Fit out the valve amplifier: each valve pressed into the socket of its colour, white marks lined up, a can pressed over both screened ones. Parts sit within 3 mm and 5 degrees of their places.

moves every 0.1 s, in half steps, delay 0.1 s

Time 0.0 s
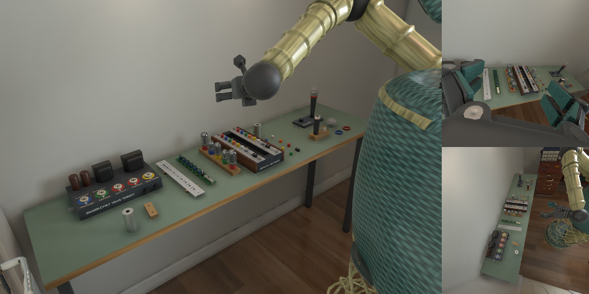C529 R509585488478541589597504522112e597530524

hold
B501500503
B503500511
B505500521
B508500532
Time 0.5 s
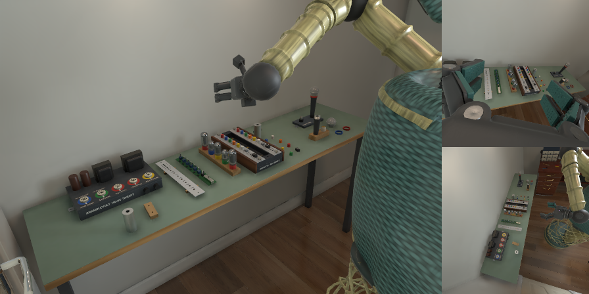C529 R506585486476541588597504525112e593530524

R497500497 B511500542
B513501552
B515501560
B517501566
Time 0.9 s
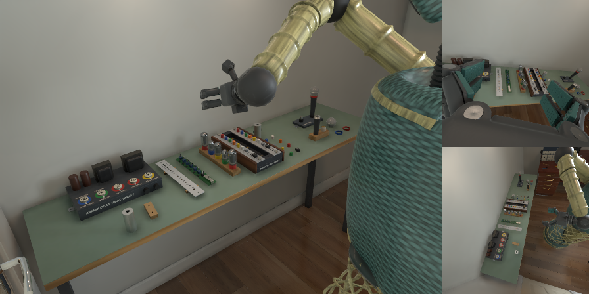C529 R496585474465541584593504537112e581530524

B519501572
R500500500 B520501577
B520502580
R500500497 B520502580
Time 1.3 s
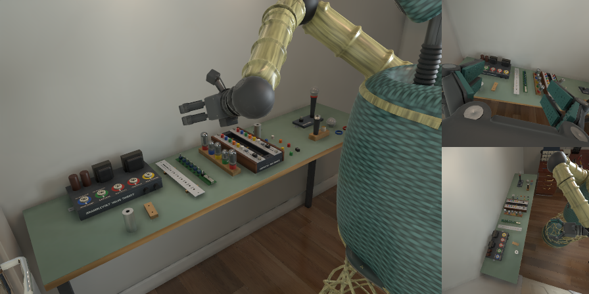C529 R482585448445541573581504559112e549530516

B521502579
B521502576
B520501574
B518501569
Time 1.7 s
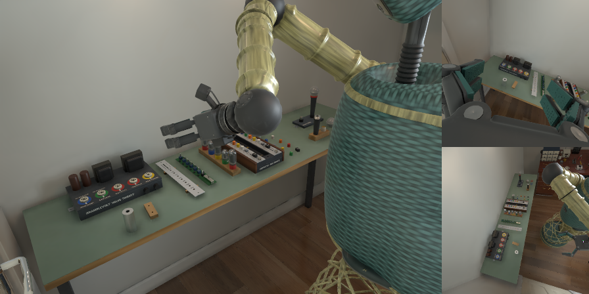C529 R474585421430541558565504576112e524530503

R501500498 B516501564
B514501557
B512501549
R500498503 B510501539
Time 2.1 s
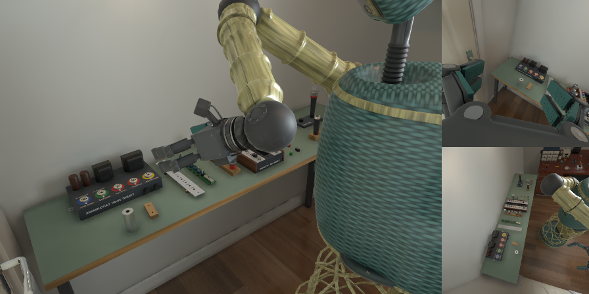C529 R473585402422541546552504585112e511530492

B508501529
B505501517
R500500503 B502500507
hold
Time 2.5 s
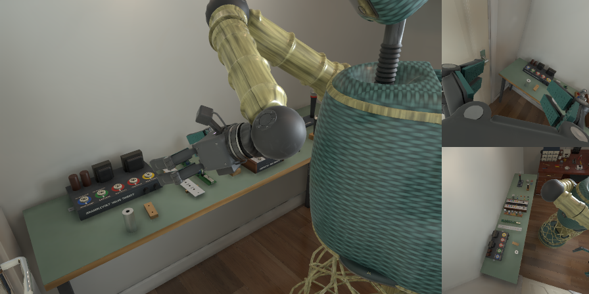C529 R473585394418541540546504589112e503530485

hold
hold
hold
R501502517500500500460e514478512
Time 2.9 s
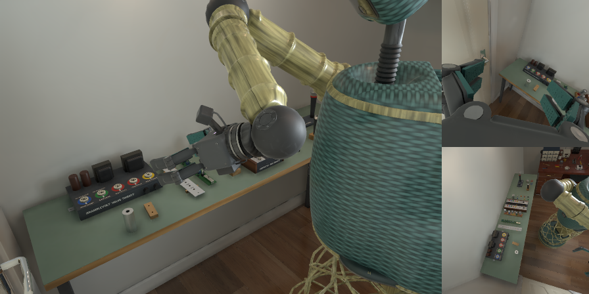C529 R473585394418541540546504589112e503530485

R500506537500498500460e531454529
R489510569498494499460e551430557
R472514594498490496460e571414584
R452516609496484492464e574422608
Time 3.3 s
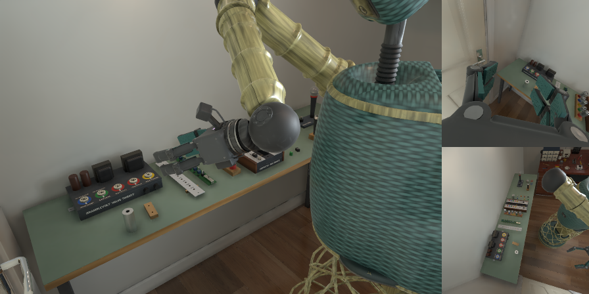C529 R471587404417541538543504590071e509521491

R441518610496476489500e552460636
R444518612496466483500e563466651
R453522617496460480500e595452651
R470520619497454479500e618448642
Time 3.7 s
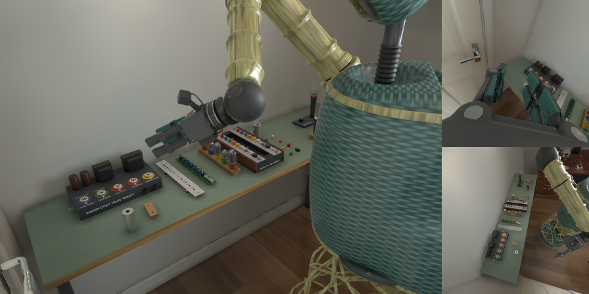C529 R459591429416550520525503597043e523509518

R481520615499450476500e627458632
R482520611502450476500e613484630
R483520609502450476500e584520639
R488520597503456479500e561538628
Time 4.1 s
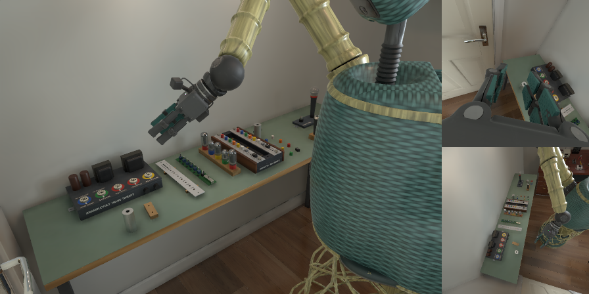C529 R456596453423563490489502599043e547501546

R493518583503464484500e548538598
R497516568506468487500e539534575
R498516564506468487500e535530564
R500516565506468487500
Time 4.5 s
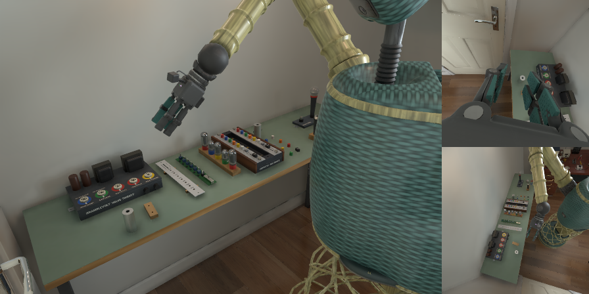C529 R454599470436572472463503593043e559509569

R500518571508468488500
R503518571509470487500
R503518574510466488500
R508522583513460488500
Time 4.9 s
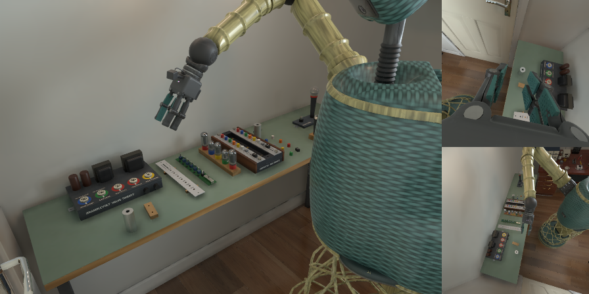C529 R455603488452579462440502580043e563528592

R511526596514456486500
R515530609516452485500
R519534616520446486500
R526538617522444487500
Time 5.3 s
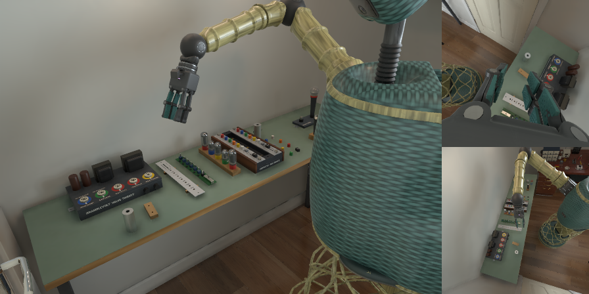C529 R458610511475588459416501554043e567548606

R531540618525442489500
R536544618526442491500
R539546617526444494500
R543550613527444496500
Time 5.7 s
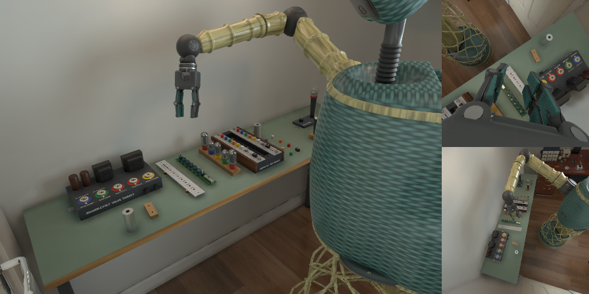C529 R465618533494594466402501520043e571556611

R547554608527444499500
R551560601527444502500
R553566595527446505500
R557574588525452505500
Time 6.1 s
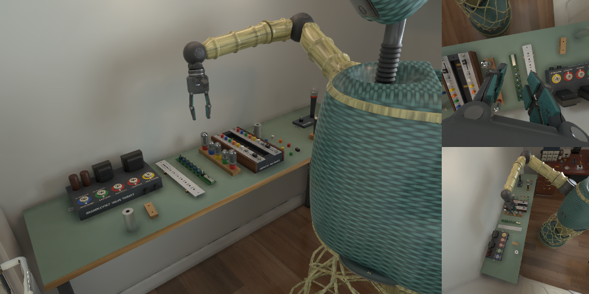C529 R476632558503599485403499475043e582565617

R561580576522458505500
R564586560516466506500
R563590543513474506500
R548584527510484503500e542546515
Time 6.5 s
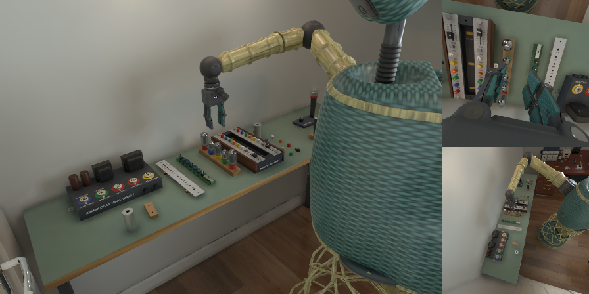C529 R488648570501600496412499453043e593572621

R527572515506490502500
R510558506
R505540504
R502524501
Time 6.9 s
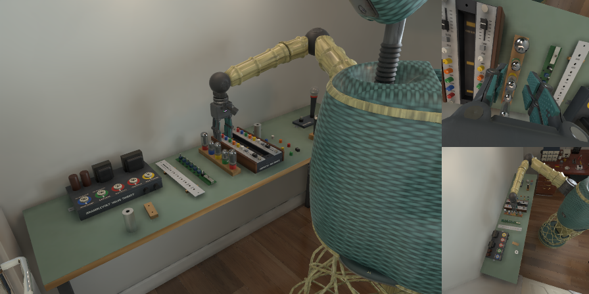C529 R494664574500600499415500447043e599580624

R501514498
R501510498501498498500
R500510500
hold
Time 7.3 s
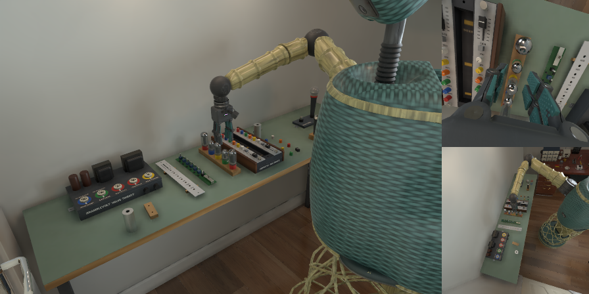C529 R494667574501600500416500446043e599581624

hold
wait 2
R500500497
R500498497
R500498497
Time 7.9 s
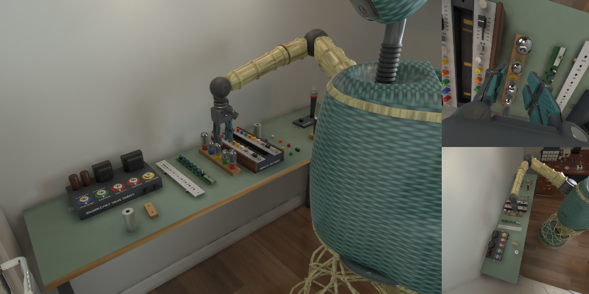C529 R494667574501600500416500446043e599581624

hold
hold
R500514494
R501530490
R502552488
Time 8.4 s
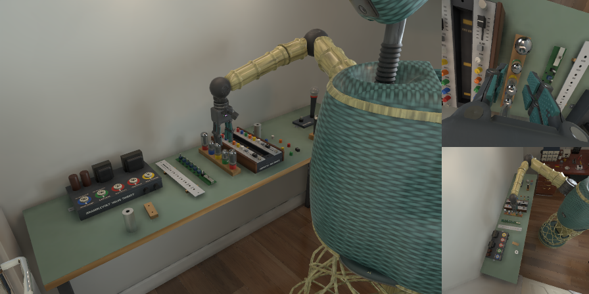C529 R494669573501600500416500446043e597582624

R502564491
R501562496
R501550498
R501536498
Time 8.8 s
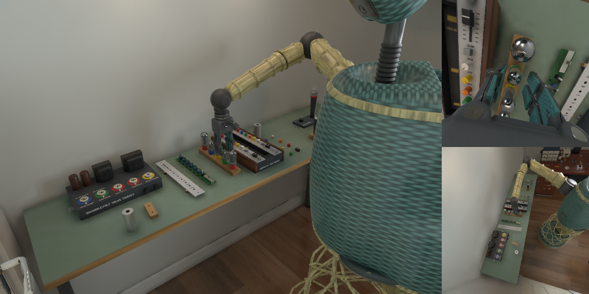C529 R494680572501600500416501446043e594584624

R500526497
R498518499
R500512500
hold
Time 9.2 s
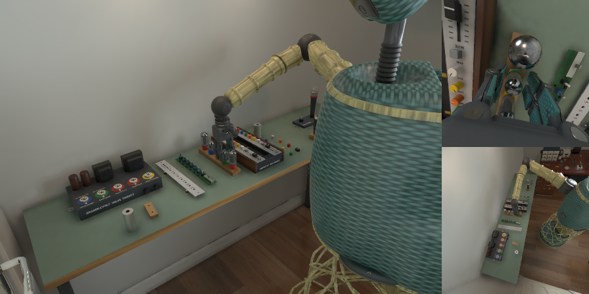C529 R494687572501600500416500446043e592586624

hold
R498498499502500501460
R498498499500500500460
R500500497500500500460
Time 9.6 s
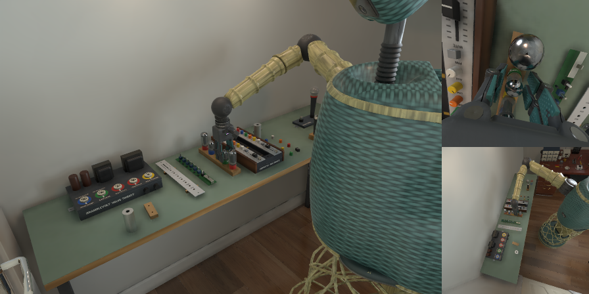C529 R494688572500600500416500446036e592586624

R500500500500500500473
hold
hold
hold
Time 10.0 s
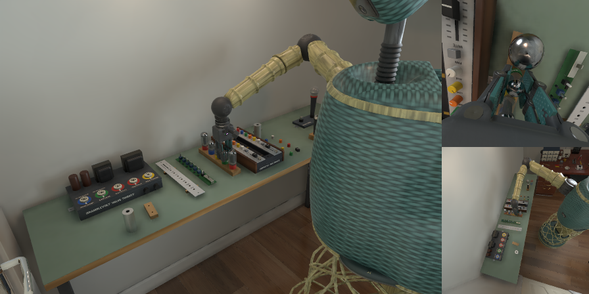C529 R494688572500600500416500446025e592586624

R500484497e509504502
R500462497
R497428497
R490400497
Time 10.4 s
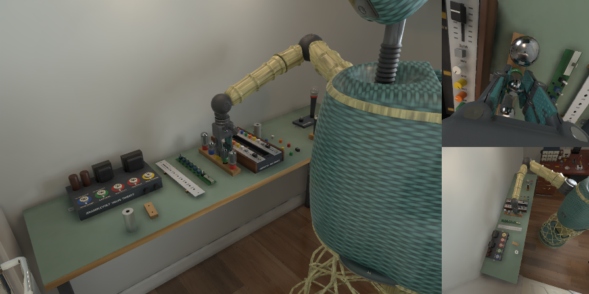C529 R494682572500600500416500446025e594586624

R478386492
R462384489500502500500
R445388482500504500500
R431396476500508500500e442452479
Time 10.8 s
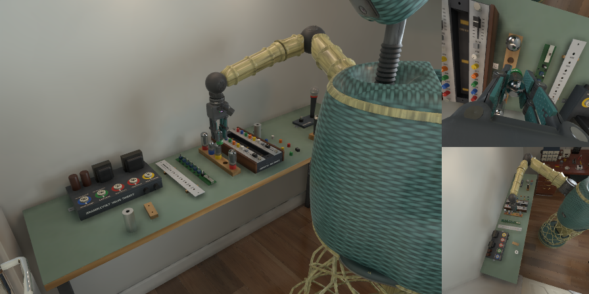C529 R487655570500600500415500447025e592574622

R421406470500514500500
R414418466500518500500
R406428459500522500500
R402438451500524500500
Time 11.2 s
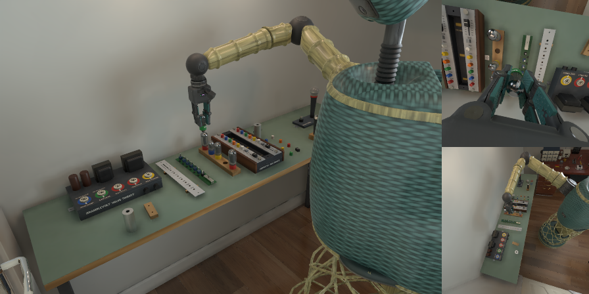C529 R468637563501600500409500459025e574563615

R403444441502526501500
R407448434502526501500
R405458432500526503500
R398468434500526503500
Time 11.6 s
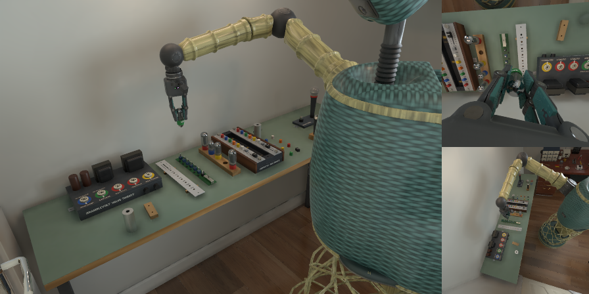C529 R448626550501600500403501477025e553554602

R393480438499526502500
R390488441500524500500
R390496444502524501500
R389504445500526503500
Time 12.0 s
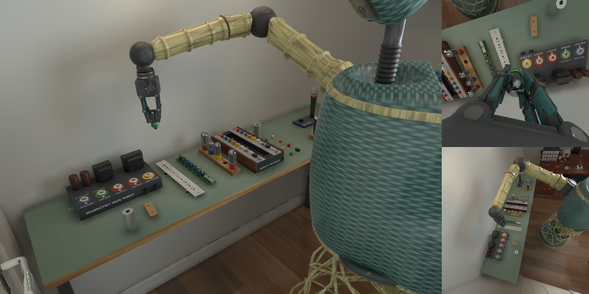C529 R424622537502600500400501496025e531552586

R389514445500526503500
R391522446500526503500
R393534446503526503500
R397546449503524503500
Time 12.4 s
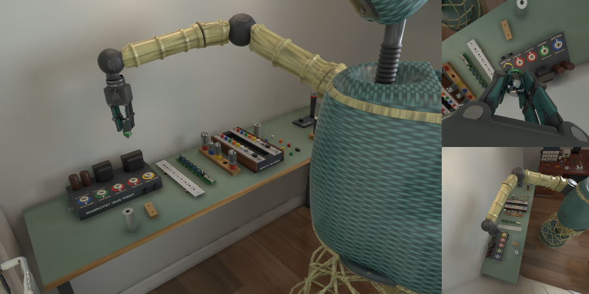C529 R400627525501600499401501516025e511557567

R402562451500520503500
R410576458500516503500
R425592465500512503500
R440604472
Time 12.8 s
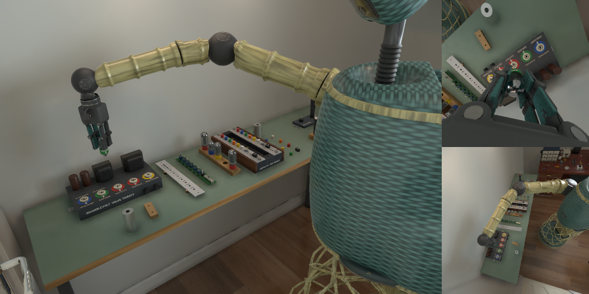C529 R380642516501600499404501528025e495571548

R459610481503502503500
R472606489
R485586496
R494566500
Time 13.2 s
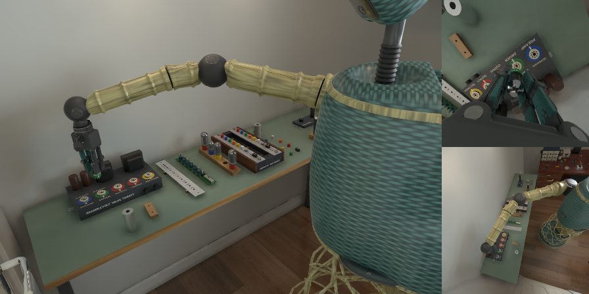C529 R374661512501600500404501529025e489583540

R499546502499500502500
R502532501
R502520501500500500500
R502512501
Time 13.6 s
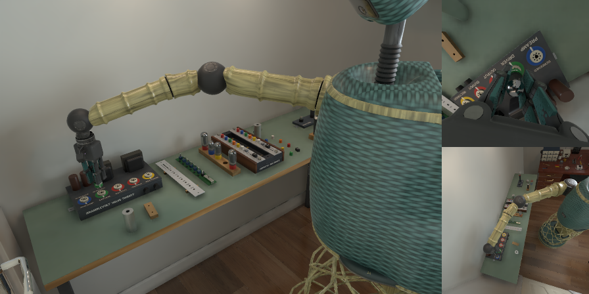C529 R373671512500600500404500529025e488590540

R500508500
hold
R501502498
hold
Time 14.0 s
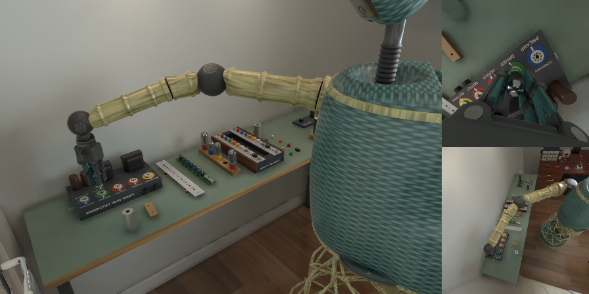C529 R373672512500600500404500529025e487591539

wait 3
R500500500
R502500501
hold
hold
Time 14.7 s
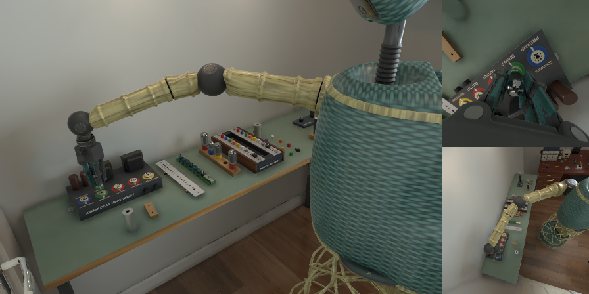C529 R373672512500600500404500529025e487591540

hold
R500502503500504500500
R499504504500508500500
R499510504
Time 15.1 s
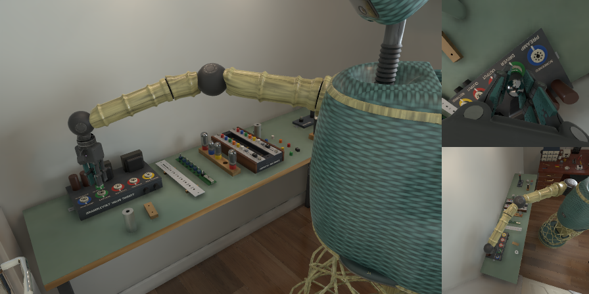C529 R373672513500600500405500531025e488591540

R502514501501504498500
R501518498
R498518499
R500518500
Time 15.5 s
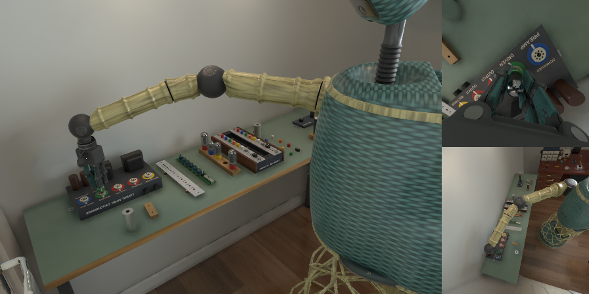C529 R373675513501600500406501534025e487593539

R502514501
R502506501
hold
hold
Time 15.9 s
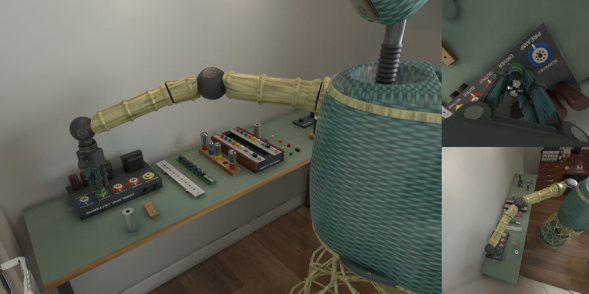C529 R373678513500600500406500534025e487594539

R500510500
R500518500
R500524500500500500500
R500528500
hold
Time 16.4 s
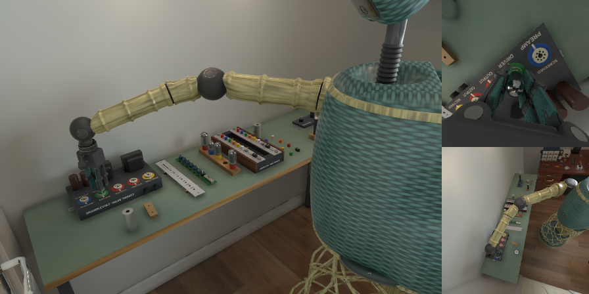C529 R373678513500600500406500534025e487595539

hold
R502516501
R502506501
R502500501
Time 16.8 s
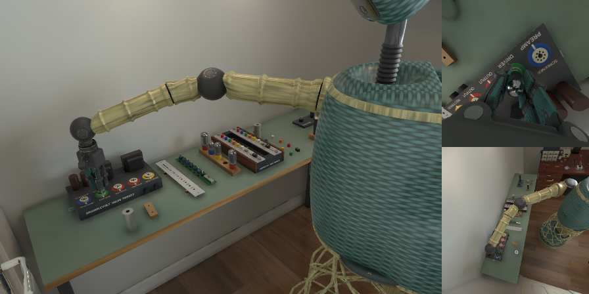C529 R373678513500600500406500534025e487594539

R500496500
hold
hold
R500496500500500500514
hold
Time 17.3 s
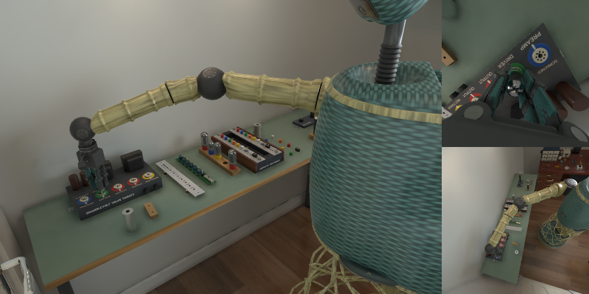C529 R373678513500600500406500534025e487594539

hold
hold
R500492500
R500476500
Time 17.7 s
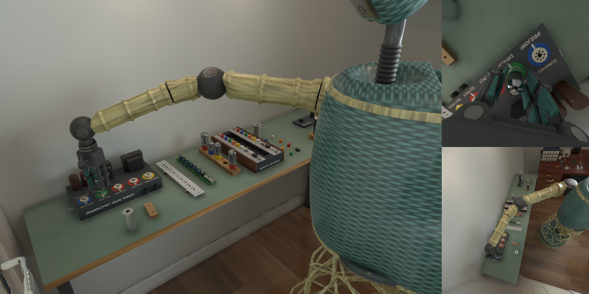C529 R373678513500600500406500534039e487594539

R500452500
R501430498
R513426506501500498508
R534440516
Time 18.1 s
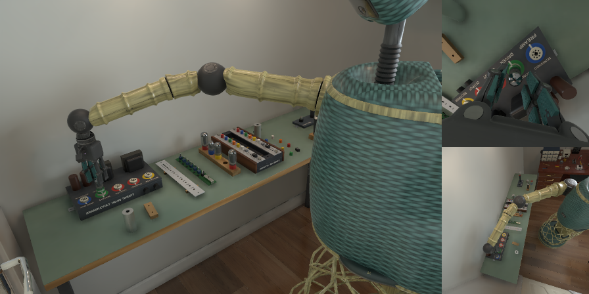C529 R373668513500600500406500534039e488589540

R560454528
R586462541e563430598
R605466550496502502500
R612472551490504502500
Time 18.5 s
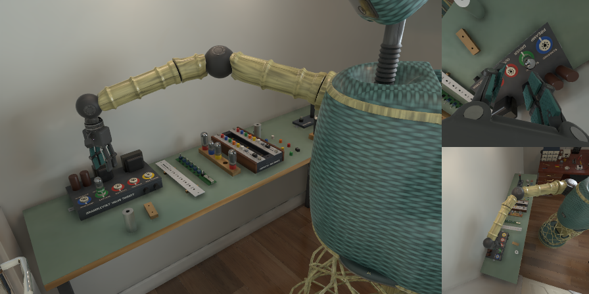C529 R388657520500600501406500534047e501572561

R613478549486508504500
R613484552480512504500
R615486550475514508500
R615488550474516509500
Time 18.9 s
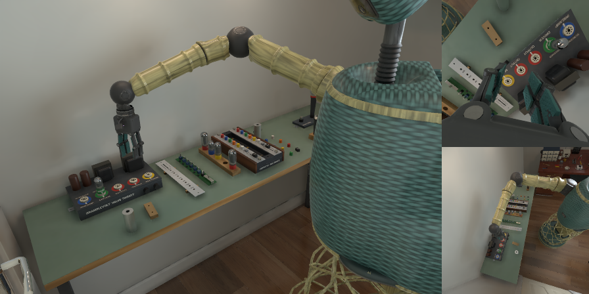C529 R412652530495599490409499540047e524566587

R615494550472516511500
R610496549474516512500
R609500548474516512500
R610502546476516513500e648522576
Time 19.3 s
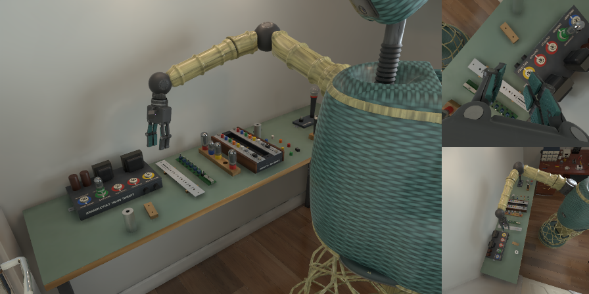C529 R433651539485595475413499550047e547568605

R609504545476516513500e654522566
R607504544477516515500e659540559
R604508544477516515500
R601512544479514516500
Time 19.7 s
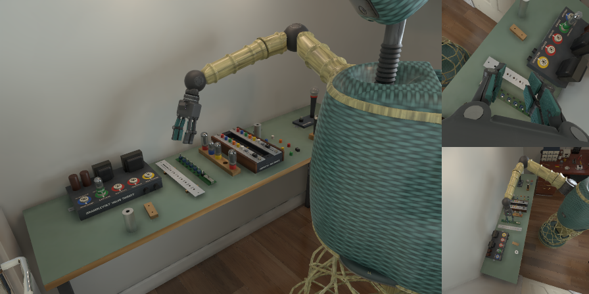C529 R457651549470587461420499560047e580575619

R598514542480514514500e655558524
R597516540483514514500e651550510
R597518538483512514500e652560500
R600524537487510512500e652568491
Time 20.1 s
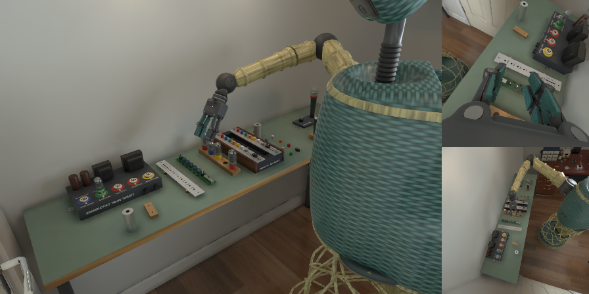C529 R481654559454575453428499569047e622591625

R603530540489508509500
R598538536492506506500
R592548531
R574550524
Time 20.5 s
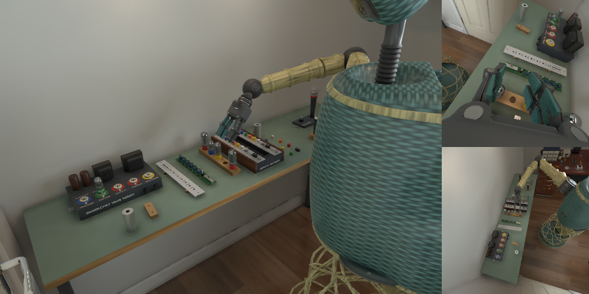C529 R502662567446568450432500574047e652608619

R551548512
R526542501
R507532495
R500520494
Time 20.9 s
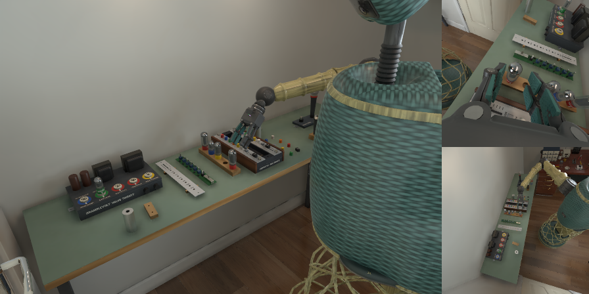C529 R511671569446568450432500574047e659613616

R497512495
R497508495
R495506496
R497504497
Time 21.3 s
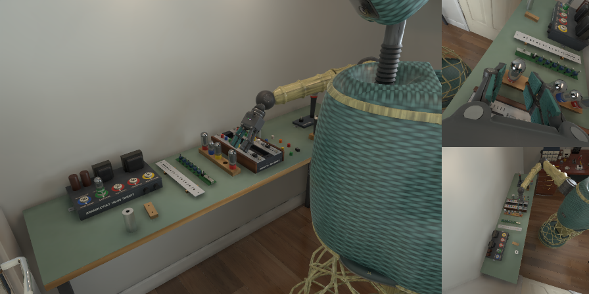C529 R511674568446568450432500574047e658612617

hold
hold
R491512489
R478526479
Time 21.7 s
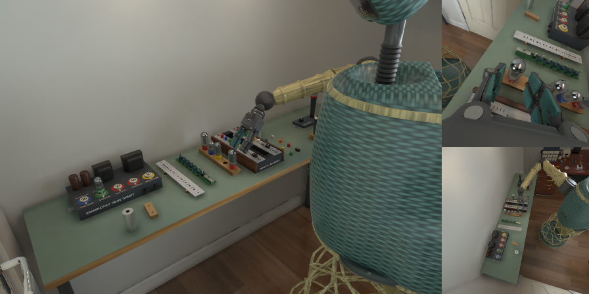C529 R511675568446568450432500574047e657611617

R470540474
R471544473
R475538476
R481528482
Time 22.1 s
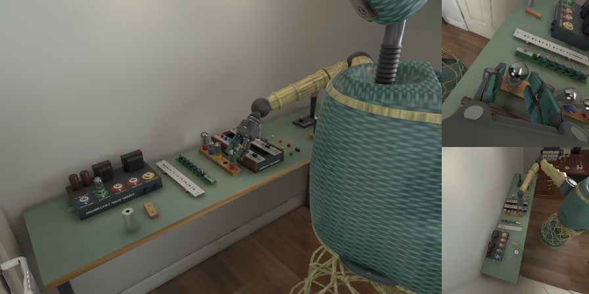C529 R505683563447568450432501573047e643605622

R489518488
R494512492
hold
R498500499
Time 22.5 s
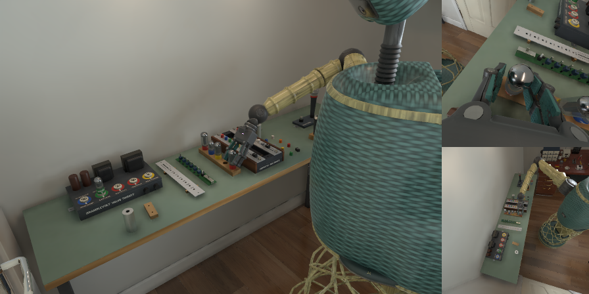C529 R502687561446568450432500574047e639603623

hold
R500500497500500500460
R500500497500500500460
R500498500500498500460
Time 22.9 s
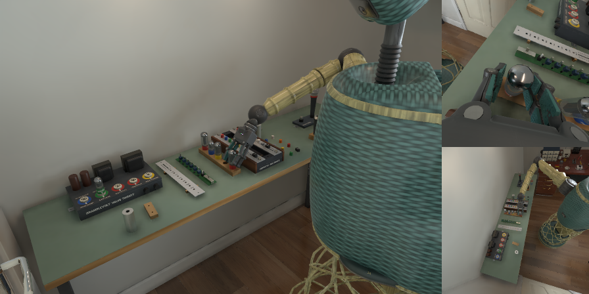C529 R502687560446568450432500574041e639603623

R500498500500498500466
hold
hold
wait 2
R498482499
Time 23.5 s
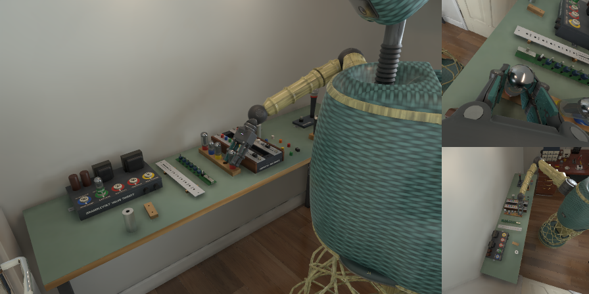C529 R502687560447568450432500573033e639603623

R494462498500502500500
R477446491500504500500
R452442483502508501500
R429452476502516501500
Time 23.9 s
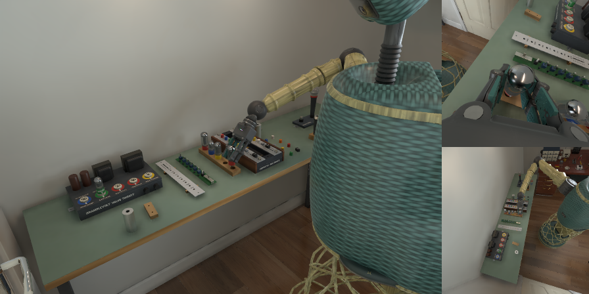C529 R500680560446568451433500574033e639602623

R418466473500522500500e413452513
R420472471500526500500e408456509
R430478474502528501500e420470505
R440484478500530503500
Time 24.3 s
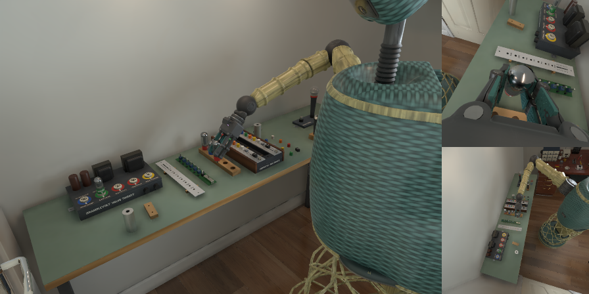C529 R482671554439569461446500584033e617591625

R445488482500530503500
R446488483500530503500
R439486479500534500500
R429486476500540500500
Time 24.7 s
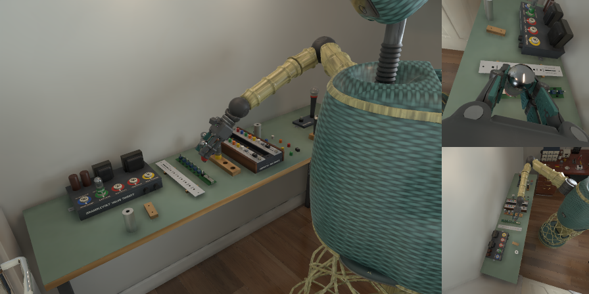C529 R472669551432568473463500593033e607590625

R420484474500542503500
R410484470500548503500
R402484467500554503500
R398484463502556501500
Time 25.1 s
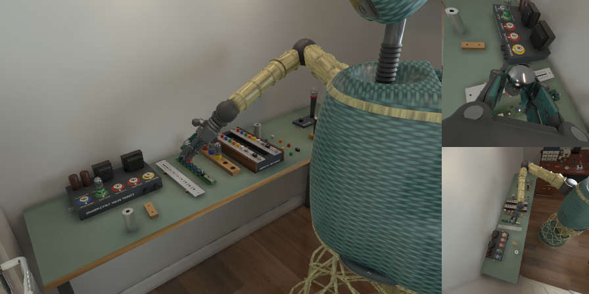C529 R453666545427569498498501600033e575590621

R395486463502556501500
R396488464502558501500e337504427
R398490463502558501500
R396492462502558501500
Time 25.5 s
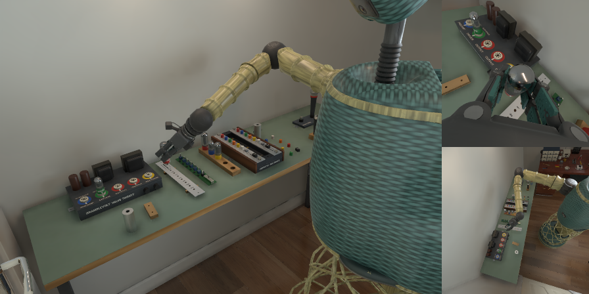C529 R433663538431569524533501594033e549590610

R395494460500558500500
R393496462500556500500
R396500462501550498500
R396506462503540500500
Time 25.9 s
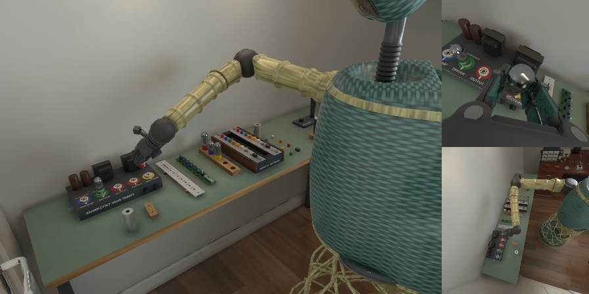C529 R410662531447569550569501572033e518592588

R406512465502528501500
R428520473502516501500
R456524484
R480526493500502500500
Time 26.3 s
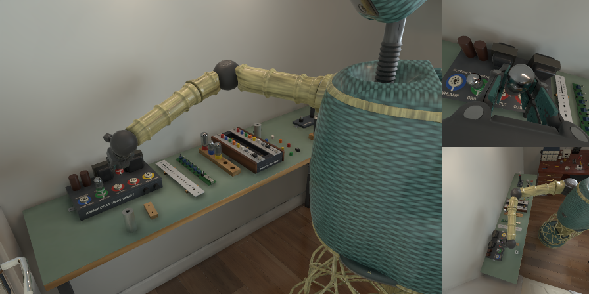C529 R390664524460568561584500555033e500596566

R493526499
R497520500
R500512500
R500506500
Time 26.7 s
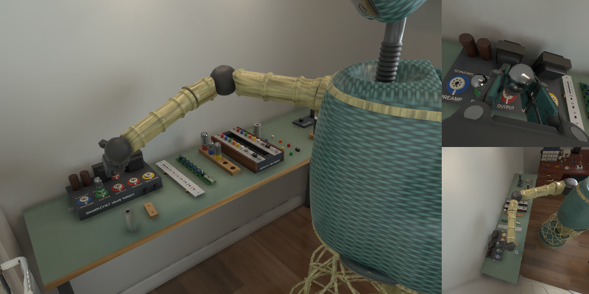C529 R387669523460568561584500554033e497599562

R500504500
hold
hold
hold
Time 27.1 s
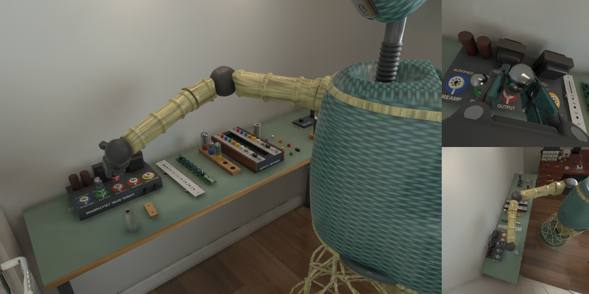C529 R387670523460568561584500554033e497600562

R502506501498500499500
R500516503
R499522502497498497500
R500524500
R500522500
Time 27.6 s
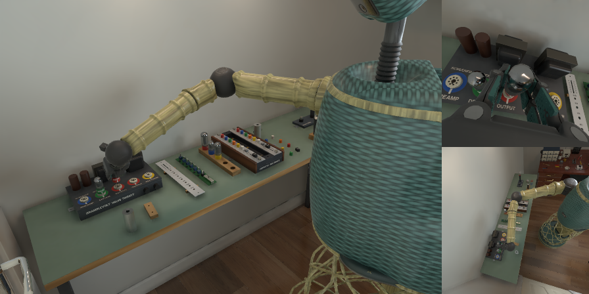C529 R387673523461570560584500555033e497601562

R500522500499500502500
R500522500
R500520500
R500510500
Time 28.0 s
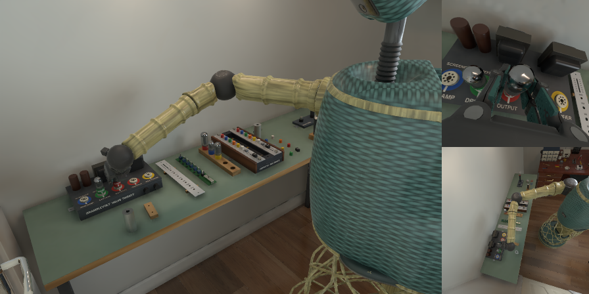C529 R387678523460570559584501555033e497604562

hold
hold
R499514502
R499518504
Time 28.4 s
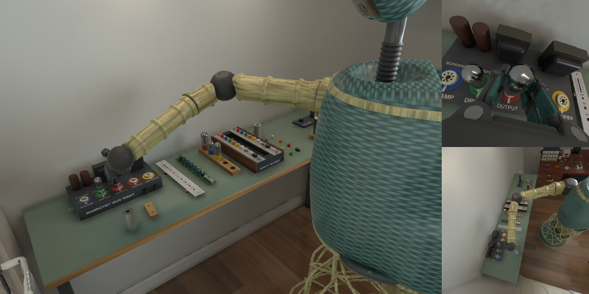C529 R387678523460570560584501555033e497605562

R498524506
R498528506
hold
hold
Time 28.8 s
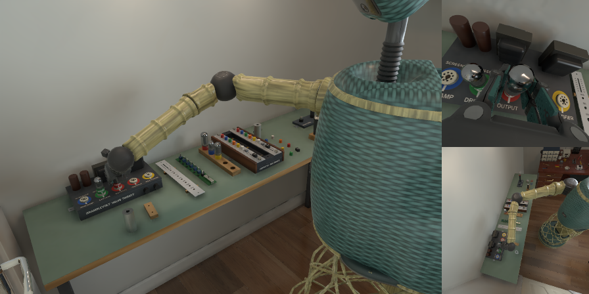C529 R387678523460570560584501555033e497605562

R499516504
R500506503
R500500503
R502496501
hold
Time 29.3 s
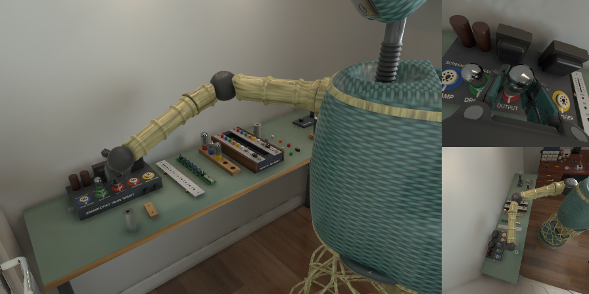C529 R387678523460570560583501555033e497604562

hold
R500496500498500499510
hold
hold
hold
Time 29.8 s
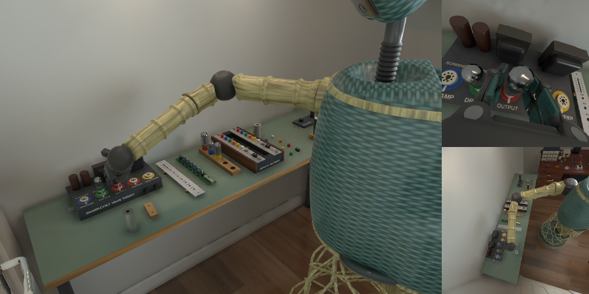C529 R387678523460570559584501555043e497604562

R504492495
R510480485
R521458473e502484501
R534434460
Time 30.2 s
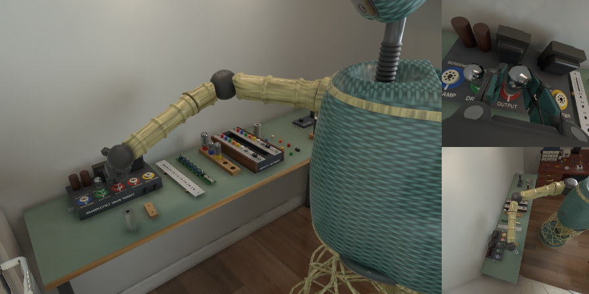C529 R388675521461570559584500555043e498602563

R555426473
R577430505
R594452541495504496500
R599470569489508491500
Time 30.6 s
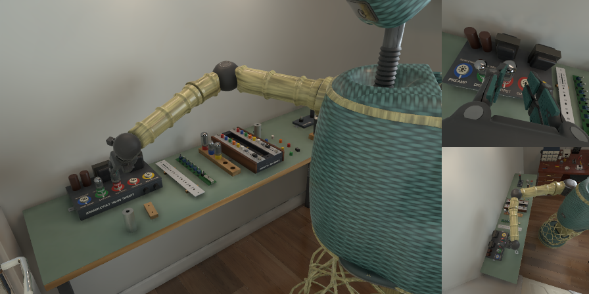C529 R402661518460570559583501555043e505593573

R599484584480510486500
R598492589473514482500
R597496593467516480500e599512597
R596502594464518480500e606524595
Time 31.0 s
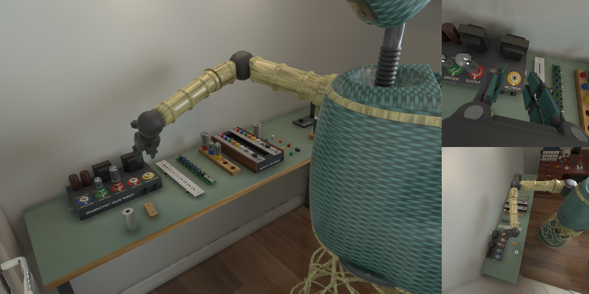C529 R420658533470580552587501550043e519592589

R593506595464518480500
R591508596466516481500
R590510595465516483500
R590508595463516485500e624526564
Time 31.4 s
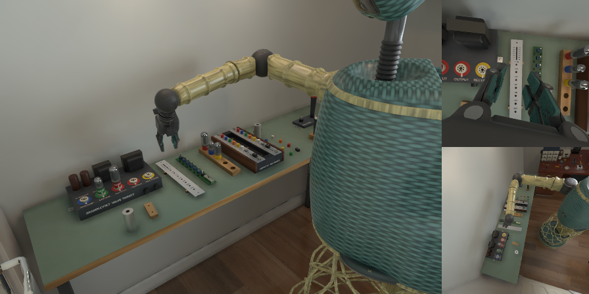C529 R442658555488595529593500538043e549597611

R590512598465516486500e625526557
R589514596468514488500e620526547
R583514594474512491500
R580520589484508494500
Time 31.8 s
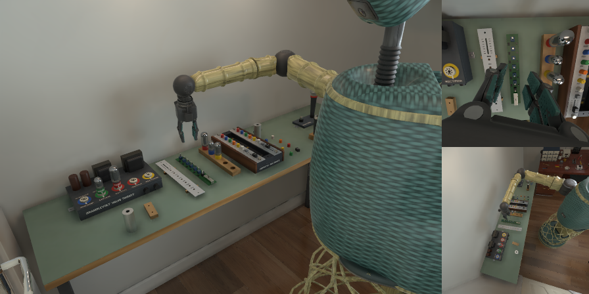C529 R459660573497600508596501529043e568601620

R567520575493504496500
R550516558
R534514540
R523512525
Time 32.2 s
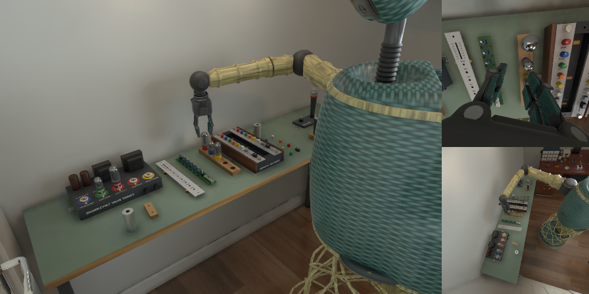C529 R474665591500600500597500525043e590603625

R514510514
R508510509e509510502
R503508503
R502506501
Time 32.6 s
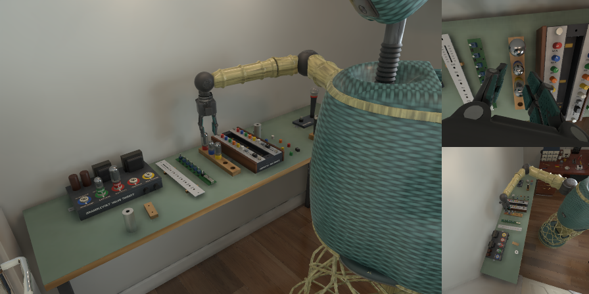C529 R477667594500600500597500525043e592604625

hold
hold
R500500497
hold
hold
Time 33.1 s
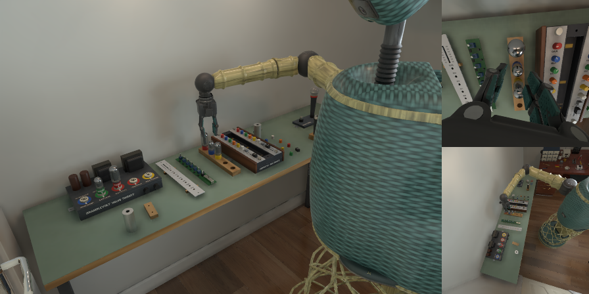C529 R477668594500600500597500525043e592604625

hold
hold
R500498497
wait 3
R503512500
R507528501
R507550501
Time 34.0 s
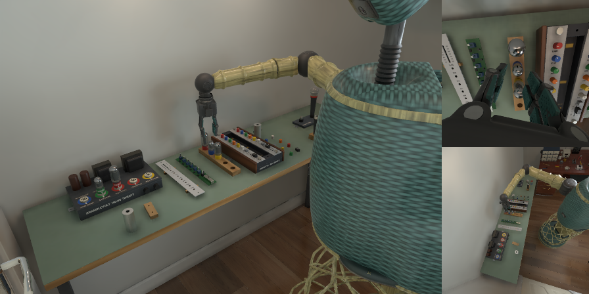C529 R477669594500600500597500525043e592604625

R504562501
R503558500
R501546498
R501534498
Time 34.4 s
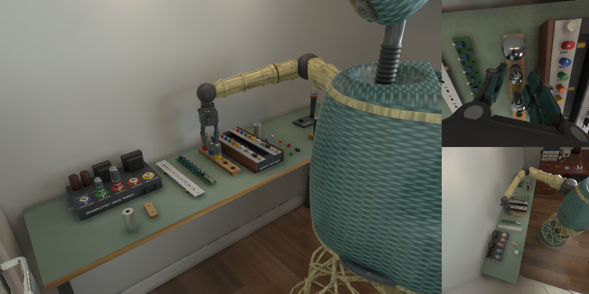C529 R478682594500600500597500525043e592608625

R501524498
R498516499e498514499
R498512499
hold
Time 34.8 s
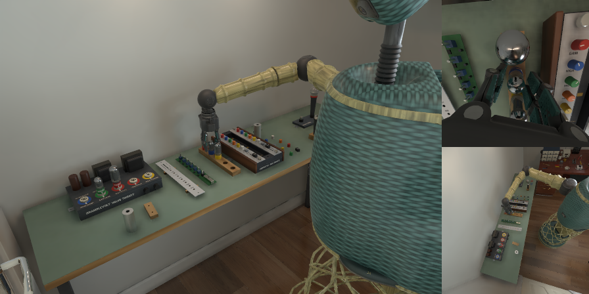C529 R478687594500600500597500525043e592610625

hold
R501496498500500500460
R501498498500500500460
R498498499500500500461
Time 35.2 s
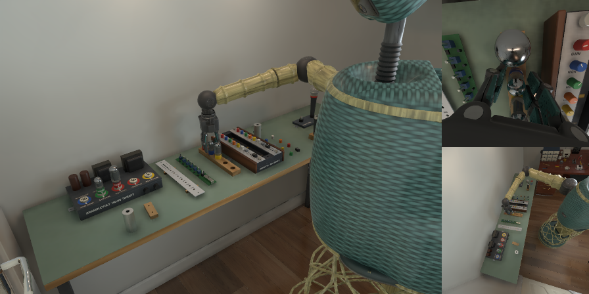C529 R479687594500600500597500525029e592610625

R498500499
hold
hold
R501482498
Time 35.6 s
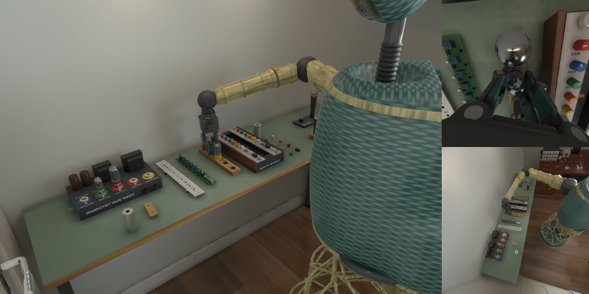C529 R478687594500600500597500525026e592610625

R500462497500498500500
R492430494500494500500
R482406484500488500500
R461396469500472500500
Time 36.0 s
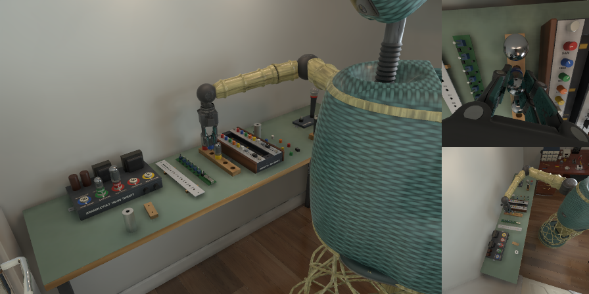C529 R477677594500600500596500528026e592608625

R442402454501456498500e435476490
R427418443500438497500
R423436440498426499500
R421448438500416500500
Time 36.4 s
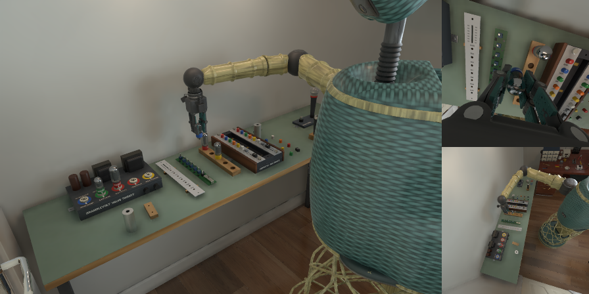C529 R462656582501600500574500567026e575600622

R426458439500412500500e414484471
R424464438499410502500e412492467
R423470440499410502500e415490464
R423476440500410500500e417488461
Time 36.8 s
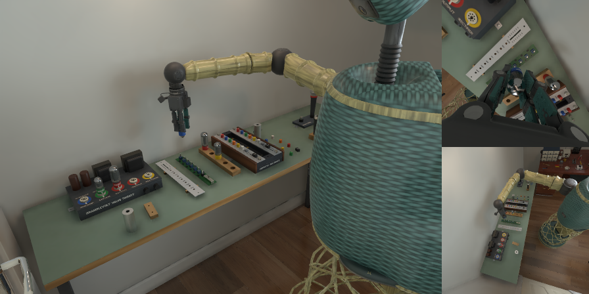C529 R446648570500600500517500599026e556597615

R423478437500410500500e414490456
R421478435499410502500e418492454
R423482437499410502500e421494451
R423486437499410502500e422494447
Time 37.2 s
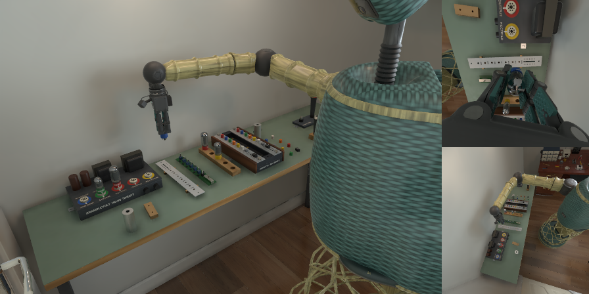C529 R431644558501600500459501591026e542595607

R420488437500410500500e421496441
R420490437500410500500e424498438
R423492437499410502500e422498434
R423496437499410502500e429500432
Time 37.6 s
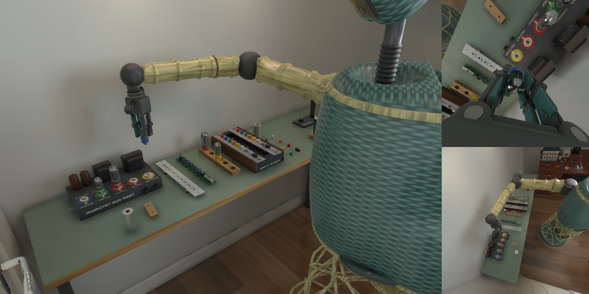C529 R414642545501600499411501546026e524595594

R423500437500410503500e430498428
R420504437500408503500e428502421
R420504437499408502500e431502415
R421510438499410502500e436504412
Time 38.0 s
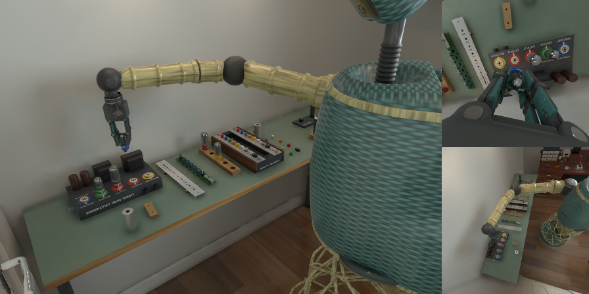C529 R394642529501600499404501472026e505595573

R423514437500410503500e434508405
R420520437500410503500
R420528437500412503500
R423540437502424501500
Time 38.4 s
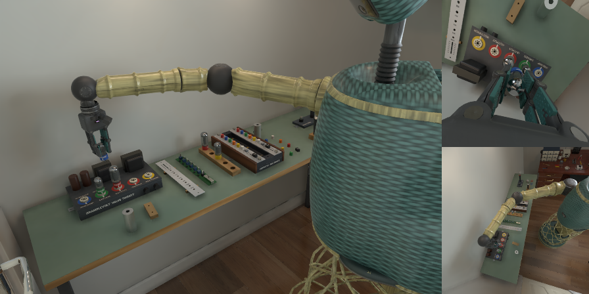C529 R379645518501600499436500423026e494596557

R426548439502434501500
R436562448500448503500
R448572459500462503500
R465572476500478503500
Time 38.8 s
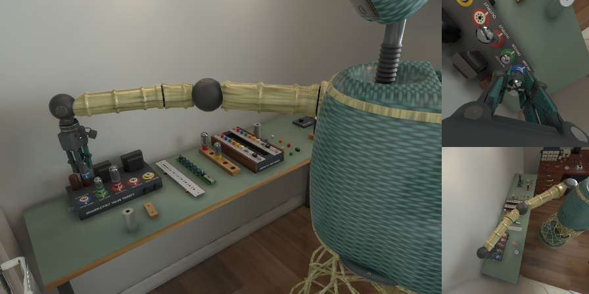C529 R363658505501600499479499402026e482603521

R482560487502490501500
R491546498502496501500
R497534500
R500524500
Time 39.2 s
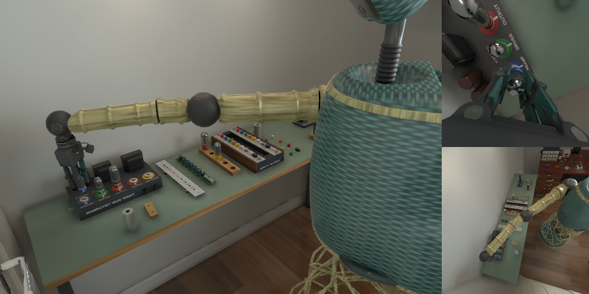C529 R360668503500600500484500401026e480607510

R502516501
R500508500
R500504500
hold
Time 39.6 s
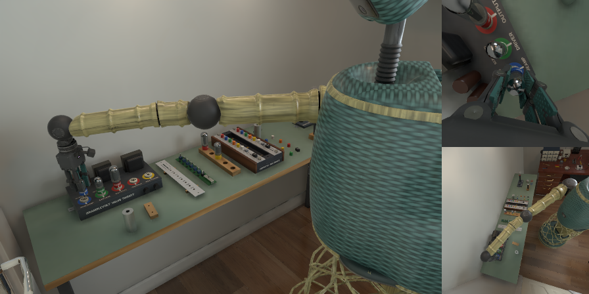C529 R360671503500600500484500401026e480609510

R500500500
hold
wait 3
R502500501
hold
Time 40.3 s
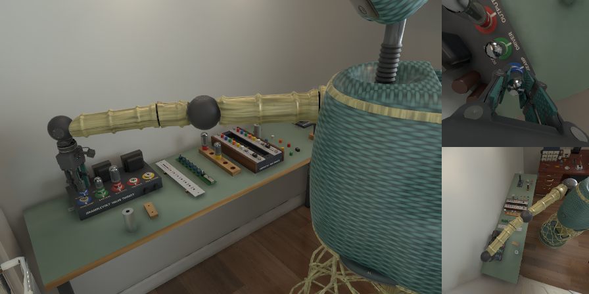C529 R360671503500600500484500401026e480610510

R502500501
hold
hold
R494502500
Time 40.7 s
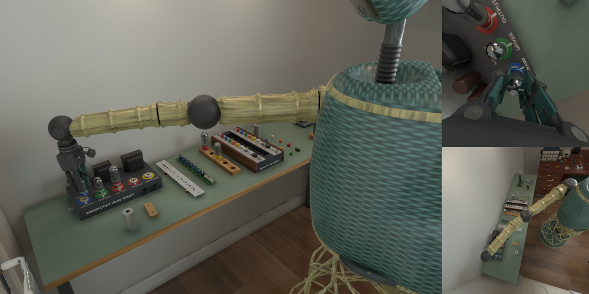C529 R360672503500600500484500401026e480610511

R490506502500500503500
R493512499500502503500
R497516503
R500520500e499512465
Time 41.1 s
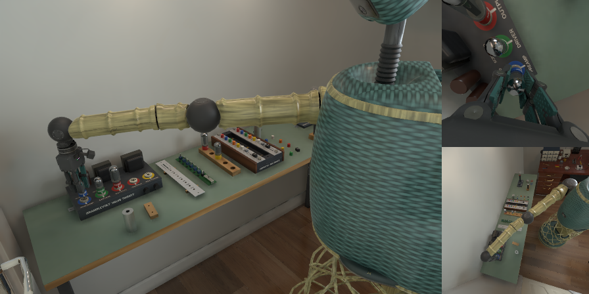C529 R359673504499600499483499401026e480610506

R498520499e497510469
R500520497e501508490
R502516501e501506511
R502508501e502504513
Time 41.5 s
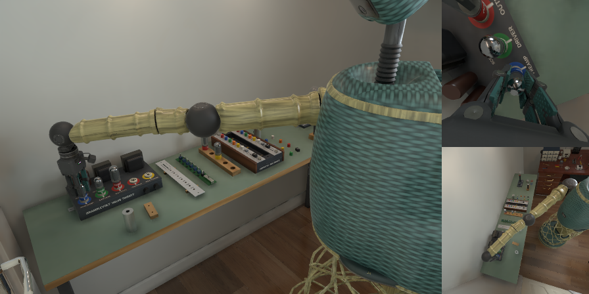C529 R359677504499600500483500401026e480612501

Re502504504
hold
hold
R501512498
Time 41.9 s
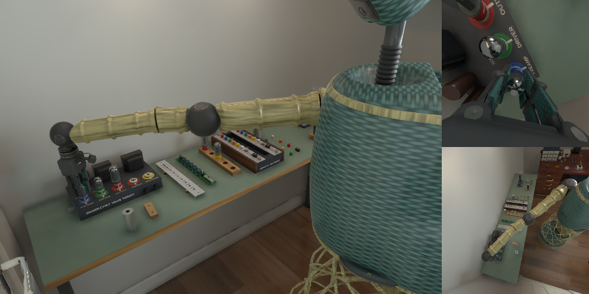C529 R359677504499600499483499401026e480613502

R501518498
R501522498
R503526500
R503528500
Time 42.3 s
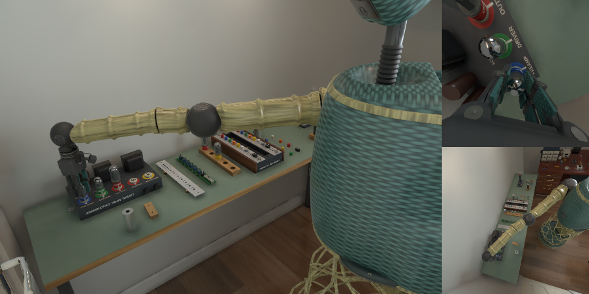C529 R359678504498600500483499401026e480613501

hold
hold
R503516500
R503506500
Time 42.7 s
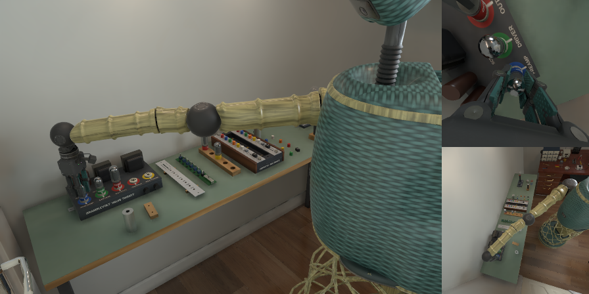C529 R359678504498600500483499401026e480613502

R503502500
R503496500
hold
hold
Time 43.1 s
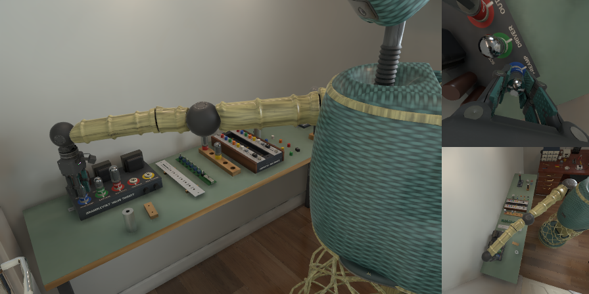C529 R359678504499600500483499401026e480613503

R503496500500500500512
hold
hold
hold
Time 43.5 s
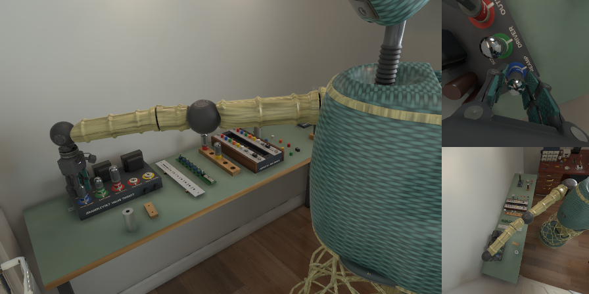C529 R359677504499600500483499401038e480612506

R501490498
R500474500
R500444503
R501416498
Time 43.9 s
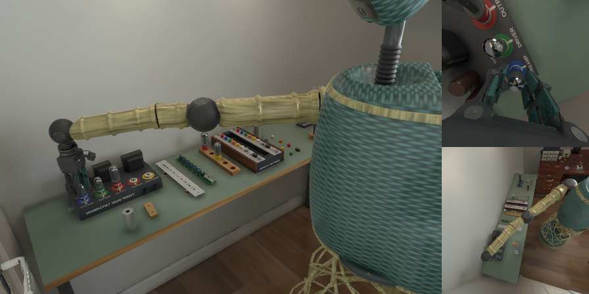C529 R359672504499600500483499402038e480608508

R509412508500502500506
R523436517500508500500
R532458524498512499500
R536468525498514499500
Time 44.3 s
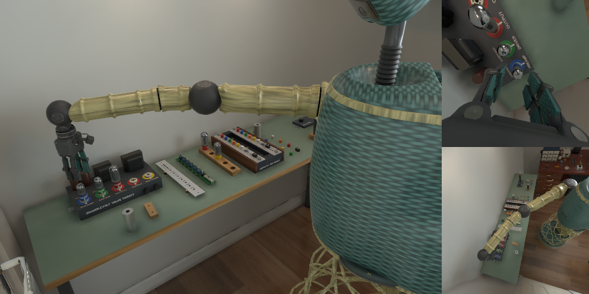C529 R362658506498600500479500402044e481600519

R545468528500522500500
R564474539500540500500e544448618
R579478552498556499500e557434622
R585486557498572499500e561426610
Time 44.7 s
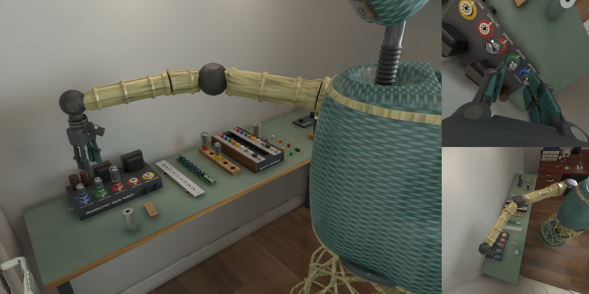C529 R376651514498600501452500412044e491587548

R585492554498584499500e562436597
R585496551498590499500e561450589
R584498553498594499500
R584502556500594497500
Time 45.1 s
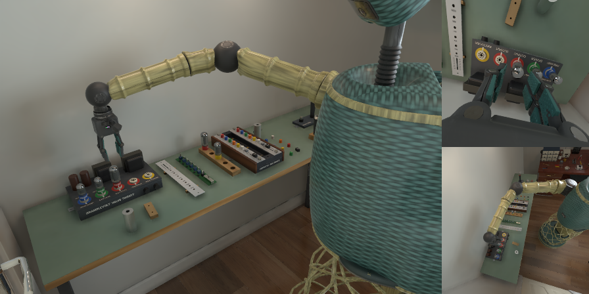C529 R394650525498600501409499459044e505575568

R585504554500594497500
R584504553498594499500
R584506553500596500500
R585508554498596499500
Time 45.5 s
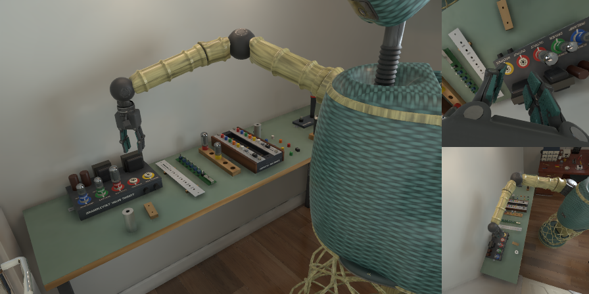C529 R412651537499600501404499527044e520567583

R582508552498594499500
R582508554501596498500
R584510553501594498500
R584510553500594500500
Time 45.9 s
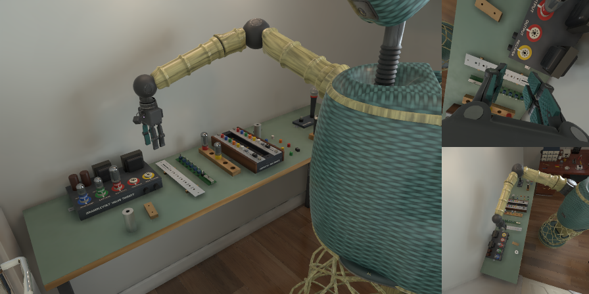C529 R430653548500600501445499583044e535561593

R582510552500594500500
R582512552500596500500
R582514552500594500500
R582514552500594500500
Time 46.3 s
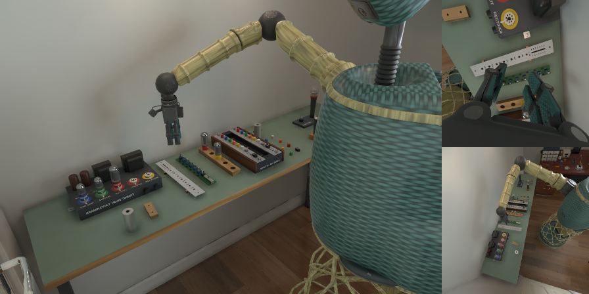C529 R446656558500600500503500600044e547557600

R582512552501594498500
R587514555501592498500
R590518558500586500500
R591520556500572500500
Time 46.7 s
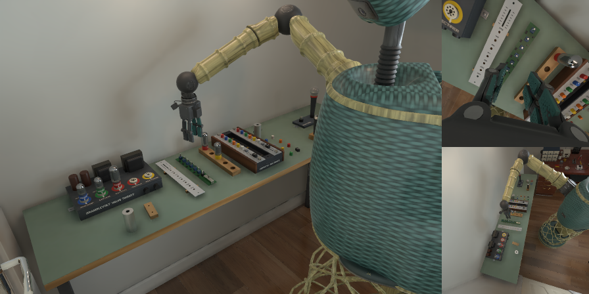C529 R464659569500600500566500575044e564553607

R587520555501556498500
R570520544501538498500
R554520533501522498500
R539516522501510498500
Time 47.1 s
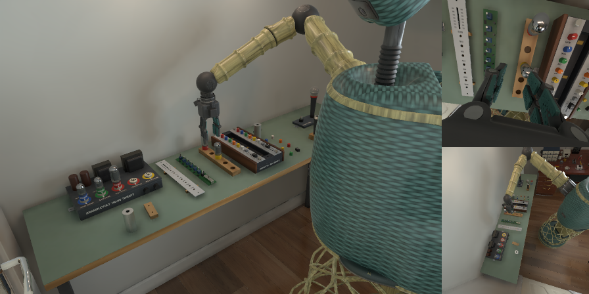C529 R481664580499600500589501546044e583555613

R525512516
R516510509
R509508505
R503506503500502500500
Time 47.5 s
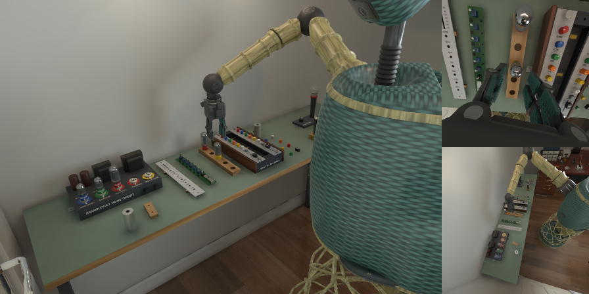C529 R487667583500600500590500544044e589557616

R502504501
hold
hold
R500500497
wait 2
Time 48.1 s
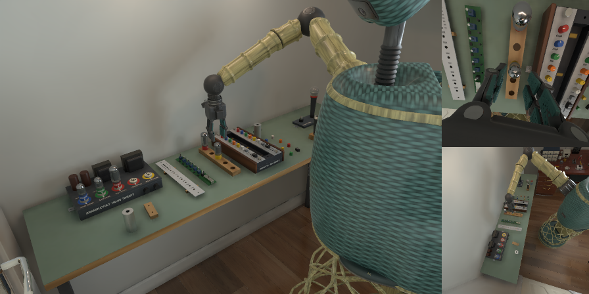C529 R487667583500600500590500543044e590558616

hold
hold
R498498499
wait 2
R500514497
R497530497
R497550497
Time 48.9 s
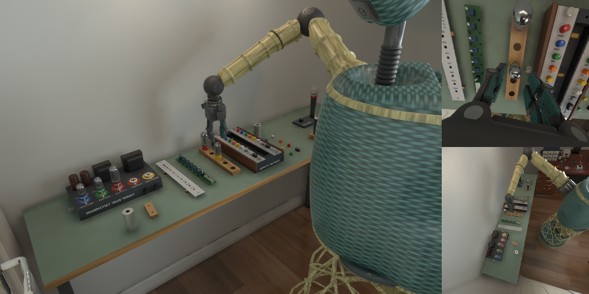C529 R487670583500600500590500543044e588558616

R498562499
R501560498
R501546498500498500500
R500532497
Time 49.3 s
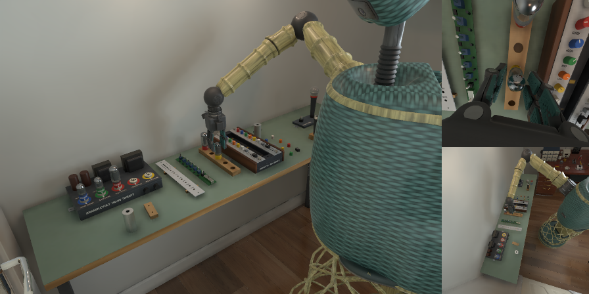C529 R487683583500600500590500543044e583562616

R500524497
R501516498
R500512500
hold
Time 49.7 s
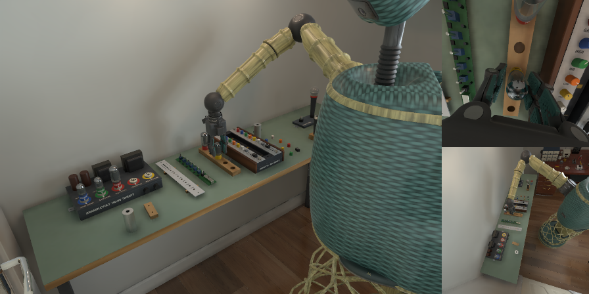C529 R487686583500600500590500543044e581563616

hold
R501498498500500500460
R501498498500500500460
R500498500500500500460
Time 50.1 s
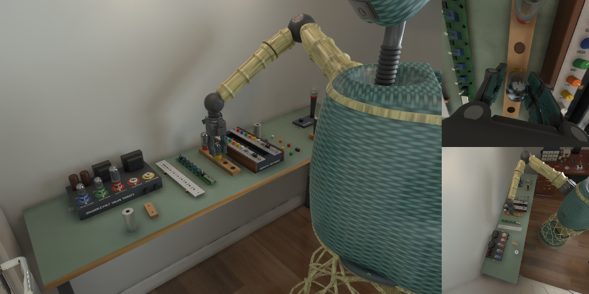C529 R487687583500600500590500543030e581564616

R498500499500500500469
hold
hold
hold
R501482498
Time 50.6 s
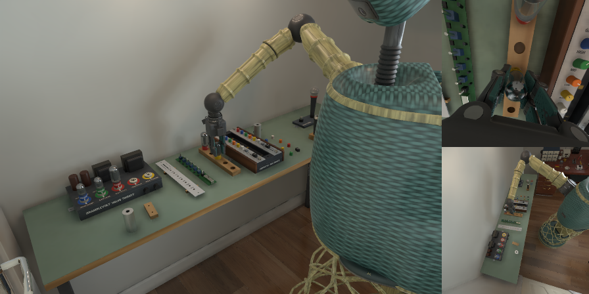C529 R486687583500600500590500543029e580564616

R498460499500498500500
R490430494500488500500
R478412486500472500500
R463412476501446498500
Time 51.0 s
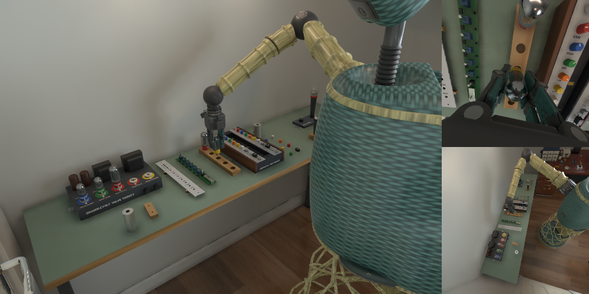C529 R485676582500600500587500549029e583561616

R451426471500422497500
R447446470498412499500
R448460472498408499500e462502492
R451468471500408500500
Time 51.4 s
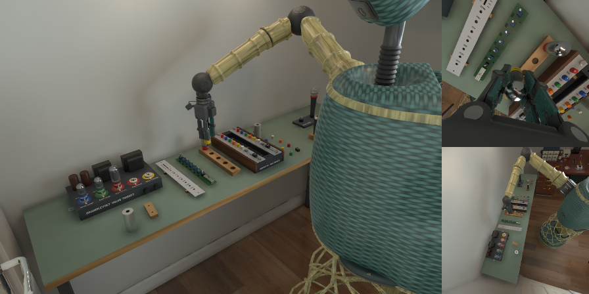C529 R474661576501600500539500592029e577556612

R447472470499408502500
R445476469497408500500
R445480466498406499500
R443484468500406500500
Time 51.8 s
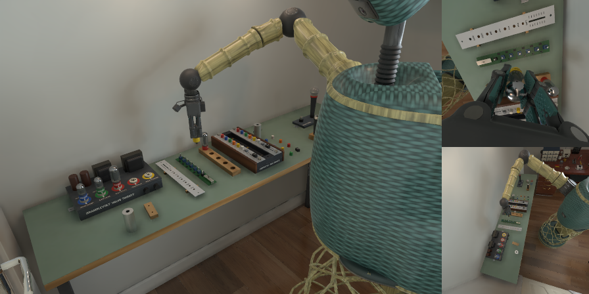C529 R464656570501600500480501598029e569557610

R443488468500408500500
R443490468500408500500
R443492468499408502500
R442496466497408500500
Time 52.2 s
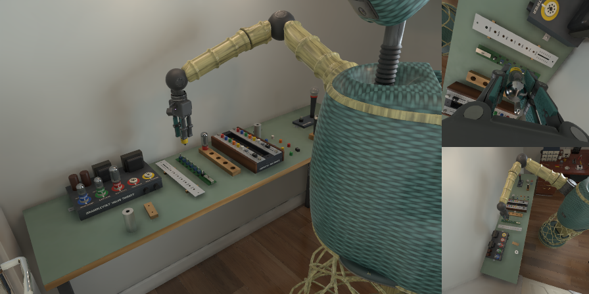C529 R451654564501600500422500562029e558558606

R443500468498406499500
R442504466500406500500
R442506466499408502500
R443508468499408502500
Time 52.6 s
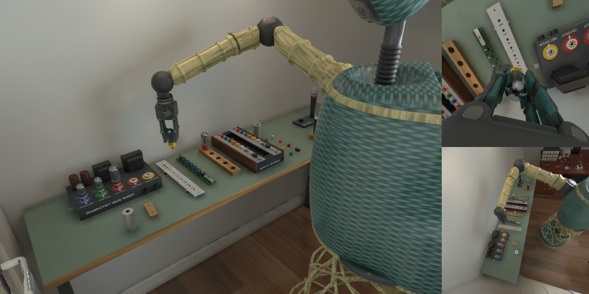C529 R437654556501600500401501489029e543564600

R443510468500406500500
R442516466500408500500
R439520464499410502500
R440526465499422502500
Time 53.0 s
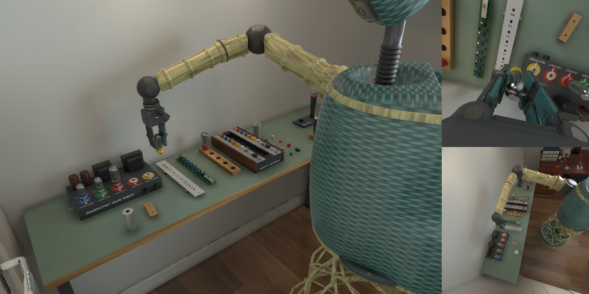C529 R426657550501600500424501435029e534569596

R442530466500438500500
R451534471500458500500
R461534478500476503500
R479532487500490503500
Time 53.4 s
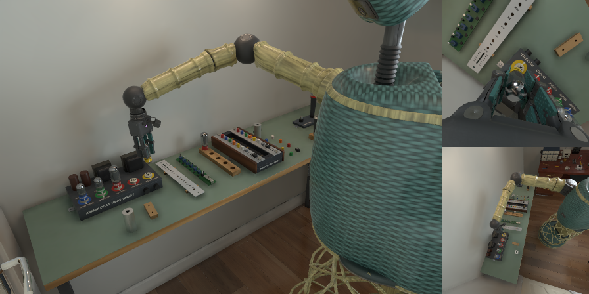C529 R414664544501600500457500410029e522576588

R492526494
R498520499
R500514500
R500508500
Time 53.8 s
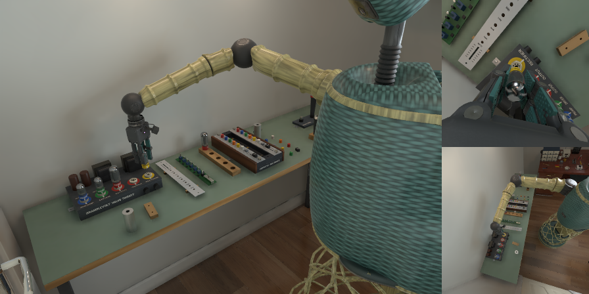C529 R412669543500600500459500409029e519580586

hold
R501500498
hold
hold
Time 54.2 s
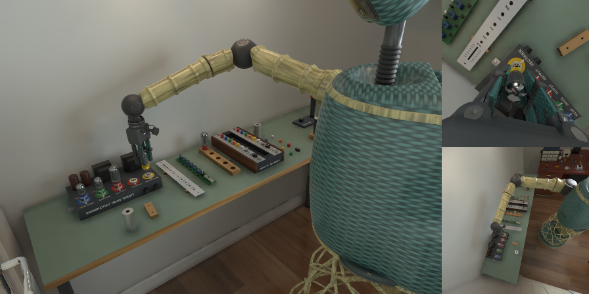C529 R412670542500600500459500409029e519580586

hold
R503504497
R507510495500502500500
R507516495500504500500
R504518498
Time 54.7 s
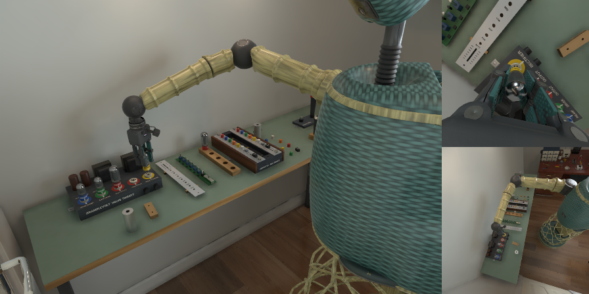C529 R413672542500600500458500409029e519581586

R501520498
R501522498
R501520498
R501516498
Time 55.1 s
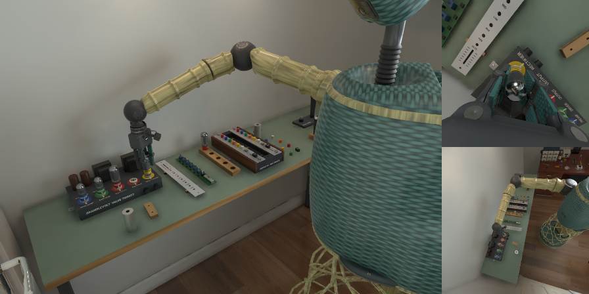C529 R413676542500600500457500410029e518583586

R501508498
hold
hold
R501510498
R501518498
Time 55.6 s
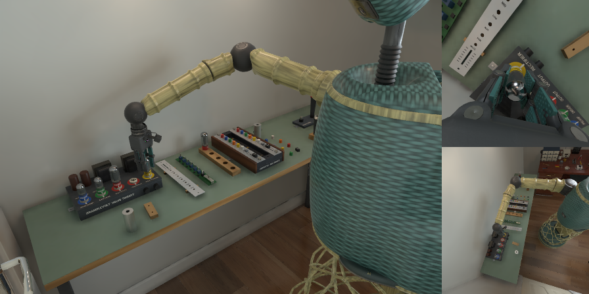C529 R413677542500600500457500410029e518584586

R501522498
R501526498498500499500
R501528498
hold
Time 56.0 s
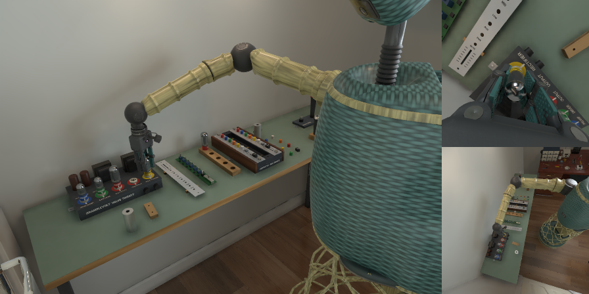C529 R413678542500600500457499410029e518584586

hold
R501516498
R501506498
R501500498
R503496497
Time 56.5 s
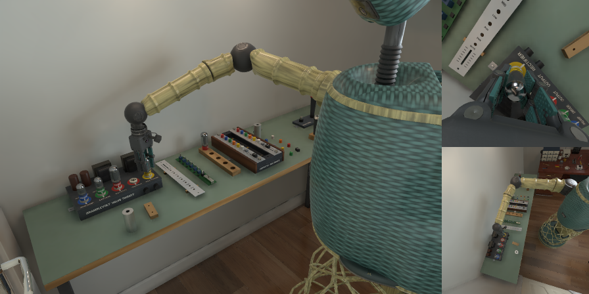C529 R413678542500600500457499410029e518584586

hold
hold
R503496497500500500511
hold
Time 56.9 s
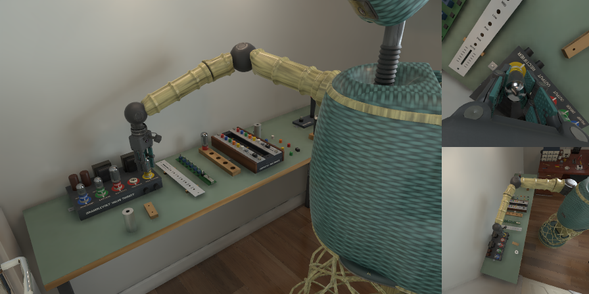C529 R413678542500600500457499410029e518584587

hold
hold
R498492499
R498476499
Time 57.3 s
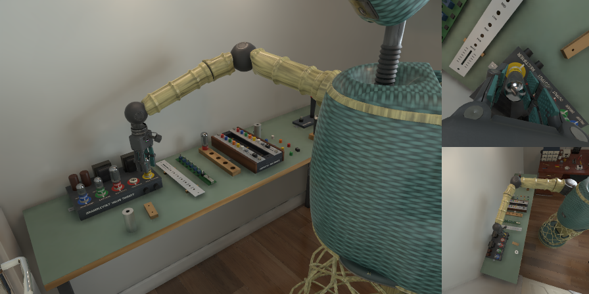C529 R414677542500600499457499410040e518583587

R500446500
R500416500
R503392503498508496507
R510380506497518495500
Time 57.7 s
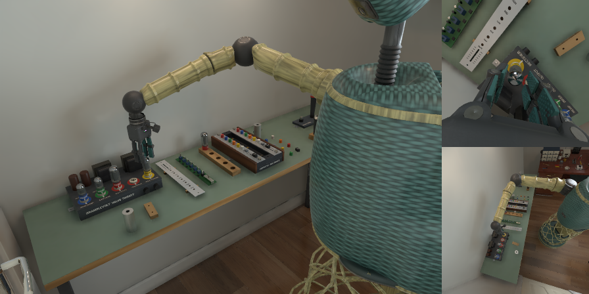C529 R414660542501600499455499411042e521575587

R521380515493534489500
R535386527490550484500
R546398539486564483500
R556414548481570482500
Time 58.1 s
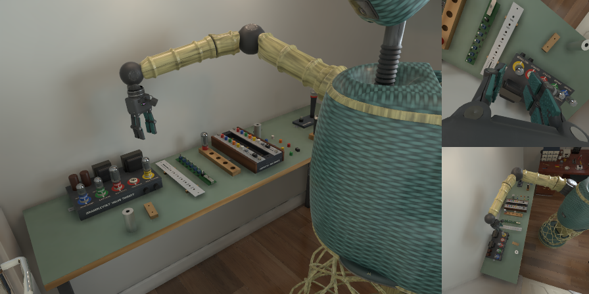C529 R419638546507599492432499426047e526567588

R568432555477574483500
R574448561475574486500
R578462566475574489500
R581474569474574494500
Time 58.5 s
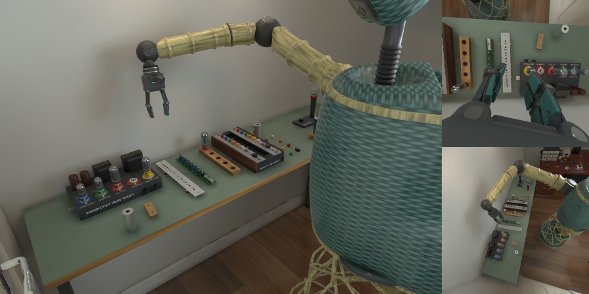C529 R436623559506595469402499479047e549563604

R582484570474572496500
R582492570473572501500
R581498569475572505500
R579504567475570508500
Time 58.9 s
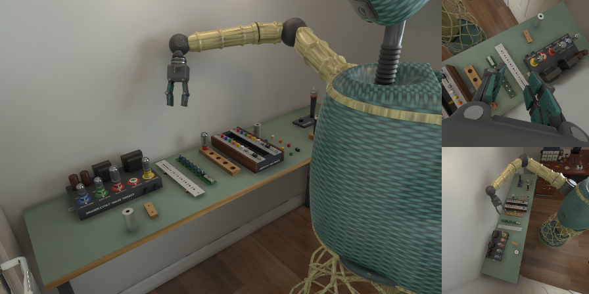C529 R451621572487588454403499526047e572567615

R576510568477568512500
R572516567480566514500
R574524568483564514500
R574528571486560517500
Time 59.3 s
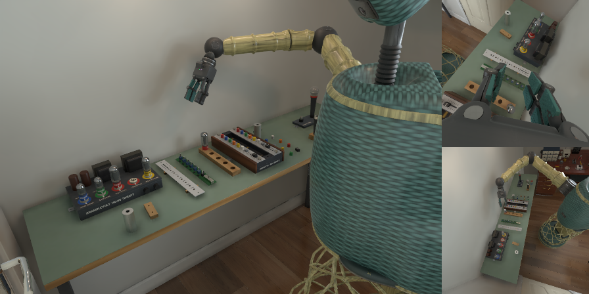C529 R467624587455577455428500570047e608579624

R575540572490552515500
R575552572492540512500
R567566570495524506500
R553586564499510502500
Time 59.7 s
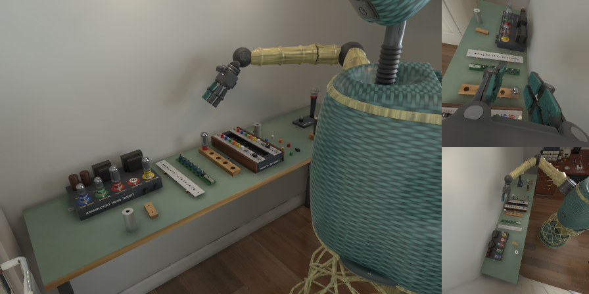C529 R484634603434569469457500590047e638596623

R534600550
R510610532
R486608514
R470596498
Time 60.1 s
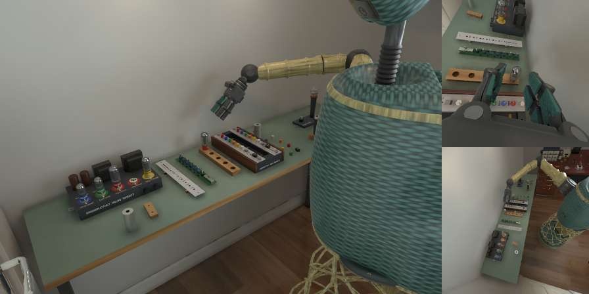C529 R488659613433568470459500591047e645603621

R466576487
R470550485
R476530488
R485518490
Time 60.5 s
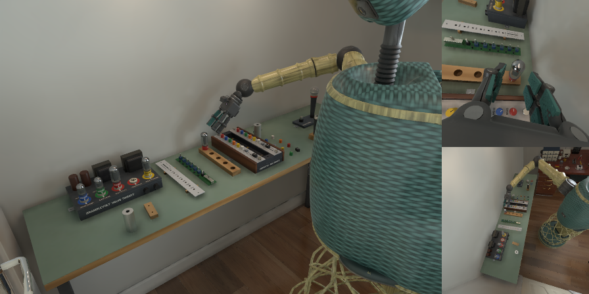C529 R482671611434568470459500591047e636600624

R490514494
R491512495
R493510496
hold
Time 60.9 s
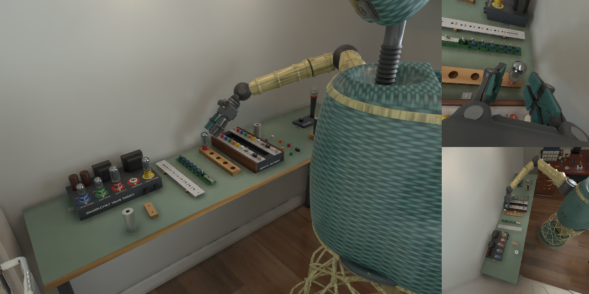C529 R480674610434569470459500591047e633599624

R498500499
hold
hold
R488514495
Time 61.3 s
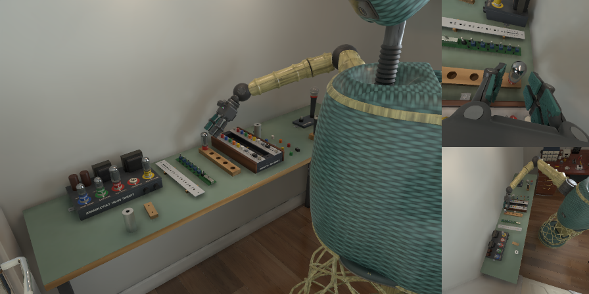C529 R480674610434569470459500591047e632599624

R477528493
R468538488
R465540486
R472536487
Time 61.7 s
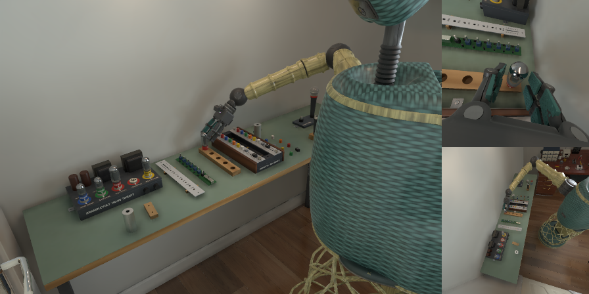C529 R474682608434569470459500591047e623597625

R478528489499500502500
R487516491
R492510494
R495504496
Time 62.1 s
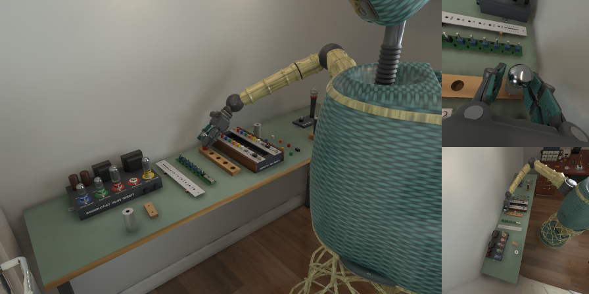C529 R470686607433568470459501591047e618597626

hold
hold
R500498500500500500460
R501498498500500500460
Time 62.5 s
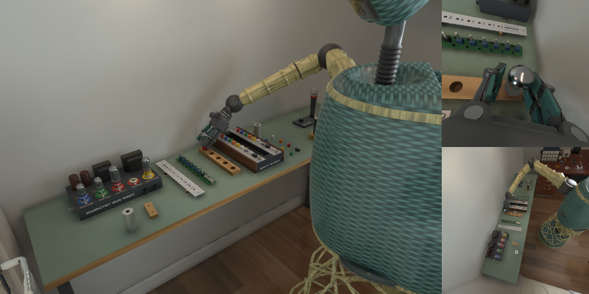C529 R470687606433568470459501591047e617597626

R501500498501500498460
R501500498501500498490
R500500500500500500490
R500500500500500500490
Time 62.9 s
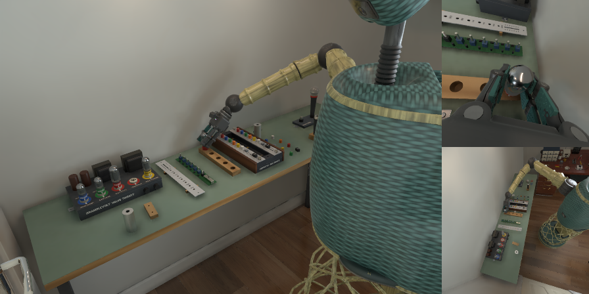C529 R470686606434568470459500591032e617597626

hold
hold
hold
hold
R498482499
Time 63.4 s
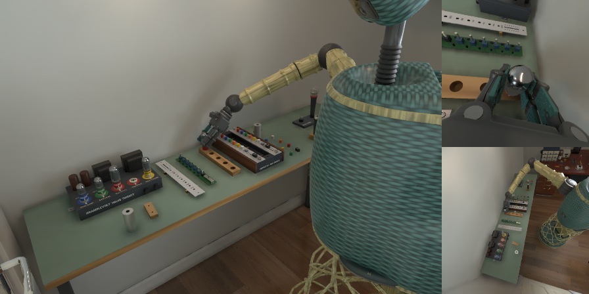C529 R470686607434568470459500591032e617597626

R498460496
R489428485
R476402472
R461392456
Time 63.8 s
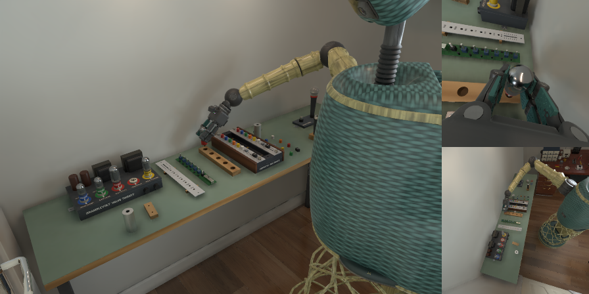C529 R469676605434568470459500591032e619595626

R449396446
R441402437
R438408431502502501500
R433416425502512501500
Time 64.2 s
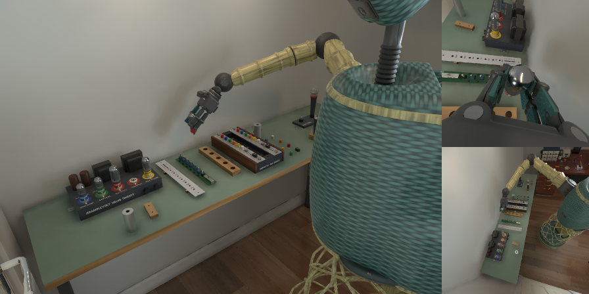C529 R456652591434569470459500591032e609582624

R430424422499520502500
R438440431500526503500
R449458443502528501500e430410464
R455466451500530500500e437436470
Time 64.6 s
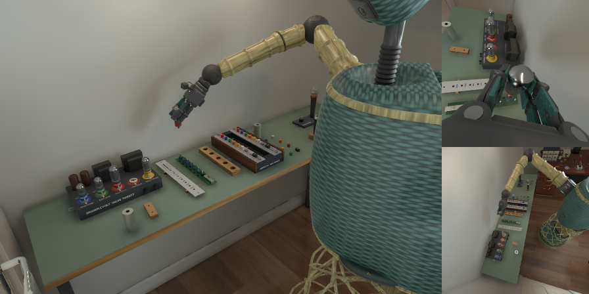C529 R443639577429568482476500597032e593562618

R454470453500530500500e435454471
R449474446499532502500e427462469
R446478441500536503500e418472467
R441482434500540503500e402478461
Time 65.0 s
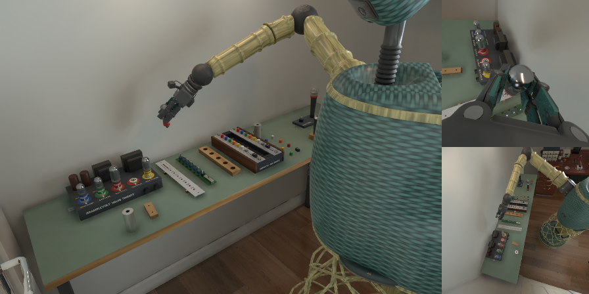C529 R432633566427568499499500600032e577553611

R431492423500544500500e375480446
R422504415500548500500e355480427
R422522413500550503500
R426540414500552503500
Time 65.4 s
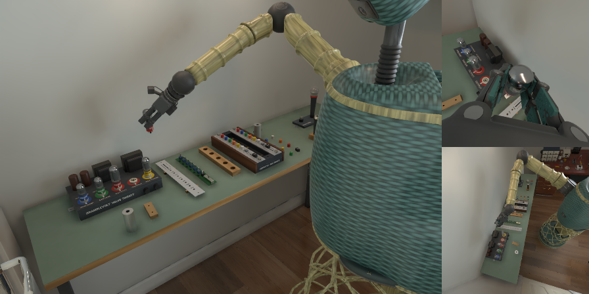C529 R418634551430569520528500596032e556550601

R434562423500552500500
R441582431500550500500
R454596446500542500500
R468600460500534500500
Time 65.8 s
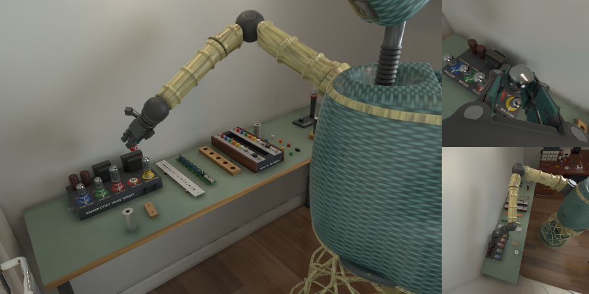C529 R403651535444569546564500577032e518556575

R483586477499520502500
R492568488499510502500
R498546496
R503534500
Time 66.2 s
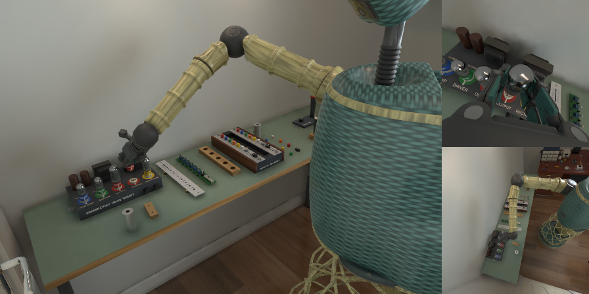C529 R400665531449568552571500570032e509565569

R503522500
R501516498
R500508500
R500504500
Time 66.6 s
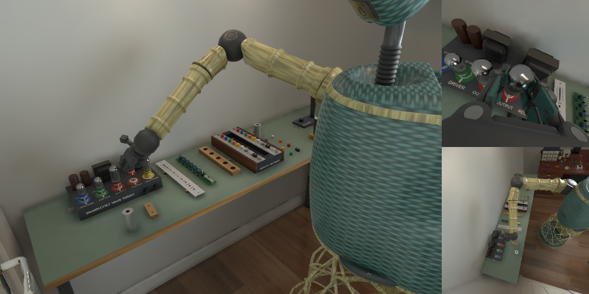C529 R401670531449568552571500570032e507568568

R500502500
hold
hold
hold
R500506503
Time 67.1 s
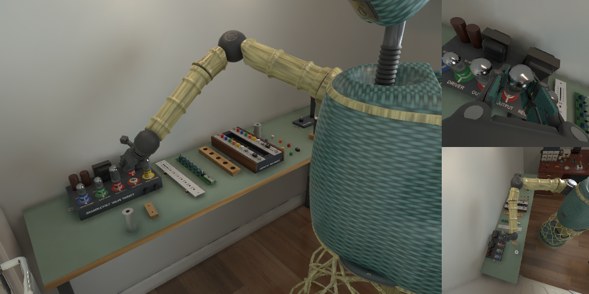C529 R401670531449568552571500570032e507569568

R500512506498500499500
R500518506
R500520503
R502524501
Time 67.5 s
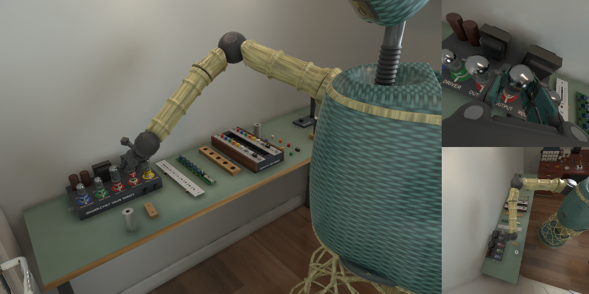C529 R401674533449569551571500570032e507571569

R500524500
R500520500
R500516500
R500510500
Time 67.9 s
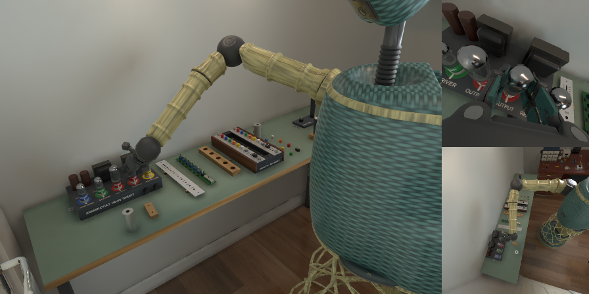C529 R401678533449569551571501570032e506573568

hold
hold
R499514502
R497518503
R497524503
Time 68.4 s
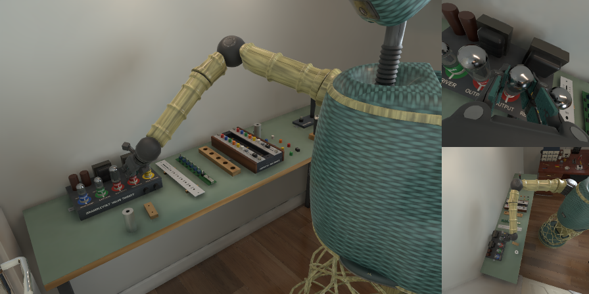C529 R401678533449569551571501570032e506574568

R496528505
hold
hold
R497516503
R499506502
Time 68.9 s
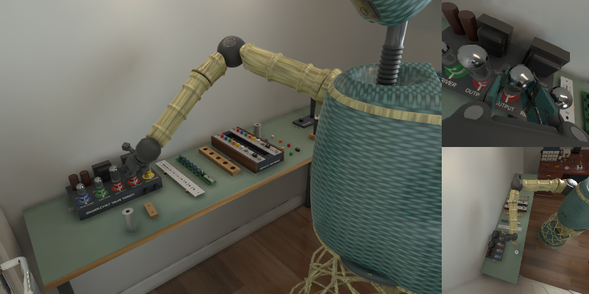C529 R401678532449569551571500570032e506574568

R500500500
R500496500
hold
hold
R500496500498502499510
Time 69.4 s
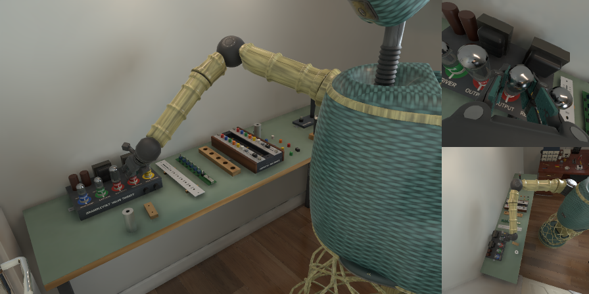C529 R401678532449569551571500570032e506573568

hold
hold
R501500498
R505494494
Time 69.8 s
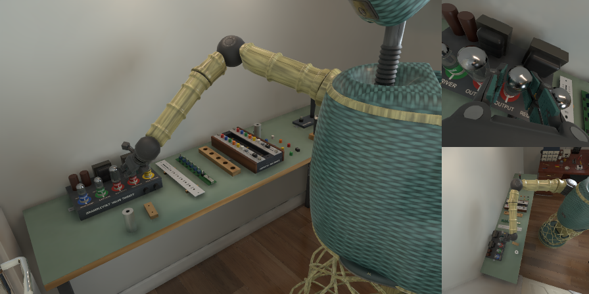C529 R401677533450569551572501570043e506573568

R513482488
R524462475500500500511
R535442459
R543442437502496501500
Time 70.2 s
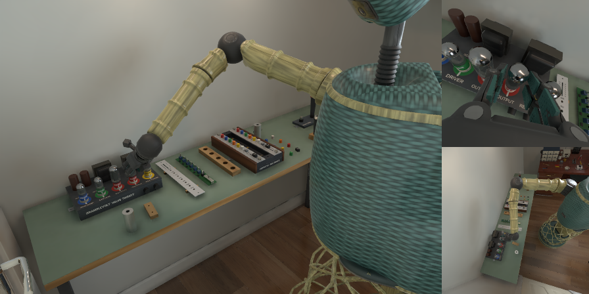C529 R404672529449569551572501570046e507570569

R545458410503492503500
R542482389506484505540
R536498381509476511540
R534510379511470512540
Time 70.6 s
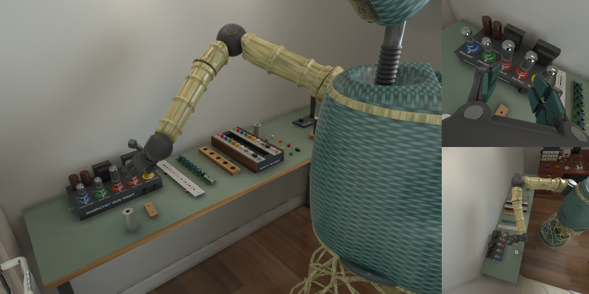C529 R413664509442566548565501576076e506562563

R533518381510468513521
R527526381508468512500
R520536383507472511500
R509546403504482508500
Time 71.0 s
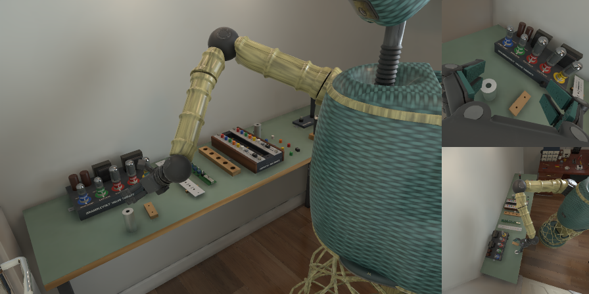C529 R420670480425556536544500590110e497564547

R493554437502492504500
R482556469
R477550496e483536483
R478536507e491524495
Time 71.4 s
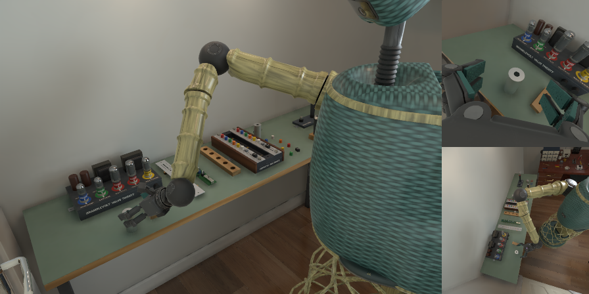C529 R418680472423554535541500591110e491572540

R482526509e496518502
R489518507e497514500
R493512505
R496506502
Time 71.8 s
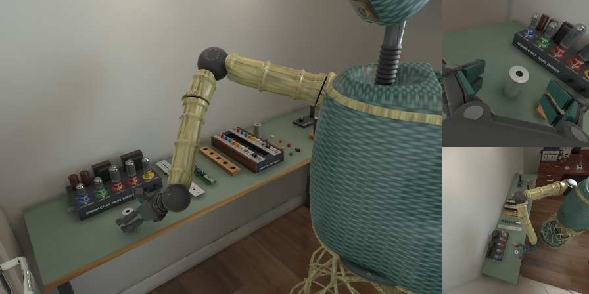C529 R414686473423554534541500591110e489577539

R497504500
R497504500
hold
hold
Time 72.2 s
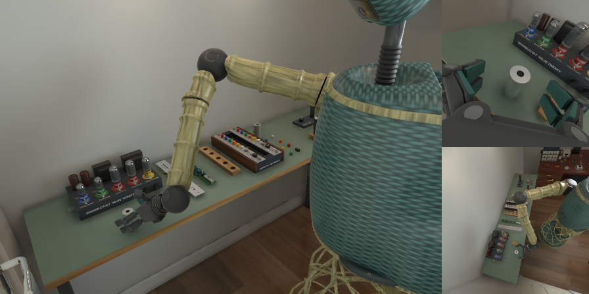C529 R414686473423554534541500591110e489578539

hold
R495506506500500500460
R491514511500500500460
R488520511500500500460
R488520508500500500467
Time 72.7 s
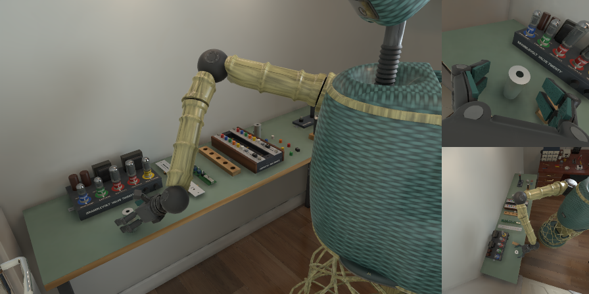C529 R412688475423554534541500591087e489579539

R490516505
R493512502
hold
R500502500
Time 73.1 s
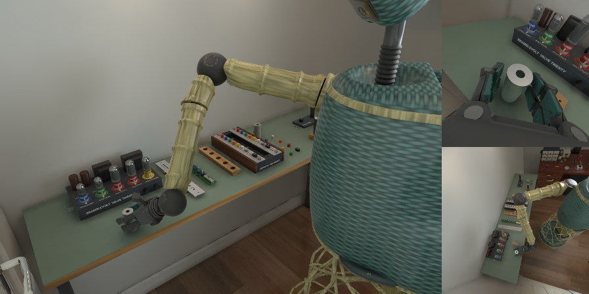C529 R410692476423554534541500591054e489582539

R500498500500500500460
R500500500500500500460
R500500500500500500460
R500500500500500500490
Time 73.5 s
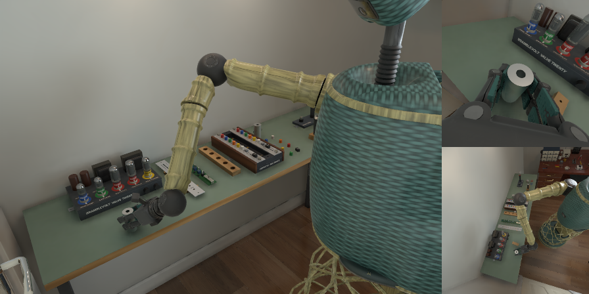C529 R410692476423554534541500591036e489582539

R500500500500500500490
R500500500500500500490
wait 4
R500484500
R496464502
R476438513
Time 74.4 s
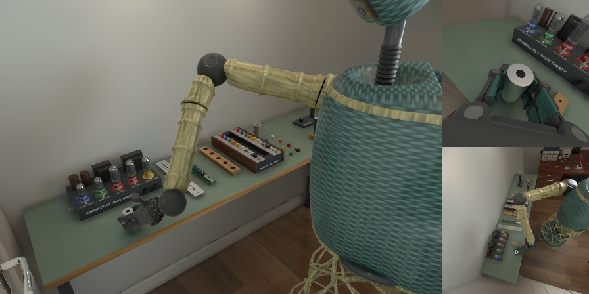C529 R410690476423554534541500591036e489579540

R455420525500504500500e518444513
R436410535500512500500e514446502
R427410540500520500500
R420416545500526500500
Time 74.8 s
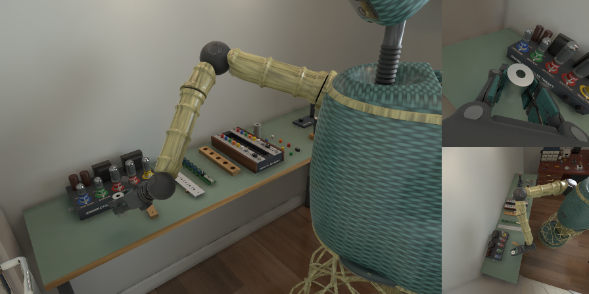C529 R399673482425554538546500589036e492569541

R415424548500528500500
R410434550502528501500
R406442552502526501500
R409458549502520501500
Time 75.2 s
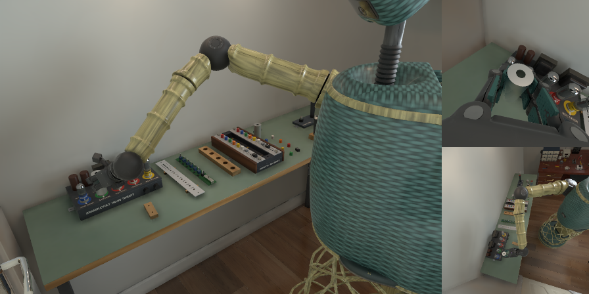C529 R380657493435554553563500578036e491568536

R415472548502514501500
R431492538
R450506528
R471518515
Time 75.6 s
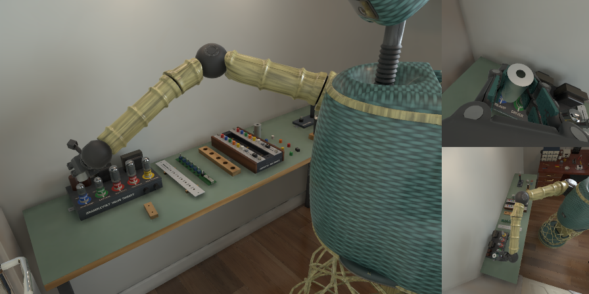C529 R365652501440554559570500572036e488573531

R488522505
R497520500
R501514498
R501508498
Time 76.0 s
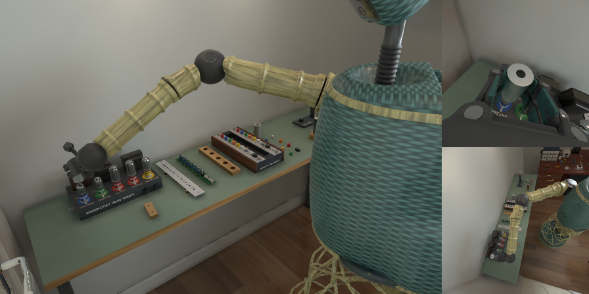C529 R361656504439554559569500572036e487577530

R501506498
hold
hold
hold
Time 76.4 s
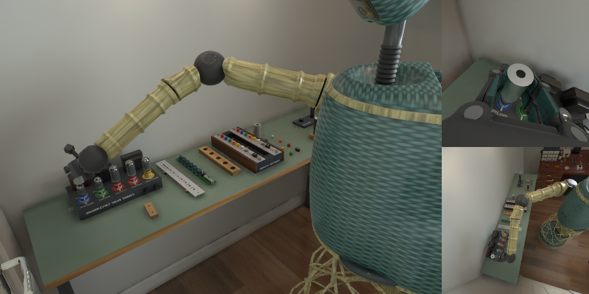C529 R361657503439554559569500572036e487578530

R497508500497500500500
R495520503
R495536503
R499546502
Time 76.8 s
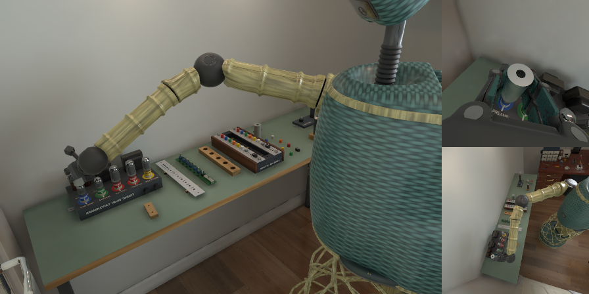C529 R360661504439554558569501572036e486581530

R501552498
R501552498
R500546500
R500536500
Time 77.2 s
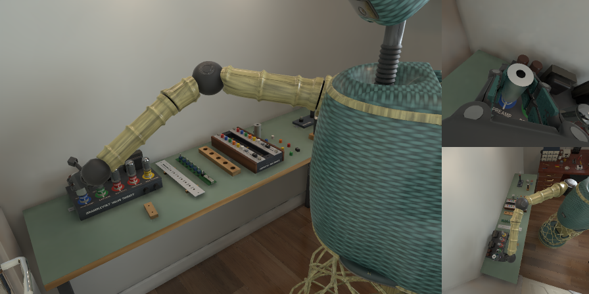C529 R360672504439554558569501572036e484588529

R501518498
hold
hold
hold
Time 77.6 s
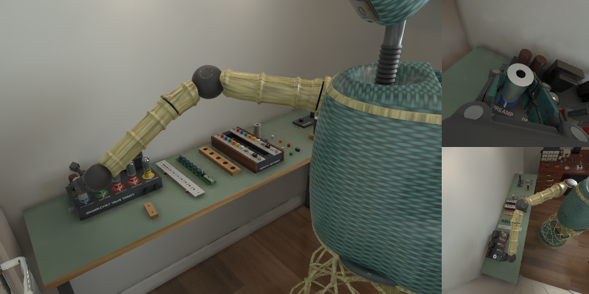C529 R360675504439554558569501572036e484589528

R500508500
R500516500502500501500
R500520500
R500518500
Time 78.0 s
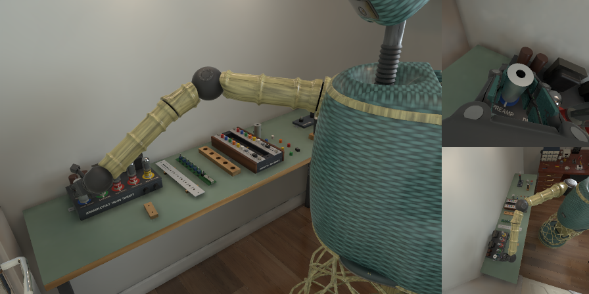C529 R360678504439554558569500572036e484591528

R501510498
R501504498
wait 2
R499512502
R497520503
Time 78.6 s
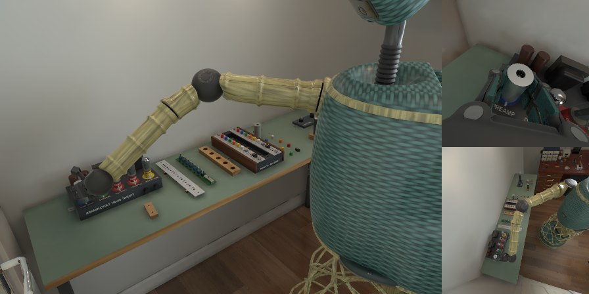C529 R360679504439553558569500572036e484592528

R496526505
R495530506
hold
hold
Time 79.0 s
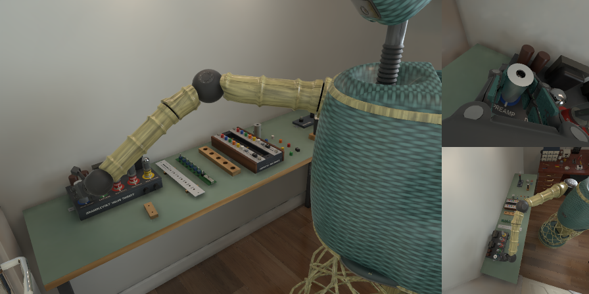C529 R360679504439553558569501572036e483593527

hold
R497518503
R499508502
R500502500
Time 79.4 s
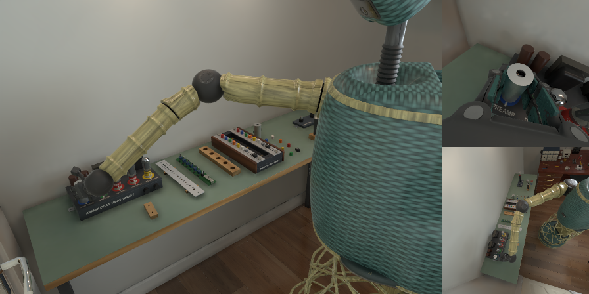C529 R360679504439553559569500572036e484593527

R500498500
R500496500
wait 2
R500496500498500499510
hold
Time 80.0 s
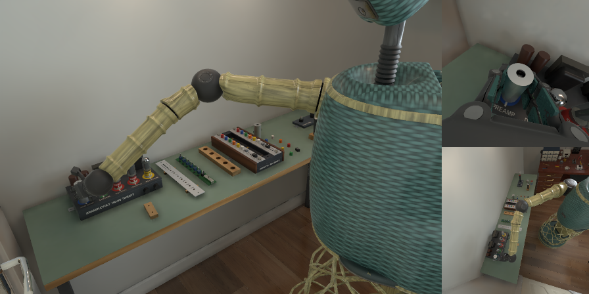C529 R360679504439553558569500572037e484592528

hold
hold
R505494497
R512480489
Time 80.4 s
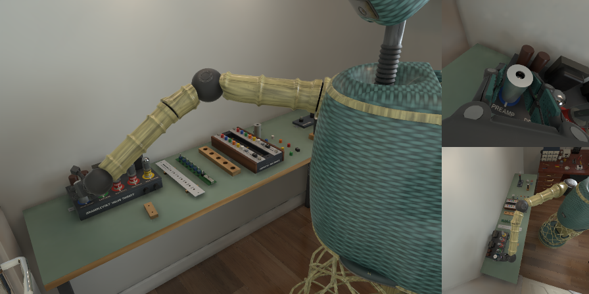C529 R360678504439554558569500572046e484591528

R524454478499500502508
R538428467e510434506
R559414474
R579414496
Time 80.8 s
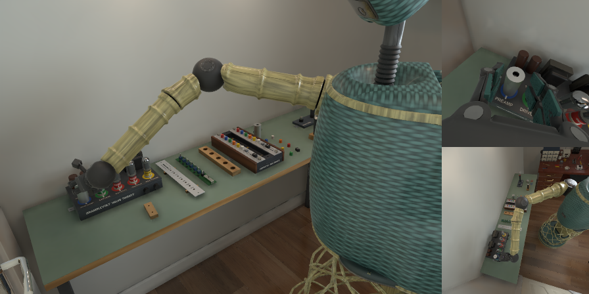C529 R366667499438554558569501572054e485583529

R594426525
R603442546
R607452557500502497500
R606460561
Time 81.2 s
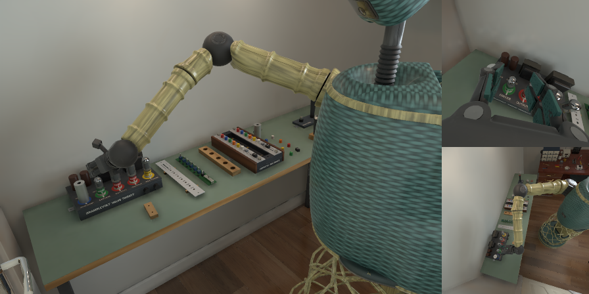C529 R387652504438554557569502572054e494565543

R605464565500502497500
R605466568498502496500
R606468569
R606470569
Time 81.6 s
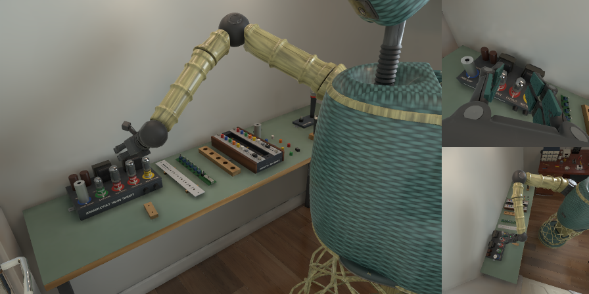C529 R413644519439555557569501572054e513550565

R607472572500500497500
R605476574498500496500
R606478577498502496500
R604482578
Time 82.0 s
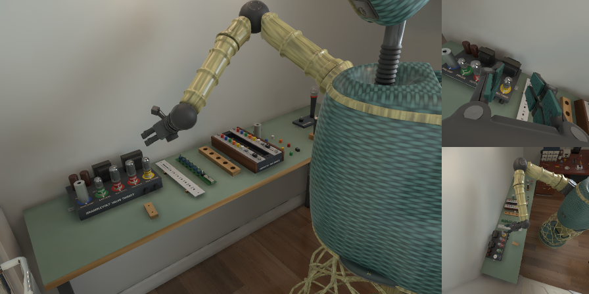C529 R433639533440557556569501573054e528545578

R600484580500502497500
R599488584e618490574
R594490590498502496500
R586494599
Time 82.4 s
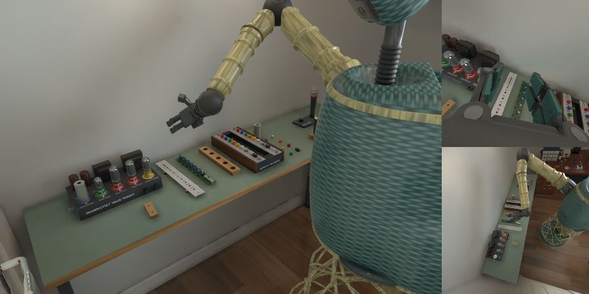C529 R457635552441558556569501572054e558542599

R581498606500502497500
R577504607500502497500
R576506602500502497500
R582510596500502497500
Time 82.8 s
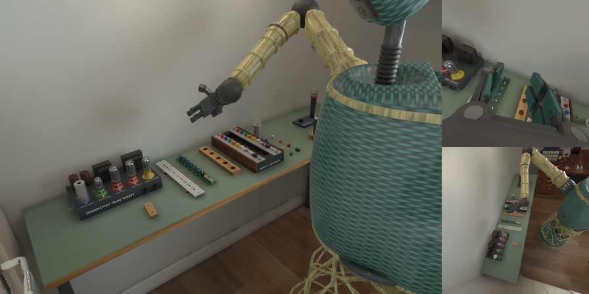C529 R471636572442560555569501572054e581548610

R583512584500500497500
R581516571
R576516562500502497500
R565516553
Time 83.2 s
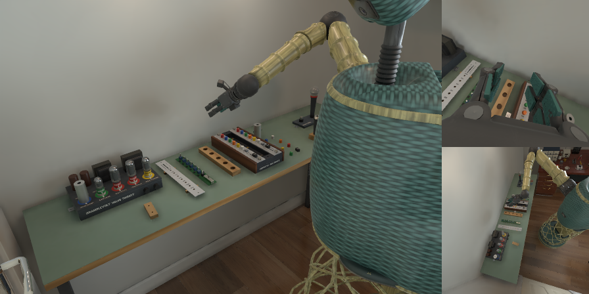C529 R489639589442561554569500573054e613563620

R556516545
R551516538
R550516537
R547516537
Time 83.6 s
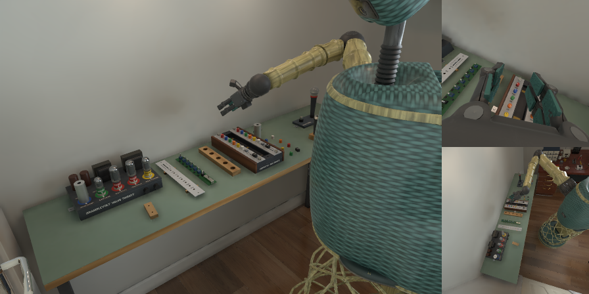C529 R501642598443561554569500573054e636585622

R544520538
R544520538e569628472
R544520538e568604466
R550524543501502498500e572598459
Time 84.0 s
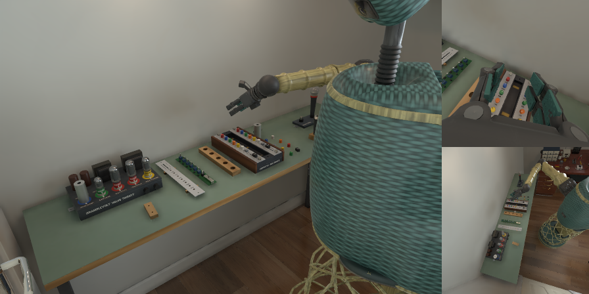C529 R510646606442561554569500573054e654614618

R558530552e578606445
R562538560
R571548565
R578558566500500500500
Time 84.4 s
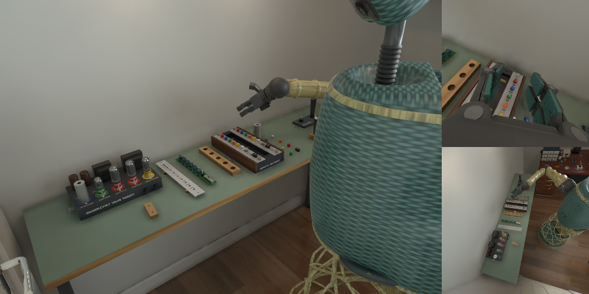C529 R523653618443561555569500572054e670637607

R583564550
R583566526
R567560517
R543546521
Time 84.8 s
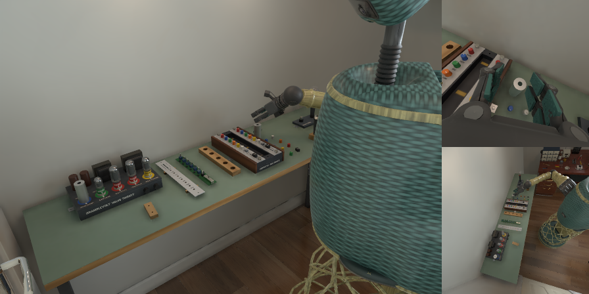C529 R540667628443561555569500572054e689654587

R523534522
R510526516
R502516510
R499510507
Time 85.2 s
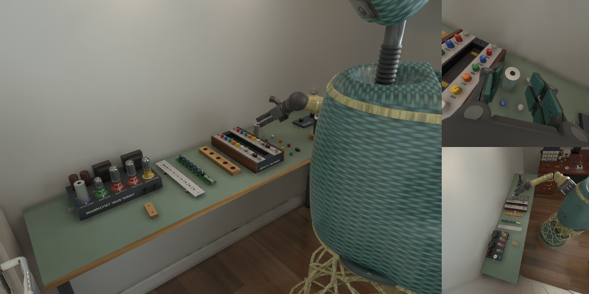C529 R545675632443561555569500572054e695657579

R497506503
R499504502
hold
hold
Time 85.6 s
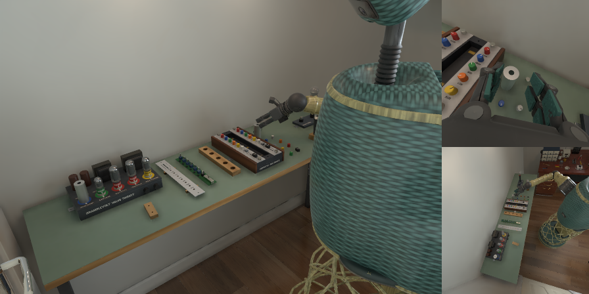C529 R545676633443561555569500572054e695657579

R491510498
R484524500
R478540507e482510511
R474550515e476514513
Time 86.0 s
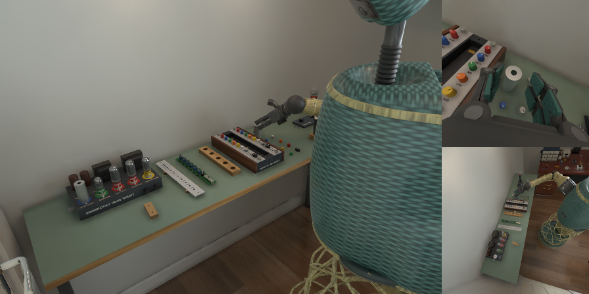C529 R542681634443561555569500572054e692658581

R476546516e477510515
R481538516e481506513
R487526512e488504508
R489518509e489504507
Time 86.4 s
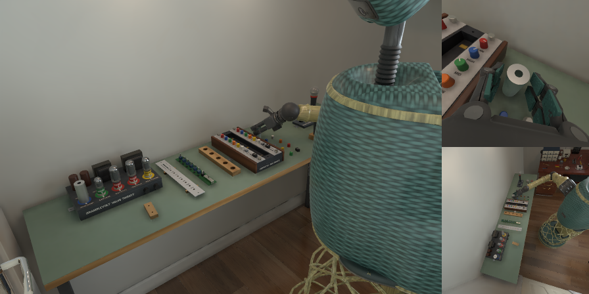C529 R537690637443561555569500572054e688660584

R493512505e493502505
R495510503e495502503
Re496500502
hold
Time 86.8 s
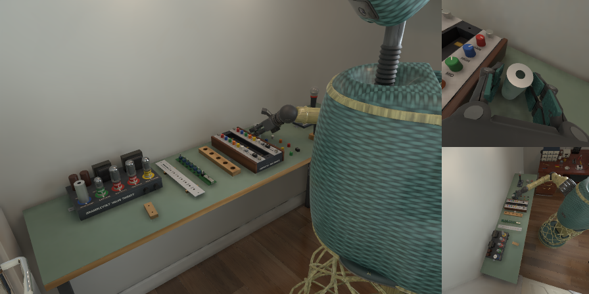C529 R536692638443561555569500572054e687661584

hold
R501498498500500500460
R501498498500500500460
R500498500500500500460
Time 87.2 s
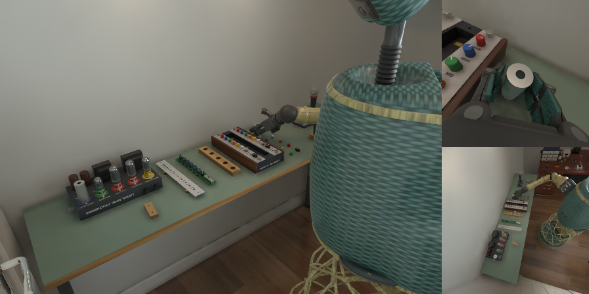C529 R536692638443561555569500572040e687660584

R498498499500500500490
R498498499500500500490
R498500499500500500490
R500500500
hold
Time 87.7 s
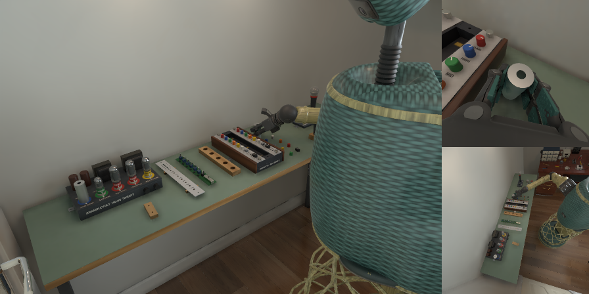C529 R536692638443561555569500572036e687660584

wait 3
R500480497
R497458497
R494424495e493476520
R488396492e485470530
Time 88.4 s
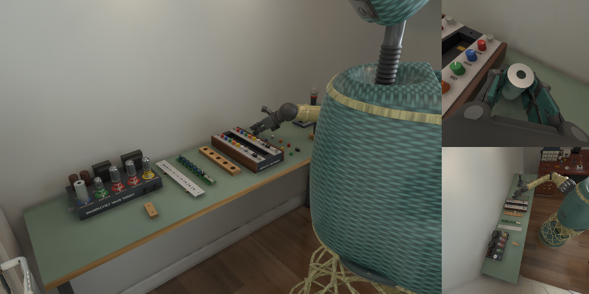C529 R536688638443561555569500572036e687659585

R480380486e478462539
R472374481e464458548
R461376472
R453382463
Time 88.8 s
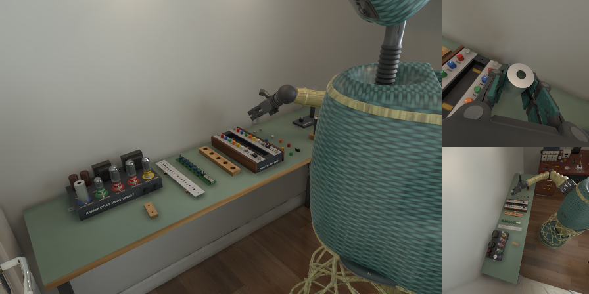C529 R531660635443561555569500572036e680649596

R445386456
R438390453
R432398450
R428404446
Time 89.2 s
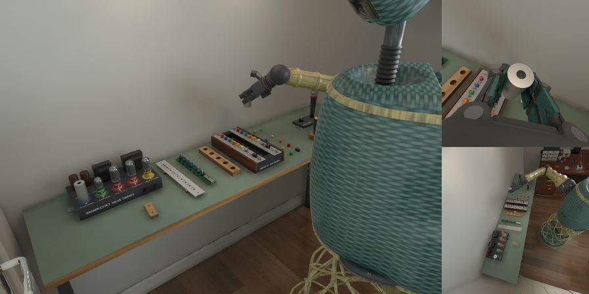C529 R520636626443561555569500572036e665629611

R425414446
R423424445
R423434445502500501500
R420440445
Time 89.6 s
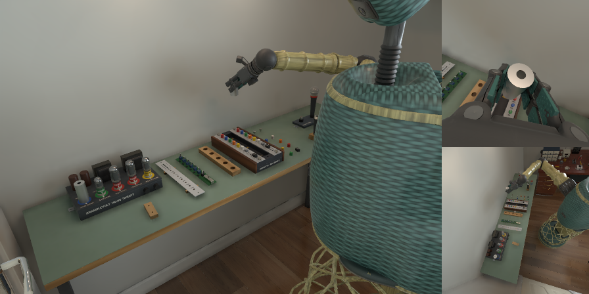C529 R506621616443561555570500572036e651606619

R419446444499502502500
R414452440
R413456436500502500500
R411460429
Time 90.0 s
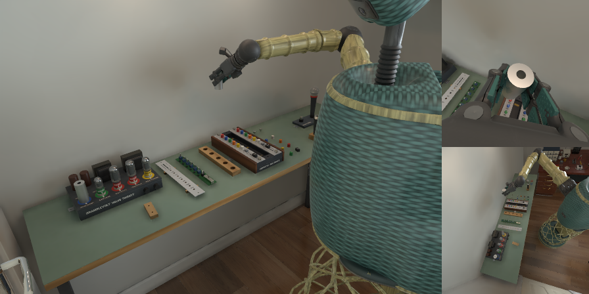C529 R488609604444561556571500571036e630576621

R410464421500502500500
R407472415499502502500
R405478411500504503500
R402486411
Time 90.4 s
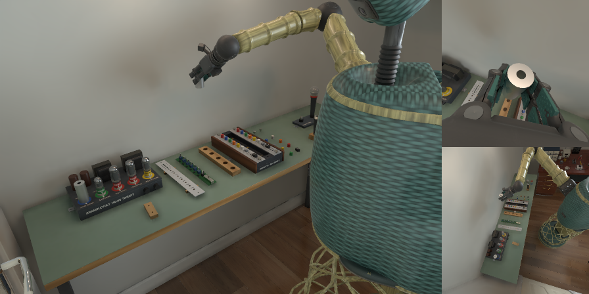C529 R466601586446561557573500569036e596547612

R398492413500502500500
R398500416500502500500
R398506419500504500500
R398512419
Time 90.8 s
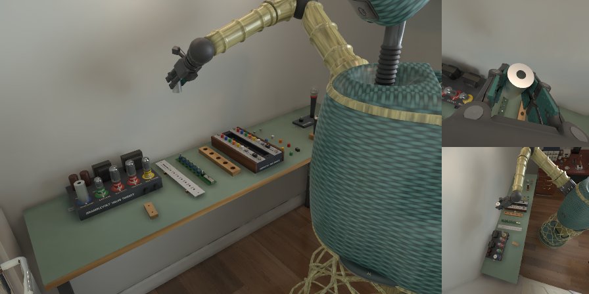C529 R445600568448561559575499566036e566535598

R400516420499502502500e380494435
R400522420500502503500e382506431
R400528423502504501500
R400534423
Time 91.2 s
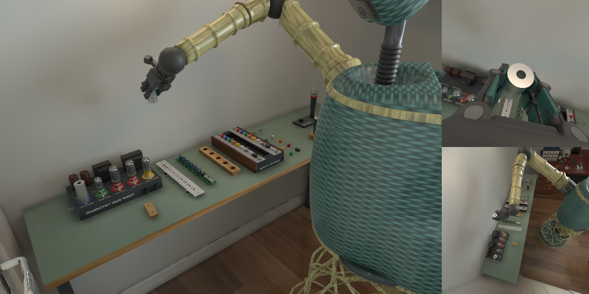C529 R425603553449561561577500564036e547535586

R401536421499502502500
R406544425499502502500
R408552429502504501500
R408560432
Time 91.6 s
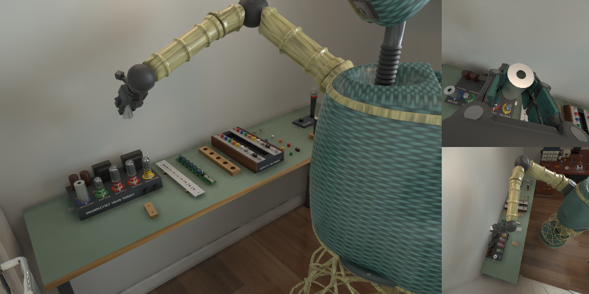C529 R402613534452562562579500562036e517542563

R412564433500502503500
R418574438499502502500
R425584444
R437596454502500501500
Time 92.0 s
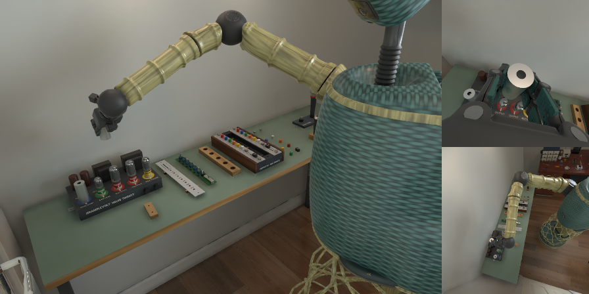C529 R383628520454562563581500559036e500556546

R455600467502500501500
R475590484
R488572495
R497550503
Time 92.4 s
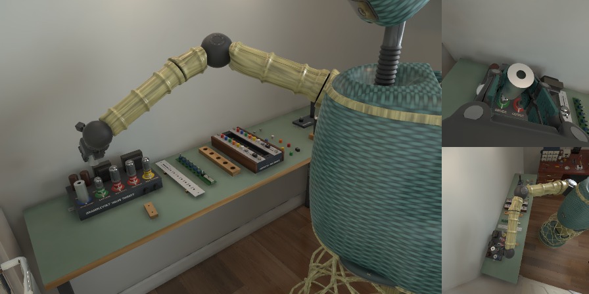C529 R374648513454561564581499559036e492569538

R500536503
R500524503
R500516503
R502510501
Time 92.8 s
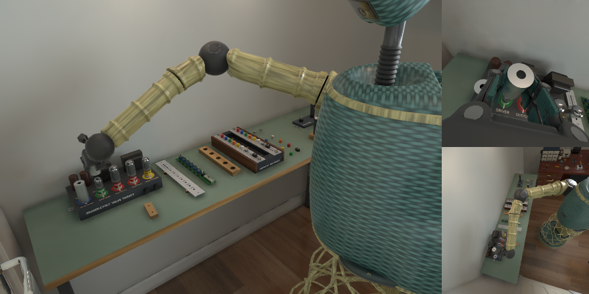C529 R373656513453561564581500559036e490572538

hold
R500502500
R500500500
hold
hold
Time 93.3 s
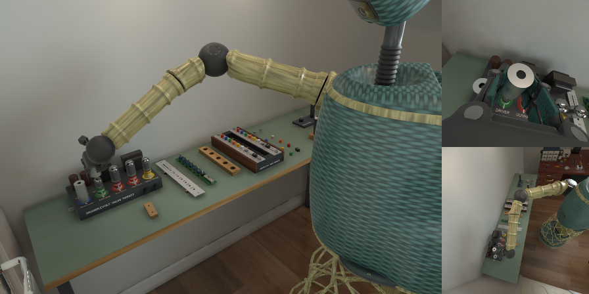C529 R374657513453561564581500559036e490573538

hold
R501510498
R501522498498500499500
R501536498
R500544500
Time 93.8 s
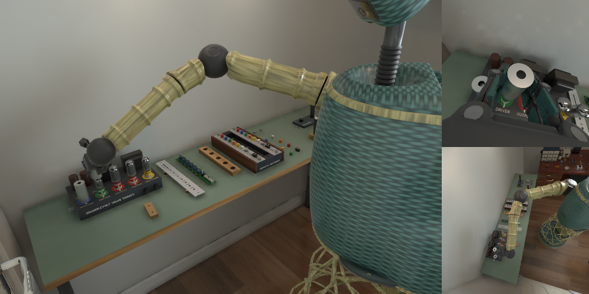C529 R374660513454562564581500559036e490574538

R500552500
R500556500
R500548500
R501534498
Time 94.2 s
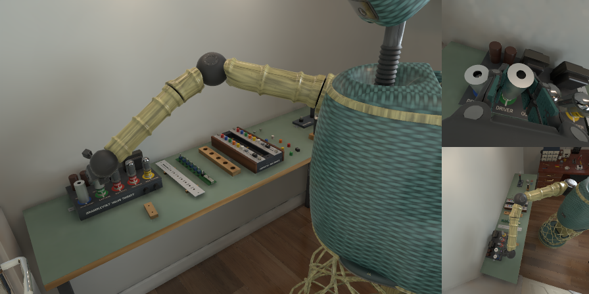C529 R373672513454562564581500559036e488582537

R503518497
R501504498
hold
hold
R500506500
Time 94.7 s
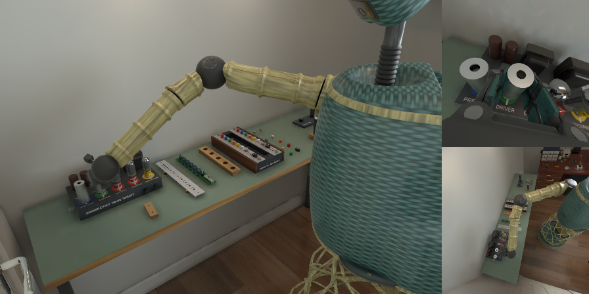C529 R374675513454562564581500559036e487583536

R500514500
R501518498
R500518497
R500518497
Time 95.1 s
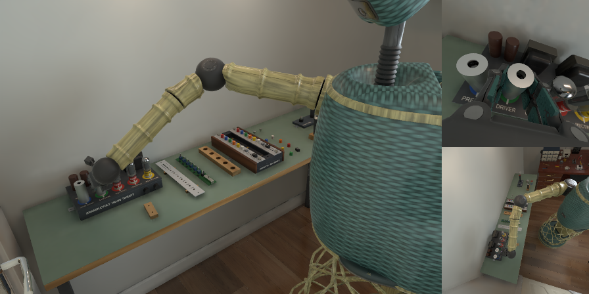C529 R374678513454562564581500559036e487585536

R500516500
hold
hold
R499516502
R497520503
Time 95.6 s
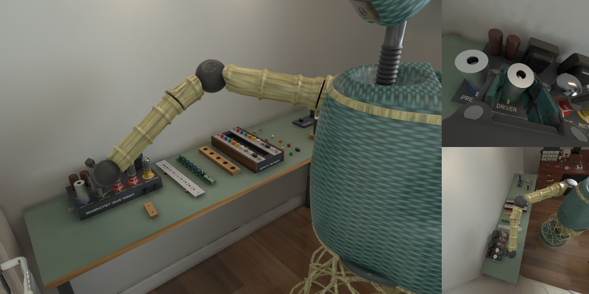C529 R374679513453561564581500559036e487586535

R496526505
R495530506
hold
hold
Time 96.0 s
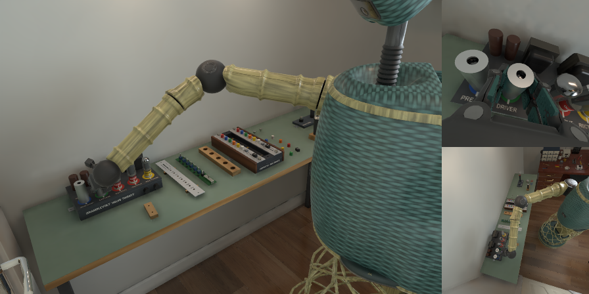C529 R374679513453561564581500559036e486587535

R495532506500500497500
R496534507
R496534507498500499500
hold
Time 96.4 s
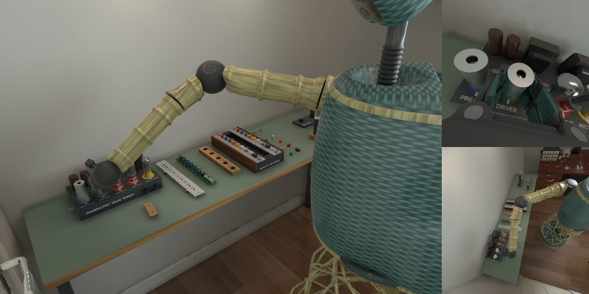C529 R374680513453561564580499559037e486588535

hold
R496520505
R496518505
R499512502
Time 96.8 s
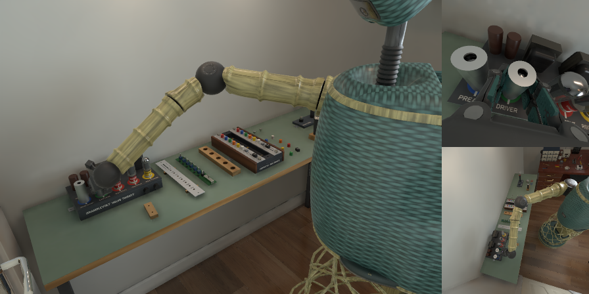C529 R373681513454561564581499559036e486588535

R500504500
R501500498
R501498498
R503496497
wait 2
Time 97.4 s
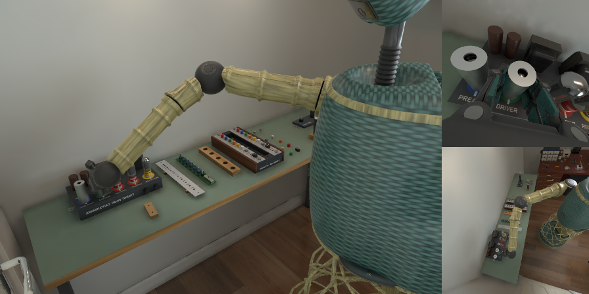C529 R373681513454561564581499559036e486587535

R501496498
R500496500
hold
hold
R500496500
hold
hold
R500496500500500500510
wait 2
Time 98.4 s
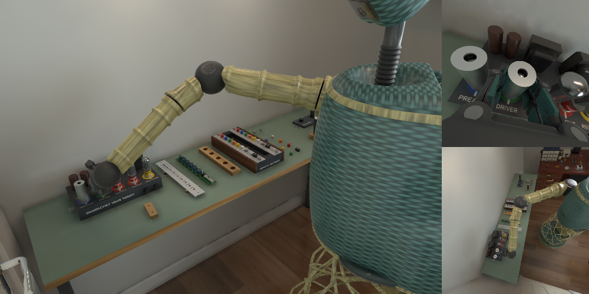C529 R373680513454561564581499559041e486587535

hold
R504494495
R512478486
R523452470
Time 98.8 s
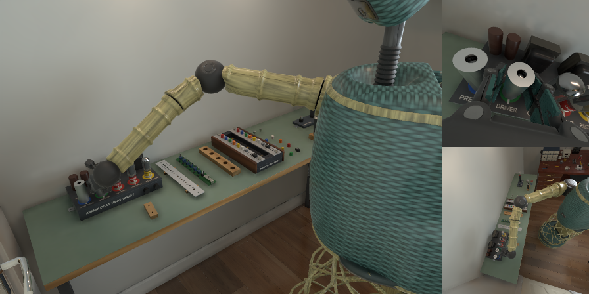C529 R374678512454562564581499559046e487585536

R537426450
R545412438498500499533
R547414435
R539434444
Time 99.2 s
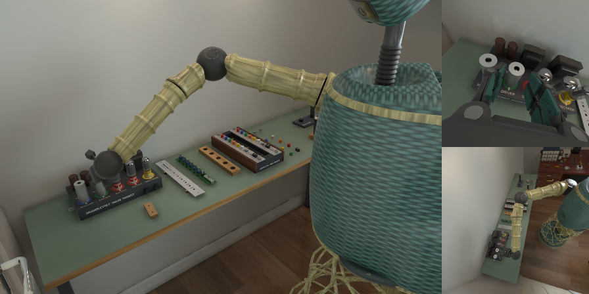C529 R383661500453562563580500560065e490572535

R527458462501502498500
R514478478
hold
hold
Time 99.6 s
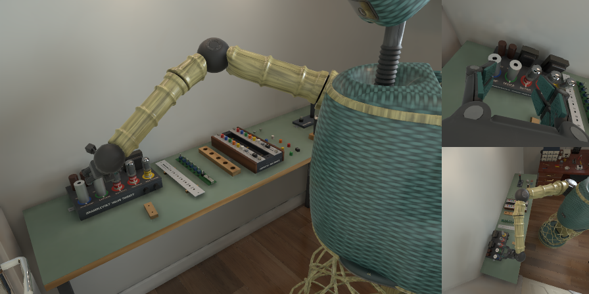C529 R387655495454562564581499559079e490568533

hold
hold
hold
hold
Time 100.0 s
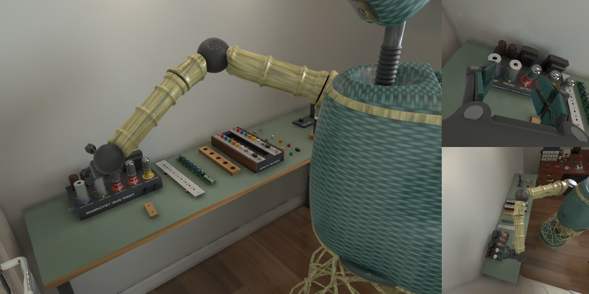C529 R387655495454562564581499559079e490568533

hold
hold
hold
hold
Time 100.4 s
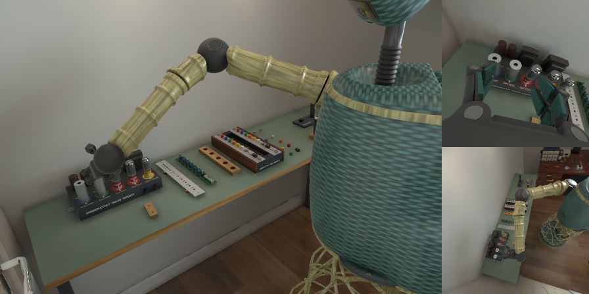C529 R387655495454562564581499559079e490568533

done
